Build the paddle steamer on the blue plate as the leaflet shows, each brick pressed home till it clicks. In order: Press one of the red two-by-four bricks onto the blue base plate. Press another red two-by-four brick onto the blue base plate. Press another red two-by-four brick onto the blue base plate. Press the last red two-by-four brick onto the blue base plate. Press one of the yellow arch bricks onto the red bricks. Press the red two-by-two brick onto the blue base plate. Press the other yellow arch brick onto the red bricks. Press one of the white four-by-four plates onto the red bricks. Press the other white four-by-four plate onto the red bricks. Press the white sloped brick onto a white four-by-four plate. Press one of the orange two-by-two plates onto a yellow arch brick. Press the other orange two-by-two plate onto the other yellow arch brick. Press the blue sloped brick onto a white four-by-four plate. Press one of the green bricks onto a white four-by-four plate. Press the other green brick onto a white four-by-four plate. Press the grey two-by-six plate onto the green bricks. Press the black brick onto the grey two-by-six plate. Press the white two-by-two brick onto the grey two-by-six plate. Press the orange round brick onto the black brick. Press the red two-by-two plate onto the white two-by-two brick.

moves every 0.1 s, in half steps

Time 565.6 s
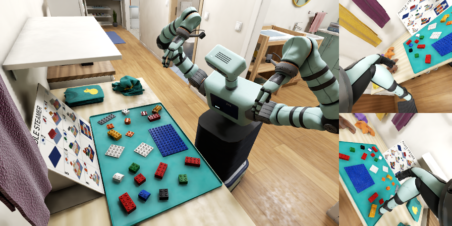C536 R509580453500600500427500432081t513490603i518589604m503590605e497576526 L582583378500600500573500569081t513510603i518411604m503410605e649589372

R501498501 L501496501
L503498503
L503506503503504500500
L506518500507510498500
L510530498513516495500
L514538500517520497500
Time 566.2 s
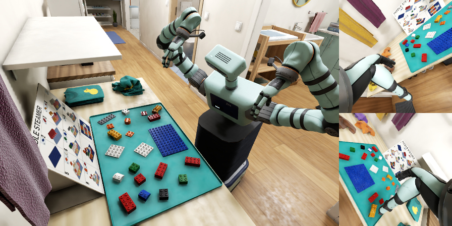C536 R509580453500600500427500432081t513490603i518589604m503590605e497576525 L583588378502600505578495563081t513510603i518411604m503410605e652593370

L517542502517524500500
R502496504 L521546504517528502500e537546493
R502496504 L524546506516530504500e544544500
L524542509513530507500e553536511
L522536515509530508500
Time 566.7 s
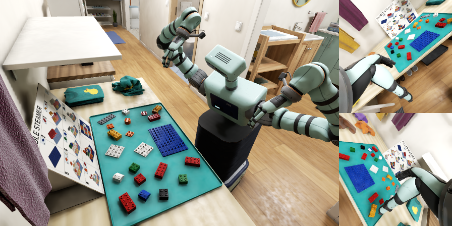C536 R509580453500600500427500432081t513490603i518589604m503590605e497576526 L588600379503598518590489542081t513510603i518411604m503410605e665604371

L517530517502528510500
L512524519495526509500e549496538
L503522523490526507500e539482540
L495522526486526506500e531472540
L489520526485524505500e518470536
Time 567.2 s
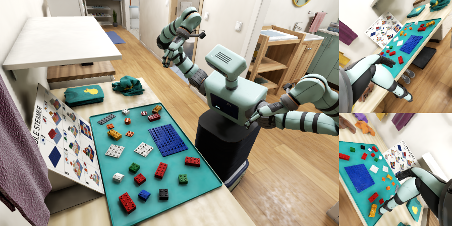C536 R509580453500600500427500432081t513490603i518589604m503590605e497576526 L591609384499599513599499515081t513510603i518411604m503410605e678602382

L486518523484522502500e508466532
L484516520486520500500e501468525
L486512517489516500500e496474518
L490508513492510500500e495482511
L495504509496506502500e496490504
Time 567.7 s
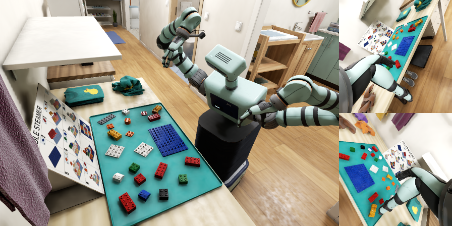C536 R509580453500600500427500432081t513490603i518589604m503590605e497576526 L587614389500600501600500498081t513510603i518411604m503410605e679594390

hold
hold
L503498500500500500500
hold
hold
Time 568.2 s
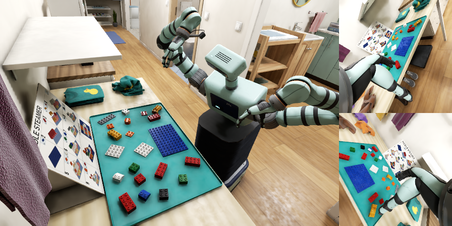C536 R509580453500600500427500432081t513490603i518589604m503590605e497576526 L586614389500600500600500497081t513510603i518411604m503410605e679593390

hold
L504496504
L504494504
hold
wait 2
R503494503 L503494503
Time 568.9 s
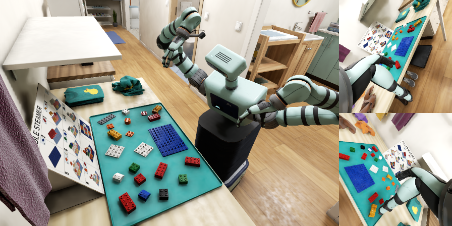C536 R509580453500600500427500432081t513490603i518589604m503590605e497576526 L587613389500600500600500497081t513510603i518411604m503410605e679593390

R504482504499500501500e506484506 L506482506499500501500e498492493
R506466508e512466514 L507468507e501476490
R507452510499500501500e515450517 L507456507499500501500e501458490
R506448508e516444515 L504448507e498448493
R503442503e519442512 L503442503e499442501
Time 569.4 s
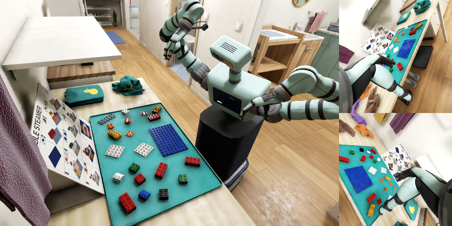C536 R510570455499600499427499432081t513490603i518589604m503590605e501565530 L588604390499600499600501497081t513510603i518411604m503410605e680585390

R500450500e514448508 L501450501e500444506
R497460500499500501500e509454508 L501460501e504444510
R499460501e509454511 L500460500499500501500e506440514
R500458503e510454510 L501458501e505436515
R500458503e510454507 L503458503e505434518
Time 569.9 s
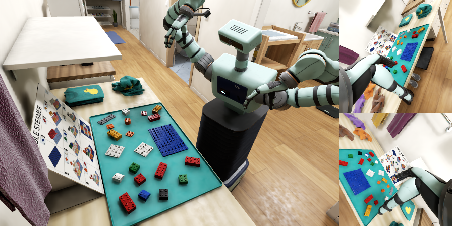C536 R510558455499600499427498432081t513490603i518589604m503590605e506551533 L588591390499600499600501497081t513510603i518411604m503410605e681568393

R500460500e509454505 L501460501500500500500e502432518
R500460500e510454504 L500458500e499432518
R499462501e509456505 L500460500e499436518
R499464501e509458505 L500464503e499440516
R497464500501500499500e509458503 L499464501500500500500e498440514
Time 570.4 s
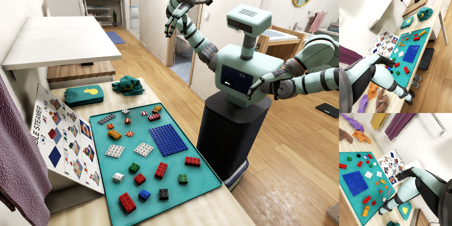C536 R510548454499600499427499432081t513490603i518589604m503590605e509538535 L587582390499600499600501497081t513510603i518411604m503410605e682550398

R497462500e507458501 L500462500e495442511
R499468499e506460503 L500468500e496444510
R497480497e503468506 L499480499500500500500e494452506
R497494500 L499492499501500499500e494478500
R497500500500500497500 L499498501
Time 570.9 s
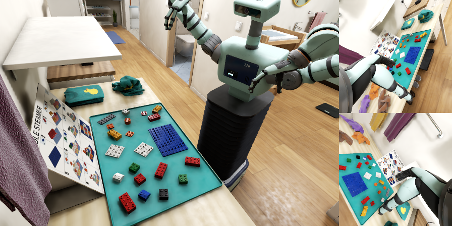C536 R509541454499600500427499432081t513490603i518589604m503590605e510528536 L587575389500600500600500497081t513510603i518411604m503410605e681537400

hold
hold
hold
hold
B505501496
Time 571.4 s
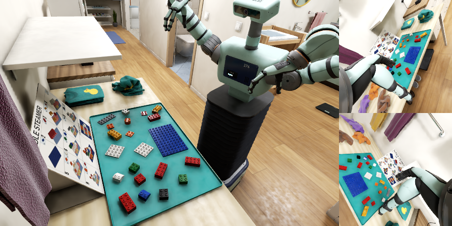C536 R509542453501600500427501432081t513490603i518589604m503590605e510529536 L587575389500600500600500497081t513510603i518411604m503410605e681538400

B516504487
B528506477
B539508469
B548510463
B554511458
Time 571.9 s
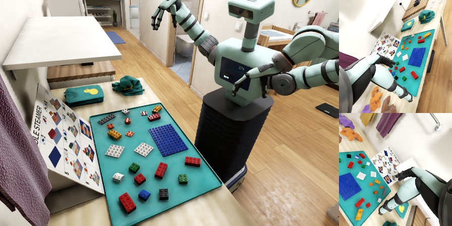C536 R495542450501600500421500439081t513490603i518589604m503590605e503529532 L566575379500600500599500488081t513510603i518411604m503410605e661538381

L500496500 B557512455
B558512454
B556511455
B552510459
B545509464
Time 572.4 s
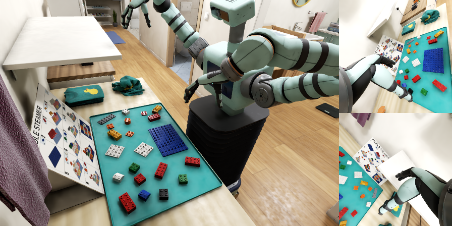C536 R467542447501600500412501453081t513490603i518589604m503590605e490529527 L526575365500600500596500471081t513510603i518411604m503410605e620538351

B535508472
B524505481
B512503490
hold
hold
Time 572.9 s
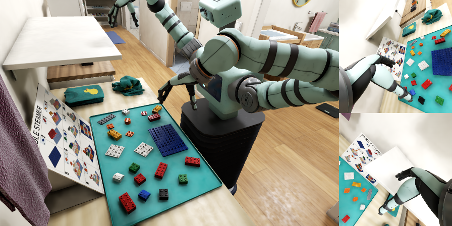C536 R457542448501600500409501459081t513490603i518589604m503590605e486529526 L510575362500600500594500465081t513510603i518411604m503410605e604539341

hold
hold
hold
hold
hold
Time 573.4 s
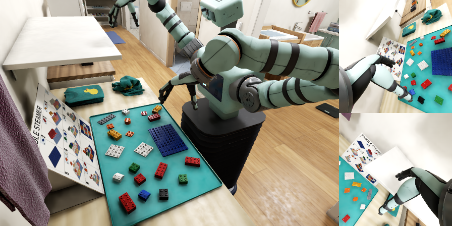C536 R457542447501600500409501459081t513490603i518589604m503590605e485529525 L510575362501600500594500465081t513510603i518411604m503410605e603538342

hold
R504496504 L506508503t500497501i500503501m500503500
L504526501t500492501i500509501m500509500
L504552501t500495501i500505501m500501500
L508574500t500482503i500511502m500507500
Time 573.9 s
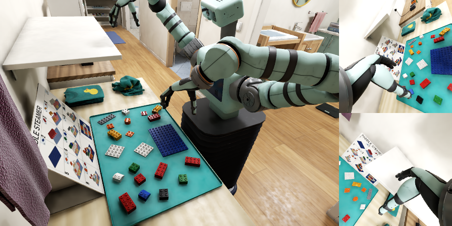C536 R457542448501600500409500459081t513490603i518589604m503590605e485529525 L511582362500600500594500465075t513504605i518418606m503416605e604540340

L514592500t500497500i500502500m500504500
L517604500t500498499i500502499
L518610501i500499499m500503500
L518608501t500492500i500505500m500505500
L516596501t500501500i500500499m500501500
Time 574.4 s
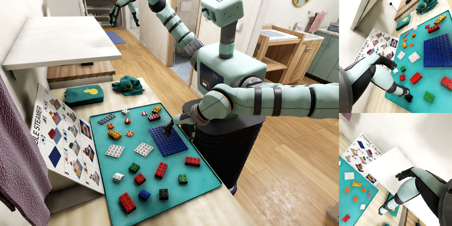C536 R458542448501600500409500459081t513490603i518589604m503590605e485529525 L515611361500600500594500465064t513498605i518422606m504422605e604549334

L513580501499502501500i500499500
L510556501
L507532501
L504514501
hold
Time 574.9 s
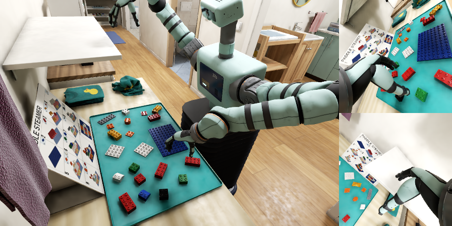C536 R457542448501600500409500459081t513490603i518589604m503590605e486529525 L516626361500600500593500464066t513500605i518421606m504421605e600548334

hold
hold
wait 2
L503494503
hold
hold
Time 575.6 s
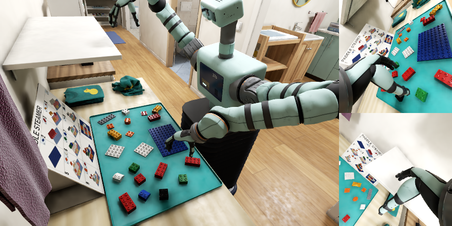C536 R457542448501600500409500459081t513490603i518589604m503590605e486529525 L516626361500600500593500464066t513500605i518421606m504421605e600548334

hold
R503484503t500505501i500495501m500494500
R504476501500498500500t500510501i500490501m500489500
R514502505500492500500t500511503i500493502m500495500
R526540508500484500500t500502500i500499500
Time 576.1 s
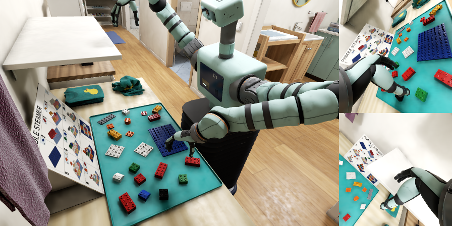C536 R460542448500600500411500455070t513499605i518581606m503582605e486529526 L516626361500600500593500464066t513500605i518421606m504421605e600548334

R530576512500476500500t500502500i500498500m500497500
R530604512500472500500t500512501i500491501m500494500 L500496503
R533616512500470500500t500499499i500501499m500498500
R534618510499470499500t500501500i500501500m500499500
R533618509499470499500t501513500i500492500m500494500
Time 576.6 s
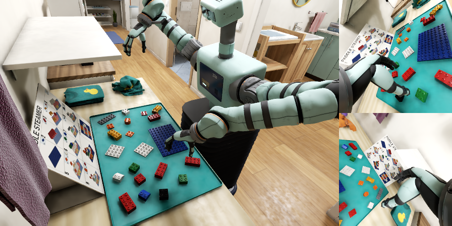C536 R468572450499600500426499432064t513502605i518579606m503579605e482542538 L516626361500600500593500464066t513500605i518421606m504421605e600548334

R531618511501470499500t500498499i500500499m500499500
R530618509501470499500t500505500i500497500m500498500
R524618506499470499500t500491499i500505499m500503500
R517620505499468499500t500494499e492544517
R511618505500470500500e489540509
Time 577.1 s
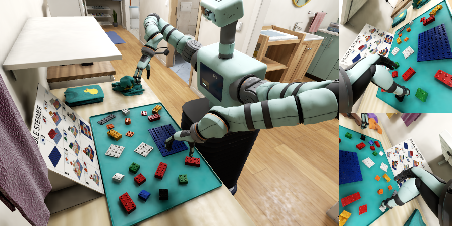C536 R474606452500600500449500414064t513502605i518578605m503578605e480555546 L516626361500600500593500464066t513500605i518421606m504421605e600548334

R506606503500474500500
R501590501500478500500
R501564501500484500500
R501536501500490500500
R501516501
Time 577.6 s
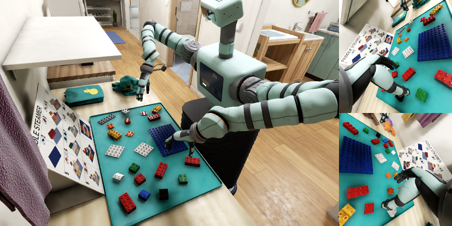C536 R474626452500600500464500407066t513500604i518578605m503578605e476564546 L516626361500600500593500464066t513500605i518421606m504421605e600548334

hold
R501496501499500501500
hold
R501496501500500500500
hold
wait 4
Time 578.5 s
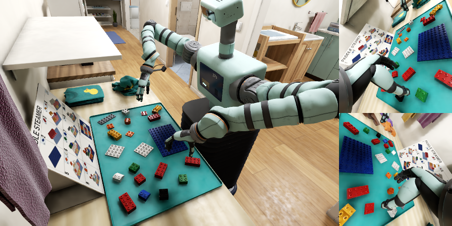C536 R474626452500600500464500407066t513500604i518578605m503578605e476565546 L516626361500600500593500464066t513500605i518421606m504421605e600548334

R504494501
hold
R501496501
hold
R501498501
hold
L503490497500498500500
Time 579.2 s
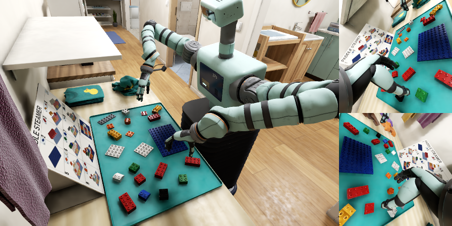C536 R475625452500600500464500407066t513500604i518578605m503578605e476565546 L516625361500600500593500464066t513500605i518421606m504421605e600548334

L503482489500494500500
L502472483499492501500
L501464479500492503500
L499462480503490503500e531544482
L500460486503492503500e522556482
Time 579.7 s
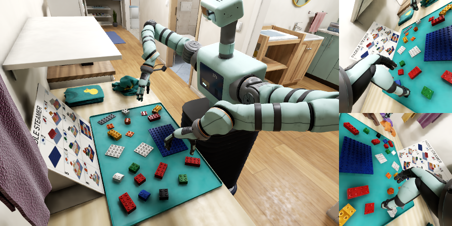C536 R475625452500600500464500407066t513500604i518578605m503578605e476565546 L515617356498600501596502472066t513500605i518421606m504421605e607555331

L497460494503496500500e509560476
L493462504e494562475
L489466512501504499500e480560475
L485468519501508499500
L484470523499508499500
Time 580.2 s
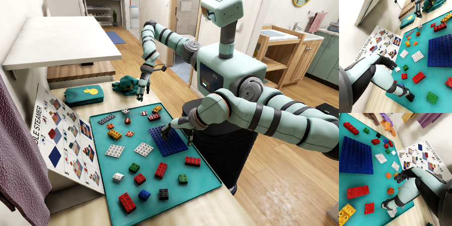C536 R475625452500600500464500407066t513500604i518578605m503578605e476565546 L512608359499600503595502469066t513500605i518421606m504421605e604570325

L486472523496508499500
L489478520496508499500
L492484514497506500500
L497490509
hold
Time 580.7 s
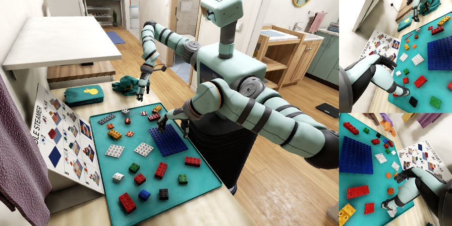C536 R474625452500600500464500407066t513500604i518578605m503578605e476565546 L509604362500600500593500464066t513500605i518421606m504421605e595576322

L501498501500500500500
hold
hold
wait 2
R503498500499500499500
R508498497497504492500
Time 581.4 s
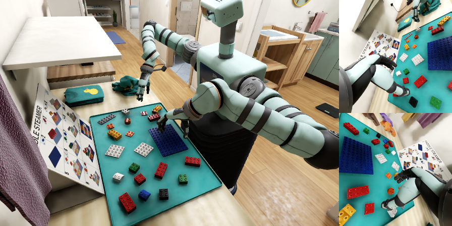C536 R475625452500600500464500407066t513500604i518578605m503578605e476565546 L509604362500600500593500464066t513500605i518421606m504421605e595576322

R517496494492508482500
R527494489488512472500
R534490485485518461500
R536484479480524451500e500508500
R538478475479530441500e500510503
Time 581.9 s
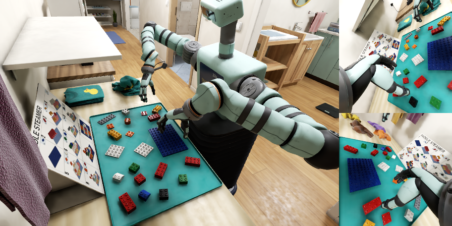C536 R483623448530594486451502413066t513500604i518578605m503578605e476566547 L509604362500600500593500464066t513500605i518421606m504421605e595576322

R539468471476536430500e502512504
R533454465473542421500
R523436464474544417500
R510422466474546412500
R495412468472548405500 L504496501
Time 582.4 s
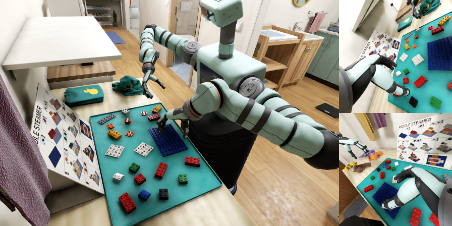C536 R491607437572544446431531434066t513500604i518578605m503578605e477570549 L509604362500600500593500464066t513500605i518421606m504421605e595576322

R477406472472552399500
R457402478470554392500
R435406488467554386500
R414416498467556381500
R399432514467558378500
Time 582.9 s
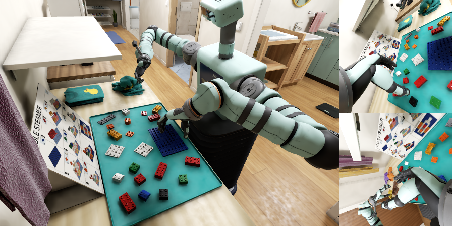C536 R475580431533460415462577449066t513500604i518578605m503578605e479572552 L509604362500600500593500464066t513500605i518421606m504421605e595576322

R390450528467556375500e509506511
R391468540464554375500e507510513
R397488548464554378500e507512513
R408508556463554379500
R420528561464552381500e507508513
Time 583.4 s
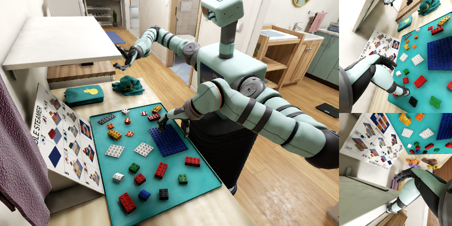C536 R444573443432456441523564426066t493499601i518578605m503578605e483574556 L510604362499600500593501464066t513500605i518421606m504421605e595576322

R428546561464550381500t518502504e506506508
R434566558466550382500t532501508
R446582557467548383500t547503513e509500508
R456580549469542388500t555507514e507504507
R502560541473540397500t517503502e510496507
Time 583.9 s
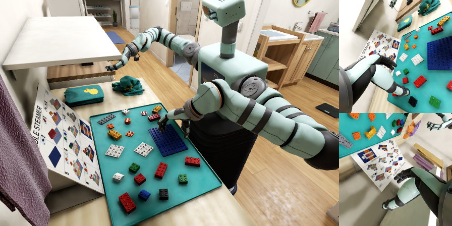C536 R432592460408537485519508402064t516501605i518578605m503578605e485575559 L508605362500600500593500464066t513500605i518421606m504421605e594576322

R546538538479538409500t498499500e512494508
R565528534482536417500t491497500e510498510
R564524528487532424500e506502506
R554524521491528431500e501502501
R547520517493524438500e503502503
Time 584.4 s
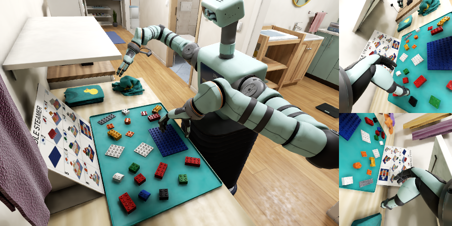C536 R447603469457590499483491402065t513500605i518578605m503578605e488573562 L510604362499600500593500464066t513500605i518421606m504421605e595576322

R544510514496522446500e502506504
R544504514497518456500e503504503
R541498509498512465500e501500501
R533496506501510473500e497502500
R521496507501506482500e497506500
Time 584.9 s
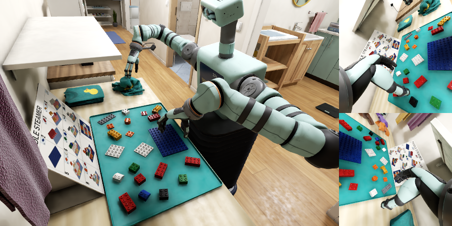C536 R459604472495600500465499406066t513500605i518578605m503578605e490573563 L509604362500600500593500464066t513500605i518421606m504421605e595575322

R511500505500502489500
R504498501
hold
hold
hold
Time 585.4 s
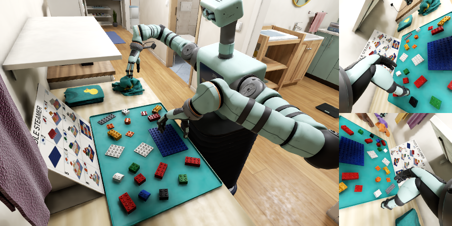C536 R460604472501600500464500407066t513500605i518578605m503578605e490573563 L509604362500600500593500464066t513500605i518421606m504421605e595576322

R503492503 L504492501
R503478503499500501500e503482500 L504478501e500476503
R503460503e506464500 L504460501e503458503
R506448503e503458497 L506446503499500501500e502452504
R506450503e498466496 L506450503e497460503
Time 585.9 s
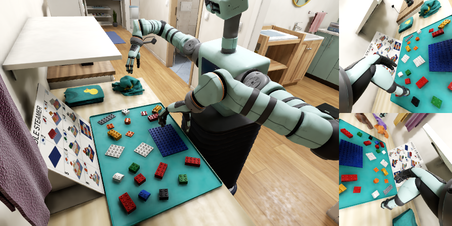C536 R461597472500600499464499407066t513500605i518578605m503578605e491566563 L510596363499600500593500464066t513500605i518421606m504421605e596567323

R501452501e498468496 L500454500e497462503
R499462499e498470496 L499462499e497466503
R499472499e498474496 L500470500e499474501
R500468500e500472497 L500468500e497470503
R501474501e500470497 L500474500500500500500e499468504
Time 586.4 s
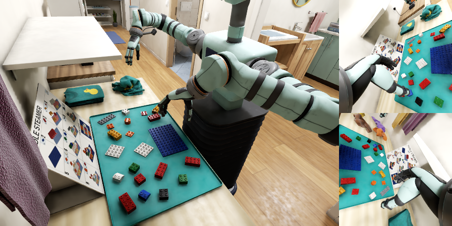C536 R460586472500600500464500407066t513500605i518578605m503578605e491557562 L509586362500600500593500464066t513500605i518421606m504421605e596557324

Re498482496 Le499480501
hold
R500500500
L499496499500500500500
hold
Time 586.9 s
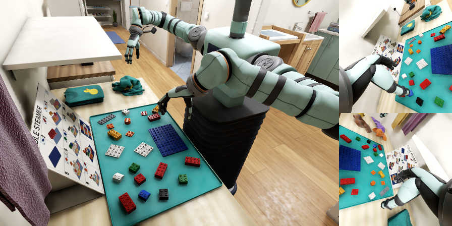C536 R460586472500600500464500407066t513500605i518578605m503578605e491555562 L509585362500600500593500464066t513500605i518421606m504421605e596555325

hold
B496507501
B490520504
B485529505
B484528505
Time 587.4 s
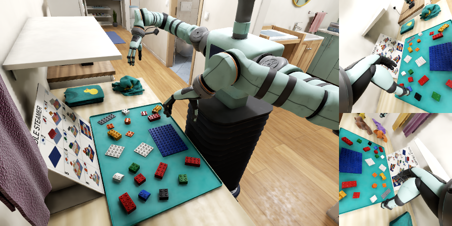C536 R465586467500600499465499406066t513500605i518578605m503578605e497554556 L515585358500600499594499465066t513500605i518421606m504421605e605555320

B489519504
hold
R481508517500502497500
hold
R494500506
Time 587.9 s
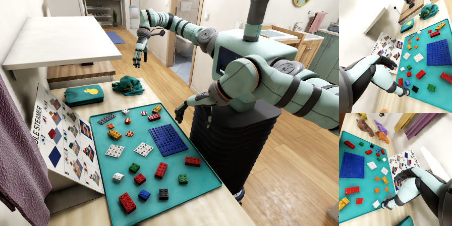C536 R470586463501600500465500406066t513500605i518578605m503578605e501555552 L520585354500600500594500466066t513500605i518421606m504421605e608555316

hold
hold
hold
hold
hold
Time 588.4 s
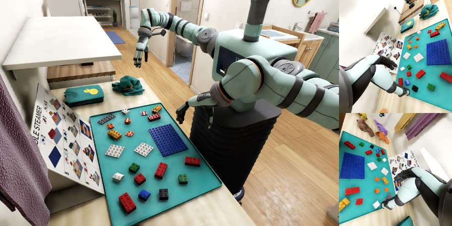C536 R472585461500600500465500406066t513500605i518578605m503578605e500555552 L522585352500600500594500466066t513500605i518421606m504421605e610555316

hold
hold
Lt500502500i500497500m500499500
Lt500506500i501494500m501495501
Lt500509499i502491499m501491500
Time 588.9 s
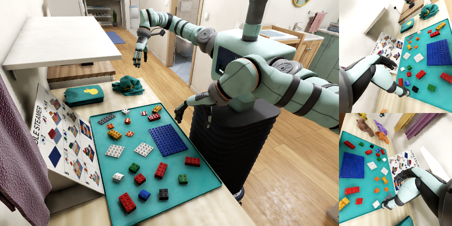C536 R471585462500600500465500406066t513500605i518578605m503578605e501555552 L522585353500600500594500466071t513502605i518418606m504420606e610555317

Lt500508499i502493499m502491500
hold
hold
hold
Lt500501500
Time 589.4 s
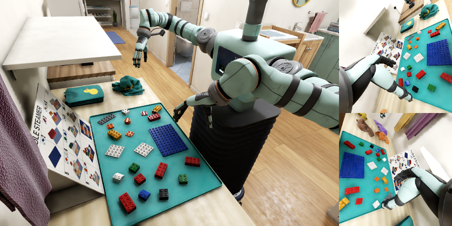C536 R471585462500600500465500406066t513500605i518578605m503578605e500555552 L521585353500600500594500466081t513510603i520412605m506411606e609555317

R503502503 L501502501500504500500t500498501i500501501m500502500
R500514503 L497512503500510500500
R497532506 L490528507500520500500
R496558510 L483550512500536500500
R493580513 L478570515500550500500
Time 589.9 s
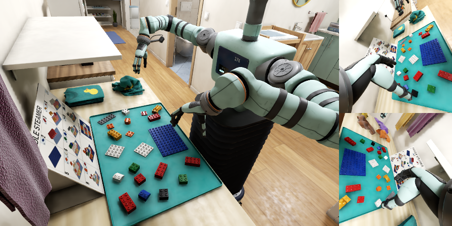C536 R470596463500600500465500406066t513500605i518578605m503578605e501557553 L518594355500600500584500446081t513508604i520413605m506413606e605561316

R491594516 L472584518500560500500
R491602516 L469590518500566500500
R491604516 L469592518499566501500
R491600516 L469592521499566501500
R493588516499498501500 L469592521499566501500
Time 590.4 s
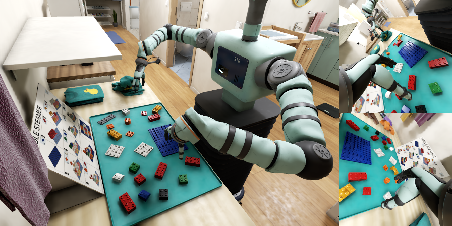C536 R467625467501600500466500406066t513500605i518578605m503578605e503570555 L509621359501600500536500407081t513508604i520413605m506413606e588583320

R496570513 L469590521499566501500
R499544507 L471590519499566501500
R500522503 L472586518499562501500
R501506501 L475578515499556501500
L481560512499544501500
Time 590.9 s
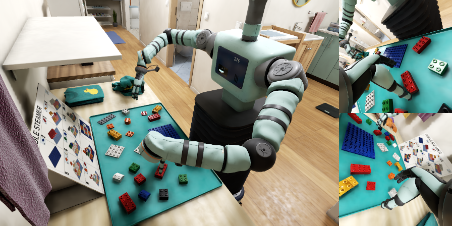C536 R466634469500600500466500406066t513500605i518578605m503578605e504576556 L501645364501600501478501402081t513508604i520413605m506413606e566595334

R503496500 L489538506499530501500
L496520502499516501500
L500506500499506501500
hold
hold
hold
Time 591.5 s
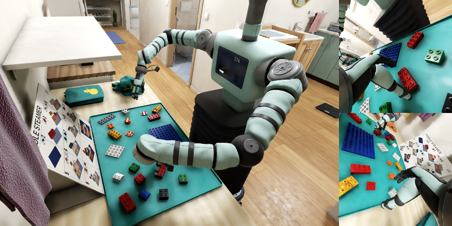C536 R466634469500600500466500406066t513500605i518578605m503578605e504576556 L500649365500600500468500405081t513508604i520413605m506413606e561597339

hold
L504498498
R503496497 L506498497
hold
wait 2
L501508499t500493500i500506500m500504499
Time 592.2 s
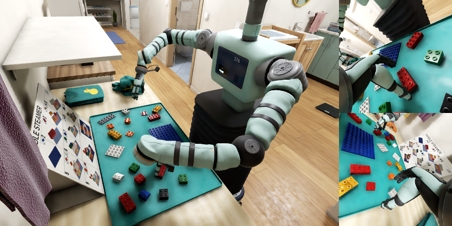C536 R466634468500600500466500406066t513500605i518578605m503578605e504576555 L500650365500600500468500405081t513508604i520413605m506413606e561597338

L504518498
L504522498t500494500i500505500m500505500
L503522500t500495500i500505500m500506500
L503516500t500494500i500506500m500506500
L503508500t500494500m500505500
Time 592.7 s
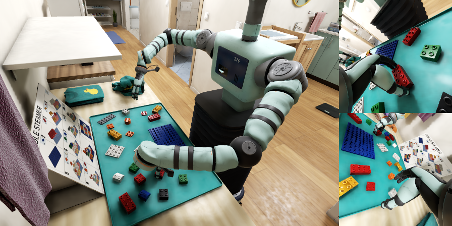C536 R466634468500600499466500406066t513500605i518578605m503578605e504576555 L500656364500600500468500405064t513499604i520423605m505421605e561600340

Lt500494500i500505500m500505500
Lt500499500i501500500m500505500
Lt500498500i500501500m500501500
L503496500t500483500i500508501m500506500
L504486501t502468496i499516500m500513499
L507476510500504500500t503458490i498522498m499520496
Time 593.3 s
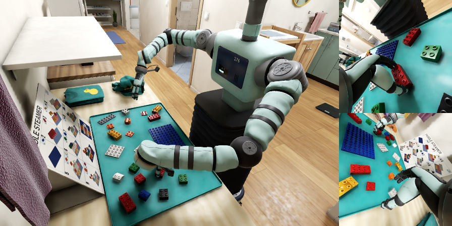C536 R466634468500600499466500406066t513500605i518578605m503578605e504576555 L500654365500600500467500405058t513495605i520425605m506424605e561600340

L517476538500524500500
L529478569500546500500i498523498m499521496
L536482592500564500500
L541488602500572500500
L539492595500568500500
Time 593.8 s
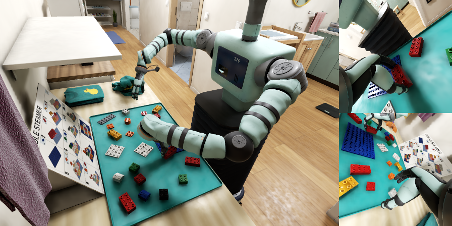C536 R466634468500600500466500406066t513500605i518578605m503578605e504576555 L509650387499600499425499434057t513494605i519425605m505425605e556599344

L535496583501558499500
L524502556500542497500
L513506529500526500500
L509504511500512500500
hold
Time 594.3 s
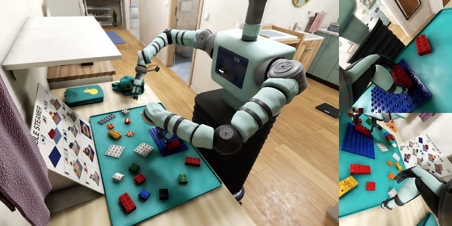C536 R466634468500600499466500406066t513500605i518578605m503578605e504576555 L513652397500600499409500458057t513494605i519425605m505425605e550599351

hold
hold
L500502500499500499500
L500508500496500499500
L500508500
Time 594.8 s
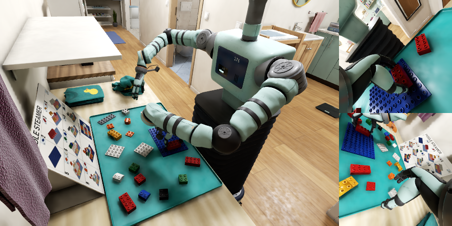C536 R466634468500600499466500406066t513500605i518578605m503578605e504576555 L513653397501600497409500458057t513494605i519425605m505425605e549600352

L501506499
L504502498
hold
hold
L503504500
L501508499
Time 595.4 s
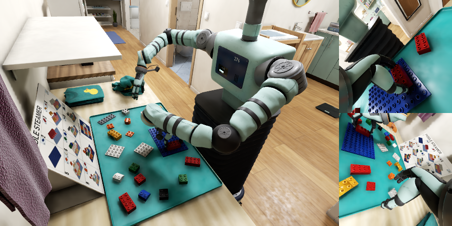C536 R466634468500600499466500406066t513500605i518578605m503578605e504576555 L513654398501600497409500458057t513495605i520425605m505425605e549600353

L503514497
L504520496
L503526494
hold
hold
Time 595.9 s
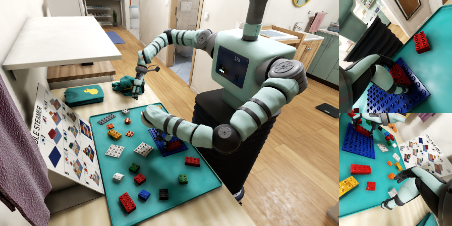C536 R466634469500600499466499406066t513500605i518578605m503578605e504577555 L513655397501600498409500458057t513495604i519425605m505425605e550601353

hold
L503500497
L501484499
L503484500
hold
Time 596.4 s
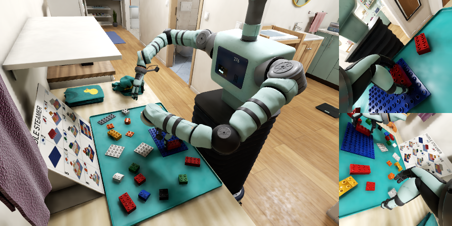C536 R466634468500600500466500406066t513500605i518578605m503578605e504577555 L513653397501600497409500458057t513495604i519425605m505425605e549600352

L504498498
L504502498
L504502498
L503500500
L500498500
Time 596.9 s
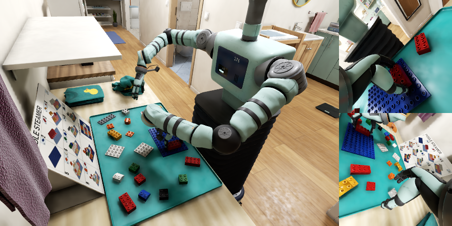C536 R466634468500600499466500406066t513500605i518578605m503578605e504576555 L513654397501600497409500458057t513495604i519425605m505425605e550600353

L500500500
L501504499
L503508497
L503512497
L504518496
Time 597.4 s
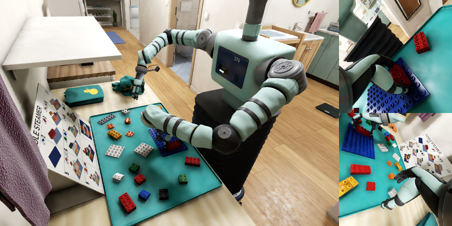C536 R466634468500600499466499406066t513500605i518578605m503578605e504576555 L513655397501600498409500458057t513495604i519425605m505425605e550601353

L504518496
hold
hold
L503500497
L503484500
L503484500
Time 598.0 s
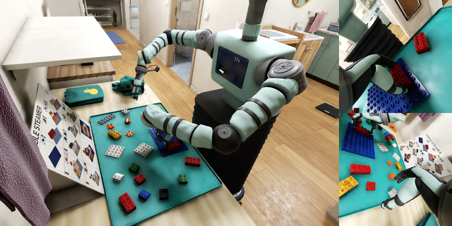C536 R466634468500600500466500406066t513500605i518578605m503578605e504577555 L513654397501600497409500458057t513495604i519426605m505425605e549600353

hold
L506498500
L506502500e503510506
L503502500
L500500500
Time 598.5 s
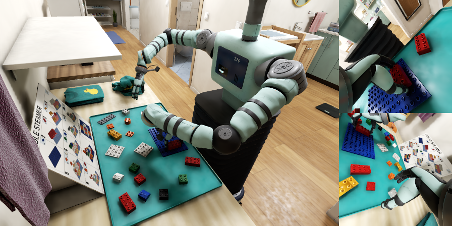C536 R466634468500600499466500406066t513500605i518578605m503578605e504576555 L513654397501600497409500458057t513495604i519426605m505425605e550601353

hold
L500500497
L503504497
L504508498
L504512498
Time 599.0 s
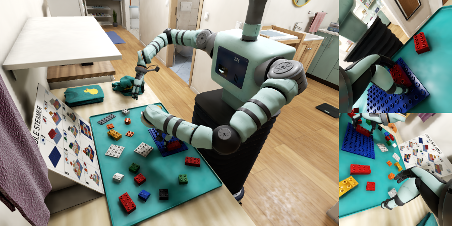C536 R466634468500600499466500406066t513500605i518578605m503578605e504576555 L513655397501600497409500458057t513495604i519426605m505425605e550601353

L504518498
hold
L503516497
hold
hold
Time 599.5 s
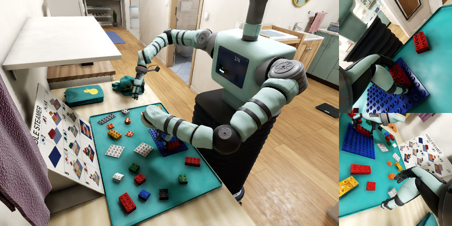C536 R466634468500600499466499406066t513500605i518578605m503578605e504577555 L513655397501600498409500458057t513496604i519426605m505426604e550601354

L504500498
L503486500
L503486503497500500500
L504488501
hold
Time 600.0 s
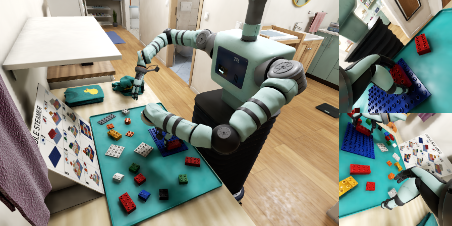C536 R466634468500600499466500406066t513500605i518578605m503578605e504576555 L513653397501600496409499458057t513496604i519426606m505426605e549600353

hold
L503498500
hold
hold
hold
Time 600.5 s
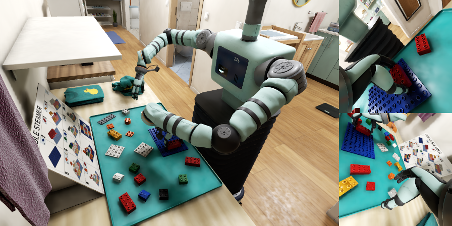C536 R466634468500600499466500406066t513500605i518578605m503578605e504576555 L513653397501600496409499458057t513496604i519426606m505426605e549600353

L504502498501500501500
L504508496503500500500
L503508497503500500500
L501504499
L504502498
hold
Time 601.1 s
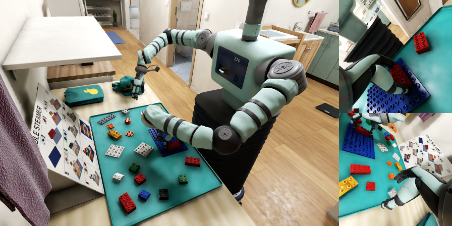C536 R466634468500600499466500406066t513500605i518578605m503578605e504576555 L513655397501600498409500458057t513496604i519426606m505426605e550601353

L503502500
L501502501
L503506500
L503514497
L503520497
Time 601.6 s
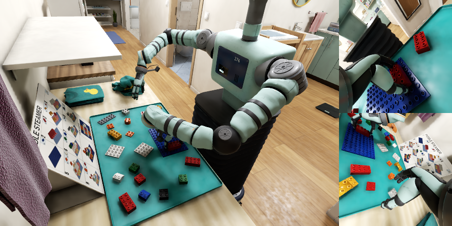C536 R466634468500600499466500406066t513500605i518578605m503578605e504576555 L513655397501600498409500458057t513496604i520426606m505426605e550602353

L501524496
hold
hold
hold
L504526496500500506500
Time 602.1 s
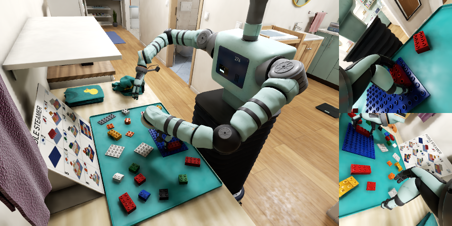C536 R466634469500600499466499406066t513500605i518578605m503578605e504577555 L513656397502600498409501458057t513495604i520426605m505426605e550602354

L503528494503500508500
L503528494503500508500
L504530496502500510500
hold
L504530496499500510500
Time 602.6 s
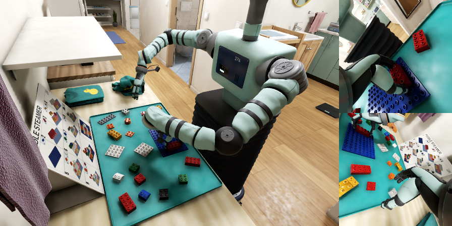C536 R466634469500600499466499406066t513500605i518578605m503578605e504577555 L513656397499600501409500458057t513495604i520425605m505426605e552603353

hold
hold
L503532497493500504500
L503532497489500503500
L504532496492500509500
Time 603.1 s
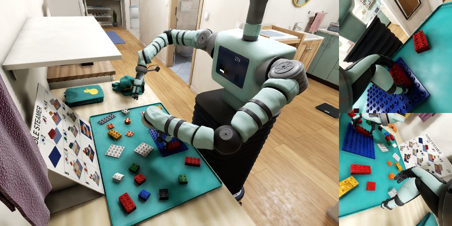C536 R466634469500600499466499406066t513500605i518578605m503578605e504577555 L513656397501600498409500458057t513495604i520425605m505426605e550602353

L504532496495500511500
L504532496496500513500
hold
R500498497 L500498497500500500500
hold
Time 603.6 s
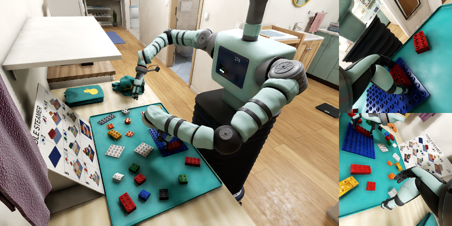C536 R466634468500600499466500406066t513500605i518578605m503578605e504577555 L513655397501600498409500458057t513495604i519426605m505426605e550601353

hold
hold
hold
hold
L503500500
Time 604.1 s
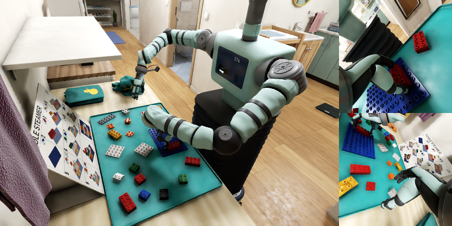C536 R466634468500600499466499406066t513500605i518578605m503578605e504576555 L513655397500600497409499458057t513495604i519426605m505426605e551602353

Lt502468495i499516499m500515498
L503504500t500489500i500505500m500505500
L504506501500500500500t500501500i500499500m500499500
L504504501t500501500
L503498500t500501500i500497500m500497500
L503486500501500501500t500501499i500497500m500496500
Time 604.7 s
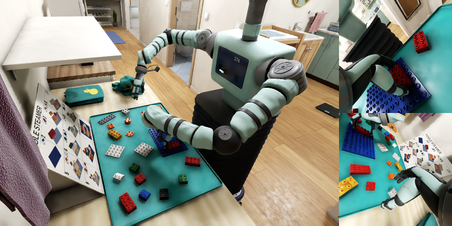C536 R466634468500600499466500406066t513500605i518578605m503578605e504577555 L513656397500600498409499458062t513499604i520424605m505425605e550602353

L504472498t500504499i500494500m500493500
L504466498503500503500t500508500i500493501m500491501
L504468498t500506501i500494500m500494501
L501480499t500502501i500498500m500499501
L501492499t500498501i500502500m500502500
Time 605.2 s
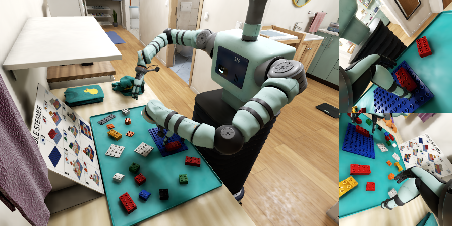C536 R466634468500600499466500406066t513500605i518578605m503578605e504576555 L513649397499600499409499458078t513506604i520416606m505416606e550598350

Lt500498500
Lt500498500
Lt500498500m500502500
Lt500493500i500506500m500507500
Lt500489500i500510500m500511500
Lt500490500i500510500m500511500
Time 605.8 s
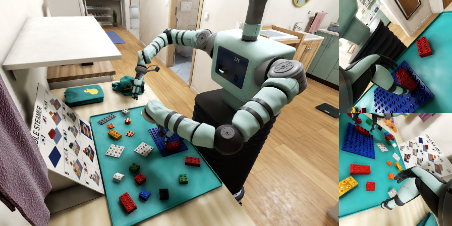C536 R466634468500600499466500406066t513500605i518578605m503578605e504576555 L513649397499600499409499458057t513496605i520426606m505426606e550598350

Lt500490500i500509500m500512500
Lt500490500i500510500m500512500
Lt500490500i500510500m500512500
Lt500490500i500511500m500513500
Lt500490500i500512500m500506500
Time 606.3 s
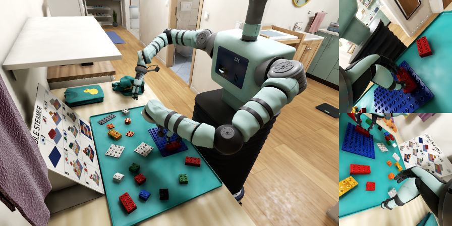C536 R466634468500600499466500406066t513500605i518578605m503578605e504576555 L513649397499600499409499458027t513482605i520441606m505444606e550598350

Lt500490499i500507499m500506499
Lt500495499i500505499
Lt500500499m500501499
Lt500495498i500505499m500503499
Lt499500500i500501500m500500501
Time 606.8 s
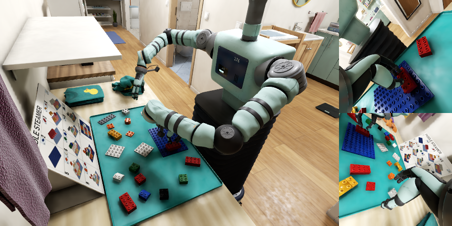C536 R466634468500600499466500406066t513500605i518578605m503578605e504576555 L513649397499600499409499458013t513474603i520449605m505448605e550598350

Lt500496499i500502499m500502499
Lt501486496i499506498m500507497
Lt500501501i500499501m500501500
L497494497501500499500t501495499i500502500m500503500
L491492495t499507502i501496501m500495502
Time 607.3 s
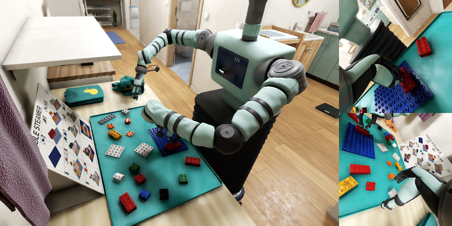C536 R466634468500600499466500406066t513500605i518578605m503578605e504576555 L512648397500600500409500458005t513469603i520451605m505452604e550597350

L493502496
L501512499t499505502
L504516498
L501514499
L501514499
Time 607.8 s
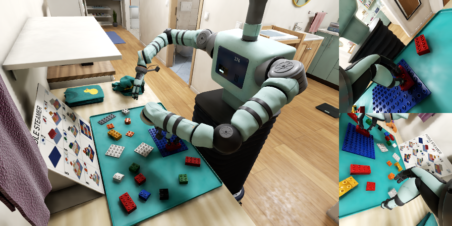C536 R466634468500600499466499406066t513500605i518578605m503578605e504576555 L512651397500600500409500458013t512474605i520449604m505448605e549598351

L501518496i500499501
L500520497
L498522496i500497502
Lm501498502
hold
Li499496502
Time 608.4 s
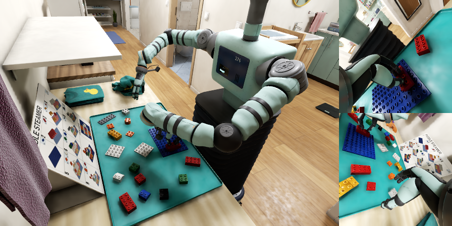C536 R466634469500600499466499406066t513500605i518578605m503578605e504577555 L512651397501600500409501458012t512474605i520450604m505449604e549598352

hold
L500520497i499495502m500497502
L500512500
L500504500
L501496501i500494502
L501490501i501495502m500497502
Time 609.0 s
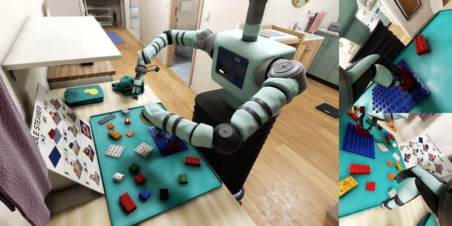C536 R466634468500600500466500406066t513500605i518578605m503578605e504577555 L512651397501600500409501458014t512474605i519447606m505447606e549598351

L504478501
L506466500i501502500m500501500
L504462498i500504499m500502499
L503466500i500504498m500502498
L501480499
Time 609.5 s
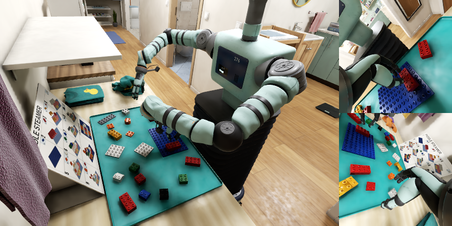C536 R466634468500600499466500406066t513500605i518578605m503578605e504576555 L512643397500600500409500458014t512474605i520447606m505447606e548593349

L501492499
hold
hold
L508500494500504500500t500503500i500497500m500497500
L512500490500508500500t500508500i500491500m500492500
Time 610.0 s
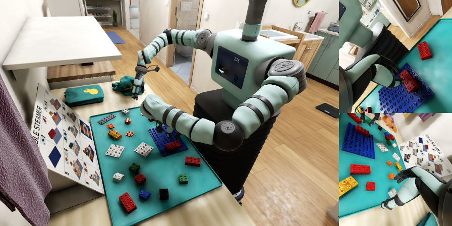C536 R466634468500600499466500406066t513500605i518578605m503578605e504576555 L512643396500600500408500460016t512475605i520446605m505446605e548593348

L521502484501514501500t500513500i500486500m500487500
L529506475501520501500t500517499i500483500m500483500
L536508468500524500500t500518499i500483500m500482500
L542508465499528499500t500519500i500482500m500482500
L543510464499530499500t500517499i500486500m500484500
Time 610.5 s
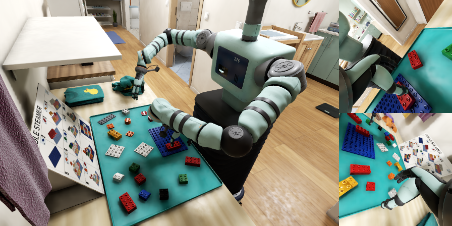C536 R466634468500600499466500406066t513500605i518578605m503578605e504576555 L521645388499600500402499481067t512500605i520420606m506421605e553592343

L543510464500530500500e521492475
L543510464500530500500i500495500e519484474
L540508464500528500500m500498500e518484475
L536508468500526500500e519492480
L532508472500522500500
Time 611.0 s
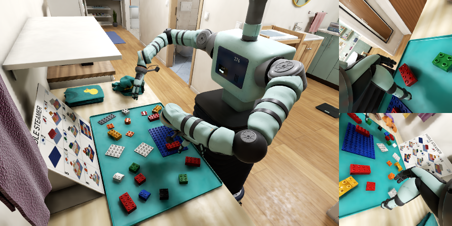C536 R466634468500600499466500406066t513500605i518578605m503578605e504577555 L531648379499600501400499508081t512508603i520413605m506413605e559590336

L522508482499516499500
L512506490499510499500
Le499494499
hold
L503498500
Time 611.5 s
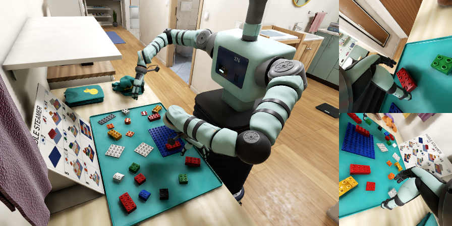C536 R466634468500600499466500406066t513500605i518578605m503578605e504576555 L534649377500600500401500514081t512508603i520413605m506413605e561589334

hold
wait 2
L501510501t501491501i500505500m500505500
L501520501
L503524500t500492501i500505500m500505500
L503524500t500494500i500505500m500505500
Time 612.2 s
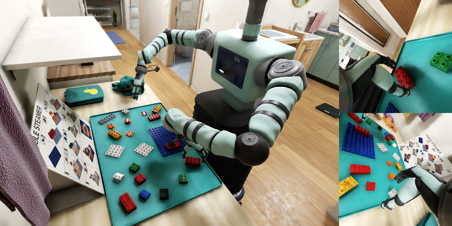C536 R466634468500600499466500406066t513500605i518578605m503578605e504576555 L534653377500600500401500514069t513500604i520419605m506418605e561592336

L503518500t500494500i500505500m500505500
L503508500t500494500i500505500m500505500
L503502500t500498500i500505500m500505500
Li500501500m499500500
Lt501484500i499507501m500506500
L501496499t502468495i499515500m500513498
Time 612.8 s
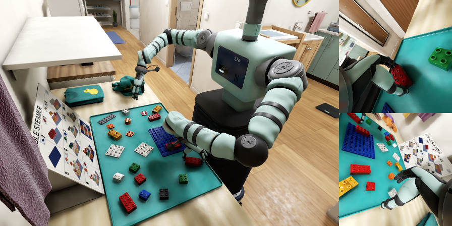C536 R466634468500600499466500406066t513500605i518578605m503578605e504577555 L534656377500600500401500514060t513496604i520423605m505423605e562595336

L501484499t503458490i498521499m500520497
L499470504500496500500i499522498
L478456529500482500500t503460489i498523498m499521496
L455450554500466500500
L433458577501454501500
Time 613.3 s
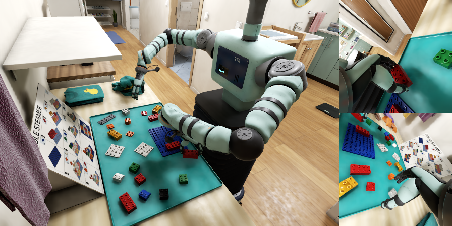C536 R466634468500600500466500406066t513500605i518578605m503578605e504576555 L530649382500600500400500504057t513493605i520424605m505423605e555588338

L419470591501450501500
L423482590500452500500
L435494577501458501500e459516563
L462510546501470501500
L486522517501482501500
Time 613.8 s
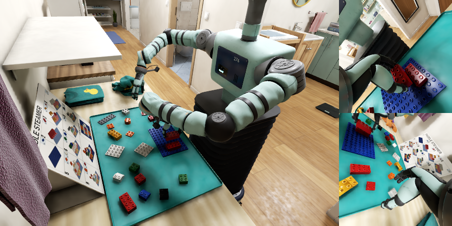C536 R466634469500600499466500406066t513500605i518578605m503578605e504577555 L510645404501600500408501461057t513493605i519424605m505424605e543590354

L499514504
hold
L503498500
hold
hold
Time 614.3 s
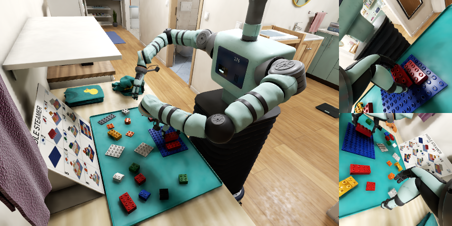C536 R466634468500600499466500406066t513500605i518578605m503578605e504576555 L509647405500600500409500458057t513493605i519424605m505424605e543592355

hold
L503502497t502460488
L501508496497502500500
L501516499
L503522500
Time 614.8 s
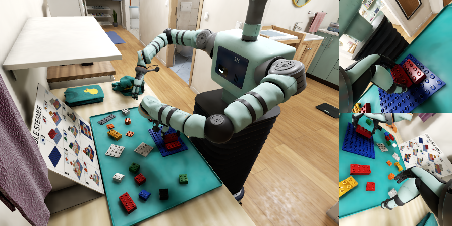C536 R466634468500600499466500406066t513500605i518578605m503578605e504576555 L509650405500600499409500459057t512493604i519424605m505423605e543593356

L504520498
L503512497
L501508499
L501504499
L503502497
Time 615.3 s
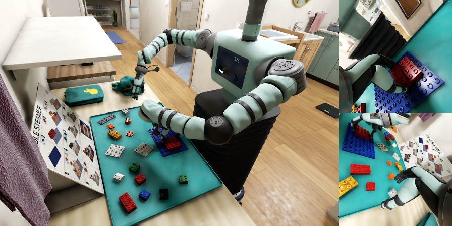C536 R466634468500600499466500406066t513500605i518578605m503578605e504576555 L509654405500600499409500459057t512493604i519424605m505423605e544595357

L503502494
L504502496
L506504497
L506508497
L503514497
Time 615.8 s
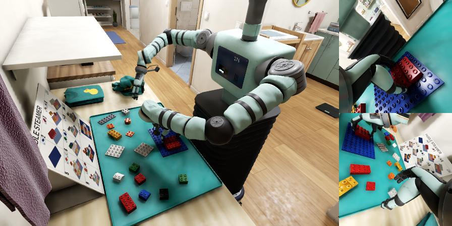C536 R466634468500600499466500406066t513500605i518578605m503578605e504577555 L509654404500600499409500459057t511494604i519424605m505424605e544595357

L501520496
L503526494
hold
L501516496
hold
hold
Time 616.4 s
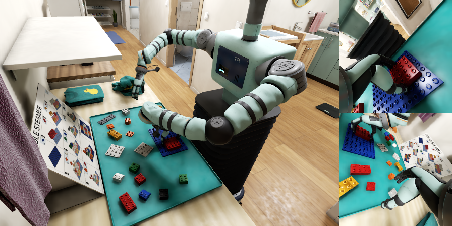C536 R466634468500600499466499406066t513500605i518578605m503578605e504577555 L509655404500600499409500459057t512494604i519424605m505424604e544596358

L503506497t502478497i500511500m500510499
L503498500t500499500i500500501m500501500
L503494500t500501500i500499500m500499500
L503490500t500501500i500499500m500499500
L503480500t500501500i500499500m500498500
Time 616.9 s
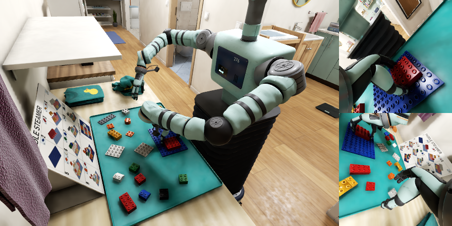C536 R466634468500600500466500406066t513500605i518578605m503578605e504577555 L509654404500600499409500459062t512497604i519422605m505422605e544596357

L503470497500498500500t500501500i500497500m500498500
L495460482501486501500t500509499i500492500m500492500
L483456462504472501500t500513500m500489501
L471468437507454504500i500493499
L464484416509442505500t501505500m501496500
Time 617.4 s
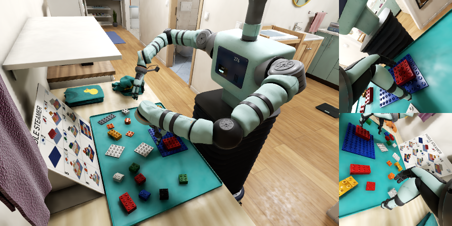C536 R466634468500600499466499406066t513500605i518578605m503578605e504576555 L504645394498600502423500436081t512509604i519412605m505411605e547591349

L461494408507438507500
L459500409504438507500i501501500m501502500
L461502410504438507500t500499500m500502500
L460502412504438510500
L458504411503438511500
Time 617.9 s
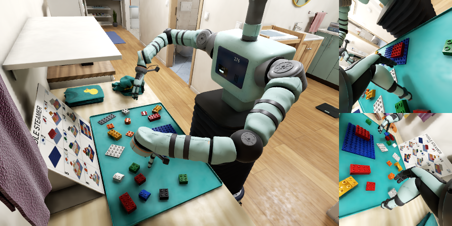C536 R466634468500600499466500406066t513500605i518578605m503578605e504576555 L492646369489599504473501404081t513508604i520416606m505412605e558592338

L459504409500436511500i500497499
L461504410499436510500
L460504412499438510500
L458502413497438511500
L458504416496438510500
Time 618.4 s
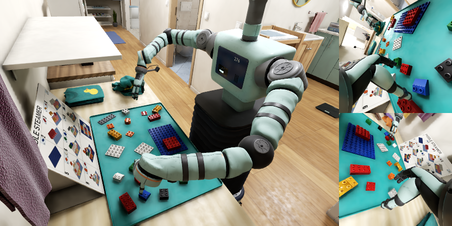C536 R466634468500600500466500406066t513500605i518578605m503578605e504576555 L480648343481598494533500406081t513508604i520415606m505413605e564593334

L463504423495444509500
L469502434495452509500
L478504457496466507500
L488504478496480504500
L496502490497490503500
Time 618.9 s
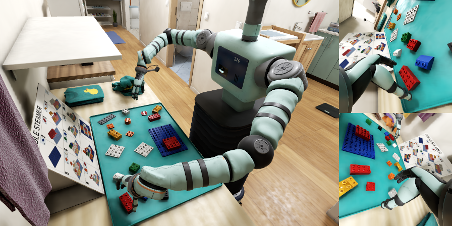C536 R466634468500600500466500406066t513500605i518578605m503578605e504576555 L473649330480597484563500422081t513508604i520415606m505413605e564593334

hold
L503498503500500500500
L503496503
L501498501t500494501i500501500m500503500
L503508503t500492501i500503500m500505500
L503518506i500502500m500505500
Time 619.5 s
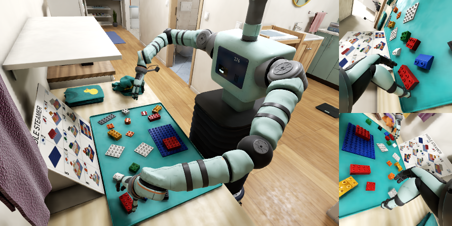C536 R466634468500600500466500406066t513500605i518578605m503578605e504576555 L473651330480597484563500423072t513503605i520419607m505416605e564593334

L502522504t500495500i500499499m500505500
L501522501500498500500t500496500i500497498m500505500
L503516500t500496500m500505500
L504508501t500495500i501492498m500505500
Lt500495500m500505500
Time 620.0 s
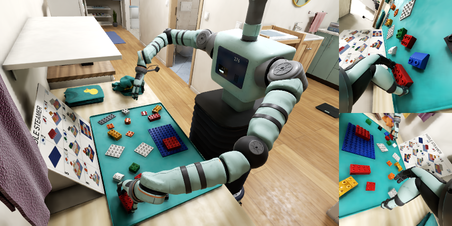C536 R466634468500600500466500406066t513500605i518578605m503578605e504576555 L473656330480597484564500423064t513497605i519419607m505422605e562596337

Lt500501500m500501500
L503498500t500486500i500504501m500507500
L503496500t501471496i499514503m500514498
L501484501t503459491i499520503m500520497
L503470506500504500500t502463491i499516502m500523496e501482490
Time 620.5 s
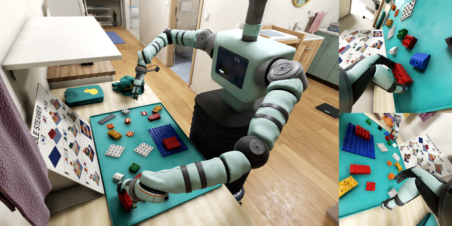C536 R466634468500600500466500406066t513500605i518578605m503578605e504576555 L473654330480597484564500423058t513492605i520420607m505422605e563596336

L516460529500522500500t502462490i499517501m500525495
L530458559500544500500
L540466588500560500500m499525495
L548476606500568500500t503461489i499514500
L550484613501570499500
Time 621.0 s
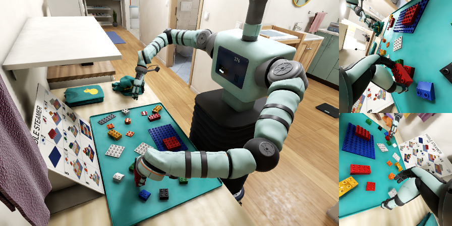C536 R466634468500600500466500406066t513500605i518578605m503578605e504576555 L482646352474596494520499402057t513492605i520422607m505423605e567593332

L550488613501570499500
L550488613501572499500
L548490615501572499500e468500522
L548488615501572499500e461498526
L550488616501572499500e456500535
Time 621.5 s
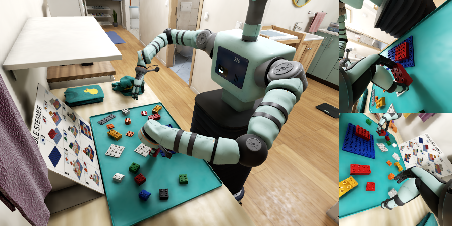C536 R466634468500600500466500406066t513500605i518578605m503578605e504577555 L495644384477597511455499411057t514492605i520422607m505423605e561594336

L548490615501572499500
L548490612501570499500t501462489
L544498602501564499500
L536508584501554499500
L523516552501538499500
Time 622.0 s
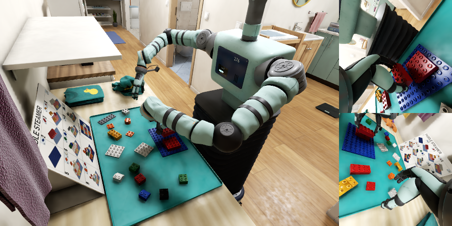C536 R466634468500600499466500406066t513500605i518578605m503578605e504576555 L506645411488597522413500451057t514492605i520422607m505423605e549595350

L510520518501524501500
L506514503
L503502500500502500500
hold
hold
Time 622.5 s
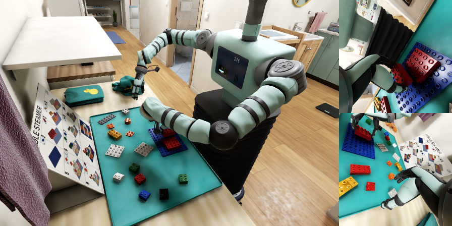C536 R466634468500600499466500406066t513500605i518578605m503578605e504577555 L506647412489597523409500458057t514492605i520422607m505423605e547597353

hold
Lt500462489
L500500497501502501500
L497504494504504504500
L497510497504504504500
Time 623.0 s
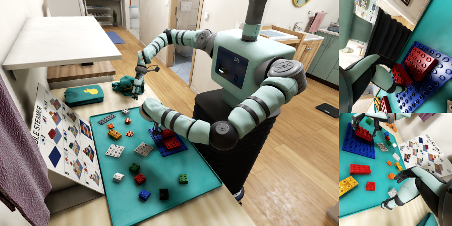C536 R466634468500600499466500406066t513500605i518578605m503578605e504577555 L505648412488596525409500459057t512492605i520422607m505423605e547597353

L501520499
L503524497
L503518497
L501510499
L503506500
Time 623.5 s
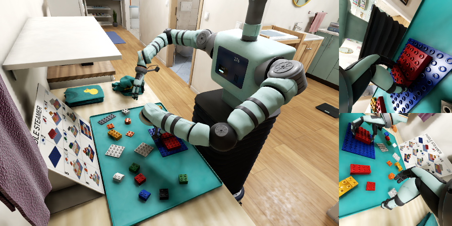C536 R466634468500600499466500406066t513500605i518578605m503578605e504577555 L505654411488596526408499460057t512492605i520422607m505423605e548600355

L504502498
L504500496
L504502496
L506502497
L504504498
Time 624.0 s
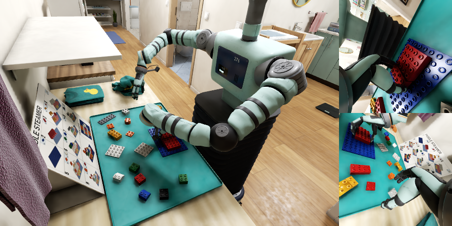C536 R466634468500600499466500406066t513500605i518578605m503578605e504577555 L505654411488596526408499460057t511492604i519422607m505423605e548601355

L503510497t504462490i500514501
L501516496
L501522496
L501522496t505461489i499516501m501523496
L501520496
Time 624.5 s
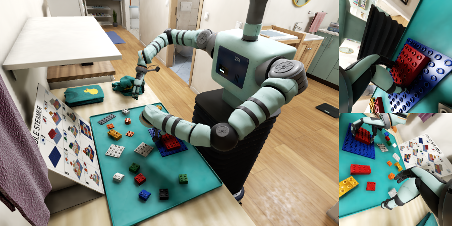C536 R466634469500600499466499406066t513500605i518578605m503578605e504577555 L505655411488596527409500460057t510492604i518422607m504422605e548601356

hold
hold
hold
L503520497499500507500
L503522497499500510500
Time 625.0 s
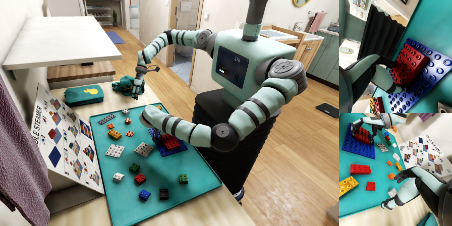C536 R466634468500600499466499406066t513500605i518578605m503578605e504577555 L505655411488595527409500460057t510492604i518421607m504422605e549601355

L503524497500502511500
L503526497500500511500
hold
hold
L503526497495500509500
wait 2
Ri500501500
Rt500497500i501503500m500502500
Rt500494499i501507500m501506500
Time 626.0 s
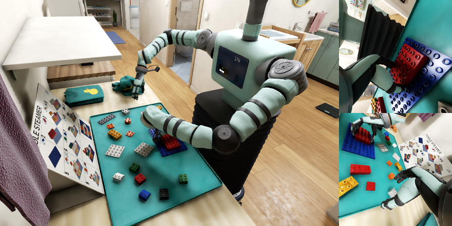C536 R466634468500600499466499406067t513499605i518580605m503579605e504577555 L505655411485594529408498460058t511491604i516420606m504422605e550602354

Rt500491499i502507500m502509500
Rt500492499i502507499m502509500
Ri501504499
hold
hold
hold
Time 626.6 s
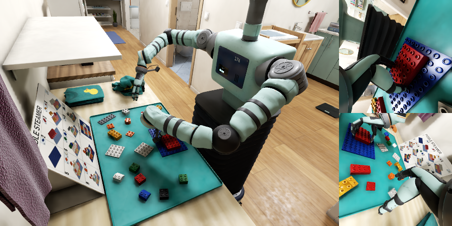C536 R466634468500600499466499406081t513490603i520589604m506589605e504577555 L505655411485594529408498460058t511491604i516420606m504422605e550602354

R504498496500492500500t500502501i500498501m500498500 L501512501493500502500t502480497i501509501m501512499
R507500493500482500500 L502500504493500496500t500501500i500501500m500501500
R510504490500468500500 L502496504494498497500i499499500m500499500
R517508488500452500500 L501490501t500501500i499497500m500498500
R524510487500440500500 L503480500t500501500i499497500m500498500
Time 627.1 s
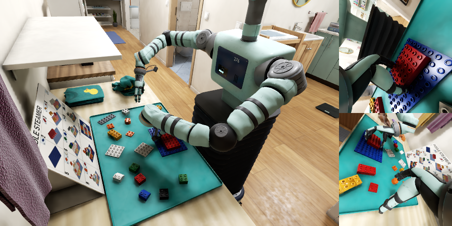C536 R468635466500600499490499400081t513492604i520587605m506587605e502579553 L505654411488596526408500460063t511495604i516419606m504420605e548601355

R525510482500434500500 L506472494499498501500i500497499m500498500
R525512480500430500500 L512464470497486500500t501509499i501496499m500492500
R524512481501428501500 L518460443494470497500t501511500i502495499m501495501
R524512481501428501500 L526462417493454493500t501508500i503494498m501498500
R525512480500430500500 L530468402491442492500t501503500m501502500
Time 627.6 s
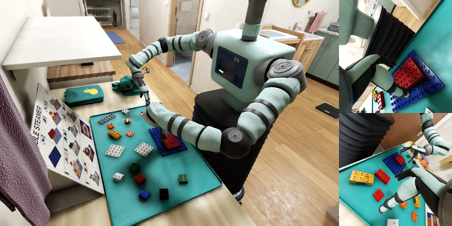C536 R474639462500600500554500416081t513492604i520587605m506587605e495587542 L508645400485597518419499441078t512505604i518414605m505414605e556595342

R526512481500430500500 L531472397493438490500t501499500m500504500
R525512482501430501500 L530474399493440487500i501498499m500503500
R524512484501430501500 L528474397493440487500i501499500
R524514484500430500500 L528474397495438487500i501500500
R525514482500430500500 L528474397497438486500i501499499
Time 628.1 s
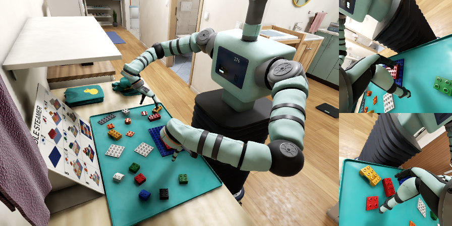C536 R480644457501600499595499469081t513492604i520587605m506587605e488592526 L516638370489599503467500406075t513504604i520415606m505418605e579587324

R525512482501430501500 L527476399498440487500i500501499
R522512482501430501500 L526478409500446489500i500502500
R522512482500432500500 L522482422500454489500i500502500
R521512487500438500500 L516490446500468492500
R517510491499448501500 L509496470500480494500
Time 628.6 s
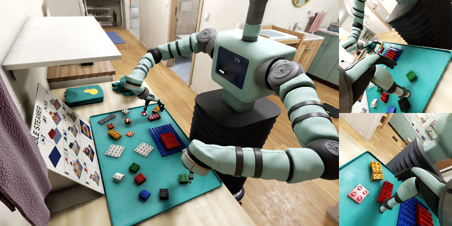C536 R486648452501600500594499534081t513492604i520587605m506587605e484593510 L523633347499600500513500401073t513504604i520418605m505418605e595578318

R511508494499464501500 L504498487
R507506498500478500500
R501502501500490500500
hold
hold
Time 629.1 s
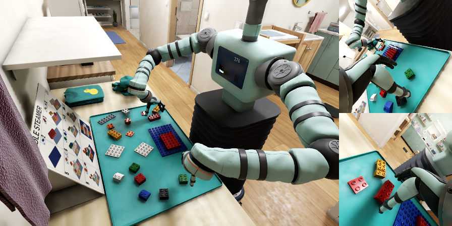C536 R488649451500600499586500552081t513492604i520587605m506587605e484593505 L523634345500600500517500402073t513504604i520418605m505418605e596578317

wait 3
R502498504 L500498506
hold
R502498504
hold
hold
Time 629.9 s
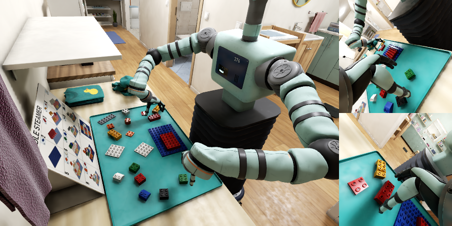C536 R488649451500600499586500552081t513492604i520587605m506587605e484593506 L523634346500600500517500401073t513504604i520418605m505418605e596578317

R501510501t500501501i500498501m500498500
R504522501501500501500t500504501i500495501m500496500
R504526501t500505500i500496500m500496500
R501524501t499505500m500495500
R501516501t499504500i500502499m500495500
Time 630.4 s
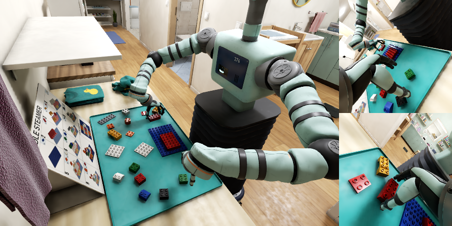C536 R488655451500600500586500552071t513497605i520580607m505583605e485597505 L523634346500600500517500401073t513504604i520418605m505418605e596578317

R503508503t500504500i500503498m500495500
Rt500504500i500508498m500495500
R501498501t500504500m500495500
Rt500504500m500495500
R501496501t500501500m500499500
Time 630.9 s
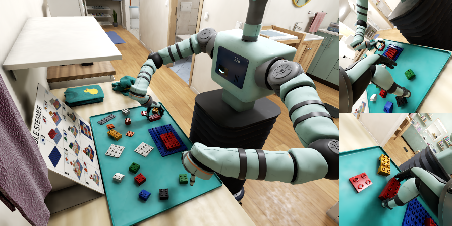C536 R488656451500600500586500552067t513502605i520587605m505576605e486598505 L523634346500600500517500401073t513504604i520418605m505418605e596578317

R501486499t500514500i500494502m500494499
R505476491t501529497i500485503m500486498
R519470466500502500500t502540492i499479503m500480496
R531470438500506500500m499477496e497496448
R539472416500510500500t502538490i499485500m499475494e502502428
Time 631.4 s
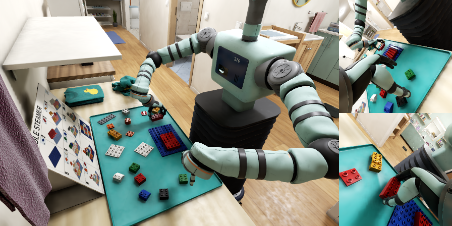C536 R492651443500600500587500550058t513507605i520578607m505577605e484595499 L523634346500600500517500401073t513504604i520418605m505418605e596578317

R546474403499512499500
R544480410499510499500
R538486423500508500500m500475495
R527494448499506501500
R515502476497504500500
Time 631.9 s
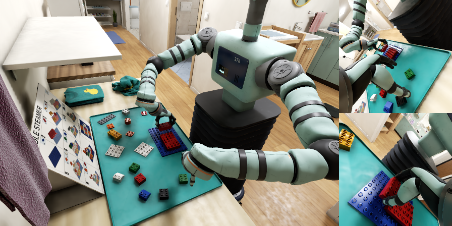C536 R502647421500600501591500542057t514507605i519578607m505577605e487595479 L523634345500600500517500401073t513504604i520418605m505418605e596578317

R505502491
hold
hold
hold
R499502504497498500500
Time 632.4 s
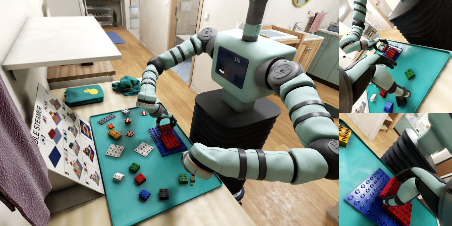C536 R503648419500600500591500542057t514507605i519578607m505577605e488596478 L523634346500600500517500401073t513504604i520418605m505418605e596578317

R496506504496496502500
R497516503496498502500t500538490
R500524503
R501520501
R501512501
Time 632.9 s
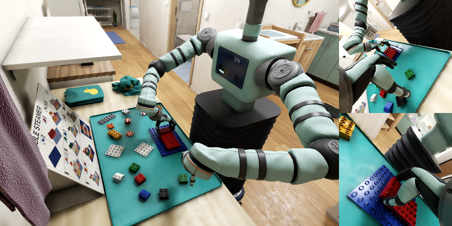C536 R502653419500600498590501543057t512507605i519577607m505577605e489599479 L523634346500600500517500401073t513504604i520418605m505418605e596578317

R500508503
R500506503
R500502500
R501500499
R503500500
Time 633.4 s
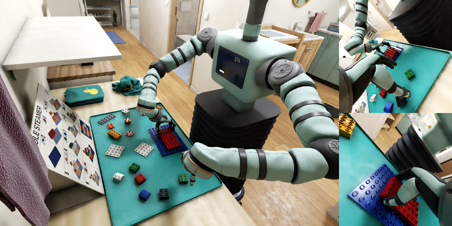C536 R502654419500600498590501543057t512507605i519577607m505577605e490600478 L523634346500600500517500401073t513504604i520418605m505418605e596578317

R504502501
R503508503
R500516503
R499522504
R499528504t503538490i499485501m500477496
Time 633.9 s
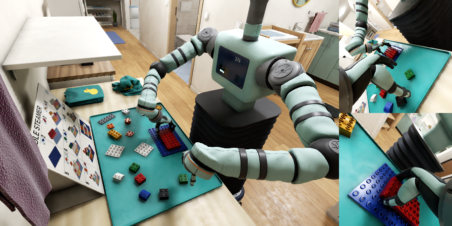C536 R502655419500600497590501543057t512507605i519577607m505577605e490601478 L524634346500600500517500401073t513504604i520418605m505418605e596578317

R499526504
hold
hold
hold
R502512504t502529494i499488501m499482498
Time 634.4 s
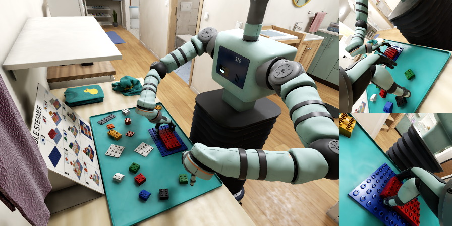C536 R502656419501600498590500543057t513507605i519578607m506577605e491601477 L523634346500600500517500401073t513504604i520418605m505418605e595578318

R502500504t500510500i500496501m500494500
R503496503t500499500i500501500m500501500
R503492503i500501500
R502480504t500499500i500501500m500502500
R500468511500498500500t500499500i500502500m500502500
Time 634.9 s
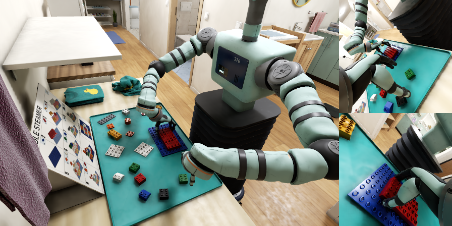C536 R502653419500600498590501543063t513504605i520580607m506579605e489600478 L523634346500600500517500401073t513504604i520418605m505418605e596578317

R494468541500486500500t500495499i500504499m500505500
R485474577500474500500t500487499i500506498m500510500
R479484604503462500500t500487499i500506498
R473494621503454500500m500505500e484484581
R474498627503450500500t500498500m500499500e485476585
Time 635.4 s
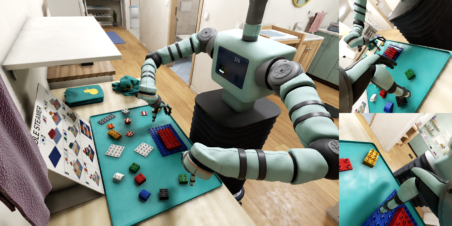C536 R496648444500600498572502569081t512491604i520585606m506589605e484594495 L523634346500600500517500401073t513504604i520418605m505418605e596578317

R476498624503450500500i501504498e485458582
R479500612503456500500e492458575
R480502597503462500500e499466565
R486504570503472500500i500504499e501476542
R493504540503484500500i500503499
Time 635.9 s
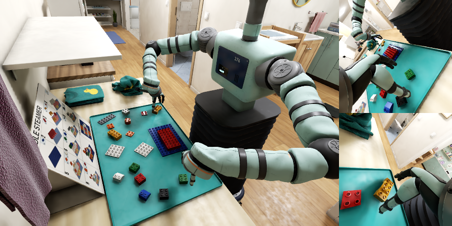C536 R491649469500600499544501590081t512492604i520586605m506587605e482585514 L523634346500600500517500401073t513504604i520418605m505418605e596578317

R496502518503492500500i500501499
hold
hold
hold
R504508501t500506500i500499499m500494500
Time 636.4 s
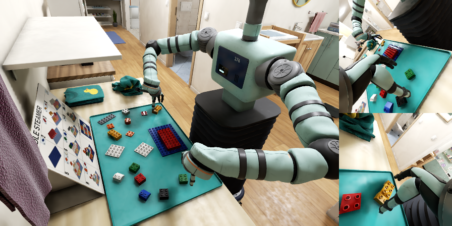C536 R491650470500600500542500591080t512492604i520583606m506587605e482584516 L523634346500600500517500401073t513504604i520418605m505418605e596578317

R504520501i500499499
R503524503t500506500i500500499m500495500
R501524501t500505500i501502498m500495500
R501516501t500506500m500495500
R501508501t500506500i500503498m500495500
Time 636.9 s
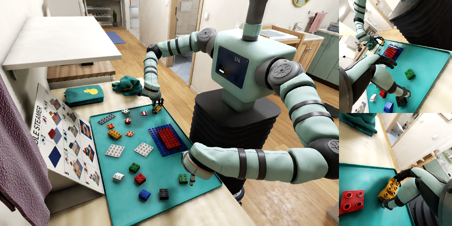C536 R491656470500600500542500591065t513502604i520581606m505578605e484589515 L523634346500600500517500401073t513504604i520418605m505418605e596578317

Rt500506500i500507499m500495500
Rt500501500m500499500
Rt500515500i500490501m500493500
R501496501t501530496i499479501m500486498
R501490501t503541490i499475500m499479496
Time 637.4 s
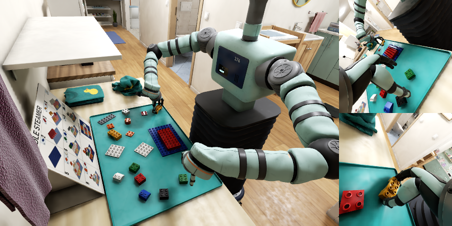C536 R491656470500600500542500591058t513507605i520577606m506577605e484589515 L523634346500600500517500401073t513504604i520418605m505418605e596578317

R501482496500504500500m499478496
R504476476500520500500t503539489i499481499m499476495
R504474455500540500500i499480499
R505476436500560500500
R508480425500572500500
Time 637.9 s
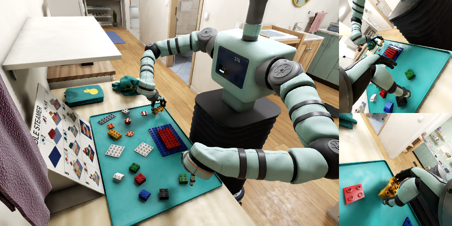C536 R492650458500600501572500570057t513507605i520577606m505577605e482586509 L523634346500600500517500401073t513504604i520418605m505418605e596578317

R508482422499576501500
R506484421497578500500
R509484421497578500500
R509484421499578501500
R506486421499578501500
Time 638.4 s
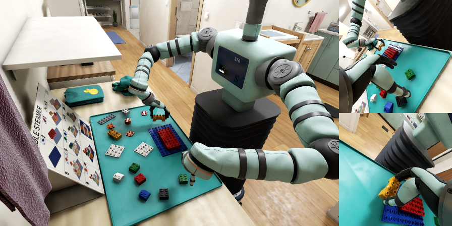C536 R494647438500600501599500510057t513507605i520577606m505577605e481587502 L523634346500600500517500401073t513504604i520418605m505418605e596578317

R506486421497578500500
R506486421497578500500
R508486422497578500500
R508488422497578500500
R508492422497576500500t501539489
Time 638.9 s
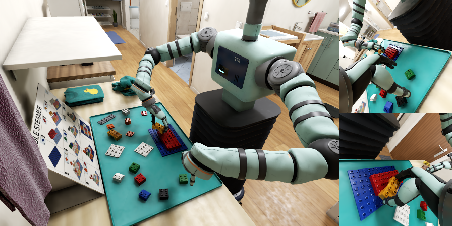C536 R496644413500600501576500434057t513507605i520577606m505577605e482590498 L523634346500600500517500401073t513504604i520418605m505418605e596578317

R508500430497570500500
R507508446499560501500e505516483
R505514469497542503500e505518491
R503516491496524502500
R501508501497512500500
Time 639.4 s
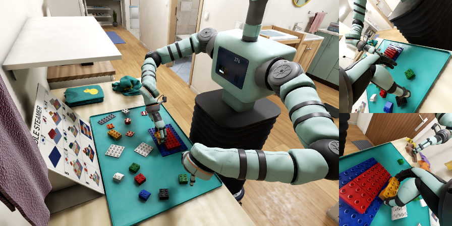C536 R497647403501600500543500410057t512507604i520577606m505577605e483593495 L523634345500600500517500401073t513504604i520418605m505418605e596578317

hold
hold
hold
R500502506500500503500
R496508510
R497516509499500501500
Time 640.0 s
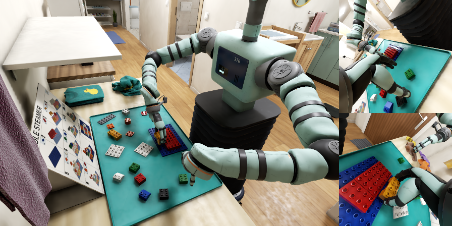C536 R496648403499600500542500409057t512507604i520577606m505577605e483594496 L523634345500600500517500401073t513504604i520418605m505418605e596578317

R500524506
R503522503
R501512501
R501508501
R503506503
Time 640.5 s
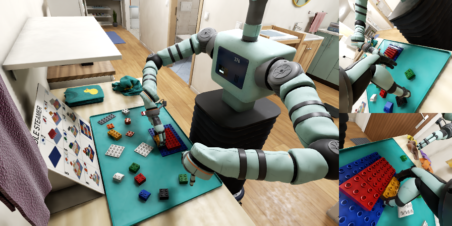C536 R496654404499600499542500409057t512507604i520577606m505577605e485597496 L523634346500600500517500401073t513504604i520418605m505418605e596578317

R506502503
Rt504540489m500477495
R503502503
R500502506
R502506504
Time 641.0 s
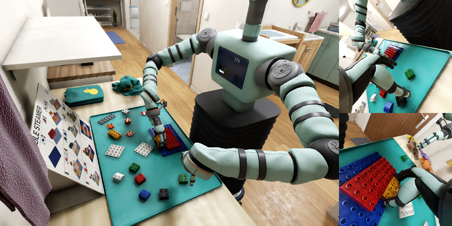C536 R496654404499600499542500409057t511507604i520577606m505576605e485597496 L523634346500600500517500401073t513504604i520418605m505418605e596578317

R502510504
R500514506
R500516506
R500514506t506540489i498481499m500477496
Rt505540489i499481499m500478496
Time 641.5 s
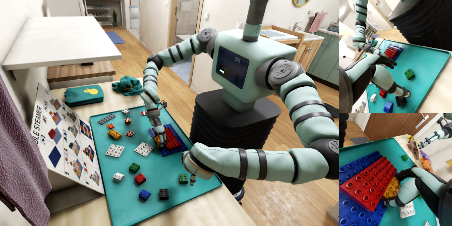C536 R496655404499600499542499409057t511507604i520576606m506576605e485598496 L524634346500600500517500401073t513504604i520418605m505418605e596578317

hold
hold
R502508504t502521497i499490500m499489499 L504490493500492500500
R503502503t499500500i499500500m500499500 L509482479500484500500
R501498501t500499500i500501500m500501500 L522472457500474500500
R500492503t500499500i500502500m500501500 L531460438499462501500
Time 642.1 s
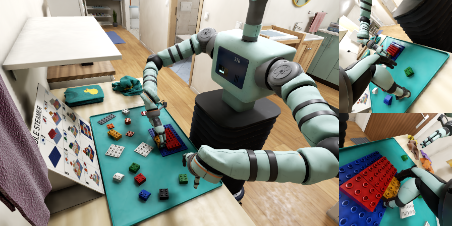C536 R496655404499600499542500409061t511504604i520578606m506578605e485598496 L526631340500600500529500404073t513504604i520418605m505418605e601575316

R502484504t500499500i500502500m500502500 L540450423500450500500
R503476500t500498500i500503500m500502500 L544444413500444500500e569430502
R495468482501510499500t501491499i500508499m500508500 L542446418500448500500
R488464461501524496500t501491500 L535456431500456500500
R480470440503540491500t501494500i500504500m500504500 L521474451500468500500
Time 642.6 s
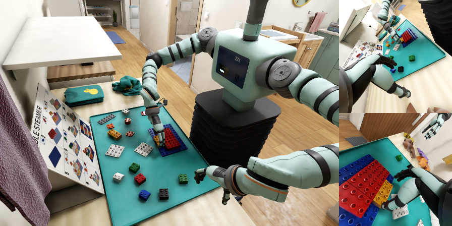C536 R495649399501600500534500406076t512497604i520585605m506585605e484594492 L536618318500600500570500428073t513504604i520418605m505418605e619558318

R474476426503554489500t501499500m500499500 L513486471500482500500
R473482421501558487500i500498501m500496501 L505494489500492500500
R474484423498558487500t500501500i500496500 L503496500
R474484423497560489500i500496500m500498500
R475484421496560490500
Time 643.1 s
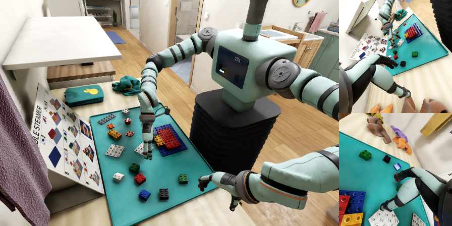C536 R488644377513599498481501402074t512496604i520583606m506582605e487591474 L538616314500600500576500435073t513504604i520418605m505418605e621555318

R475486421494558489500
R474486423493558490500
R477488431493554493500
R483490442493546493500
R488494461494532497500
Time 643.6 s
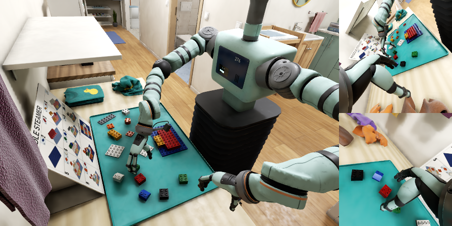C536 R482642357519597485436501424074t512496604i520582605m506582605e497589455 L538616314500600500576500435073t513504604i520418605m505418605e621555318

R492498479496520499500
R498498493497510500500
hold
hold
hold
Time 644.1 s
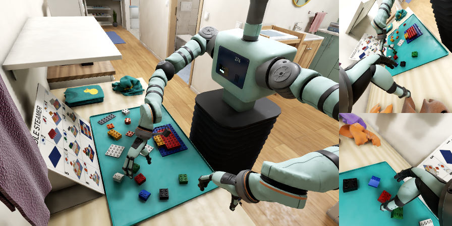C536 R481642353518597482429500430074t512496604i520582605m506582605e500589451 L538616314500600500576500434073t513504604i520418605m505418605e621555318

R500506503t500505500i500497500m500497500
R500514503t500507500i500495500m500495500
R502516504t500507500i500495500m500495500
R500518506t500507500i500495500m500495500
R499518504t500507500i500495500m500495500
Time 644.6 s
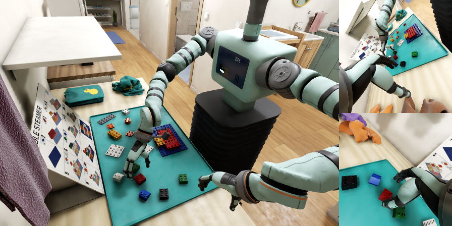C536 R480646353518597482429500430060t513504604i520577605m506577605e501591451 L538616314500600500576500435073t513504604i520418605m505418605e621555318

R500518503t500506500i500495500m500495500
R502520504t500506500i500495500m500495500
R502522504t500505500i500495500m500495500
R502524504t500505500i500495500m500495500
R502526504t500504500i500495500m500495500e512504487
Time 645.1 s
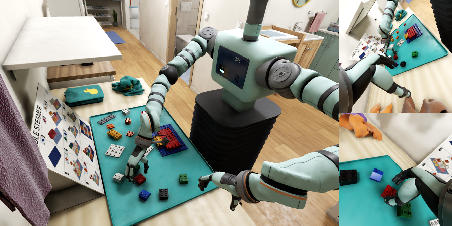C536 R480653353518597482429500430044t512512604i520569605m505569605e504594449 L538616314500600500576500434073t513504604i520418605m505418605e621555318

R502518504t500504500i500495500m500495500e508498488
R500506503i500495500m500495500e505496491
Rt500503500i500495500m500495500e504496493
Rt500503500i500495500m500495500
R503496506t500503500i500495500m500495500
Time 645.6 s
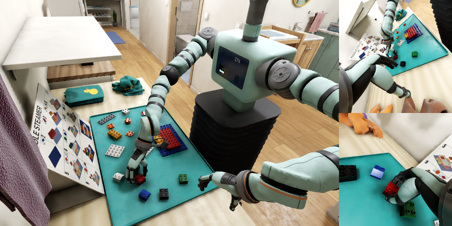C536 R480656353518597482429500430032t512517604i520561605m505561605e505593448 L538616314500600500576500434073t513504604i520418605m505418605e621555318

R503496506t500503500i500495500m500495500
R502484504t500499500i500495500m500495500
R503470508t501510499i500496499m500496499
R511460535500504500500t502523494i499491497m499492496
R520456569500510500500t503532489i498488496m499488495
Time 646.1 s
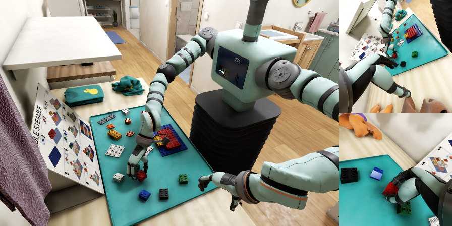C536 R481652355518597482428500430028t513517604i520557605m505558605e499592453 L538616314500600501576501434073t513504604i520418605m505418605e621555318

R525464601499514499500i498487496m499488495
R530476619499514499500t503530488i498484495m500485494
R533484625501514499500t503530489
R533486625501516499500
R533488625501516499500
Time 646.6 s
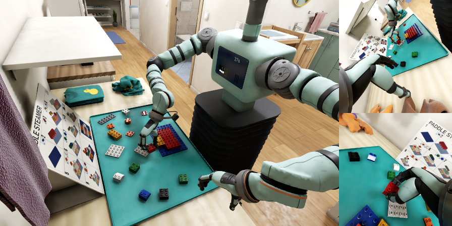C536 R488645384515597478420499440025t513520604i520558605m506558605e486597484 L538616314500600500576501435073t513504604i520418605m505418605e621556318

R533488625501514499500
R533490625501514499500
R533492622503516500500
R530500611503514500500
R525510593501512499500
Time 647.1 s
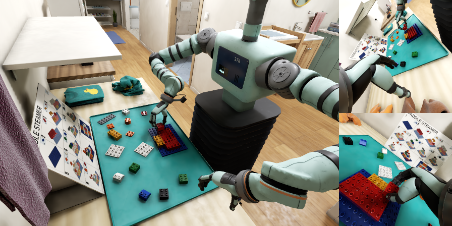C536 R497643420511597476411499454025t513520604i520558605m506558605e488600512 L538616314500600500576501434073t513504604i520418605m505418605e621556318

R516518559501508499500
R506522525501504499500e509504517
R503514508 L500498500
hold
hold
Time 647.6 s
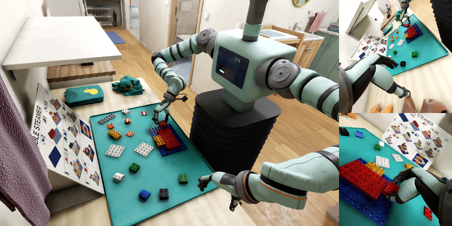C536 R499648427511597476410500457025t513520604i520558605m506558605e490601518 L538616314500600501576501434073t513504604i520418605m505418605e621556318

R501498501500502500500
hold
hold
R499502504
R497506503
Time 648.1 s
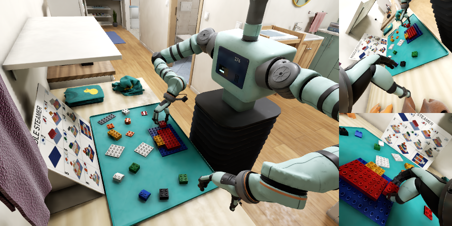C536 R499648427511597476409500458025t513520604i520558605m506558605e490601518 L538616314500600500576500434073t513504604i520418605m505418605e621556318

R499516501
R501522501
R501518501500500500500
R501512501
R501508501
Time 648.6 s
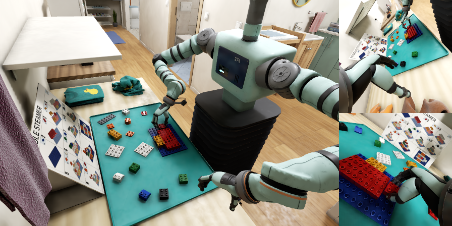C536 R498653427511597477409500458025t513520604i520558605m506558605e492604518 L538616314500600500576500434073t513504604i520418605m505418605e621556318

R501506501
R500502500
R501502499
R503502500
R503502503
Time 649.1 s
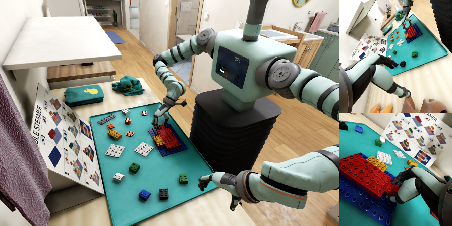C536 R499654427511597477409500458025t512520604i520558605m506558605e492605518 L538616314500600500576500434073t513504604i520418605m505418605e621556318

R503504503
R502508504
R502514504
R502516504
hold
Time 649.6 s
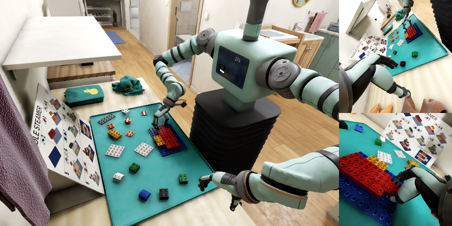C536 R499655427510597476409500458025t513520604i520558605m506558605e493605518 L538616314500600500576501434073t513504604i520418605m505418605e621556318

hold
hold
R503506503t501516496i499492498m499492498
R501500501t500501500i500500501m500499500
R501496501t500499500i500501500m500501500e494494494
R501492501t500499500i500501500m500501500
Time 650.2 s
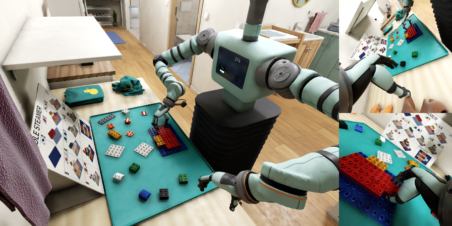C536 R498655427511597477409500458029t513518605i520559606m506559605e492604518 L538616314500600500576500434073t513504604i520418605m505418605e621556318

R501482501t500499500i500502500m500502500
R496472502500502500500t500498500i500503500m500502500
R469466495504516501500t500492500i500508500m500508500
R437468487507530504500t500488500i500513500m500513500
R413476478510544504500t500485500i500516500m499517500e484492444
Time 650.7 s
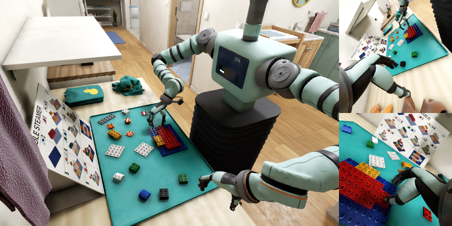C536 R491649425507597478405500469044t513511605i520567606m506567605e490602514 L538616314500600500576500435073t513504604i520418605m505418605e621556318

R397482474514554502500t500483500i500518500m499518500e484494427
R390486473514558502500t500485499i500514499m499515500e488496417
R390490473514560502500m500509500e491492411
R389490475514560500500
R392492475513558498500
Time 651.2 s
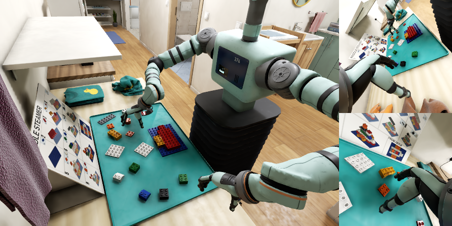C536 R461646418499600491403501523081t513492604i520584606m505587606e487600491 L538616314500600500576500435073t513504604i520418605m505418605e621556318

R402498478513552498500
R417506482511546497500
R449512490507532498500
R480516498503518500500
R494510503500508503500
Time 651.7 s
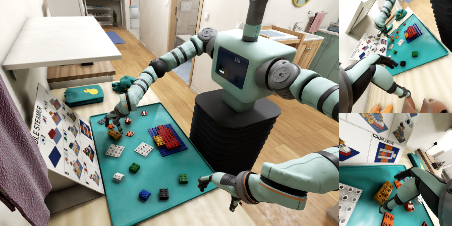C536 R443649413501600500417501556081t513492604i520584606m505587606e490595469 L538616314500600500576500434073t513504604i520418605m505418605e621556318

hold
hold
R501498501500500500500
hold
hold
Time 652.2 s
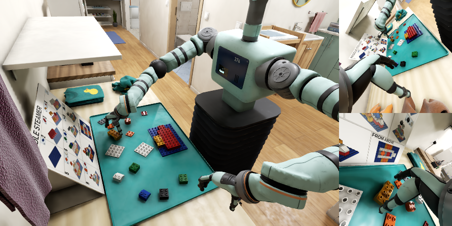C536 R442649413500600500418500557081t513492604i520584606m505587606e491595469 L538616314500600500576500434073t513504604i520418605m505418605e621556318

R502508504t500505501i500501500m500498500
R502518504t500508501i500499500m500496500
R502522504
R503524503i500499499m500496500
R503516503t500503500i500498499m500496500
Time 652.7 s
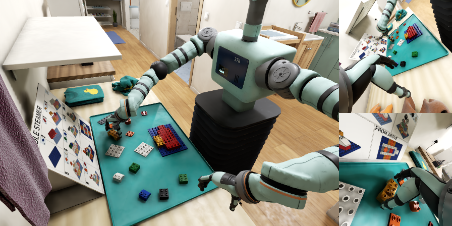C536 R442655413500600500418500557071t513499605i520582606m505583606e492596467 L538616314500600500576500434073t513504604i520418605m505418605e621556318

R503508503t500503500i500497500m500496500
Rt500503500i500496500m500496500
Rt500503500i500495500m500495500
R502496504t500503500m500495500
Rt500503500i500496500m500495500
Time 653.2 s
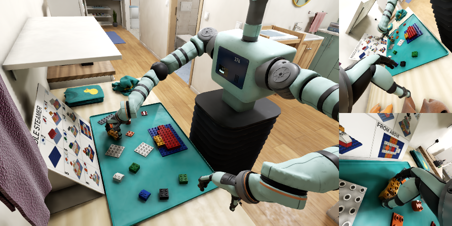C536 R443656413500600500418500557062t513502605i520577606m505577606e493597467 L538616314500600500576500434073t513504604i520418605m505418605e621556318

R502488504t500505500i500498500m500498499
R503478503500498500500t501521499i500491501m500491499
R507462501500482500500t502536494i499483499m500484497
R516450504500464500500t503540492i499480499m500481497e473488549
R538456503500448500500t503540490i499478498m499479496e472492567
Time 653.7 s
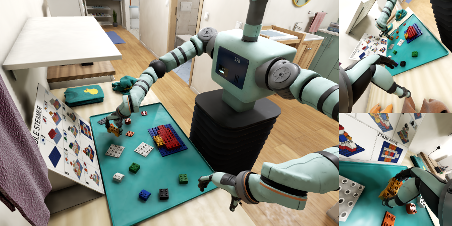C536 R444649413500600500411499545057t513505605i520575606m506575605e489596474 L538616314500600501576501434073t513504604i520418605m505418605e621556318

R561468503499436499500m499479496e478500576
R574480504499430499500e485502574
R576488504500428500500e489500567
R578494502501428499500e492498558
R578498502501430499500e494498552
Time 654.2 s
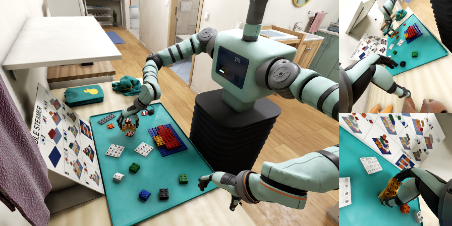C536 R463644413499600500402499481057t513506605i520575606m505575605e485595493 L538616314500600501576501434073t513504604i520418605m505418605e621556318

R578500502500430497500e496494548
R578500502500428497500
R578500502499428499500
R578500502499428499500
R576498501501428499500
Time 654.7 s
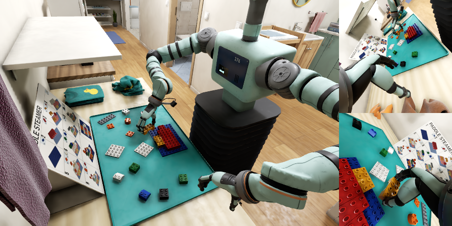C536 R484645414499600500435499424057t513506605i520575606m505575605e484594505 L538616314500600500576501434073t513504604i520418605m505418605e621556318

R576498501501428499500
R576498501499428499500
R578500502499428499500e490474499
R578500502500428497500
R575500502500430497500
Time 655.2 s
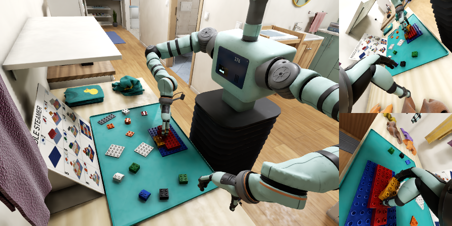C536 R506645414499600500498500400057t513506605i520575606m505575605e482588506 L538616314500600500576500434073t513504604i520418605m505418605e621556318

R568502501500436500500
R557504501500446500500
R538506500500462497500
R518506501500476497500
R509502503
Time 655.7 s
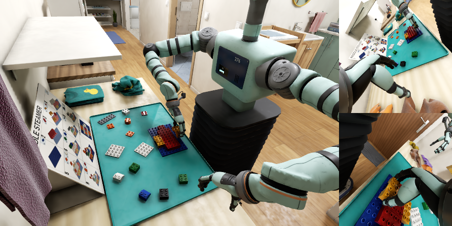C536 R518647414500600500541500409057t513506605i520575606m505575605e480584500 L538616314500600500576500434073t513504604i520418605m505418605e621556318

hold
R501498501
hold
hold
R500502503500498500500
R500508503501498499500
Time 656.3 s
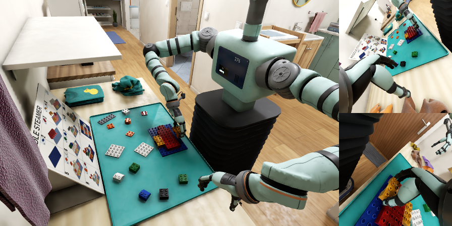C536 R519648414500600500542500409057t513506605i520575606m505575605e480584499 L538616314500600500576500435073t513504604i520418605m505418605e621556318

R500516503
R500524503
R500522503
R500514503
R500508503
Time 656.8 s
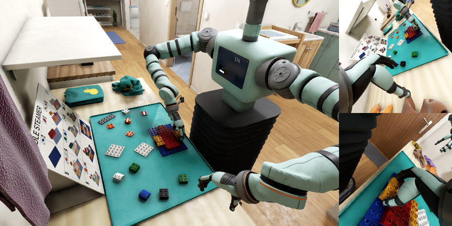C536 R518653414501600501543500410057t513506605i520575606m505575605e481588499 L538616314500600500576500434073t513504604i520418605m505418605e621556318

R500504503
R499502501
R496502502
R497502500
R500502500
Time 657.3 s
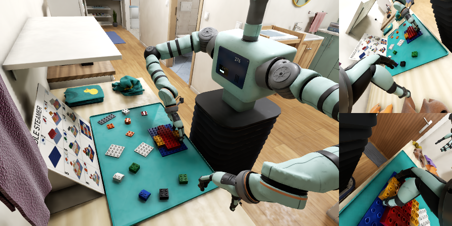C536 R518654414501600501543500410057t514505605i520575606m505575605e481588499 L538616314500600500576501434073t513504604i520418605m505418605e621556318

R501506501
R500510503
R499514504
R499514504
R499514504
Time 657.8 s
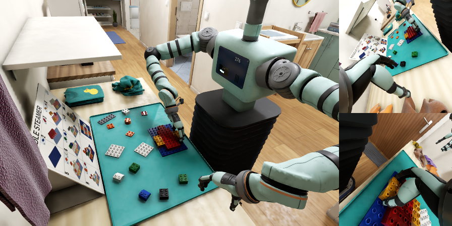C536 R518655414501600500543500410057t513505605i520575606m505575605e482589499 L538616314500600500576501434073t513504604i520418605m505418605e621556318

hold
hold
R500506503t501521498i499490500m500490499
R500500503t499500500i500500501m500499500
R500498503t500499500i500501500m500501500
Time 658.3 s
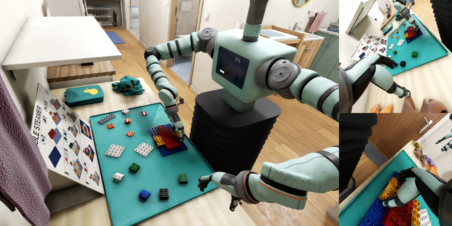C536 R518655414501600501543500410060t513503605i520576606m506576605e482589499 L538616314500600500576500434073t513504604i520418605m505418605e621556318

R500492503t500499500i500501500m500501500
R503476503t500499500i500502500m500502500
R503462503t500498500i500503500m500502500
R503458503t500491499i500508500m500508500
R501460501t500493500
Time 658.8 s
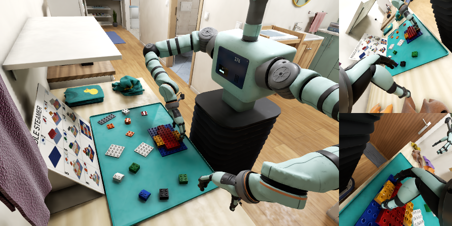C536 R518648414501600500543500409072t513497604i521583606m506582605e480584499 L538616314500600500576500435073t513504604i520418605m505418605e621556318

R500476503t500496500i500503499m500503500
Ri500498499
Rt500501500
Ri500499500
hold
Ri499501500m499494500
Rt499498500i496503500m498480494
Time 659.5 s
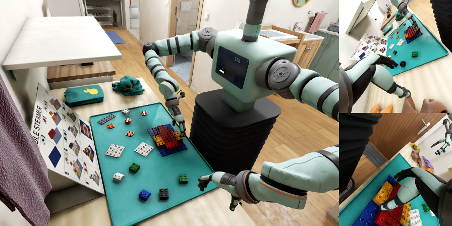C536 R518646414501600501543500409074t513496604i520583605m505582605e480582499 L538616314500600500576500434073t513504604i520418605m505418605e621556318

Rt499495499i494505499m499462478
Rt500494499i494505499m500463465
Rm500476466
hold
Rm501497491
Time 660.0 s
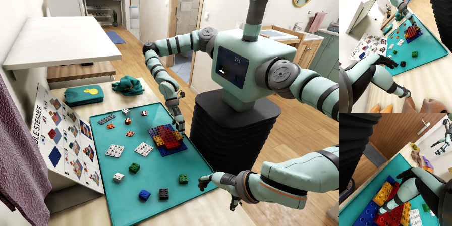C536 R518646414501600501543500410061t513489603i513589604m505538566e480582499 L538616314500600500576500434073t513504604i520418605m505418605e621556318

Rm501499496
R500496500t500503501i500498501
R494498497500502500500t500508501i500492501m500500499
R484500493t500510498i500489497
R470504485500504500500t500511493i500488492
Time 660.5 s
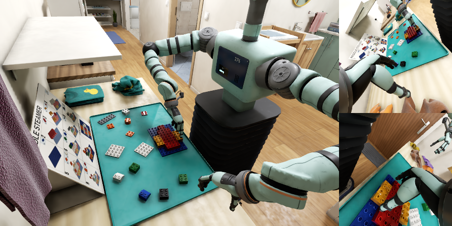C536 R516646413501600501542500409050t513497604i513581606m505537563e480582498 L538616314500600500576500434073t513504604i520418605m505418605e621556318

R456506477499508501500t500512487i500491488
R443508470499510501500t500511488i500492488
R434508468500510500500t500512492i500491493
R431508465499510501500t500502500i500499500
R431510465499510501500t500511498i501490497m500500498
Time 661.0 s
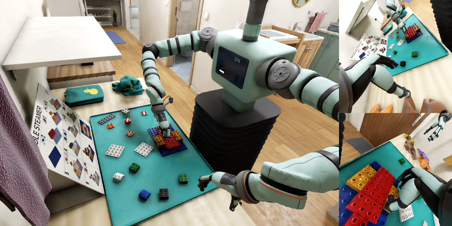C536 R500649404501600501534500406026t513513591i513566592m505537563e480582493 L538616314500600500576500434073t513504604i520418605m505418605e621556318

R433510466499510501500t500504499i500496499m500500499
R434510465499510501500t500508497i501490496m500500499
R441510469499508501500t500497500i500501501m500500501
R450508474500508503500t500498500i500498500
R466508484500506503500i499503501
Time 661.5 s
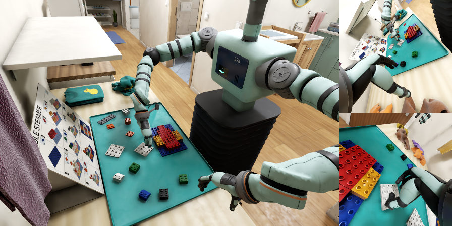C536 R483653394501600501526501403019t513517590i514560591m505537562e482586485 L538616314500600500576500435073t513504604i520418605m505418605e621556318

R481506493499504501500
R493502499
hold
hold
R503508503
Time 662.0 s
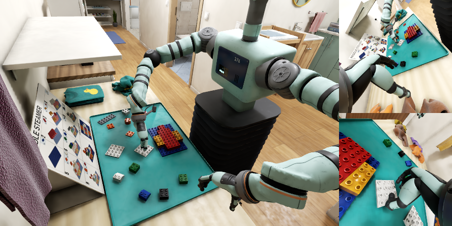C536 R480654393500600500524500403020t513516590i514562591m505537562e483587483 L538616314500600500576500434073t513504604i520418605m505418605e621556318

R503518503
R500522503
R500522503
R502518504
R502516504
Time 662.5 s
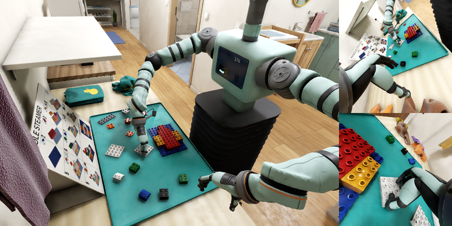C536 R480660393500600500524500403020t513516590i514562591m505537562e484591482 L538616314500600500576500434073t513504604i520418605m505418605e621556318

hold
hold
Ri500501501
Rt501499502
Rt501502502i500498501
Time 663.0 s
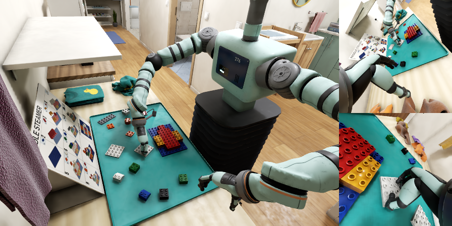C536 R480660393500600500524500403019t513517590i514561591m505537562e485592482 L538616314500600500576501434073t513504604i520418605m505418605e621556318

Rt501504501i500496501
R502510504i500495500
Rt501504500i500495500
Rt501500500i500499499
Rt501503500i501497499m500500499
R502508504m500500497
R502502504i501496499
R503496503m500500497
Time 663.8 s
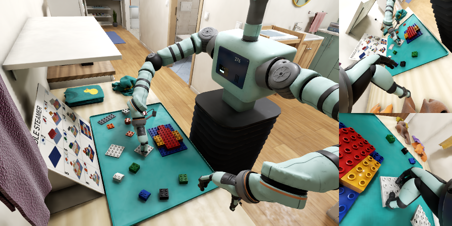C536 R480660393500600501524501403016t513519590i514559591m505537560e485591482 L538616314500600500576500434073t513504604i520418605m505418605e621556318

R503488503m500500497
R503478503500502500500
R506462506500508500500t500505498i500494498m500500498
R513450507500516500500
R531454511500524500500t500507498i501493498m500500498
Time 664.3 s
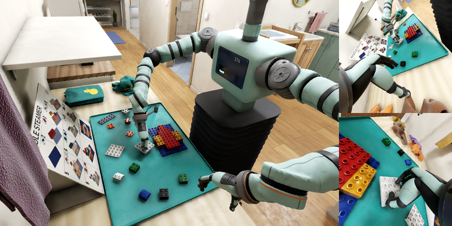C536 R481653393500600501518501402016t514519591i514558592m505537557e482586484 L538616314500600500576500435073t513504604i520418605m505418605e621556318

R553466517500530500500
R566478521500532497500m500500498
R571488521500532497500
R573496522500532497500
R570500522500534497500t500507497m500501498
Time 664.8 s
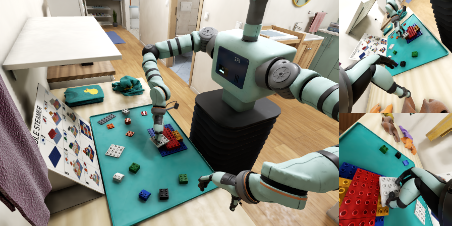C536 R499648398501600501489501401016t514519591i514558592m505537554e481584490 L538616314500600500576501434073t513504604i520418605m505418605e621556318

R563502518499530499500
R553504514499526499500
R534506510499518499500
R519506507500510500500
hold
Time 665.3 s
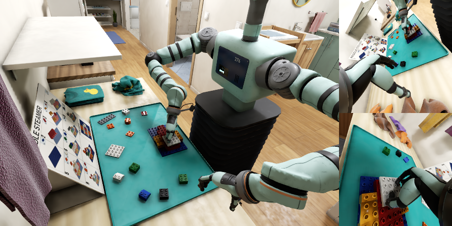C536 R510650401502600499468500405016t514519591i514558592m505538553e484593490 L538616314500600500576501434073t513504604i520418605m505418605e621556318

R503500503
hold
R500498503
R500498503500502500500
R500504503
R499510504499502501500
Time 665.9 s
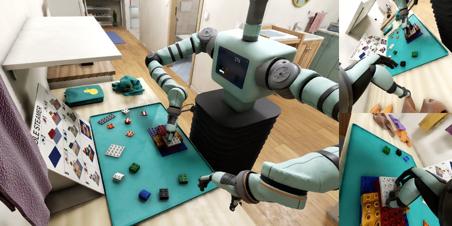C536 R510651401502600500467500406016t514519591i514558592m505538553e484594489 L538616314500600500576500434073t513504604i520418605m505418605e621556318

R499510504
R500506503
R501502501
R504500501
R503500503
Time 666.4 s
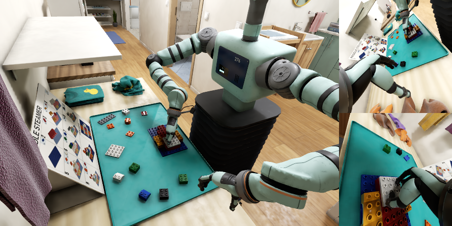C536 R510652401501600499466499406016t513519591i514558592m505538553e485595490 L538616314500600500576500434073t513504604i520418605m505418605e621556318

R499500504
Re499496499
R499502501
R499506501
R500512503
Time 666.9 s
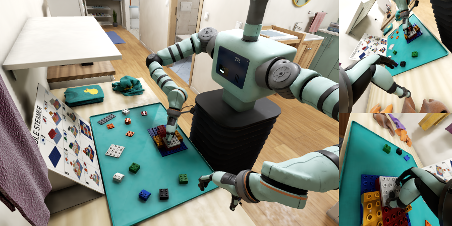C536 R510653401501600499466499406016t514519590i514559592m505538553e485595490 L538616314500600500576500434073t513504604i520418605m505418605e621556318

hold
R500510503500500500500
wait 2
R500520506
R500528506
R500532506503500500500
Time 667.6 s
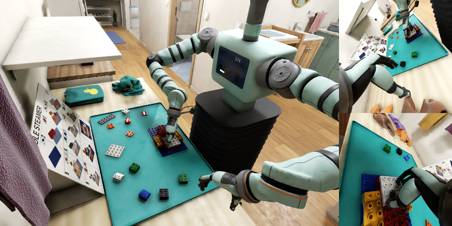C536 R510653402501600498467499406016t514520589i514559590m505538553e485595490 L538616314500600500576501434073t513504604i520418605m505418605e621556318

R499534504507500498500
R499532504510500496500
R499530504510500496500
R499528504508500497500
hold
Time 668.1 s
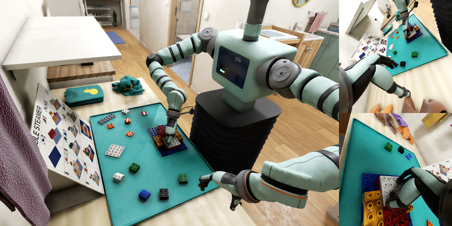C536 R510654402503600503467504406017t514519590i514559589m505538553e484594488 L538616314500600500576501434073t513504604i520418605m505418605e621556318

hold
hold
R502514504499502501500t500503500i500496500
R500502503492502503500t500500501i500501500
R501496501t500499500
R501492501499500501500t500498500i500502499
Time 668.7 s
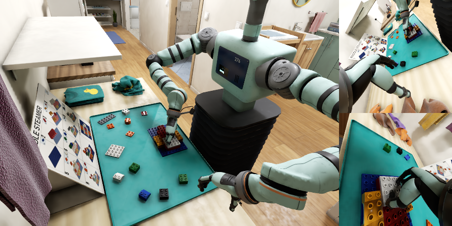C536 R510654401502600499466500406017t514519590i514559590m505538553e485596490 L538616314500600500576500434073t513504604i520418605m505418605e621556318

R501480501t500497500i500503500
R496470502t500497500e491476497
R465474497500510500500t500497500i500502501m500499504e489472497
R428482489500520500500i499502501m500500505
R403492483500528500500i499502501m500500505
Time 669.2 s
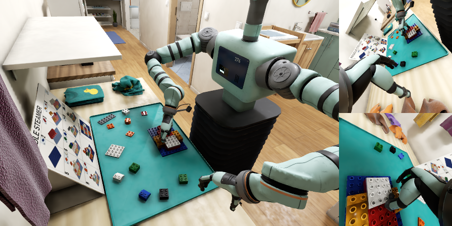C536 R502648400501600499459499409022t514515590i514563590m505537556e483591490 L538616314500600500576501435073t513504604i520418605m505418605e621556318

R389502480500534500500t500499501m500500505
R383506480501538501500i500501501m500500504
R382508479500538503500m500499504e503494467
R383510478500538503500
R385510479500538503500
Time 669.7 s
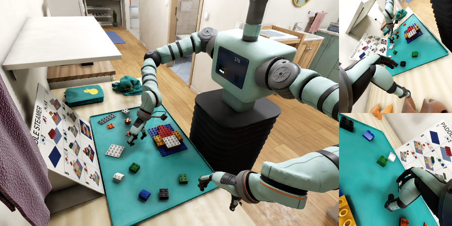C536 R470651393501600500431501428024t514514591i514565591m505536562e483589483 L538616314500600500576500435073t513504604i520418605m505418605e621556318

R396508481500534503500
R412508485500528503500
R439508492499520501500
R465506497499512501500
R486502500500506503500
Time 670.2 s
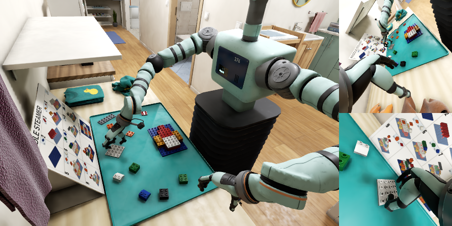C536 R449654389501600500416501446024t514514591i514565591m505536562e487590472 L538616314500600500576500434073t513504604i520418605m505418605e621556318

R499498501
hold
hold
R501508501t500502500i500498500
R503520503
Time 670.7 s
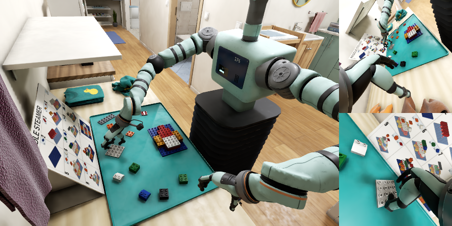C536 R448655389500600500416500447023t514514591i514564591m505536562e488590471 L538616314500600500576500434073t513504604i520418605m505418605e621556318

R503522503i500498500
R503522503t500502499i500498499
R502520504t500501500i500499500
R500516503i500498500
R502510504i500500501
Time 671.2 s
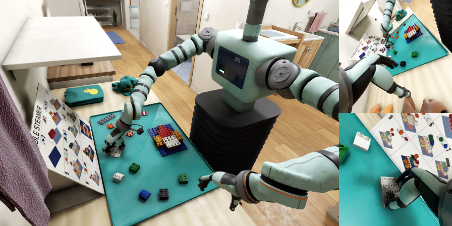C536 R448660389500600500416500446020t513516590i514561591m505536562e490593469 L538616314500600500576501434073t513504604i520418605m505418605e621556318

R502510504
Ri500502500
hold
R500510503t501502501i500498500
Rt501504501i500496500
hold
Rt501504501i500500501
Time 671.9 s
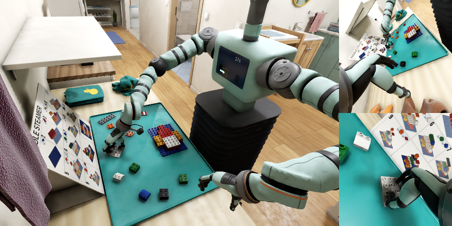C536 R449660389500600500416500447016t513519590i514559591m505536562e490593469 L538616314500600500576501434073t513504604i520418605m505418605e621556318

Rt500500501i500499500
Rt501503500i501497499m500500499
Rt501505499i501494498m500500497
hold
R500508503i501494498m500500497
R500502503t501506499i501493498m500500497
R503496503
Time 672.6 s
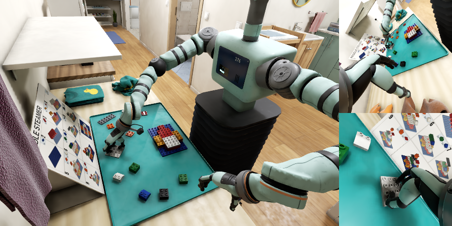C536 R449660389500600501416501446016t514519590i514559591m505536558e490593469 L538616314500600500576501434073t513504604i520418605m505418605e621556318

R504484504e493488504
R512474508500498500500m500500497e488484513
R540466522500488500500e478486543
R570466536497478500500e472490567
R590468547499470499500t500507498i501493498m500501498
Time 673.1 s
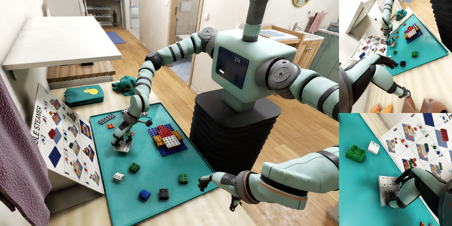C536 R459653394500600500422499437015t514519591i514558591m505536555e485590479 L538616314500600500576501435073t513504604i520418605m505418605e621555318

R603472554500464497500
R608474555500462497500
R608476555500462497500
R609478557501462499500e493484554
R608480555501462499500
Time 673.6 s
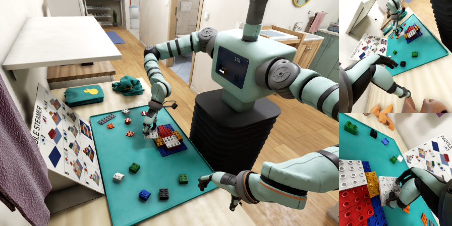C536 R486648408500600499446499416016t514520591i514558592m505537553e481587499 L538616314500600501576501434073t513504604i520418605m505418605e621556318

R599488550500466497500
R583498543500470497500
R552512527500478497500
R522520512501486499500
R507512504501494499500
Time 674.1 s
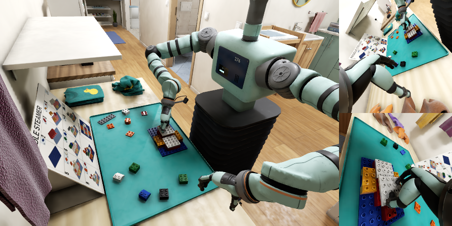C536 R503649416501600500468500405016t514520591i514558592m505537553e482589506 L538616314500600500576500434073t513504604i520418605m505418605e621556318

R501502501
hold
hold
R499506504499500499500
R496516504497502497500
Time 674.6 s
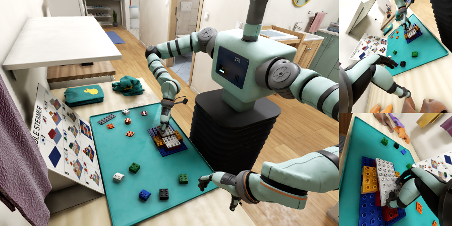C536 R503651416502600499468500405016t514520591i514558592m505537553e482590506 L538616314500600500576500434073t513504604i520418605m505418605e621556318

R497512503
R500506500
R501502499
R501500499i501494498m500500499
R503502500
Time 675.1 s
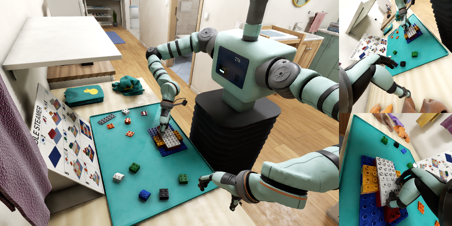C536 R503652416503600499467499406016t514520591i514558592m505537553e483591506 L538616314500600500576500434073t513504604i520418605m505418605e621556318

R504502501
R503506503i501493498
R502510504
R502510504
hold
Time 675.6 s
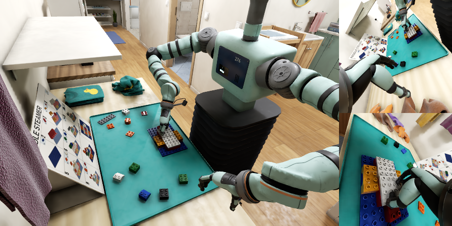C536 R503653416502600498467499406016t514520590i514559591m505537552e483592507 L538616314500600500576501434073t513504604i520418605m505418605e621556318

hold
R502520504
R500528506501500499500
R500530506504500498500
R500532506506500497500
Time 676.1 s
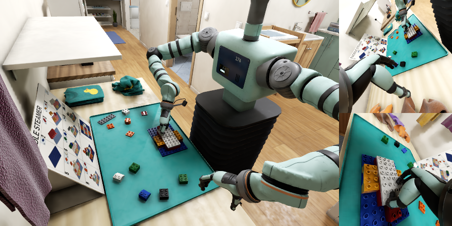C536 R503653416503600499467500406016t514520589i514560590m505537552e483592506 L538616314500600500576501435073t513504604i520418605m505418605e621556318

R500532506510500496500
R500530506511500497500
R500528506508500497500
R500528506 L499496501
hold
hold
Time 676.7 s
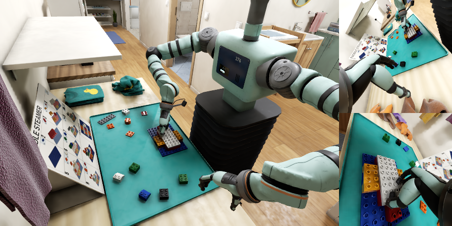C536 R503654416505600503467504406016t514520589i514559589m505537552e483590504 L538616314500600500576501434073t513504604i520418605m505418605e621556318

hold
R502528507493500502500
R502528510483500506500
R502528510487500505500e516530524
hold
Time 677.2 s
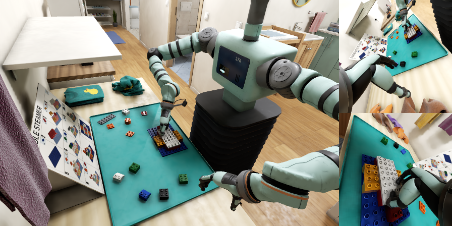C536 R503654416502600495467496406015t514521589i514560591m505537552e484593508 L538616314500600500576501435073t513504604i520418605m505418605e621556318

R499530504506500497500
R499530504513500495500
R500528503513500495500
R500528503511500497500
R500528506508500497500
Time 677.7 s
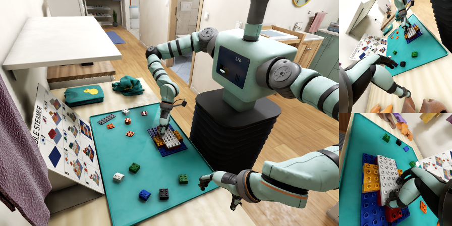C536 R503654416505600503468505406016t514520590i514559589m505537552e482590504 L538616314500600500576501434073t513504604i520418605m505418605e621556318

R500528506
hold
hold
R502514504499500501500t500503500i500496500 L486502506500498500500t500493500i500505500m500506500
R502500504492502503500t500500501i500501500 L471510513500496500500t500488500i500511500m500511500
R503494503493500502500t500499500 L450518527500494500500t500494501i500502500m500502500
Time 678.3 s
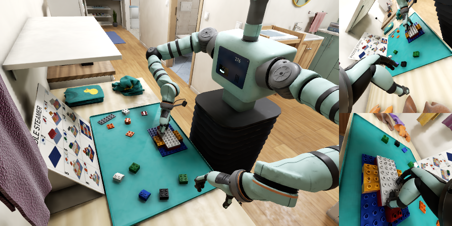C536 R503654416503600499467500406016t514520590i514559590m505537552e483591506 L534618316500600501577500436058t513496604i520425605m505425605e619558318

R503490503t500498500i500502499 L433522539500490500500t501482499i499509500m500508499
R502480504t500497500i500503500 L418530549497488500500t500497500i500503500m500504500
R497470509t499496500i499503501m500499504 L405536553499488501500
R481462532i499503501m500498506 L401536555499486501500i501501500
R462458560m500498506 L400538556499486501500i500501500
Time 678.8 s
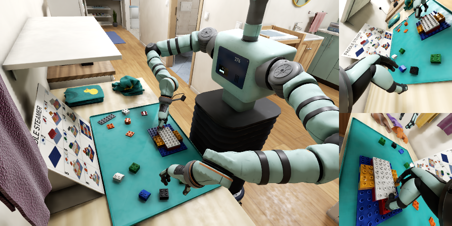C536 R500646421503600498467499405021t513515590i514563590m505536557e482587510 L509628328500600500584500445050t513491605i520429606m505429605e601571316

R446462583501500501500t500499501i500501501m500500505 L398538558499486501500
R436466596m500501504e514426593 L398538558499486501500e402536525
R433470602501500501500m500501503e524422594 L400538556499486501500e400532532
R433472602e533424587 L401540555499484501500e401534544
R435472601501500501500 L400540554500484503500e402534553
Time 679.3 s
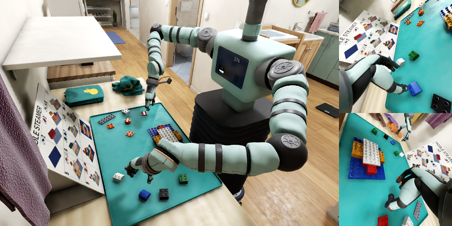C536 R483639445502600499467500406023t513515591i514564591m505536562e487567535 L483639342501600500590499456050t513492605i520430606m505429605e574581324

R433470599 L401538552500486503500
R440476589501500501500 L414538548499488501500
R448480575 L426532540499488501500
R465488552 L450524527499492501500
R481496529 L472516515499496501500
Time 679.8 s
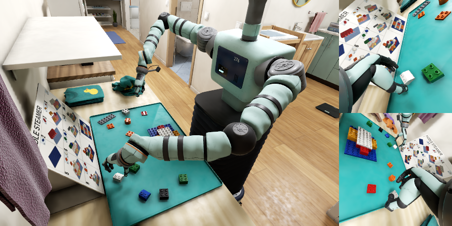C536 R467633467501600499467499406023t513515591i514564591m505536562e497553549 L460648354501600500594499466050t513492605i520430606m505429605e553587340

R495498511501500501500 L490508504
L500500500499498501500
L504498498
R503498500
hold
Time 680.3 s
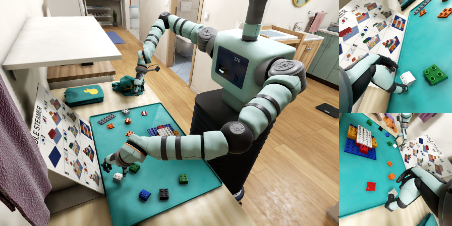C536 R466633469500600500467500406023t513515591i514564591m505536562e498553549 L459649354500600500594500467050t513492605i520430606m505429605e551588342

hold
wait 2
R504496496 L504496498
hold
L504498498
R504498498
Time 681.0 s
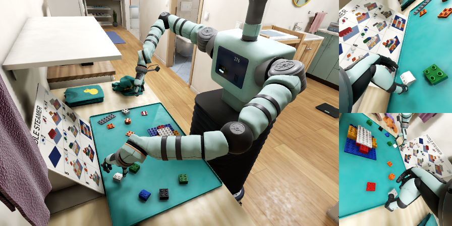C536 R467633468500600500467500406023t513515591i514564591m505536562e498553549 L459649354500600500594500467050t513492605i520430606m505429605e551588342

hold
hold
L504508501t500495500i500504500m500505500
L506520500
L506524500i500504500m500505500
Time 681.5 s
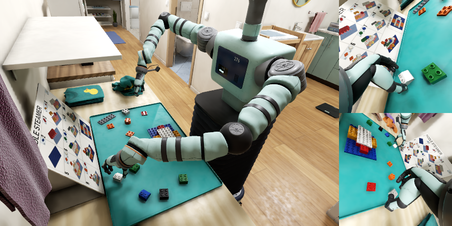C536 R467634468500600500467500406023t513515591i514564591m505536562e498553549 L459652354500600500594500467044t513489605i520432606m505433605e551589343

L503524500t500496500i500505500m500505500
L503518500t500496500i500505500m500505500
L504508501t500496500i500506500m500505500
Lt500496500i500506500m500505500
L503498500t500496500i500506500m500505500
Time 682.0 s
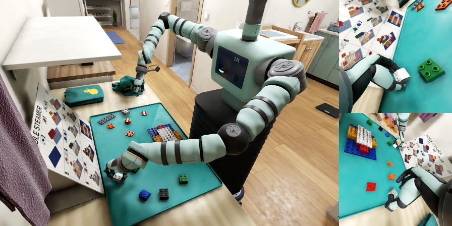C536 R467634468500600500467500406023t513515591i514564591m505536562e498553549 L459656354500600500594500467031t513484605i520440606m505440605e551592345

Lt500496500i500506500m500505500
L503494500t500499500i500502500m500501500
L503486500t501487497i499506498m500505498
L504474501t502475492i499511496m500510495
L510454512501492501500t503468488i498515495m500514494
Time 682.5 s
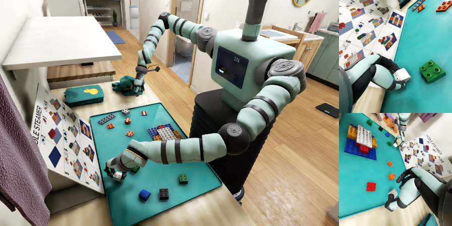C536 R467634468500600500467500406023t513515591i514564591m505536562e498553549 L459654354500600500594500467027t513482604i520443605m505442605e551591344

L521442531500484500500t503470489
L535450556500480500500t503470489i498517495m499515494
L547468578500476500500
L553480589501474499500
L553488592501474499500
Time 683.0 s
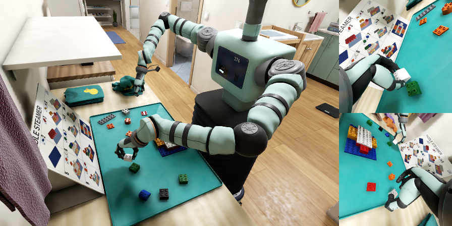C536 R467633468500600500467500406023t513515591i514564591m505536562e498553549 L467644368500600499599500484026t513481604i520443606m505443605e557583335

L552492591503472500500
L552492591503472500500
L552492591501472499500
L552492591501472499500e471518536
L552492591500474500500e466518545
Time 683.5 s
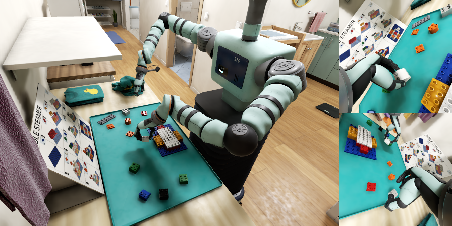C536 R467633468500600500467500406023t513515591i514564591m505536562e498553549 L483642396500600500599500513026t513481604i520443606m505443605e553588341

L552492591500474500500e463524553
L553494589501474499500e462528563
L552498588500474500500e462528572
L546504579500476500500
L538512564500478500500
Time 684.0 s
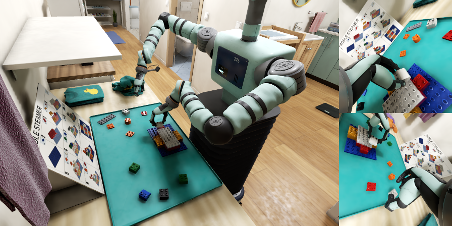C536 R467634468500600500467500406023t513515591i514564591m505536562e498553549 L496642421499600500593500536026t513481604i520443606m505443605e543596358

L524518536500484500500
L510520512500492500500
R503496497 L506512500
hold
hold
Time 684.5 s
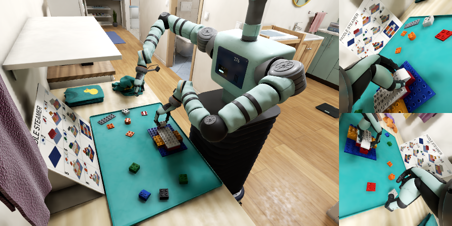C536 R467633468500600500467500406023t513515591i514564591m505536562e498553549 L499646426500600500590500543026t513481604i520443606m505443605e543600364

hold
L501496501500498500500
hold
L501500499
L498508496503500500500
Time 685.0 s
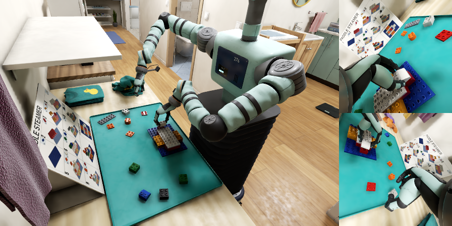C536 R467633468500600500467500406023t513515591i514564591m505536562e498553549 L499646426500600500590500544026t513481604i520443606m505443605e542600364

L498510496
L501508496
L503506497
L504504498
L504502498
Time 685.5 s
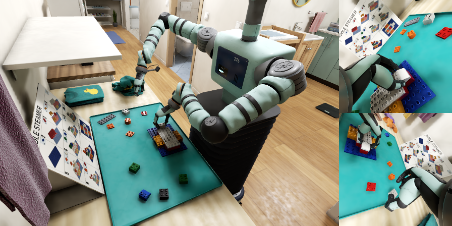C536 R467633468500600500467500406023t513515591i514564591m505536562e498553549 L498649425500600501590500544026t513481604i520443606m505443605e543601364

L504500496
L504502496
L506502497
L504502498
L503506500
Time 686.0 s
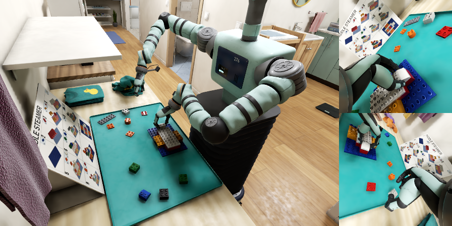C536 R467633468500600500467500406023t513515591i514564591m505536562e498553549 L499650425500600501590500544026t513481604i520443606m505443605e544601363

L503512500
L504516498
L504514498
L504514498
hold
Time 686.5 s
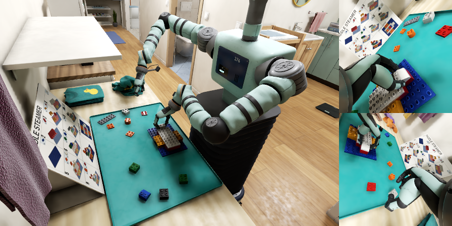C536 R467633468500600500467500406023t513515591i514564591m505536562e498553549 L499650425499600501590500544025t513481604i520443605m505443604e544602364

L504514498501500499500
hold
hold
R493502490500504500500t498495500i499505500 L503506500t501484496i499508498m500507498
R482508478500510500500 L503500500t499500500i500501500m500501500
R466516457501522501500t499496500 L503496500t500501500i500499500m500499500
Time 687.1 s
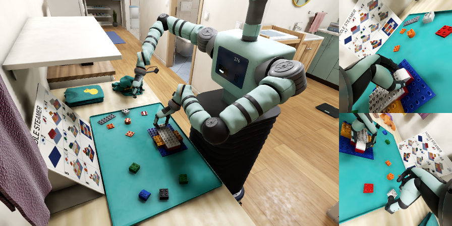C536 R464635465501600500461500408029t512511591i513568591m505536562e496555547 L499650425500600501590500544028t513483605i521442606m505442605e544602363

R450524439501532501500t501498500 L503490500t500501500i500499500m500499500
R437530427500538500500 L503480497t500501500i500498500m500498500
R430536417499544501500 L505468491500502500500t500502500i500497500m500498500
R427538411500548503500 L515462461500510500500t500506499i500492499m500492500e509472453
R428538413500546503500 L526462426500520500500t500505500i500493500m500494501e530462413
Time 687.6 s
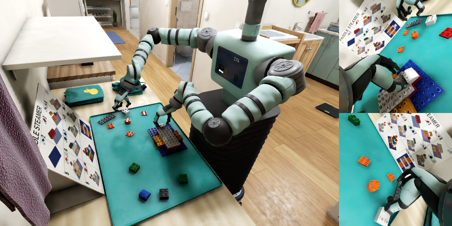C536 R445646443501600500429501429031t513509591i513569591m505536562e483570527 L500644419500600501592500539038t513487604i521436605m505437605e545598358

R436536420500542503500 L536470396500528500500t500502500e561458384
R446530432500536503500 L541476379500534500500
R463522454500526503500 L542478374499536499500i499500500
R481514476500516503500 L542480374499538499500
R491506492500508503500 L541482376497538500500
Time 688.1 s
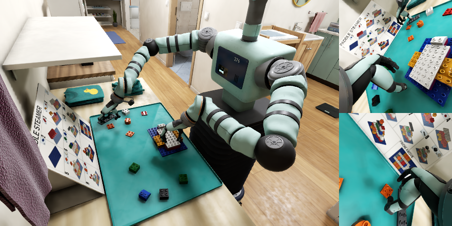C536 R434653430501600500414501449031t513509591i513569591m505536562e480580506 L511638386500600501600500506042t513488604i520434606m505434606e570584327

L539480377499536501500e628414434
R501498501 L541482376500536500500
L539482377499536499500
L535482387499532499500
L529484406500528500500
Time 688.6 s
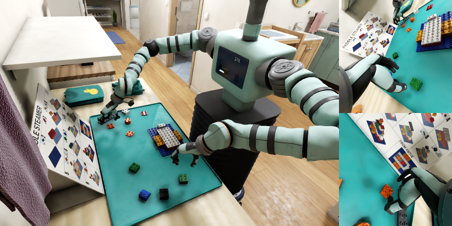C536 R433653430500600500414500450031t513509591i513569591m505536562e480581506 L522634353500600500597500474042t513488604i520434606m505434606e602561316

L520492436501520501500
L510498463499512501500
L505498486
hold
hold
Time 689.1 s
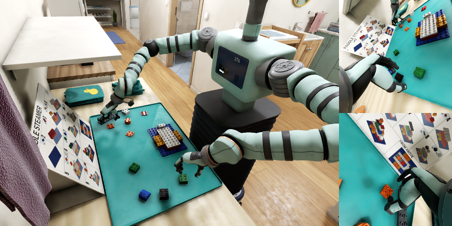C536 R433653430500600500414500450031t513509591i513569591m505536562e480581506 L524633345500600500594500467042t513488604i520434606m505434606e608556316

hold
hold
hold
R500498503 L500498506
hold
R502496504 L500498503500502500500
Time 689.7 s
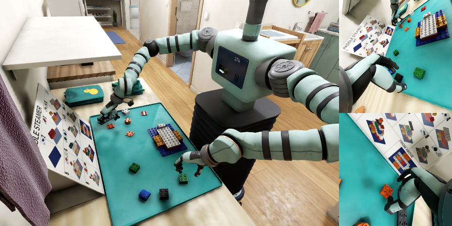C536 R433653430500600500414500450031t513509591i513569591m505536562e480581506 L523634346500600500594500466042t513488604i520434606m505434606e607557316

hold
hold
R501510501
R501524501
R501530501
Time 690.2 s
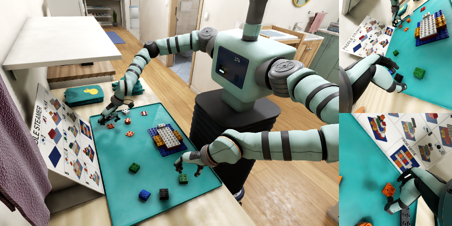C536 R433657430500600500414500450031t513509591i513569591m505536562e480583505 L523634346500600500594500466042t513488604i520434606m505434606e607557316

R500526503
R501520501
R501510501
R501502501
hold
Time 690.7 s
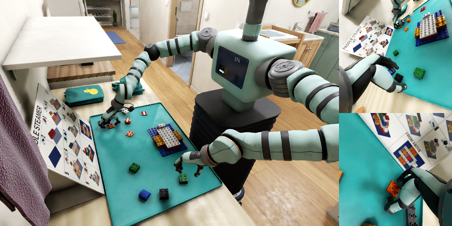C536 R433661430500600500414500450031t513509591i513569591m505536562e481586504 L523634346500600500594500466042t513488604i520434606m505434606e607557316

hold
Rt500502500i500497500
Rt501505499i501495500
hold
Rt501505500i501495500
Rt500504500i500495500
Ri500495500
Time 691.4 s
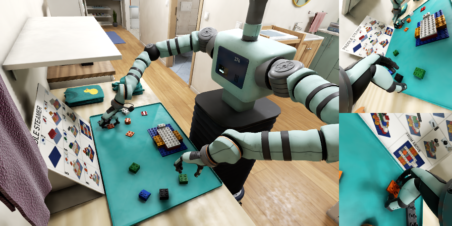C536 R433661430500600500414500450021t514515590i514562591m505536562e481586504 L523634346500600500594500466042t513488604i520434606m505434606e607557316

Rt500502500i500495500
Ri500495500
Rt501502500i501495500
Rt500501499i500498499
R503496503t500503499i500497498m500500499
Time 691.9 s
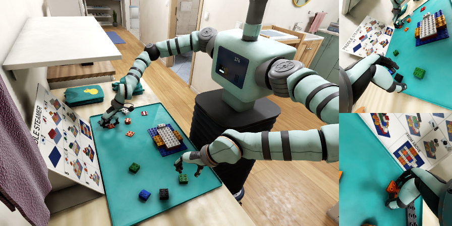C536 R433661430500600500414500450017t514517590i514557592m505536562e481586504 L523634346500600500594500466042t513488604i520434606m505434606e607557316

R503486503t500505499i501495498m500500498e496488499
R504470501500496500500
R524450498500482500500i501494498m500500498
R549440492497464500500t500505498i501493498m500500498 L503496503
R583452485497452497500t500506498m500500498
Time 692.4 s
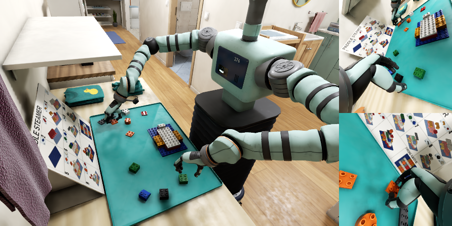C536 R440651428500600499425499434016t514518591i514558592m505536559e480579509 L523634346500600500594500466042t513488604i520434606m505434606e607557316

R611470482498446496500i501492497m500500498
R624482477497442497500
R625488476497440497500t500508497i501490496m500500498e497480503
R627492477498440496500e496482493
R627492477500442494500t500509496i502489495m500500498
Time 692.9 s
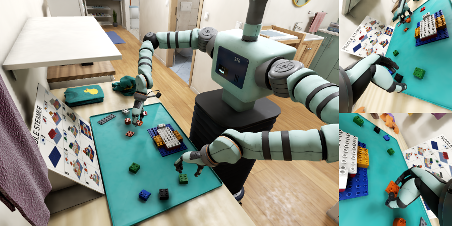C536 R474647422502600499470499405016t514518591i514558592m505536556e479574513 L523634346500600500594500466042t513488604i520434606m505434606e607557316

R627490477500442494500
R627492477500442494500t500510496i502488495m500501498
R628492475501440496500
R625494476501442496500t501512495i503487494m500501498
R614502479501448496500
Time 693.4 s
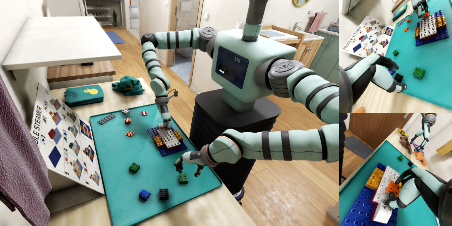C536 R507646415505600502523501403016t514519591i515558592m505538554e478572502 L523634346500600500594500466042t513488604i520434606m505434606e607557316

R593512483500454497500
R559518490500468497500
R527520498500480497500
R509514503
hold
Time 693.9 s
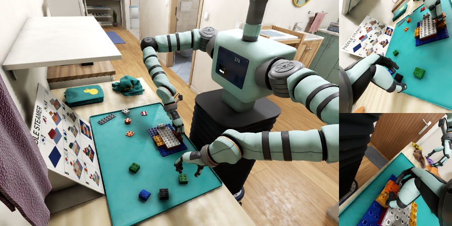C536 R518651413506600503544500410016t514519591i516558592m505538553e478574492 L523634346500600500594500466042t513488604i520434606m505434606e607557316

hold
hold
R500508503496508502500
R500516503492514503500
R500512503
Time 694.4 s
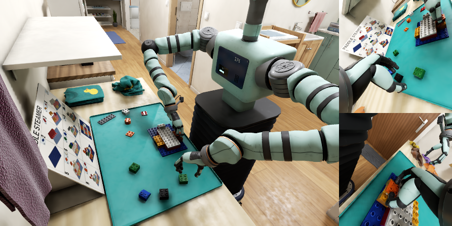C536 R518653413506600500538498408016t514519591i516558592m505538553e479578495 L523634346500600500594500466042t513488604i520434606m505434606e607557316

R500504503
R497500503499500501500
R496500502
R499500499
R501502499
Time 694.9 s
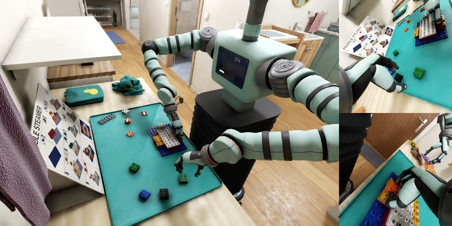C536 R517653413505600499538497408016t514519591i516558592m505538553e479579495 L523634346500600500594500466042t513488604i520434606m505434606e607557316

R501504501
R502508504
R500514506
R500516506
hold
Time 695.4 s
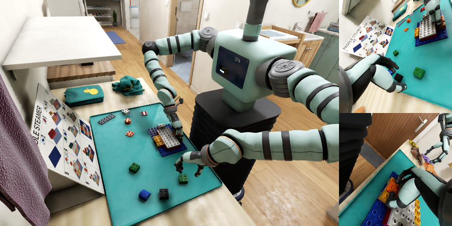C536 R517655413505600499538497408016t514519590i516559592m505538553e479580495 L524633346500600500594500466042t513488604i520434606m505434606e607557316

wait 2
R502506504t500505499i500492498
R503502503t500500501i500499500
R503498503t500499500i500501500
R501492501t500498500i500502500
R501482501t500497500i500503500
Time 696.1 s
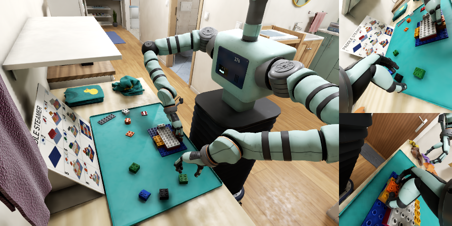C536 R517654413505600499538497408017t514519590i516560592m505538553e479580495 L523634346500600500594500466042t513488604i520434606m505434606e607557316

R497470503500502500500t499494500i499506500m500499503
R476458505500512500500t498492501i498509500m500499506
R446456507500524503500m500499506
R417472509500534503500t500496500i498504499m500500505
R393490511500540503500m500500504
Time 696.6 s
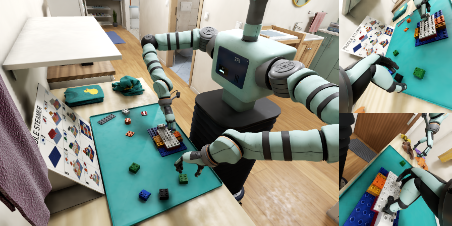C536 R506645414504600498522498403030t512510591i514569592m505536559e478573501 L523634346500600500594500466042t513488604i520434606m505434606e607557316

R383502513501542501500e501488525
R383506510503544503500
R383508510502544504500
R386510510502542504500
R397514510502538504500
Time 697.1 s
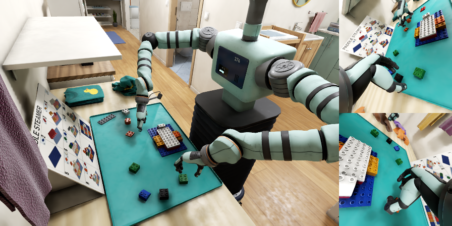C536 R473648416502600499482500402030t513510591i513569591m505536562e478572506 L523634346500600500594500466042t513488604i520434606m505434606e607557316

R414518509502534504500
R448522506500524503500
R480522503500514503500
R496512502501508501500
R501502501
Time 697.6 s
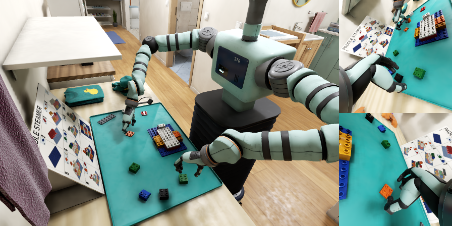C536 R460653417500600500463500407030t513510591i513569591m505536562e479577505 L523634346500600500594500466042t513488604i520434606m505434606e607557316

hold
hold
R501510501
R501524501
R501528501
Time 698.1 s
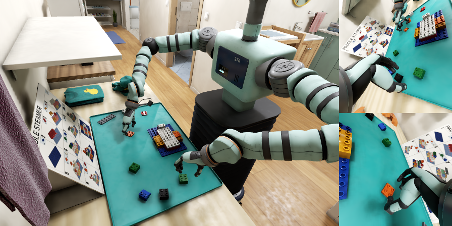C536 R460656417500600501462501407030t513510591i513569591m505536562e479579504 L523634346500600500594500466042t513488604i520434606m505434606e607557316

R501526501499500501500
R500518503
R501510501
hold
hold
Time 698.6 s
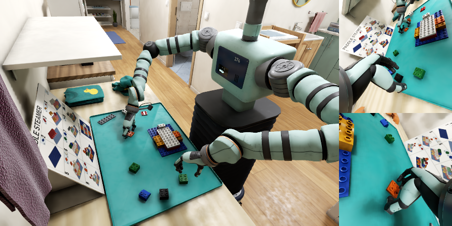C536 R460661417500600500462500407030t513510591i513569591m505536562e480583503 L523634346500600500594500466042t513488604i520434606m505434606e607557316

hold
Rt500505500i500495501
hold
Ri501495500
R503498503t501504500i501495500
Ri501495500
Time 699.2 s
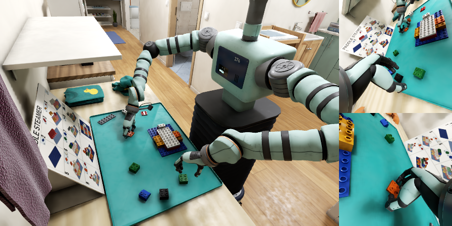C536 R460661417500600500462500407021t513515591i514562592m505536562e480583503 L523634346500600500594500466042t513488604i520434606m505434606e607557316

Ri501495500
Rt500502500i500495500
Rt500502500i500495500
Rt500501500i500499500
Rt500503499i501496498m500500499
R500492503m500500498
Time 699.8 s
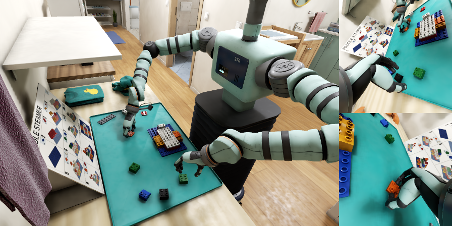C536 R460661417500600500462500407017t514518591i514557592m505536562e480583503 L523634346500600500594500466042t513488604i520434606m505434606e607557316

R500482503t501504499i501495499
R514470497499490499500m500500498
R534458488500474497500t500505498i501493498m500500498
R556458479500460497500t500506498i501492497m500500498
R577466468498448496500
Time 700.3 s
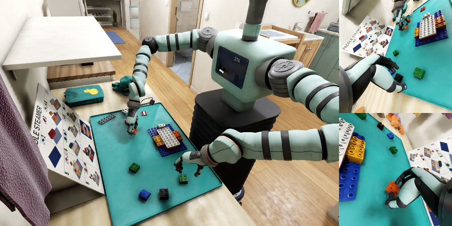C536 R467653415501600500479500402016t514518591i515558592m505537559e478576502 L523634346500600500594500466042t513488604i520434606m505434606e607557316

R590476464500442494500t500507497i501490496m500500498
R594482462501440493500
R590488464501444493500t500509497i502489496m500500498
R580492468500450494500
R562496476500460494500t500510496i502488495m500501498
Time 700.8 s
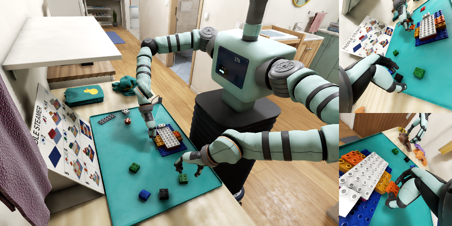C536 R490650405505600502531501405016t514518592i515557592m505537556e479577492 L523634346500600500594500466042t513488604i520434606m505434606e607557316

R538500486500474497500
R518502495499486499500t500512495i502487494m500501498
R510502501
R503498503
hold
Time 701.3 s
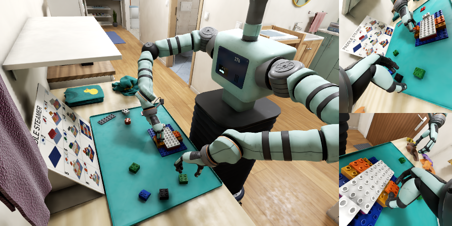C536 R496650402507600503544500410016t514518592i515557593m505538554e480580489 L523634346500600500594500466042t513488604i520434606m505434606e607557316

hold
hold
R500508503500502503500
R502516504
R502512504499502501500
R502506504
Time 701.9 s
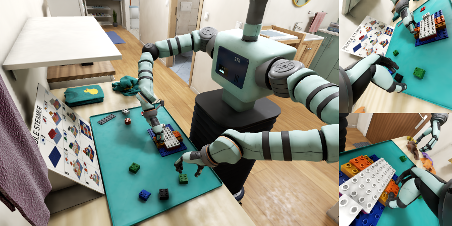C536 R495653402505600502543500410016t514518592i515557593m505538554e480581489 L523634346500600500594500466042t513488604i520434606m505434606e607557316

R504502504
R506500503
R504500504e498496496
R502502507
R500504506
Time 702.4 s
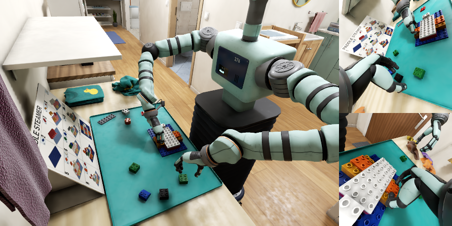C536 R496653403505600502542500409016t514518591i515557592m505538554e480581489 L523634346500600500594500466042t513488604i520434606m505434606e607557316

R500508503
R499514504
R499516504
hold
hold
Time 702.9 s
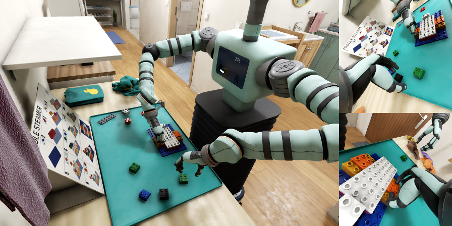C536 R496654403505600502542499409017t514519591i515558592m505538554e480582489 L524633346500600500594500466042t513488604i520434606m505434606e607557316

R500506503t500509497i501489496m500500499 L486502498t500502500i500498500m501497500
R501502501t500503499i500496499 L470508494500502500500t500504500i500496500m501495500
R500498500t500499500i500501500m500500501 L446518490500506500500
R499492501t500498500m500500501 L423528485500510500500
R500482503t500497500i500502500 L406534480500512500500
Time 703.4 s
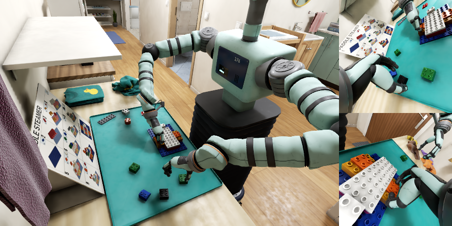C536 R496654403505600502542500409017t514518591i515558592m505538554e480581489 L512638343500600500592500461049t513491604i520430606m506430606e596563316

R500470508t499496500i499505500m500500501 L395536477499512501500
R488462533t498494500i499508500m500499504 L400534480499512501500
R478458561499500501500t499496500m500499506 L416532484499510501500
R467462584m500499506 L443524490499506501500
R460468600500500503500m500500504e502474593 L470514497499504501500
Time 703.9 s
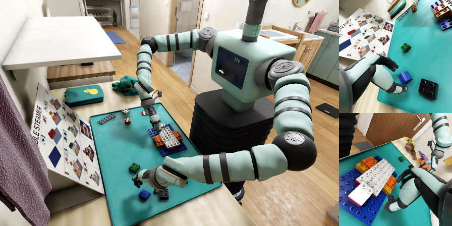C536 R490645414504600501542499409027t513512591i514566592m505537560e478575502 L488648337501600501588500452049t513492604i520430606m506429606e575578323

R457470606e510474595 L487506499
R456472607m500500501e517478593
R455476606499498501500m500500501e524480589
R455476606
R455474606500500503500
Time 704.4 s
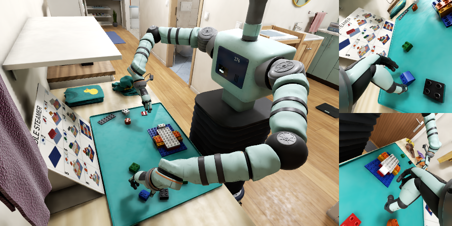C536 R479639440502600500542499409027t513512591i514567592m505537562e484567528 L486649337500600501588500452049t513492604i520430606m506429606e574579324

R456476604
R460478594
R467482579501500501500
R477490556
R488496533
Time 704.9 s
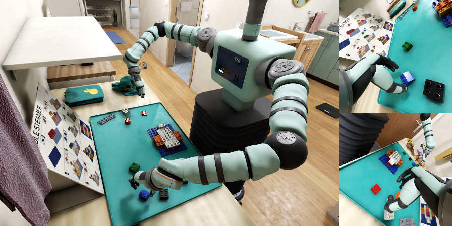C536 R467633466500600500542500409027t513512591i514567592m505537562e492563543 L486649337500600501588500452049t513492604i520430606m506429606e574579324

R495498514500500500500
hold
hold
hold
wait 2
R501498499 L501496499
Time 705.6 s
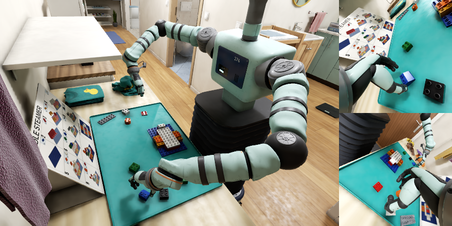C536 R466633468500600500542500409027t513512591i514567592m505537562e492563544 L486649337500600501588500452049t513492604i520430606m506429606e574579324

hold
R503498500 L503496500
hold
hold
L501510501t500496500i500502500m500503500
L501522501t500494500i500504500m500505500
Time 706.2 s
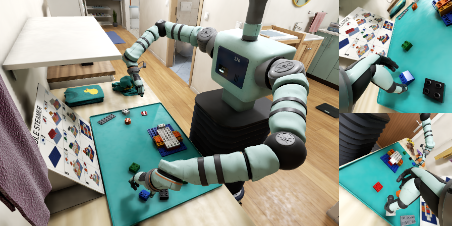C536 R467634468500600500542500409027t513512591i514567592m505537562e492563544 L486651337500600501588500452047t513490604i520431606m506431606e573580324

L503526500i500504500m500505500
L501524501t500495500i500505500m500505500
L501518501t500496500i500505500m500506500
R503496500 L503510500t500496500i500506500m500506500
Lt500496500i500506500m500506500
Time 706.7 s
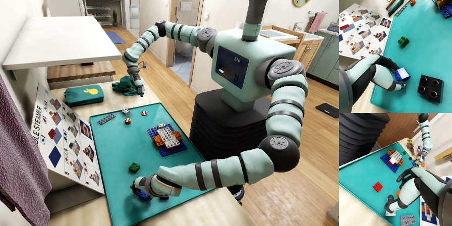C536 R466634468500600500542500409027t513512591i514567592m505537562e492563544 L486657337500600501588500452032t513483605i520438606m506439606e572584326

Lt500496500i500506500m500506500
Lt500501500i500506500m500506500
Lt500495499i500503499m500503499
L501488501t501482496i499507498m499507497
L503478503t503470490i499511496m499511494e497482494
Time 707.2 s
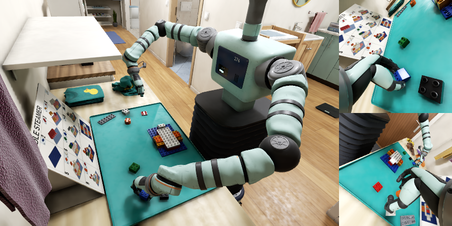C536 R466634468500600500542500409027t513512591i514567592m505537562e492563544 L486655337500600501588500452027t513482604i520442605m505443605e573584325

L506468514499494501500t503468489i498514496m499514494
L509462528500486500500t503469488i498516495m499515494
L514466549500480500500
L519476567499476499500
L520482574501476499500
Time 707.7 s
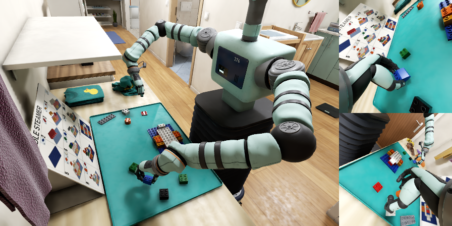C536 R467633468500600500542500409027t513512591i514567592m505537562e492563544 L489648349500600499594500467026t513480604i519442605m505443605e573571322

L520488577503474500500
L520492577501474499500
L519494576500474500500
L517492575501474501500
L519492573501474501500
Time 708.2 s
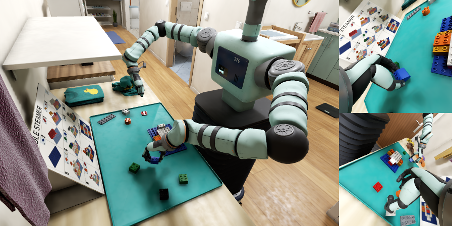C536 R467634468500600500542500409027t513512591i514567592m505537562e492563544 L494646370500600500600500490025t513480604i519442605m505443605e571574324

L519492573500474500500
L519492576500474500500
L519492576500474500500
L519492573500474500500
L519494573500474500500
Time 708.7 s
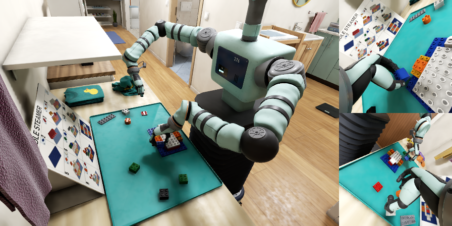C536 R466634468500600500542500409027t513512591i514567592m505537562e492563544 L498645391500600500599500515025t513480604i519442605m505443605e562583331

L520494574500474500500
L520494574500474500500
L520494572500474500500e449524562
L519496565500476500500
L516498556500480500500
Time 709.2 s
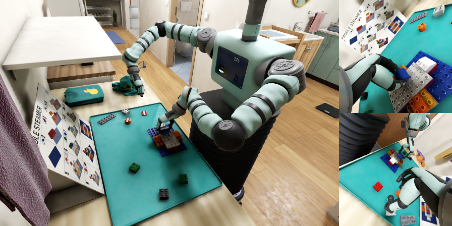C536 R466634468500600500542500409027t513512591i514567592m505537562e492563544 L503644411500600500592500538025t513480604i519442605m505443605e549591347

L511502535500486500500
L506506517500492500500
L506504506
hold
hold
L501496499t502470489
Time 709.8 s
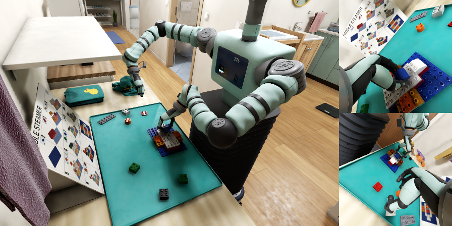C536 R466634468500600500542500409027t513512591i514567592m505537562e492563544 L504646414500600500590500543025t513480604i519442605m505443605e546594353

hold
hold
hold
L501498499
hold
hold
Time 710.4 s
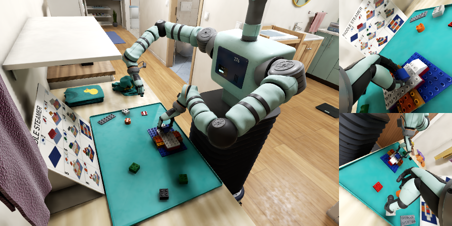C536 R466634468500600500542500409027t513512591i514567592m505537562e492563544 L504646414500600500590500543026t512480604i519442605m505442605e546594353

L503504497501502501500
L504508496501504501500
L504508496
L503506497
L504502498501500501500
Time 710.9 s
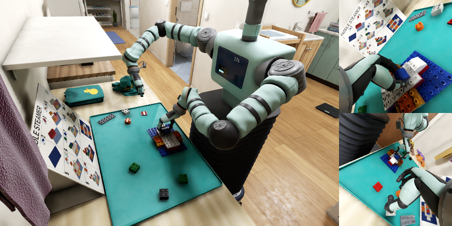C536 R466634468500600500542500409027t513512591i514567592m505537562e492563544 L504648414499600501591500541026t512480604i519442605m505442605e547595352

L506500500
L504500501
L501500501
L501504501
L503508500
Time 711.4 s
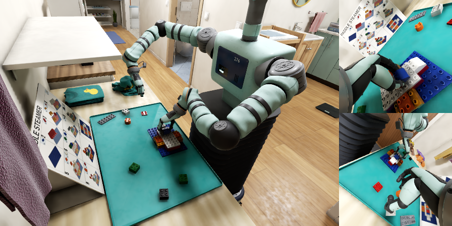C536 R467633468500600500542500409027t513512591i514567592m505537562e492563544 L504648414499600501591501541025t511480604i519442605m505442605e547595352

L504514498
L504516498
L504514498
hold
hold
L503506500t502484496i500508498m500508497
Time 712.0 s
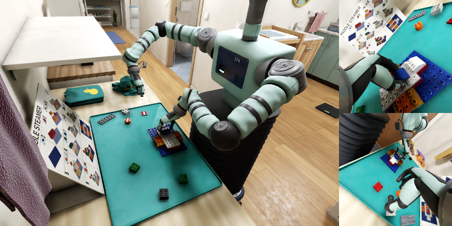C536 R467634468500600500542500409027t513512591i514567592m505537562e492563543 L504649414499600501591501541025t512480604i519442605m505442605e548596352

L501498499t499500500i500501500m500501500
L503494500t500501500i500499500m500499500
L503490500t500501500i500498500m500498500
L503480500t500501500i500498500m500498500
L501470496500498500500t500502500i500497500m500497500
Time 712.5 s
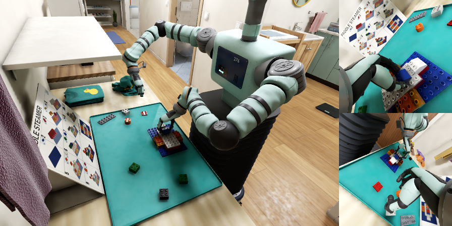C536 R466634468500600500542500409027t513512591i514567592m505537562e492563544 L504646414499600501591500541031t512484605i519440605m505440605e547595352

L488462478500490500500t501507500i500492500m500492500
L472462454500482500500t501509500i500490500m500490500
L457478429500472500500e505472477
L447498411499464499500t500503500
L442512404499462499500t500501500
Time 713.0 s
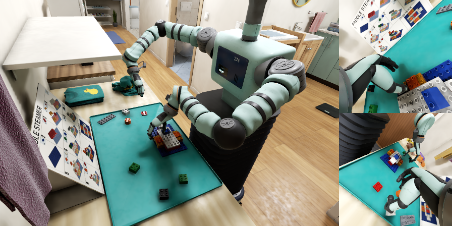C536 R466634468500600500542500409027t513512591i514567592m505537562e492563544 L493642396500600501578499562050t512492605i520430606m505430606e548589346

L442516404499462501500
L442518404499462501500
L444518405499464501500
L448516415499468501500
L456516428499470501500
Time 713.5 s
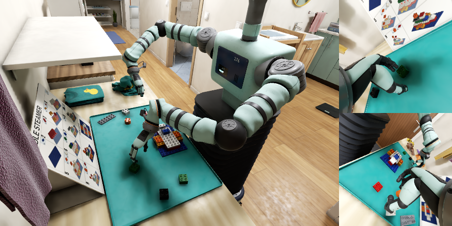C536 R466634468500600500542500409027t513512591i514567592m505537562e492563544 L477647371500600500553500585050t512492605i520430605m505430605e549589346

L470512450499478501500
L485508472499488501500
L495504487
hold
hold
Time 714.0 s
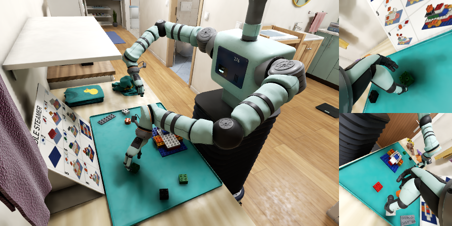C536 R466634468500600500542500409027t513512591i514567592m505537562e492563544 L473649366500600500546500589050t512492605i520430605m505430605e547590348

L504498498500500500500
Lt500497500i500502500m500503500
L503508500t500495500i500504500m500505500
L503520503i500504500m500505500
L503526503t500495500i501505500m501505500
L503524500t500496500i501505500m501505500e496506510
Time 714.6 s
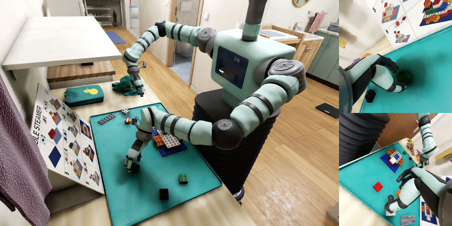C536 R466634468500600500542500409027t513512591i514567592m505537562e492563544 L473653366500600500546500589041t512488605i520434606m505435606e547592349

L503516497t500496500i500505500m500505500
L503508500t500496500i500506500m500506500
Lt500496500i500506500m500506500
Lt500496500i500506500m500506500
Lt500501500i500506500m500501500
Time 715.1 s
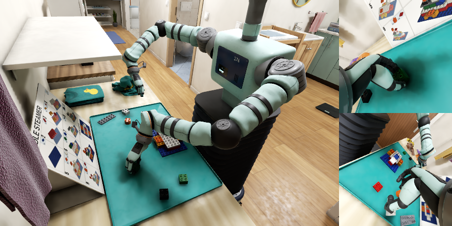C536 R466634468500600500542500409027t513512591i514567592m505537562e492563544 L474656366500600500546500589029t513484605i520442606m506442606e547592350

L503496500t501493499i499503499m500503499
L506486503t502480495i499508497m499508496
L512472511500502500500t503469490i498512496m499513494
L531466535500514500500t503468488i498514495m499514493
L554464559500528500500i498516495m500515494
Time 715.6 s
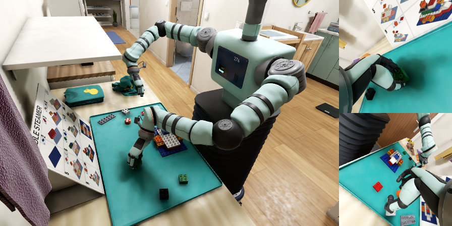C536 R466634468500600500542500409027t513512591i514567592m505537562e492563544 L476652370500600500550500587026t513481604i520443605m505443605e548591348

L570464580500538500500
L580466593501542499500e511492483
L585468600501544499500e503492491
L583468598501544499500
L576472589501542499500
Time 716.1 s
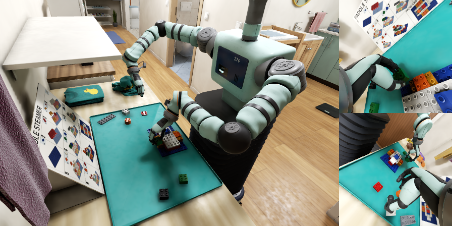C536 R467634468500600500542500409027t513512591i514567592m505537562e492563544 L495644392499600500577501564026t513481604i520443605m507443605e551590343

L566478576500536497500
L547490553500524497500
L526500530501514499500
L513500512500508500500
L506498503
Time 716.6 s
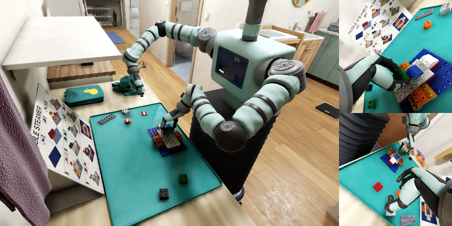C536 R466634468500600500542500409027t513512591i514567592m505537562e492563544 L507641408500600500590500543025t513481604i520443605m507443605e549591346

L503498500
hold
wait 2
L501500499
L500506497499498499500
L501516499
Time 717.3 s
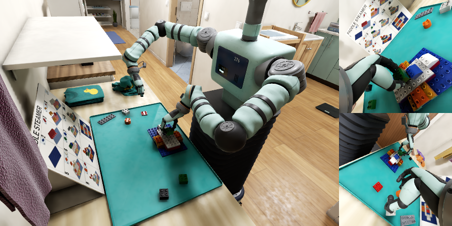C536 R466634468500600500542500409027t513512591i514567592m505537562e492563544 L507643407501600499590500544025t513481604i520443605m507443605e549592346

L501524499
L503520500
L503512500
L503508500
L503504500
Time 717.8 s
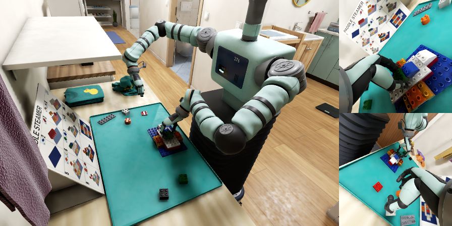C536 R466634468500600500542500409027t513512591i514567592m505537562e492563544 L507647408501600499590500544026t513481604i520443605m507443605e550595347

L501500501
L503500503
L501500501
L500502500
L501506499
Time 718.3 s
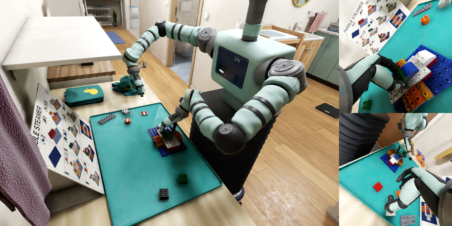C536 R467633468500600500542500409027t513512591i514567592m505537562e492563544 L507648408500600499590500544025t512482604i520444605m507443605e550595348

L504510498
L504514498t505469488i498515495
L504518498
L504518498t504469489
hold
hold
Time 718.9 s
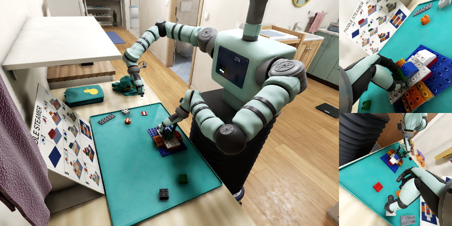C536 R467634468500600500542500409027t513512591i514567592m505537562e492563543 L507648408500600499590501544025t512482604i521444605m507444605e551595348

L504502498
L504490498
L503490500500498500500
hold
L503498500
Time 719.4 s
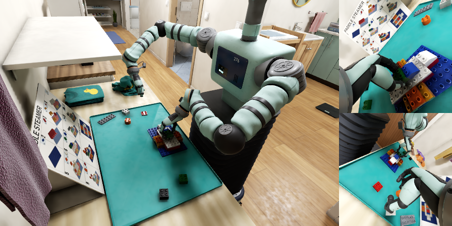C536 R466634468500600500542500409027t513512591i514567592m505537562e492563544 L507647408500600499590500545026t512482604i521444605m507443605e550595348

L503502500
L503502500
L503500503
L501500501
L500500500
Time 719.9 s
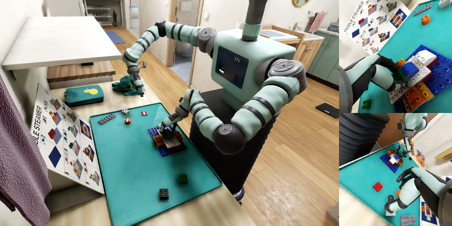C536 R466634468500600500542500409027t513512591i514567592m505537562e492563544 L507648408500600499590500544026t512482604i521444605m507444605e550596348

L501504499
L503508497
L504512498e500500500
L506518497
hold
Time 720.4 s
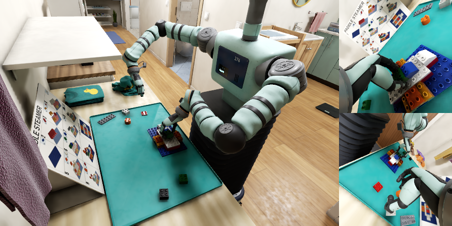C536 R467633468500600500542500409027t513512591i514567592m505537562e492563543 L507648408500600499590501544025t512482604i521444605m507444604e550595348

hold
L506520497
L506522497
L506522497
hold
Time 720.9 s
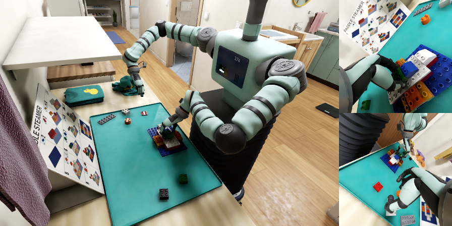C536 R467634468500600500542500409027t513512591i514567592m505537562e492563543 L507649408499600499590501544025t512482604i521444605m507444604e551595348

hold
hold
L506520497
L506524497
hold
hold
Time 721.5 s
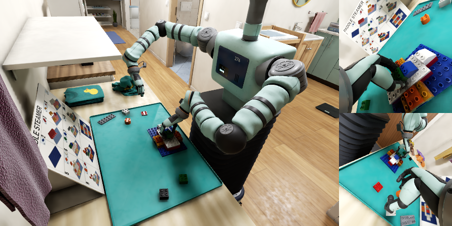C536 R467633468500600500542500409027t513512591i514567592m505537562e492563543 L507649408500600499590501544025t512482604i521444605m507444604e551596348

hold
L507524496
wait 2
L504510498t501483496i499507498m499508498
L503498497t501500500i500501500m500501500
L501494499t500501500i500499500m500499500
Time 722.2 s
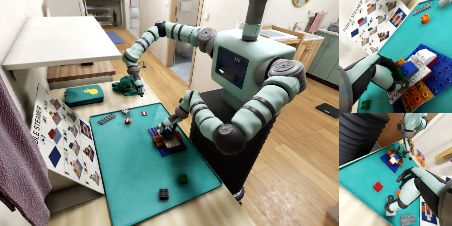C536 R466634468501600500542500409027t513512591i514567592m505537562e492563543 L506649408501600499590500544028t513484605i521444605m507444605e550595348

L503490500t500501500i500498500
L506480500t500500499i500497500m500498500
L506472500t500501500i500497500m500497500
L503470500501500501500t500506500i500493500m500491500
L501472499t500504500i499494500m499493500
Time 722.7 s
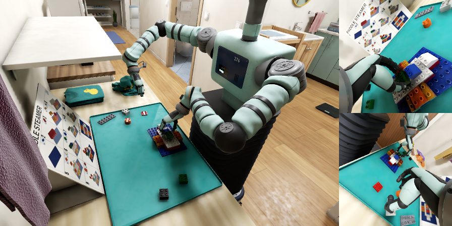C536 R467633468500600500542500409027t513512591i514567592m505537562e492563544 L507643408500600500590500544038t513488604i521437605m507437605e550593347

L501482499t500502500i499495500
hold
Lt500499500
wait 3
Lt500494500i500505500m499505500
Lt500489500i500511500m499511500
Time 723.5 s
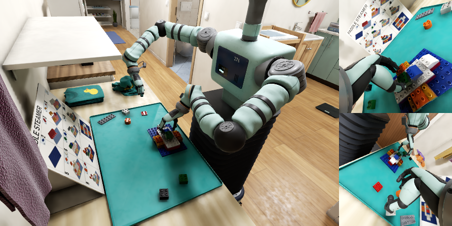C536 R466633468500600500542500409027t513512591i514567592m505537562e492563544 L507642408500600500590500544036t513485604i520437605m505437605e549592347

Lt500488500i500511500m500511500
Lt500495500i500505500m500504500
Lt501493498i499503499m500503499
Lt500500501i500501500m500501500
Lt500498500i500503500m500504500
Lt500499501m500503501
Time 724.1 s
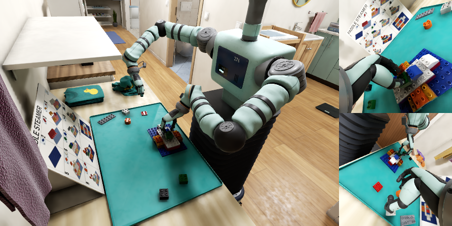C536 R466634468500600500542500409027t513512591i514567592m505537562e492563544 L507642408500600500590500544017t513476604i520446605m505447605e549592347

Lt501490497i500504499m500504499
Lt500499500i500501500m500501500
L506496503t500493498i500503500m500503499
L511492505t501487495i499506498m500507497
L511498505t500499500i500499500m500501500
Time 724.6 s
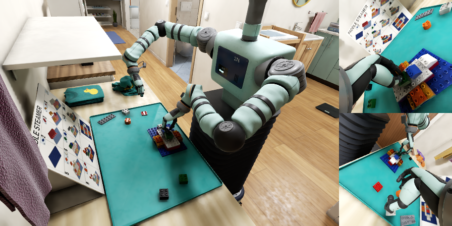C536 R466634468500600500542500409027t513512591i514567592m505537562e492563544 L508641409500600500590500544000t514464601i519452604m505453603e549592347

L507508504t499507502i500497501m500497501
L504514501
L504516498m500497501
L504514498
L506518497501500499500i501498501
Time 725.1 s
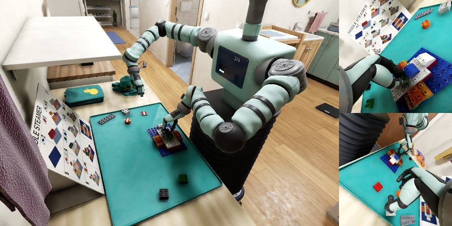C536 R467633468500600500542500409027t513512591i514567592m505537562e492563543 L508644409499600499590502544012t512473604i519450604m505449604e550594348

L506520497m500499501
L507522498m500498501
Li501496502
Lm500497502
Li501495502
L507522498m500496502
Li501494502
L507514498i502494503m500495503
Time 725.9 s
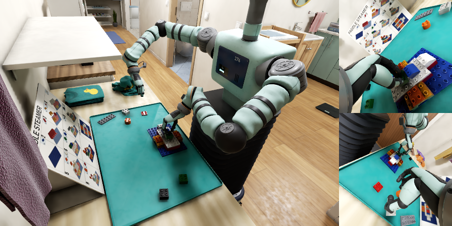C536 R467634468500600500542500409027t513512591i514567592m505537562e492563543 L508644409498600500590502544012t512474604i520450604m505449604e550594347

L506502500i502493503
L503494500
L501494499
L503492500m500500499
L503492500i500499500m500502498
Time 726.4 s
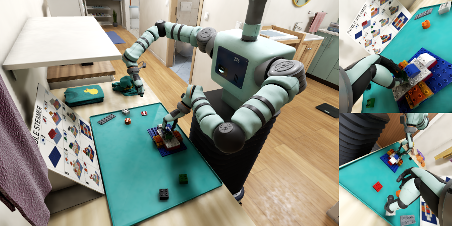C536 R466634468500600500542500409027t513512591i514567592m505537562e492563543 L508642409500600500590500544017t512474604i521443607m505446606e550593347

L503492500i499503499
Li499504498m500502499
Lm500501500
hold
hold
L503494500
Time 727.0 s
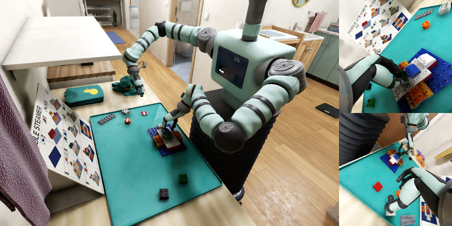C536 R466634468500600500542500409027t513512591i514567592m505537562e492563544 L508642409500600500590500544014t512474604i520447605m505448605e549593347

hold
L503504500
L504512498e500502500
L504516498
L503514500
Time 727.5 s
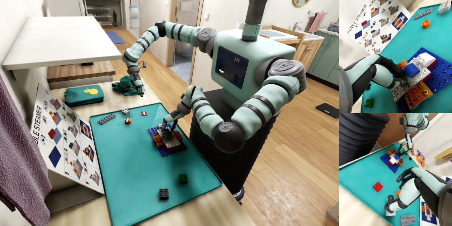C536 R467633468500600500542500409027t513512591i514567592m505537562e492563544 L508643409499600500590501544013t512474604i520448604m505448605e549593347

L506518500
L507522498i500499501
L507524498i500499502
L507526498
Lm501498501
Li501497502
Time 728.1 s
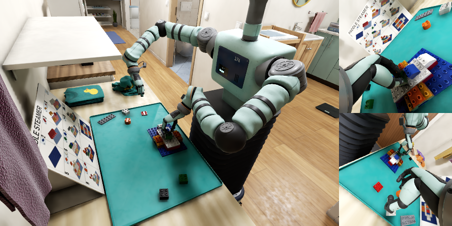C536 R467634468500600500542500409027t513512591i514567592m505537562e492563543 L507644409497600500590503544011t512474604i520450604m506449605e550594347

Li501496502m500497501
Li501496503
L508524500i501495503
L508510500m500496502
L506498500i501494502
L503496500i501495502m501500500
L503494500m500501499
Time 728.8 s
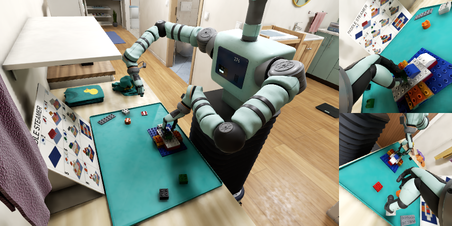C536 R466634468501600500542500409027t513512591i514567592m505537562e492563543 L508643409499600500590501544015t512474604i520447606m506446606e549593347

L506492500m500502499
L506492500i500501499
L503494500i499503498
Li499503498
hold
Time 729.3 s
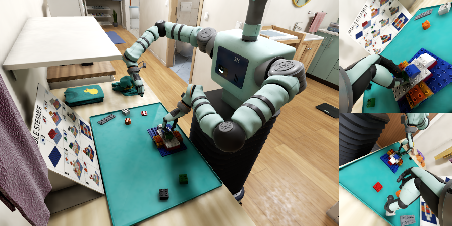C536 R466633468500600500542500409027t513512591i514567592m505537562e492563544 L508642409500600500590500544014t512474604i520447605m506448605e549593347

hold
L503494500
hold
L504502498
L504512498
L503516500
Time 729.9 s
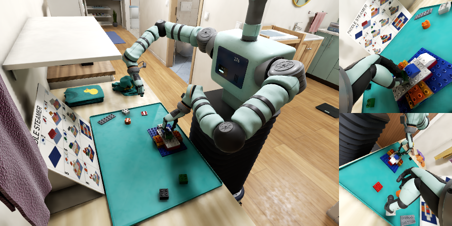C536 R466633468500600500542500409027t513512591i514567592m505537562e492563544 L508643409500600500590500544014t512474604i520447605m506448605e549593347

L503516500
L506520500
L507524498i501499501
L507528498
L507530498i501498502
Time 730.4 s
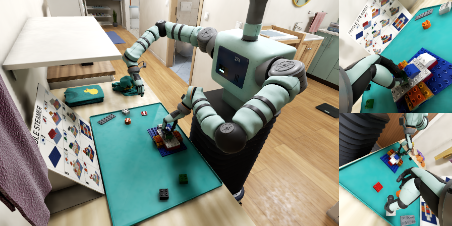C536 R467633468500600500542500409027t513512591i514567592m505537562e492563543 L508644409497600500590503544012t512474604i519450604m505450604e550594347

Lm500497501
Lt501497499i500497501m500499500
Lt501493498i500499501m500501500
hold
L510526501t501494498i500500501m500501500
L508518500t501494499m500501500
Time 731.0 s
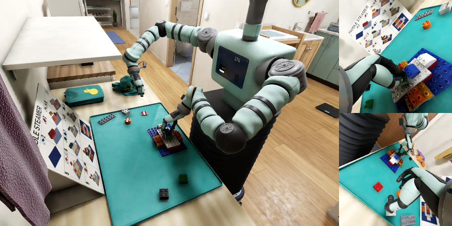C536 R467634468500600500542500409027t513512591i514567592m505537562e492563543 L507644409497600500590503544007t513470603i519450603m505451604e550594347

L507508501t501493499i500501501m500502500
L507500501t501493498
L506492500t501492497i500503500m500502499
L504480498t500497499i500502500m500499500
L503466500t499509503i501497502m500495502
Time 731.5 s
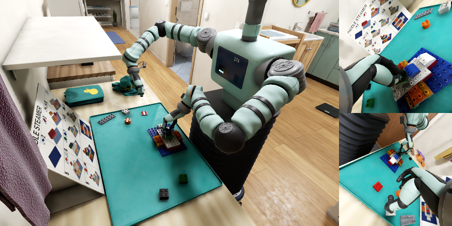C536 R466634468500600500542500409027t513512591i514567592m505537562e492563544 L508642409500600500590500544000t514463601i519451604m505453603e549593347

L504462501i501496501
L503476500
Li500499500
Lm500499500
Lt500501500
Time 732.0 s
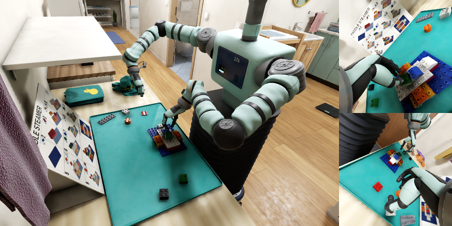C536 R466633468500600500542500409027t513512591i514567592m505537562e492563544 L508637409500600500590500544012t513473605i520447605m505448605e548590347

L503498497500504500500t500507500i500495500m500494500
L503498497500508500500t500512500i500489500m500488500
L501502496500514500500t500516500i500484500m500484500
L500506492499524499500t500514500i500487500m500487500
L501508490499528499500i500492500
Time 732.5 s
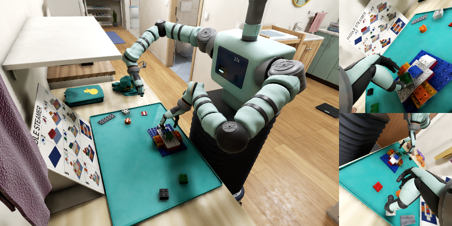C536 R466633468500600500542500409027t513512591i514567592m505537562e492563544 L508638408500600500593500536038t513486605i520435605m505435605e551590344

L500508492500528497500
L501508493500524497500
R503496500 L503504497500516500500
L503500500500508500500
hold
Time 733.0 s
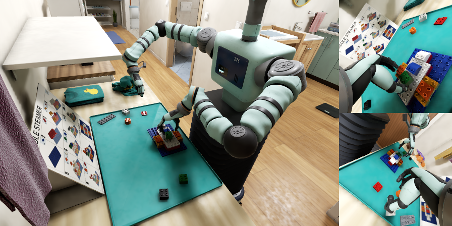C536 R466633468500600500542500409027t513512591i514567592m505537562e492563544 L507640407502600498599498515050t513492605i520430605m505430605e554590340

hold
L501510499t500496500i500504500m500504500
L501522499t500495500i500505500m500505500
L503526500m500505500
L503526500t500496500i500505500m500505500
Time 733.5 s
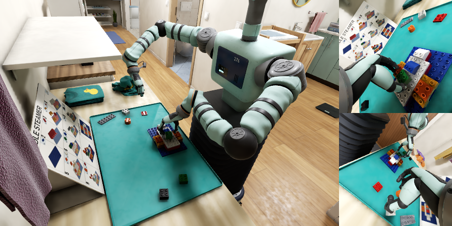C536 R466633468500600500542500409027t513512591i514567592m505537562e492563544 L507644407502600498599498516042t513488605i520434605m505434605e555593341

L503518500t500496500i500505500m500505500
L503508500501500501500t500496500i500505500m500505500
L503502500t500495500i500506500m500505500
Lt500495500i500506500m500505500
Lt500495500i500506500m500505500
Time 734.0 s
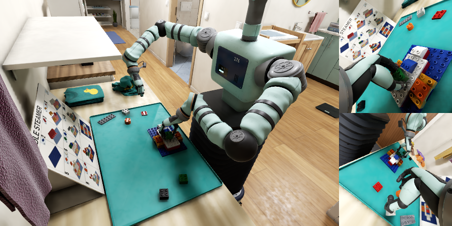C536 R466633468500600500542500409027t513512591i514567592m505537562e492563544 L507648407502600499599499516029t513483605i520441606m505441606e556595341

Lt500494499i500503499m500503499
L503492500t501482496i499508498m500507497
L503488500500498500500t503471490i498513496m499512495
L503478500500490500500t503468488i498515495m499514494
L503470500501482501500t503468488i498517495m499516494
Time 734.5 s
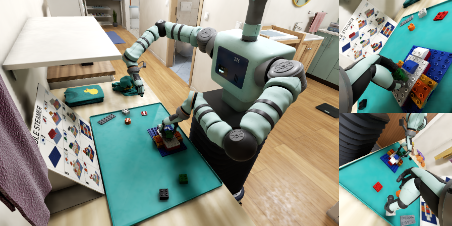C536 R466633468500600500542500409027t513512591i514567592m505537562e492563544 L507645407502600499598499519026t513481605i520442605m505442605e556594341

L502470504501472501500
L502474507500464503500e472498529
L500486506500472503500i497517494
L501500501499482501500
hold
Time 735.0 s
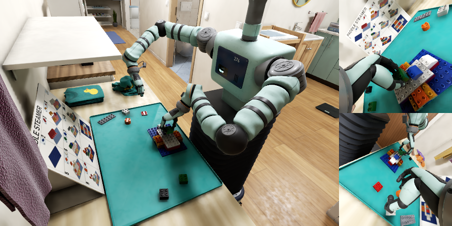C536 R466633468500600500542500409027t513512591i514567592m505537562e492563544 L507641408500600500590500543025t513481605i520443606m505443605e551594346

L503500500500498500500
L503498500
hold
hold
hold
L501500499
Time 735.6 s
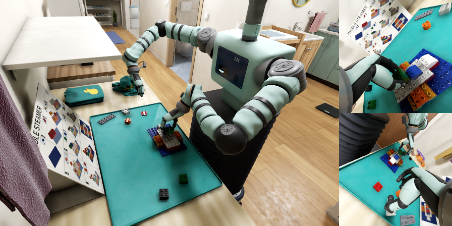C536 R466633468500600500542500409027t513512591i514567592m505537562e492563544 L507641408500600500590500543025t513481605i520443605m505443605e551594347

L500506497
L501516499
L503524500
L501520501
L501512501
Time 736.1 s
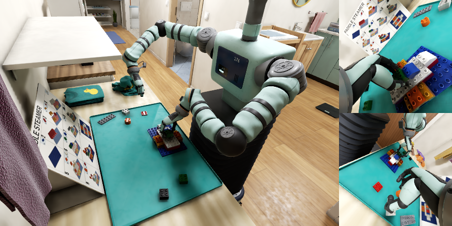C536 R466633468500600500542500409027t513512591i514567592m505537562e492563544 L507647408500600500590500543025t513481605i520443605m505443605e552597347

L503508500
L503506500
hold
L503498503
L501500501
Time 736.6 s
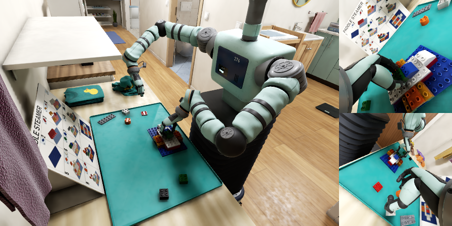C536 R467633468500600500542500409027t513512591i514567592m505537562e492563544 L507648408500600500590500543025t512481605i520443605m505443605e552598348

L500500500
L501504499
L503508497
L504512498
L504516498499500499500
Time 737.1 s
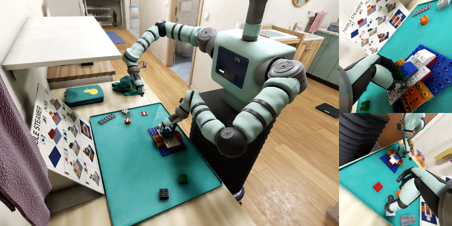C536 R467633468500600500542500409027t513512591i514567592m505537562e492563544 L506649408500600500590500543025t512481605i520443605m505443605e552599348

L504514498
hold
hold
L503504497t501483496i499508498m500508497
L503498497t500501500i500501500m500501500
L501496499i500499500m500499500
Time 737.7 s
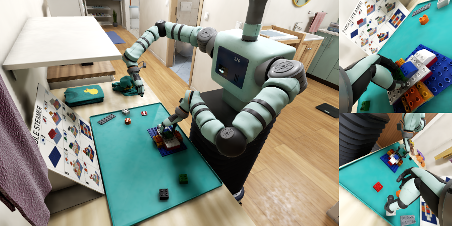C536 R466634468500600500542500409027t513512591i514567592m505537562e492563543 L506649408501600499590500543027t513482605i520443605m505443605e552599348

L504490498t500501500i500498500m500498500
L506478497t500501500i500498500m500498500
L505468489500502500500t500502500i500497500m500497500
L514470456500508500500t500507499i500492500m500492500
L526478417501514501500t500509500i500489500m500489500
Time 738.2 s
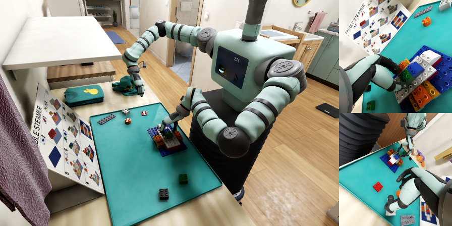C536 R466633468500600500542500409027t513512591i514567592m505537562e492563544 L508644404501600499591500541036t512486605i520438606m505438606e555595343

L535490387501520501500t500506500e592452400
L539500372500522500500e615438399
L543506367500524500500e631432415
L542506372500526500500
L538510384501524499500
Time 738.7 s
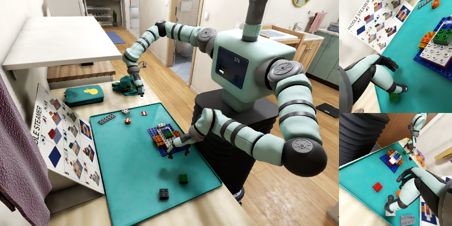C536 R467633468500600500542500409027t513512591i514567592m505537562e492563544 L518644370500600500598500520050t512492605i520430606m505429606e587579319

L529514403501518499500
L517520439500512500500
L509524473500508500500
L505514491
L501502499
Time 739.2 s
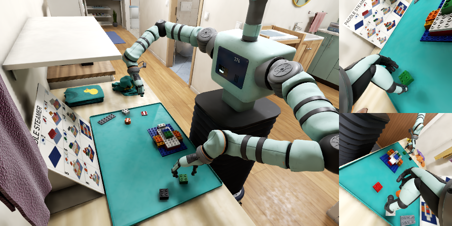C536 R466633468500600500542500409027t513512591i514567592m505537562e492563544 L523649355500600500600500509050t512492605i520429606m505429606e599573316

hold
hold
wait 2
L500498503
hold
hold
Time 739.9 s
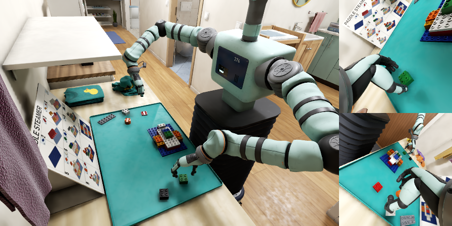C536 R467633468500600500542500409027t513512591i514567592m505537562e492563544 L522649355500600500600500509050t512492605i520429606m505429606e599573316

hold
L503508503t500495500i500505500m500505500
L503520503
L503524500t500495500m500505500
L501524499t500496500i500505500m500506500
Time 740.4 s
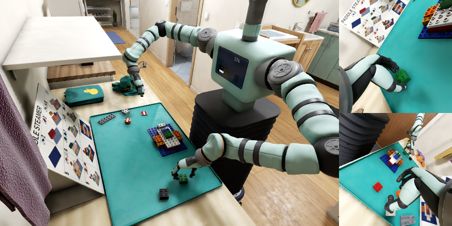C536 R467633468500600500542500409027t513512591i514567592m505537562e492563544 L522654355501600500600499509041t513488605i520434606m505434606e599576317

L500516500t500496500i500505500m500506500
L501508501t500496500i500506500m500506500
Lt500495500i500506500m500506500
Lt500495500i500506500m500506500
L501498501t500498500i500506500m500506500
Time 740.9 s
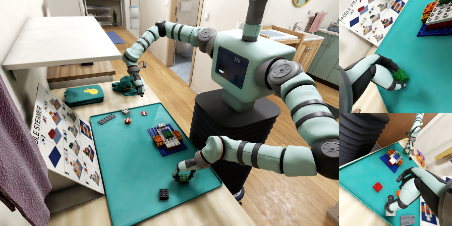C536 R467633468500600500542500409027t513512591i514567592m505537562e492563544 L522656355500600500600500509029t513484605i520442606m505442606e598578317

L501496501t500493499i499503499m500504499
L502486504t502481495i499508497m500508496
L500476511t503469490i498512496m499512494
L492468537501492501500t503468488i498514495m499514493e476498502
L485464568501484501500t503468488i498516495m499516493
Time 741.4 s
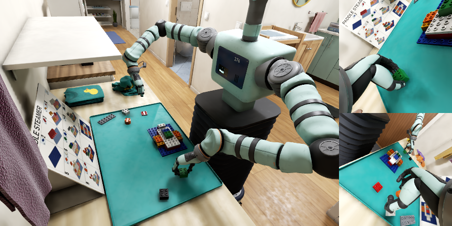C536 R467633468500600500542500409027t513512591i514567592m505537562e492563544 L521651361500600501599500513026t513481604i520443605m505443605e596577317

L478462593500480500500
L474464605499478499500
L473466610500476500500e391552551
L476468607499476501500e387546564
L478470598499478501500e399540572
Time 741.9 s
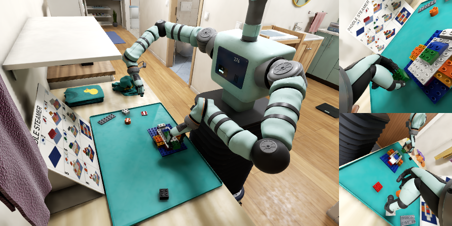C536 R466634468500600500542500409027t513512591i514567592m505537562e492563544 L513642390500600501594500534025t513481605i520443605m505444605e571590328

L481476584500480500500e416530572
L489488555500486500500
L497498530499492501500
L500502511
hold
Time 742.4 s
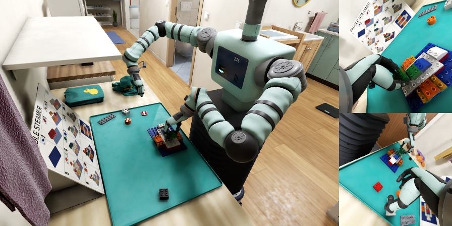C536 R466633468500600500542500409027t513512591i514567592m505537562e492563544 L511641401500600500590500543025t513481605i520443605m505444605e557595341

hold
hold
hold
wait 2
L503498497
hold
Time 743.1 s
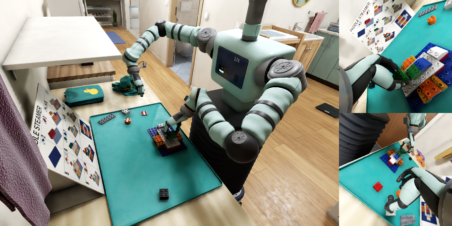C536 R466633468500600500542500409027t513512591i514567592m505537562e492563544 L511641401500600500590500543025t513481605i520443605m505444605e557595340

hold
hold
L501500499500502500500
L500506497501506499500
L500516497
L501524499
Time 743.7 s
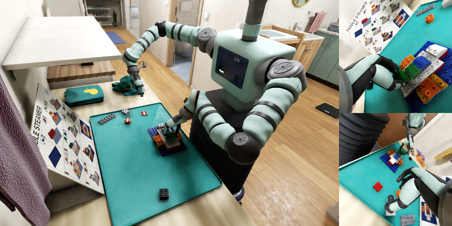C536 R466633468500600500542500409027t513512591i514567592m505537562e492563544 L510644401501600501591499541025t513481605i520443605m505444605e558596340

L503520500
L503512500
L503508500
L503504500
L503500503
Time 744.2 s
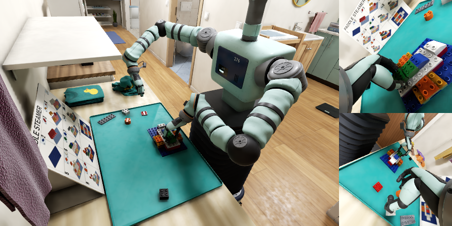C536 R467633468500600500542500409027t513512591i514567592m505537562e492563544 L510647401500600501591499541025t513481605i520443605m505444605e559598340

L503502503
L501502501
L500502500
L500506500
L503510500
L504512498
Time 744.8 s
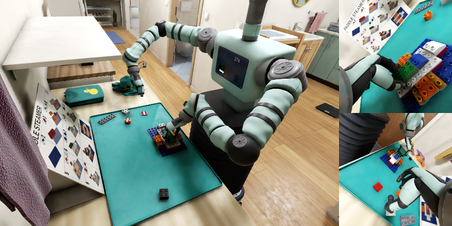C536 R467633468500600500542500409027t513512591i514567592m505537562e492563544 L510648401500600501591500541025t512481605i520443605m505444605e559599341

L504516498
L504512498
L504512498
hold
hold
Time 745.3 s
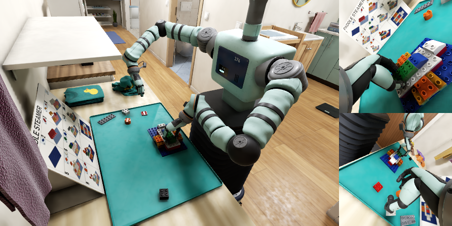C536 R467633468500600500542500409027t513512591i514567592m505537562e492563543 L510649401500600501591500541025t512481604i520443605m505444605e560599341

R498498496500506500500t500498500i499502500 L504506498t501483496i499508498m500508497
R494500494500514500500 L504500498t500499500i500500501m500501500
R488502492500524500500 L503496500t500501500i500499500m500499500
R483506489500534500500 L503492500t500501500i500499500m500499500
R478508485500544500500 L504482498t500501500i500498500m500498500
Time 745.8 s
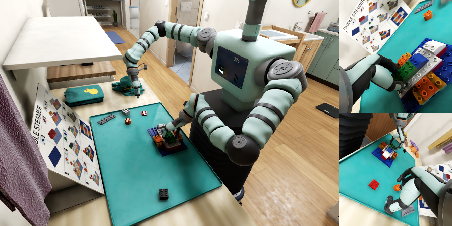C536 R463635466501600500521500402030t513510591i513569592m505537562e492563544 L510648401501600501591499541030t512484605i520441606m505441605e559599341

R477508484501550501500 L505470491499502501500t500502500i500498500m500498500
R474508484500552503500 L511464469499510501500t500507500i500492500m500492500
R473510482500552503500 L517462439500522500500t500505500i500494500m500493500e545444435
R474510481501554501500 L522468413501532499500t500502500e578428417
R474508481500554500500 L526474397501540499500
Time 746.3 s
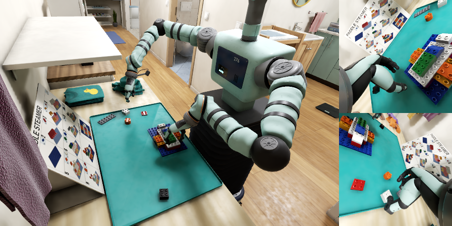C536 R455639461501600501471501404030t513510591i513569592m505537562e491561541 L514639386501600500598499522042t512489605i520434606m505434605e570588328

R477508481500552500500 L528478392500542500500
R477510484501552501500 L530480393500544500500
R474510484500552503500 L528480395500544500500t500499500
R470512485500552503500 L527482396500542500500
R470512485500554503500 L524484405500540500500
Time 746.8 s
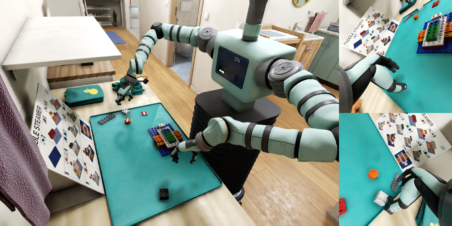C536 R448642457501600500433501426030t513510591i513569592m505537562e487565536 L521635359501600500599499485041t512488605i520434606m505434605e601565316

R470510485500554500500 L519484419501534501500
R471510484500554500500e482526461 L513490443501524501500
R471512484501554501500 L508496469499514501500
R473512485501552501500 L504498487
R474512487501552501500 L503498497500502500500
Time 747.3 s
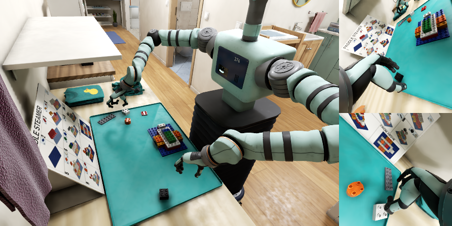C536 R439646452501600499404501473030t513510591i513569592m505537562e483572526 L524633345500600500594500467041t512487605i520434606m505434605e608557316

R473510485501554501500
R473510485501554501500
R473510485501552501500
R474510484501552501500
R474510484501554501500e494516425
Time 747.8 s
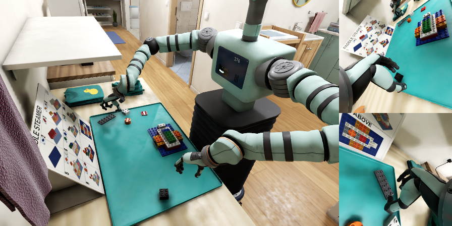C536 R431650447501600500403501524030t513510591i513569592m505537562e480579509 L524633345500600500594500466041t512487605i520434606m505434605e608557316

R476510485500552500500
R477510486500546500500
R481510491501540501500
R489508495501528501500
R496504499500516500500
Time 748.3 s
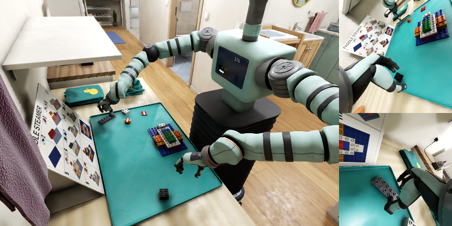C536 R425653444501600500418501557030t513510591i513569592m505537562e480583492 L524634345500600500594500466041t512487605i520434606m505434605e608557316

R499500501499508501500
hold
hold
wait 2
L500498506
R502496504
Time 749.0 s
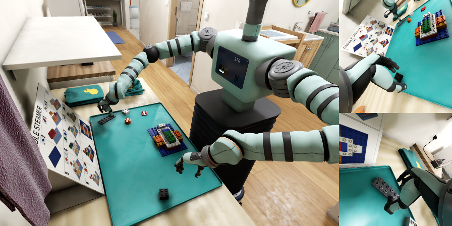C536 R425653444500600500419500559030t513510591i513569592m505537562e480584491 L524634345500600500594500466041t512487605i520434606m505434605e608557316

hold
hold
hold
R502510504
R502524504
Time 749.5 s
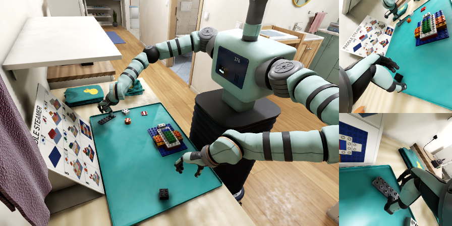C536 R425654444500600500419500559030t513510591i513569592m505537562e481584491 L524634345500600500594500466041t512487605i520434606m505434605e608557316

R502528504 L500496503
R502526504
R503520503
R503512503500500500500
hold
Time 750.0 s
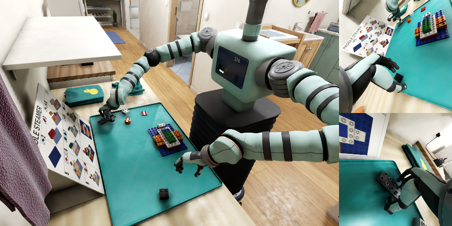C536 R425661444500600500419500559030t513510591i513569592m505537562e482588489 L524633345500600500594500466041t512487605i520434606m505434605e608557316

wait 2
Rt501505500i501495500
hold
Rt500505500i500495500
Rt500504500i501495500
Ri501495500
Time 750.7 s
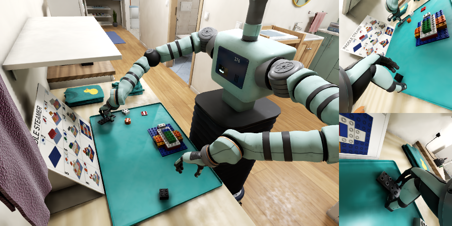C536 R425661444500600500419500559022t513515591i513563592m505537562e482588489 L524633345500600500594500466041t512487605i520434606m505434605e608557316

Ri501495500
Rt500501500i500495500
Rt500502500i500495500
Rt500501499i500498499
Rt500506498i501495497m500500498
Rt500504499i500497498m500500497
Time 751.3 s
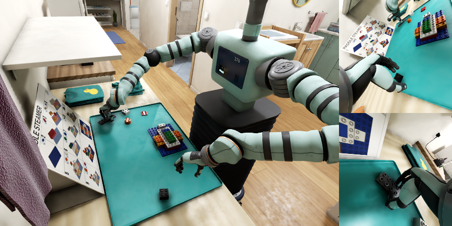C536 R425661444500600500419500559017t514518591i514557591m505537561e482588489 L524633345500600500594500466041t512487605i520434606m505434605e608557316

Rt501505499i501495499
R501490501i501494498m500500498
R500478503i501493498m500500498
R514460497500494500500t500505498m500500498
R535442486500480500500t499506498i501492497m500500498e485464533
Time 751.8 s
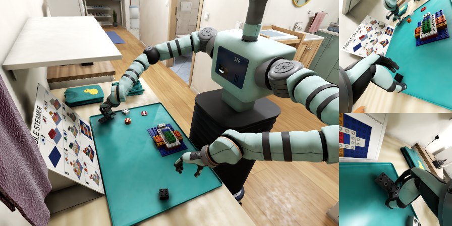C536 R427655443500600500417500555016t514518591i514558592m505537558e481586491 L523634345500600500594500466041t512487605i520434606m505434605e608557316

R564442473499468501500t499507497m500500498e485462539
R597458459497462500500i502491496
R615474449497460500500t500508497i502490496m500500498
R619484445497458500500
R619488445497458500500t500509496i501489495
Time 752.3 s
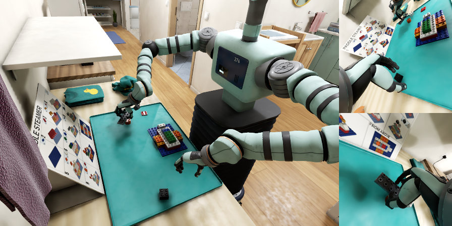C536 R455647430499600498402499521016t514518591i515558592m505537555e479580498 L524633346500600500594500466041t512487605i520434606m505434605e608557316

R620490446497458497500
R620490446497458497500t501511496i502488495m500501499
R620488446496458499500e505506460
R620488446496458499500i502487494m500501498e506506450
R620490446497458497500 Le492496500
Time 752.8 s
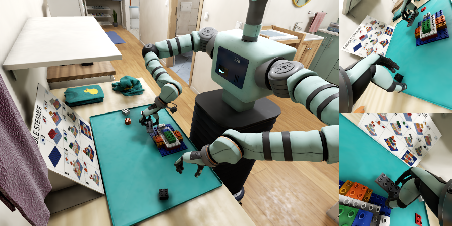C536 R487644415501600494402500482017t514518592i514557592m505538553e480582490 L524634346500600500594500466041t512487605i520434606m505434605e608557316

R612490449499460499500
R599492456499464499500
R577498468497472497500
R548504482497482497500t500512495
R524506492499492499500
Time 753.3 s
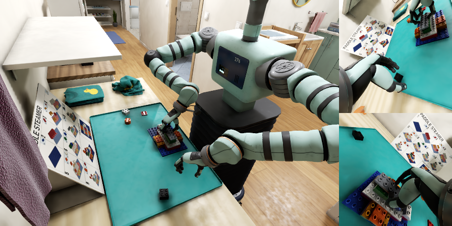C536 R508644405503600494410500457017t514518592i514557592m505538553e484586478 L524634345500600500594500466041t512487605i520434606m505434605e607557316

hold
R501498501
hold
hold
R500504503501498499500
R500510503
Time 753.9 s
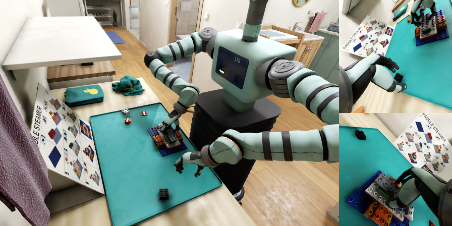C536 R508646405504600494410501456017t514518592i514557592m505538553e484587477 L524633345500600500594500466041t512487605i520434606m505434605e607557316

R500508503
R499504501
R501500501
hold
R502498504
R500500506
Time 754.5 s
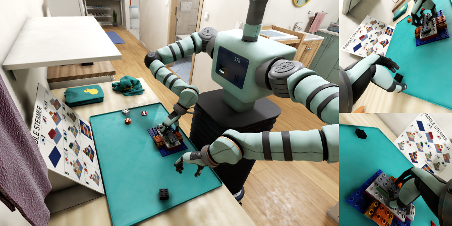C536 R508647405504600494410501456017t514518592i514557592m505538553e484588477 L524633345500600500594500466041t512487605i520434606m505434605e607557316

R499500504
R499500501
R499502501
R500504503
hold
R500504503
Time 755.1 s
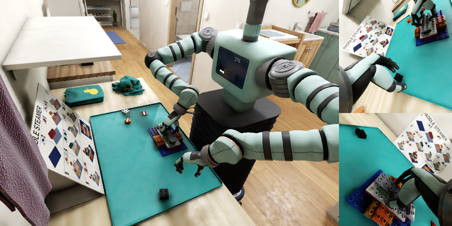C536 R508647405504600494410501456017t514518591i514558592m505538553e484588478 L524633345500600500594500466041t512487605i520434606m505434605e607557316

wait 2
R500506503t499506498i501493498
Rt500500501i500499500
R500504503t500499500i500501500
R500498503501500499500t500498500i500502500
R501490501504500501500t500497500i500503500
R501482501506500506500t499496500i499503500
R501478501506500506500t498494500i499507500m500499503
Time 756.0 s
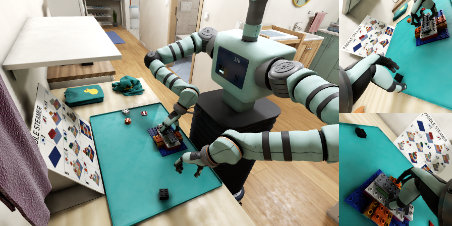C536 R508646405503600497410501456021t514515591i514561592m505538553e484587476 L523634345500600500594500466041t512487605i520434606m505434605e607557316

R504478501506500506500t499496500m500500505
Rm500500505
R501494501m500500505
Rm500499504
Rm500499504
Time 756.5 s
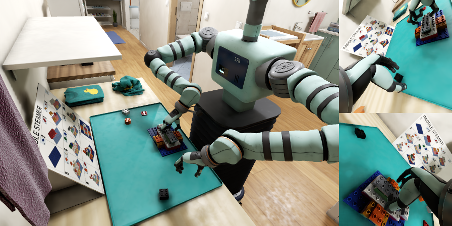C536 R508643405500600500410500456028t513511591i513566592m505537560e484585474 L524634345500600500594500466041t512487605i520434606m505434605e607557316

R503498508
R518500531
R531502549
R524508536
R509514514
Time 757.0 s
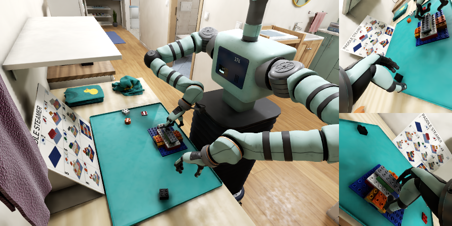C536 R512644411500600499410500456027t513511591i513566592m505536562e484586477 L524633345500600500594500466041t512487605i520434606m505434605e607557316

R502518504503500500500
R502520504
R502522504t500501499e503510500
R503528506e503512503
R502528507
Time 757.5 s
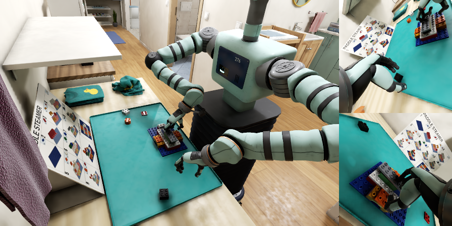C536 R513648412498600499410498455026t513512591i514566588m505536562e485588477 L524633346500600500594500466041t512487605i520434606m505434605e607557316

R502530507i499502505
R502528507503500494500i499502506
Ri499502507
Ri498503508
R503524508i498504509
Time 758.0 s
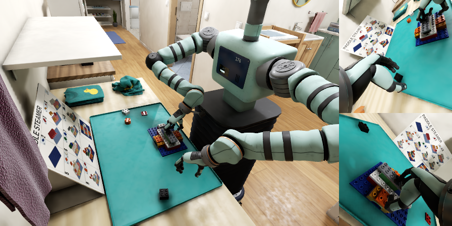C536 R513649412497600498411496455025t513512590i514565587m505536562e485589477 L524634346500600500594500466041t512487605i520434606m505434605e607557316

R503522508i498505509 L499498501t500502500i500497500m500498500
R503508506i498506509 L490504499500494500500t500504500i500495500m500496500
R502492504i498506509 L477514495500486500500
R500488503 L456528488500474500500
R500486503 L439540483499462499500
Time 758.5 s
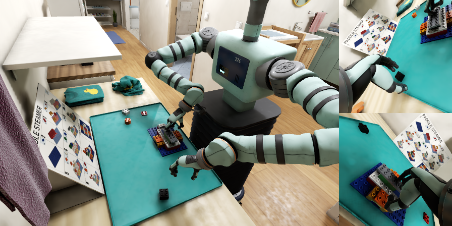C536 R513646412499600499411499455026t513512590i513566595m505536562e484587477 L518638344500600501597500477048t512491605i520430606m505430605e602561316

R499480504 L433546481499458499500
R496472507i499502499 L436544480499458501500
R481466529501492499500i501498496 L454534487497468503500
R462466555500482500500i501496495 L476522494499480501500
R444472574500472500500 L490508499
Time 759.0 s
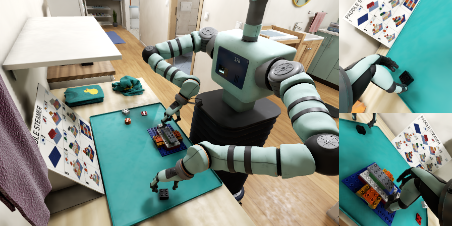C536 R508640418500600500414500449027t513512590i513568593m505536562e480581486 L504649339500600501600499508049t512491605i520430606m505430605e591574317

R432480587500468500500e485452649 L499500504499498501500
R429484592500466500500e503442657
R430486591500464500500e522440651
R429488590500464500500e538436640
R429488590500464500500
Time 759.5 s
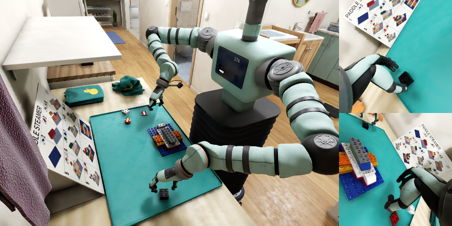C536 R488636442500600500435500424026t513512590i513566592m505536562e483566527 L504649339500600500600500509049t512491605i520430606m505430605e591575318

R429488590501464499500
R429488590501466499500
R436488579500468500500
R447490568500472500500
R463494545500480500500
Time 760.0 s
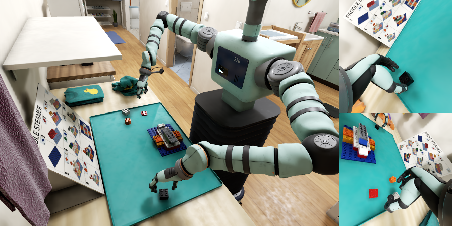C536 R470633465501600500461501408026t513512590i513566592m505536562e496550546 L504649339500600500600500509049t512491605i520430606m505430605e591575318

R478498526499488501500
R492500512e498492496
hold
hold
hold
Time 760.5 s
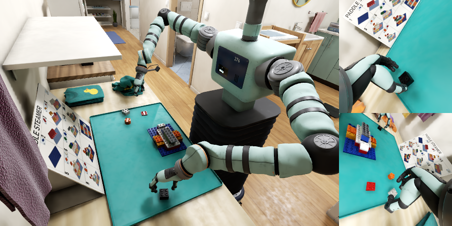C536 R466633468500600500466500406026t513512590i513566592m505536562e497548547 L504649339500600500600500509049t512491605i520430606m505430605e591575318

hold
hold
hold
R504498498
hold
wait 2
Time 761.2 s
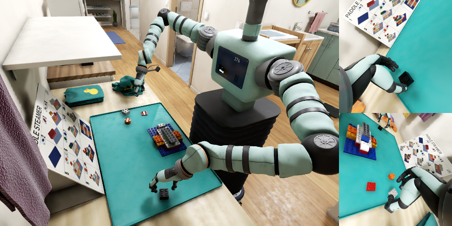C536 R467633468500600500466500406026t513512590i513566592m505536562e496548546 L504649339500600500600500509049t512491605i520430606m505430605e591575318

L501510499t500494500i500504500m500505500
L501522499
L501526501i500504500m500505500
L503524500t500496500i500505500m500505500
L503518500t500496500i500506500m500505500
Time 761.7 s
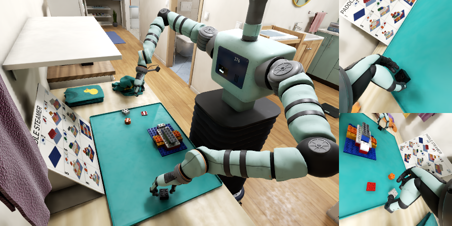C536 R467634468500600500466500406026t513512590i513566592m505536562e496548546 L504655339500600501600500509038t512485605i520434606m505436605e590578318

L501508501t500496500i500506500m500505500
Lt500495500i500507500m500505500
Lt500495500i500507500m500505500
Lt500499500i500502500m500501500
Lt501488497i499506498m500505498
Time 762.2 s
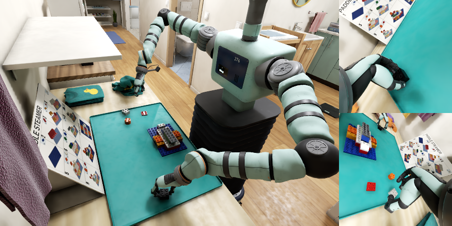C536 R467633468500600500466500406026t513512590i513566592m505536562e496548546 L504656339500600500600500509029t512483605i520442606m505441606e590579319

L502486504t502476492i498511496m500510495
L503474514500502500500t504468488i498516495m500514494
L507464542500520500500
L509458575500542500500i498517495m499515494
L512458600500556500500
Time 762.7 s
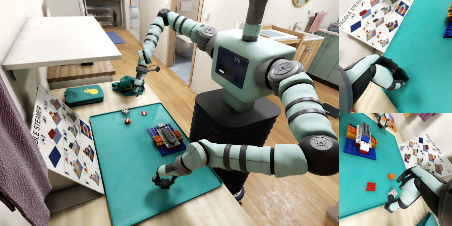C536 R467633468500600500466500406026t513512590i513566592m505536562e496548546 L505649348500600500600500493026t513480604i520442605m506442605e589575318

L514460616500564500500
L516462623501566499500
L515460624501568499500
L515460624501568499500
L516464623501566499500e429478526
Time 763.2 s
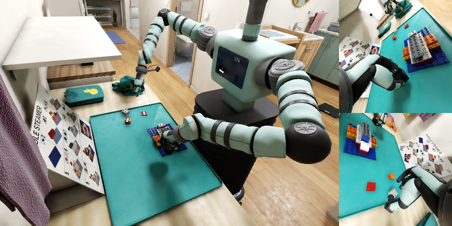C536 R467634468500600500466500406026t513512590i513566592m505536562e496548546 L508639381500600500577500436026t513480604i520442606m505442605e577569321

L514474613501562501500e430490530
L512486594501552501500e436502533
L510504559501536499500
L506516525501522499500
R503496497 L504512507
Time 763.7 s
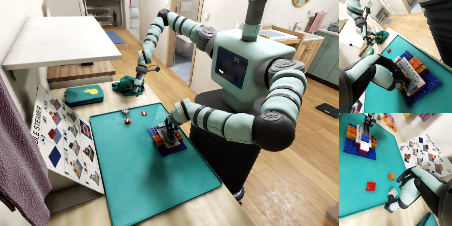C536 R466634468500600500466500406026t513512590i513566592m505536562e497548547 L510638401500600500545500411026t513480604i520442606m505442605e563569327

L504502501501504501500
hold
L503498500500500500500
hold
L500504500501500499500
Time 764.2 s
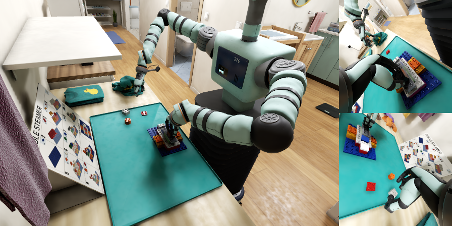C536 R467633468500600500466500406026t513512590i513566592m505536562e496548546 L510639402500600500543500410026t513480604i520442606m505442605e563570328

L500510500
L500510497501502499500
L503508497
hold
L506502500
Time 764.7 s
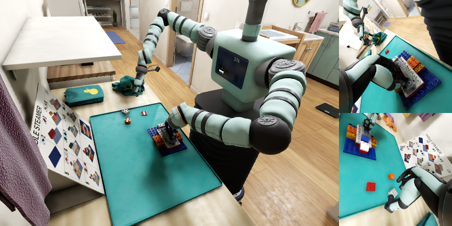C536 R467633468500600500466500406026t513512590i513566592m505536562e496548546 L510641401501600501542501409025t513480604i520442606m505442605e563572328

L504502501
L501502501
L501504501
L503508500
L504514498
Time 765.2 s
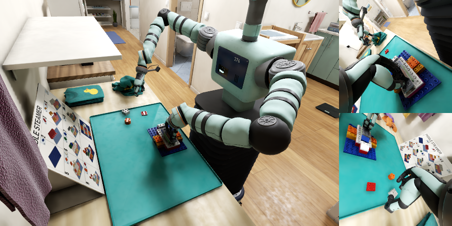C536 R467633468500600500466500406026t513512590i513566592m505536562e496548546 L510642402501600501542501409025t513480604i520442606m505442605e563572328

L503516497
L503514497
hold
hold
hold
Rt500499501i500501501 L504512498
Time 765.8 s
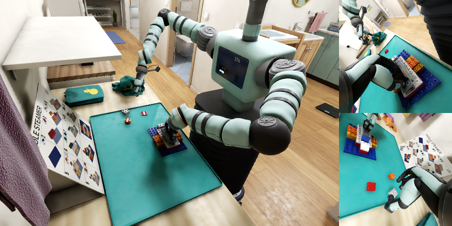C536 R467634468500600500466500406026t513512590i513566592m505536562e496549546 L510642402501600501542501409025t513480604i520442605m505442604e563573328

Rt501496507i501506508m499501510
Rt502490512i502514512m499512529
Rt501483512i505519511m499531540
Rt499482506i505513505m501549531
Ri505507500m501542514
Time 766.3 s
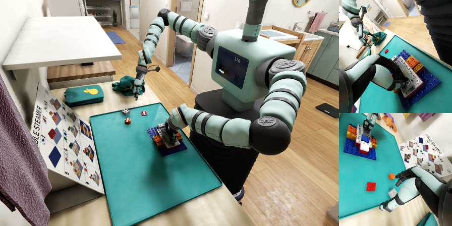C536 R467634468500600500466500406073t514494604i518587605m505573605e496549546 L510642402501600501542501409025t513480604i520442605m505442604e563573328

Rm501525502
Rt499497500m500510500
Ri501504499m500504500
hold
hold
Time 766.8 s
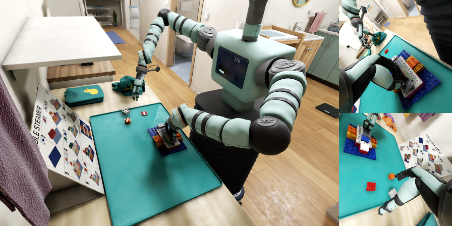C536 R467633468500600500466500406081t513489603i520588605m505589605e496549546 L510642402501600501542501409025t513480604i520442605m505442604e563573328

R491504495500504500500t500509502i500496501m500496500 L504506498t502479494i499511497m500510497
R480514489500510500500t500514502i500490501m500491500 L503500500t500495499i500503499m500502499
R460528481500518500500t500515501i500488500m500488500 L503496500t500501500i500499500m500499500
R444542475501526501500t500511500m500489500 L503492500t500501500i500499500m500499500
R436548472501530501500t500503499i500492499m500489500 L503482500t500501500i500498500m500498500
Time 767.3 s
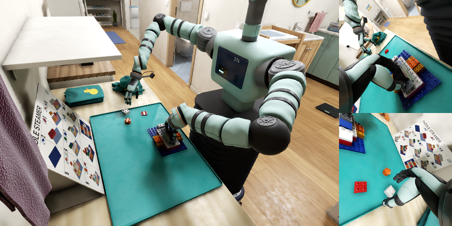C536 R456642464501600500451501413057t513506605i520575605m505576605e491554541 L510641401502600501542501409030t512483605i520440606m505440605e563572328

R439546475500528500500t500503500i500496500m500495500 L504470496t500502500i500498500m500498500
R457534481499522501500t500501500i500499500m500499500 L509458476t500507500i500494500m500493500
R477522489500514503500t500508500i500498500m500499500 L516452451t500506500m500494500
R493508496t500501500m500498500 L522464422499500501500t500503500m500496500
R499500499t500505500i500496500m500496500 L526482397
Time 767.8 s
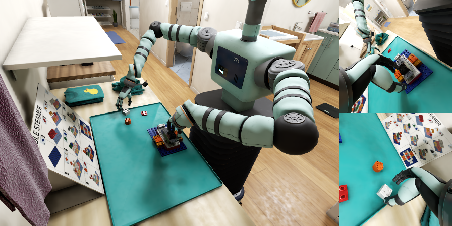C536 R447649460501600500440501420048t513510605i520570605m505572605e486563534 L513632388500600501542500409041t512488605i521434606m505434605e572566322

Rt500498500i500499500m500499500 L528494386
Ri500501500 L528500386
Ri500501500 L528502389
L527502390e558488489
L524500402
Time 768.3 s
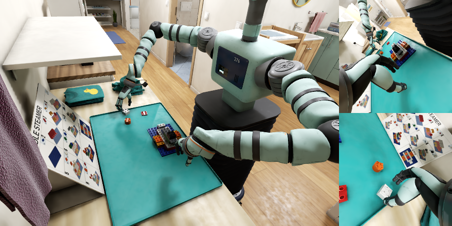C536 R447649460500600500440500420049t513509605i520570605m505571605e486563534 L521632357500600501542501409041t512488605i521434606m505434605e592564316

L522502416497500500500
L516504443
L509504467
L504502484
hold
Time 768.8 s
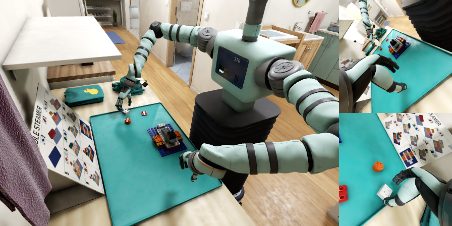C536 R447649460500600500440500420049t513508605i520570605m505571605e486563534 L523634345500600500542500409041t512488605i521434606m505434605e598563316

hold
R504508501t500502500i500497500m500497500
R504520501t500505500i500495500m500495500
R501526501i500495500m500495500
R501524501t500505500i500495500m500495500
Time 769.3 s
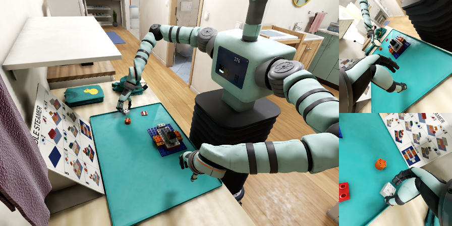C536 R447654460500600500440501420041t513512605i520565605m505566606e486566533 L523634345500600500542500409041t512488605i521434606m505434605e598563316

R501516501t500504500i500495500m500495500
R501508501t500504500i500495500m500495500
Rt500504500i500495500m500495500
Rt500504500i500495500m500495500
Rt500505500i500495500m500495500
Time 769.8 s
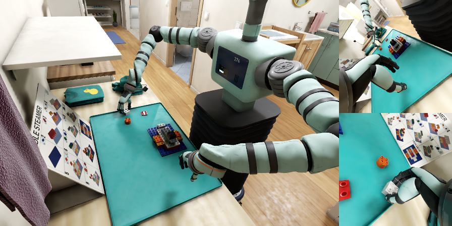C536 R447656460500600500440500420029t513517605i520559605m505559606e486569533 L523634345500600500542500409041t512488605i521434606m505434605e598563316

R503496500t500500499i501500500m500494500
R504486498t501512498i500495499m500495498
R511474494500502500500t502524493i499490497m500491496
R535468475500508500500t503533488i498485495m500487493
R560464452500514500500
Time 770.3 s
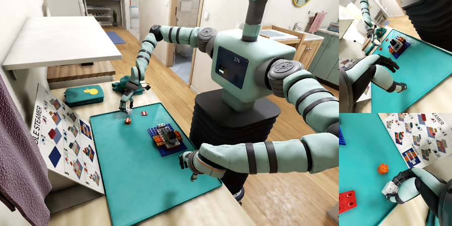C536 R453651456500600500436501423026t513519604i520557605m505558605e486568534 L523634345500600500542500409041t512488605i521434606m505434605e598563316

R576464437500518500500i498484495m499485494
R589466427500520500500e483520462
R593466423500522500500e477524445
R591466424500522500500e476528430
R593468425500522500500e475526413
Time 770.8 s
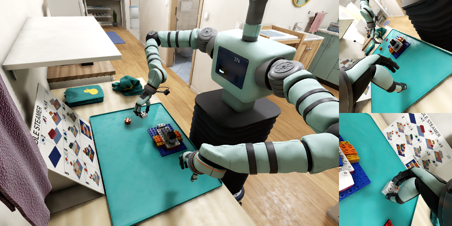C536 R477642435500600500422500437025t513520604i521558605m505558605e482574523 L523634345500600500542500409041t512488605i521434606m505434605e598563316

R593468425500522500500e479524394
R593468425500522500500e484522380 L503496503
R591470427500520500500e494518370
R583480433501518501500e505514375
R569492444500518500500e516510391
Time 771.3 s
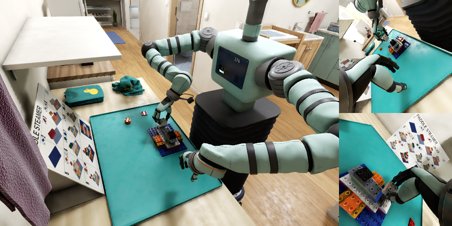C536 R501636415500600501412501453025t513520604i521558605m505558605e479579490 L523633345500600500542500409041t512488605i521434606m505434605e598563316

R543508466500512500500
R518518490500506500500
R504512501
R500502503
hold
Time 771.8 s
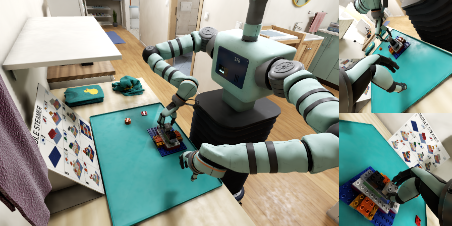C536 R505639412500600501410501457025t513520604i521558605m505558605e482582481 L523634345500600500542500409041t512488605i521434606m505434605e598563316

hold
hold
hold
R500498506
hold
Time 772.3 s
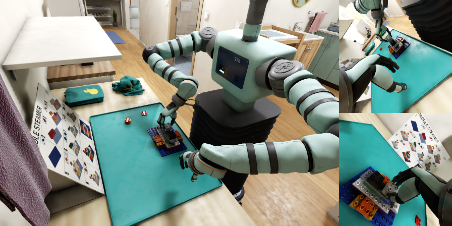C536 R505639412500600501410501457025t513520604i521558605m505558605e482582481 L524634345500600500542500409041t512488605i521434606m505434605e598563316

hold
R500496503
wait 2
R500504503497500500500
R499510504
R500510503497500500500
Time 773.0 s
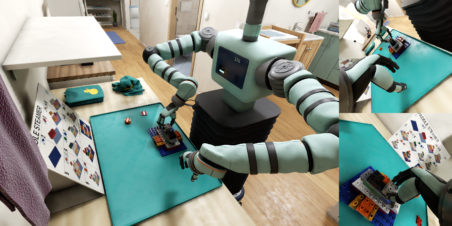C536 R505640412501600500410500457025t513520604i521558605m505558605e482583482 L524634345500600500542500409041t512488605i521434606m505434605e598563316

R499506501
R501502501
R504500504
hold
R500500506
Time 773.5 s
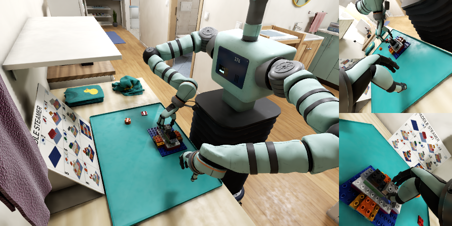C536 R505641412500600499410500457025t513520604i521558605m505558605e482584482 L523634345500600500542500409041t512488605i521434606m505434605e598563316

R500504506
R500508503
R502514504
R502516504
hold
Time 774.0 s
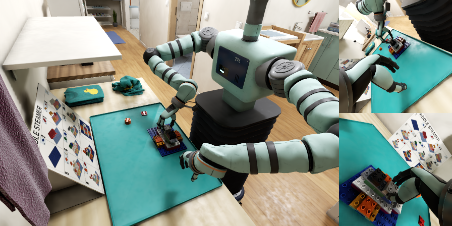C536 R505642412500600498410499457025t513520604i521558605m505558605e482585483 L524633345500600500542500409041t512488605i521434606m505434605e598563316

R502512504
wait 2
R500506503t501516496i499492498m500492498
R500498503t500501500i500499500m500499500
R501496501t500499500i500501500m500501500
R501492501t500499500i500502500m500502500
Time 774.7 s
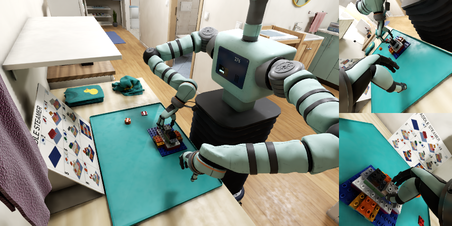C536 R504642412501600499410500457029t513517605i521558605m505558605e482585482 L523634345500600500542500409041t512488605i521434606m505434605e598563316

R503480503t500499500i500502500m500502500
R499466504t500499500i500503500m500503500
R482452513500506500500t500493500i500508500m500508500
R460448525500514500500t500491500i499510500m500510500
R430476541501520501500
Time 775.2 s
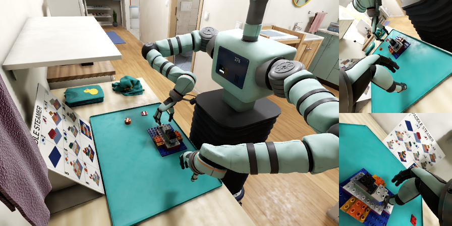C536 R502634414500600499408500460039t513513605i521564605m505565605e480578486 L524633345500600500542500409041t512488605i521434606m505434605e598563316

R405510553501524501500t500496500
R397530559500526500500t500499500
R398538561500526500500
R398538558501526501500
R400538556501526501500
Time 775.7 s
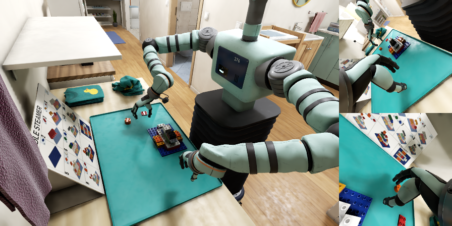C536 R472641430501600500401500485050t513508605i520570605m505570605e479579505 L523633345500600500542500409041t512488605i521434606m505434605e598563316

R409536552501522501500
R423530546501520501500m501500500
R448522531500514500500
R472514518499508501500
R489506509
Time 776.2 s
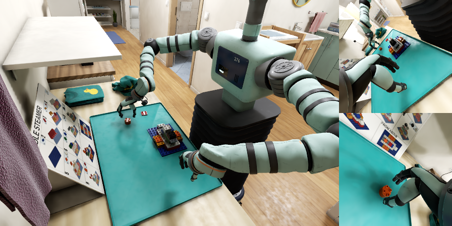C536 R454649440501600500400501501050t513508605i520570605m506570605e481581511 L523634345500600500542500409041t512488605i521434606m505434605e598563316

Re498496496
hold
hold
hold
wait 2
R503498500
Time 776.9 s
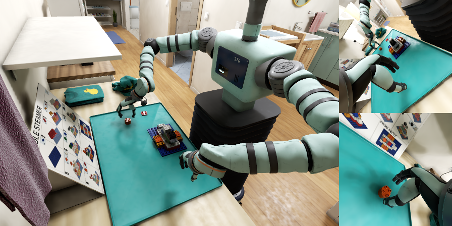C536 R453649440500600500400500501050t513508605i520570605m506570605e480581511 L523634345500600500542500409041t512488605i521434606m505434605e598563316

hold
hold
hold
R502510504t500505500i500495500m500495500
R502520504
R501524501t500505500i500495500m500495500
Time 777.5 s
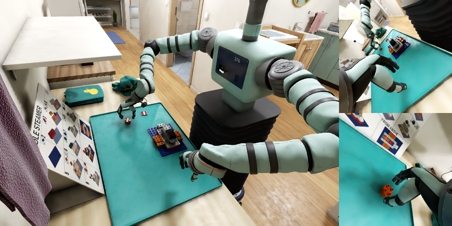C536 R454652440500600500400500501043t513511605i520567605m506567605e481582511 L523634345500600500542500409041t512488605i521434606m505434605e598563316

R501524501t500504500i500495500m500495500
R501518501t500504500i500495500m500495500
R501508501t500504500i500495500m500495500
R501502501t500504500i500495500m500495500
Rt500504500i500495500m500495500
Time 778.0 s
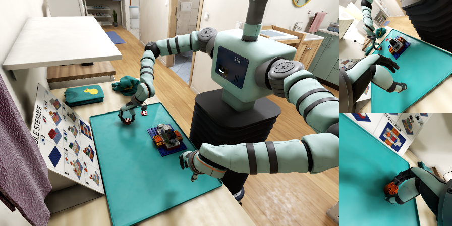C536 R454656440500600500400500501031t513517605i520560605m506560605e481585510 L523634345500600500542500409041t512488605i521434606m505434605e598563316

Rt500504500i500495500m500495500
R501494501t499500500i500499500m500497500
R501484501t500510498i499495499m499496498
R506470500t502521494i499491497m499492496
R524456487500494500500t503529491i498487496m499488495
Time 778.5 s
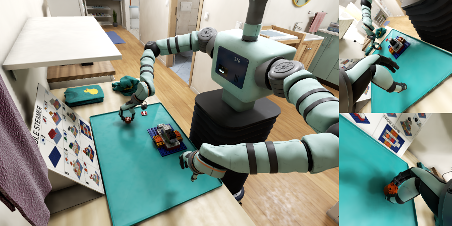C536 R454653440500600500400500501025t513518604i520557605m505556605e481584510 L523634345500600500542500409041t512488605i521434606m505434605e598563316

R547448470500488500500t503527491
R571450454500482500500t503527491i498486496m500487495e491480469
R588454443500480500500
R592460438501480499500
R595464435501480499500
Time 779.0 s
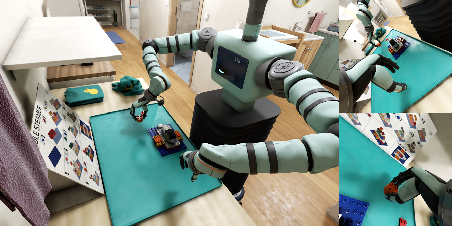C536 R473641426500600500401500485024t513520604i520557605m505556605e479580501 L523634345500600500542500409041t512488605i521434606m505434605e598563316

R596464437500480500500
R595464438499480499500
R595466438499478499500
R593468440500478500500
R585478445500482500500
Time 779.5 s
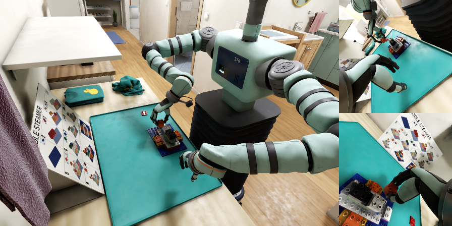C536 R497633410500600500405500467024t513520604i520557605m505556605e481578479 L523634345500600500542500409041t512488605i521434606m505434605e598563316

R574490454499486499500
R545506473499490499500
R518516492500492500500
R504512501
R500502503
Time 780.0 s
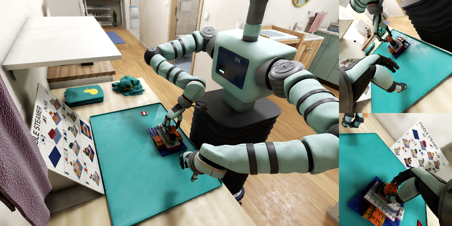C536 R510634401500600501410500457024t513520604i520557605m505556605e485580469 L523634345500600500542500409041t512488605i521434606m505434605e598563316

R501498501499500499500
hold
hold
hold
hold
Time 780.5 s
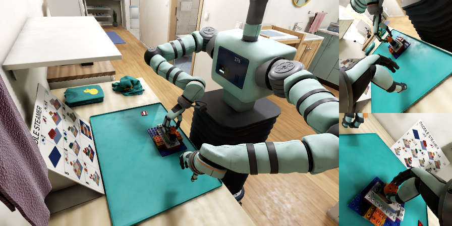C536 R510634401500600500410500457024t513520604i520557605m505556605e485580469 L524634345500600500542500409041t512488605i521434606m505434605e598563316

R499496504
R497496506
hold
hold
hold
R503504503
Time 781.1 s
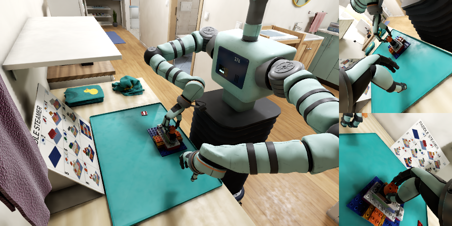C536 R510634402500600500410500457024t513520604i520557605m505556605e485580470 L523634345500600500542500409041t512488605i521434606m505434605e598563316

R504512501497500500500
R501510501
R499506501
R501502501
R504500504
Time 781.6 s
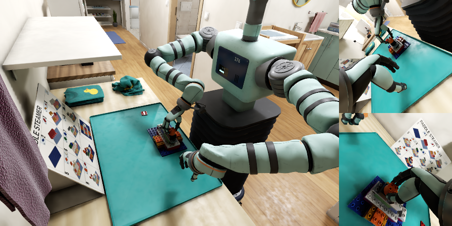C536 R510637401500600499410500457024t513520604i520557605m505556605e485582470 L523634345500600500542500409041t512488605i521434606m505434605e598563316

hold
R500500506
R500504506
R500508503
R502514504
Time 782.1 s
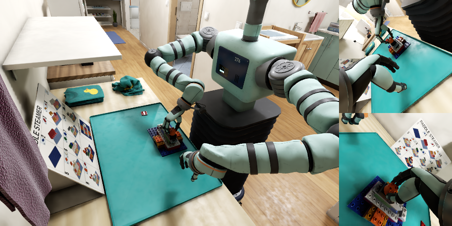C536 R510637402500600499410499457024t513520604i520557605m505556605e485583470 L524634345500600500542500409041t512488605i521434606m505434605e598563316

R502516504
R502512504
hold
hold
R500506503t501514497i499493498m500493498
R501500501t500501500i500500501m500499500
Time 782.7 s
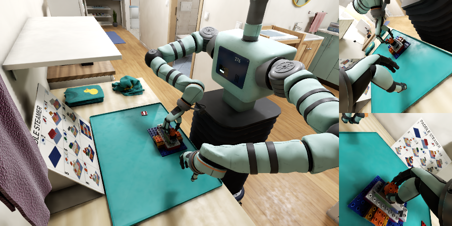C536 R510638402500600499410500457025t513519604i520557605m506556605e485583471 L524634345500600500542500409041t512488605i521434606m505434605e598563316

R501496501t500499500i500501500m500501500
R501490501t500499500i500502500m500502500
R503476503t500499500i500502500m500502500
R502462504t500498500i500503500m500503500
R502458504t500494500i500507500m500507500
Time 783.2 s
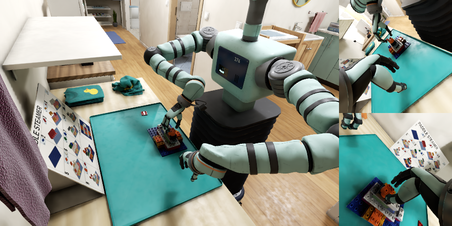C536 R510632402500600499410500457032t512516605i520561606m506560605e485580470 L523634345500600500542500409041t512488605i521434606m505434605e598563316

R503460503t500495500
R501476501t500497500m500505500
hold
R500496503
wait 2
Rt500498500i499504500m499496498
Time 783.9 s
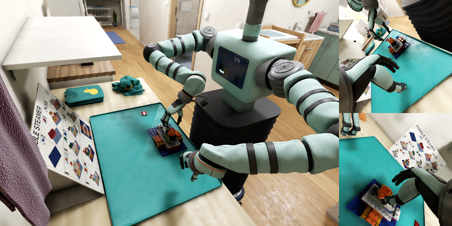C536 R510628402500600499410500457041t512512605i520566606m506566605e484576470 L523634345500600500542500409041t512488605i521434606m505434605e598563316

Rt500491501i497511501m499483490
Rt500483500i495518500m499473473
Rt500481499i495518498m500477465
Rt501486498i496511497m501487472
hold
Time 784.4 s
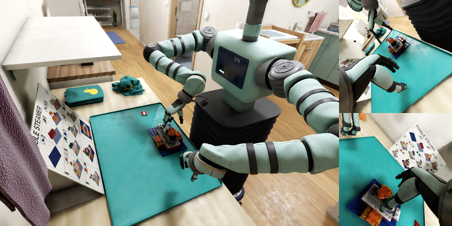C536 R510628402500600499410500457057t512492604i514587605m505537570e484576470 L523634345500600500542500409041t512488605i521434606m505434605e598563316

Rt500497499m500498494
Rm500500496
R500498503t500503501i499497501m500501496
R495502514t500508501i499492496m500501498
R485508530t500511497i499488491
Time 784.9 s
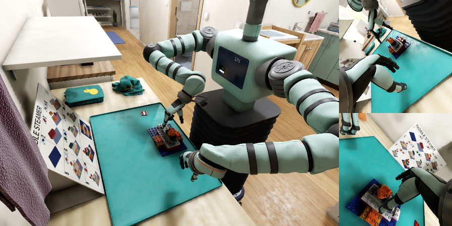C536 R509629402500600499410500457054t513493604i513582606m505537563e483576471 L524634345500600500542500409041t512488605i521434606m505434605e598563316

R470516555500504500500t500513491i500490488
R455526576500506500500t500511487i500494490
R443534595500506500500t500506491i500497494
R438540606501506499500t499504494
R436542611503508500500t500503500i501497499m500500499
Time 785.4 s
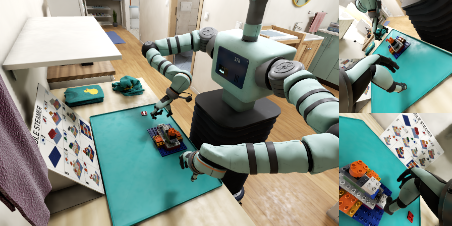C536 R496637424501600499408500461032t513508593i513569592m505537563e479580497 L523634345500600500542500409041t512488605i521434606m505434605e598563316

R436540611501508501500t500500499i500500499m501500500
R435540609501508501500t500501500i500498500m500500499e519488623
R436540608501508501500t500500498i500501500m500500501e525478610
R443536598500506500500
R451530583500506500500
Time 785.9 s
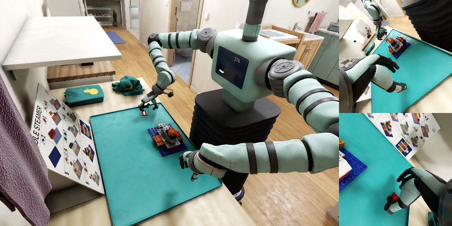C536 R478649453501600500405500468030t513510591i513569592m505537563e485577529 L523633345500600500542500409041t512488605i521434606m505434605e598563316

R466524556
R481516532501502501500m500500499
R492506514
R500500503
hold
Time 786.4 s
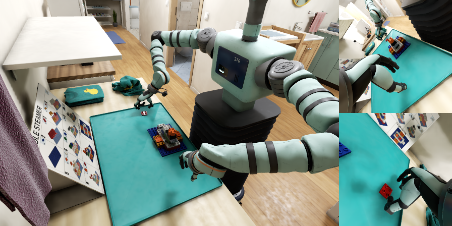C536 R473653462500600500405500470031t513510591i513569592m505537562e488576536 L523634345500600500542500409041t512488605i521434606m505434605e598563316

hold
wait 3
R504498498
hold
hold
hold
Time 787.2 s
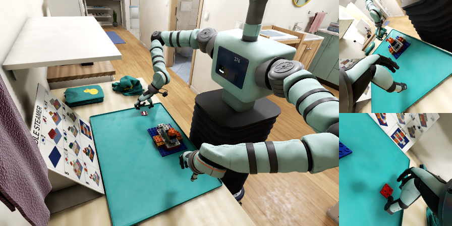C536 R473653461500600500405500470031t513510591i513569592m505537562e488576535 L523634345500600500542500409041t512488605i521434606m505434605e598563316

R500510500
R499522501
R500528503
R501526501
R501520501
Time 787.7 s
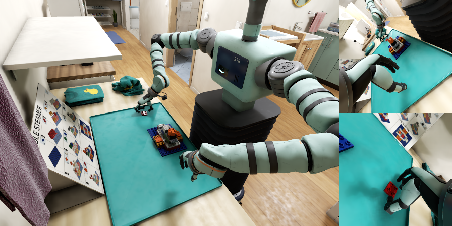C536 R473659461500600500405500470030t513510591i513569592m505537562e488581534 L523634345500600500542500409041t512488605i521434606m505434605e598563316

R501510501e496502493
R501504501
hold
hold
hold
Rt500505500i500495500
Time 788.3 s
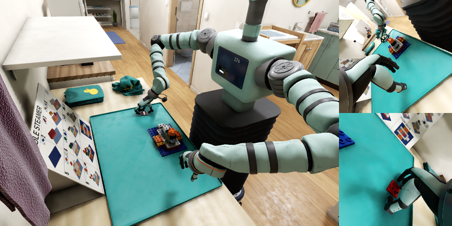C536 R473661461500600500405500470030t513510591i513569592m505537562e488581534 L523633345500600500542500409041t512488605i521434606m505434605e598563316

hold
Ri501495500
Rt501504500i501495500
Ri501495500
Ri500495500
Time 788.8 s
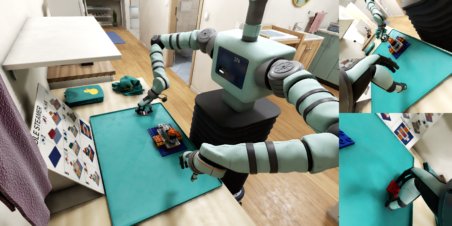C536 R473661461500600500405500470020t514516591i514561592m505537562e488581534 L523634345500600500542500409041t512488605i521434606m505434605e598563316

Rt500502500i500495500
Rt500502500i500495500
Ri500499500
Rt500503499i500496498
R503492500m500500498
R503480497t501504498i501495498
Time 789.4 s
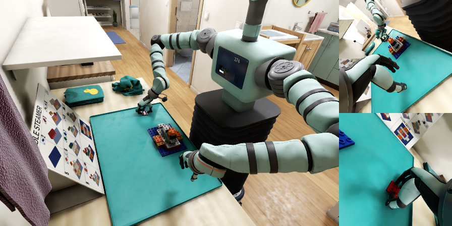C536 R473661461500600500405500470016t514518591i514558592m505537562e488581534 L523634345500600500542500409041t512488605i521434606m505434605e598563316

R512466481499498499500t500504498i501494498m500500497
R530456457499496499500t500505498
R545452432497494500500i501493497m500500498
R556450415496494499500e474512429
R561450406496492499500t500506498i502491497m500500498e472510413
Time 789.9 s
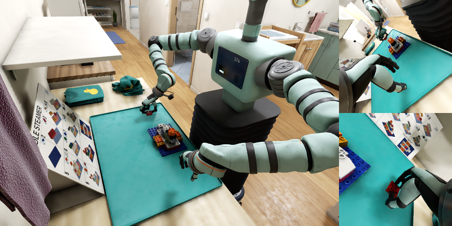C536 R482649447501600498406500466016t514519591i514558592m505537558e484581524 L523633345500600500542500409041t512488605i521434606m505434605e598563316

R564452406496492499500e478512404
R563452408496492499500t500508497i502490496m500500498e483510396
R561450406496492499500e489504393
R560458411497492497500t500509496i501489495m500500498e497502395
R555470419497492497500e505502405
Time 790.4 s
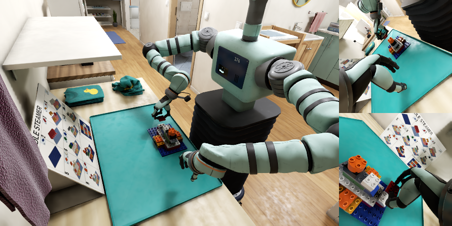C536 R499637421503600495409500459016t514519591i515558592m505537556e480583495 L523633345500600500542500409041t512488605i521434606m505434605e598563316

R541490442496494499500t500511496i501488495m500501498e508508433
R521508473
R508514494t500512495i502487494
hold
R500500503499498499500
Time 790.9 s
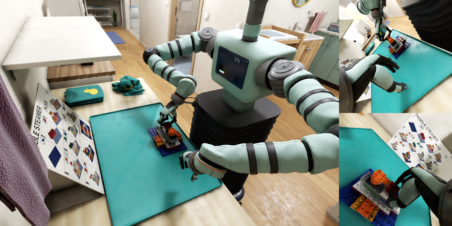C536 R505638412503600494410500457016t514519591i514558592m505538554e482585486 L523634345500600500542500409041t512488605i521434606m505434605e598563316

hold
hold
hold
R502496504
R502498504
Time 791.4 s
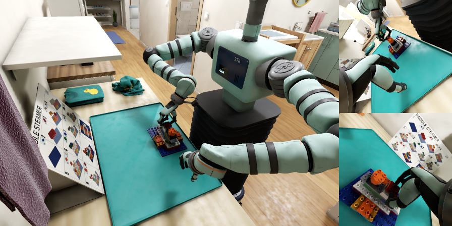C536 R505638412504600494410501456016t514519591i514558592m505538554e481585486 L524634345500600500542500409041t512488605i521434606m505434605e598563316

R500504503
R500508503499498499500
R500508503
R500506503499500499500
R503500503
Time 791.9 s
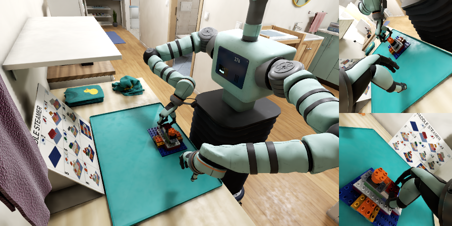C536 R505640412505600493411501455016t514519591i514558592m505538554e482587487 L524634345500600500542500409041t512488605i521434606m505434605e598563316

R504500501
R502500504
hold
R499498504
R499500501
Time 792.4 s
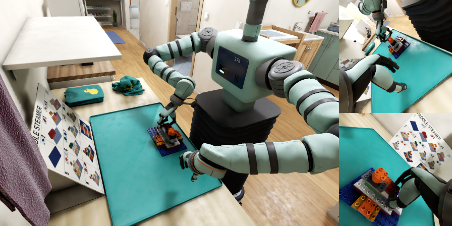C536 R505641412505600493411501455017t514519591i514558592m505538554e482587488 L524634345500600500542500409041t512488605i521434606m505434605e598563316

R500504500
R503508503
R503512503
R503516503
hold
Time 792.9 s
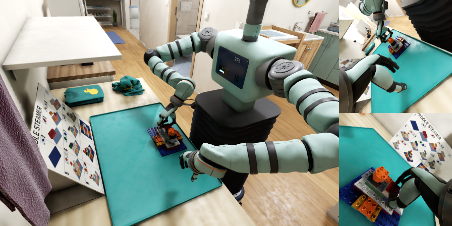C536 R505642412505600492411501455017t514519591i514558591m505538554e482588488 L524633345500600500542500409041t512488605i521434606m505434605e598563316

R502510504
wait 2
R501504501t500506498i501493498m500500499
R501500501t500500501i500499500m500500499
R501496501t500499500i500501500m500500501
R501490501t500498500i500502500m500500501
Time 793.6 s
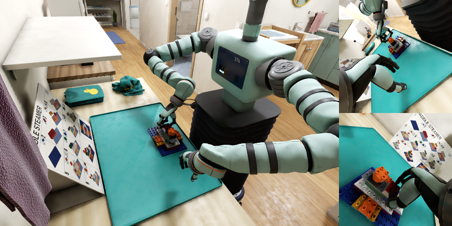C536 R505641412505600493411501455017t514518591i514559591m505538554e482588488 L523634345500600500542500409041t512488605i521434606m505434605e598563316

R500480503t500497500i500503500
R497468509500498500500t499494500i499507500m500499503
R478462532501486501500t499489503i499512503m500499505
R458460559503470503500t499486509i499516510m500499506
R441464582503458503500t499488510i499513510m500500505
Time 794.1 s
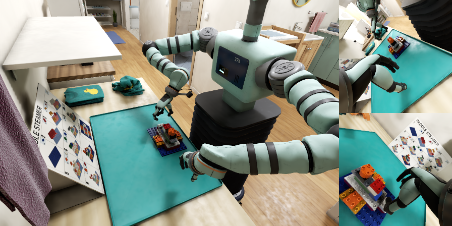C536 R498633421505600495419501442038t513505597i513575598m505537559e479581499 L524634345500600500542500409041t512488605i521434606m505434605e598563316

R430470597504450504500i500507506
R428472599504446504500m500500502e529426652
R429474598504446504500e543420632
R436478588503450506500
R445480575502458504500
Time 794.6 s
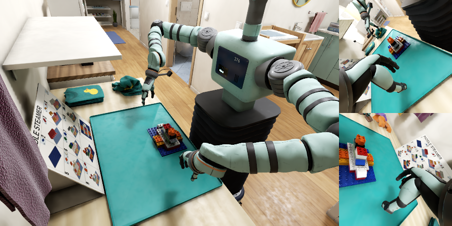C536 R479627447501600500455501411045t513500602i513579602m505537562e488562537 L524633345500600500542500409041t512488605i521434606m505434605e598563316

R460486551500470503500
R477494530500482503500
R490498513500492503500
hold
R501498501
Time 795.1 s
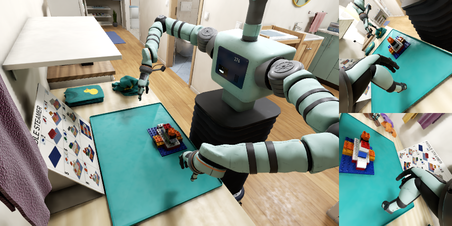C536 R474626452500600500466500406045t513500602i513579602m505537562e492557543 L523634345500600500542500409041t512488605i521434606m505434605e598563316

hold
hold
hold
hold
hold
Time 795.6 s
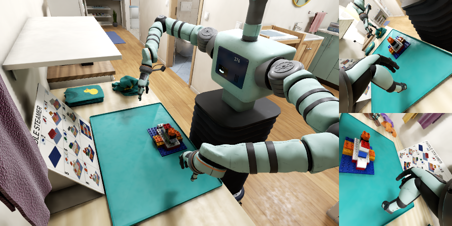C536 R474626453500600500466500406045t513500602i513579602m505537562e492557543 L523633345500600500542500409041t512488605i521434606m505434605e598563316

done
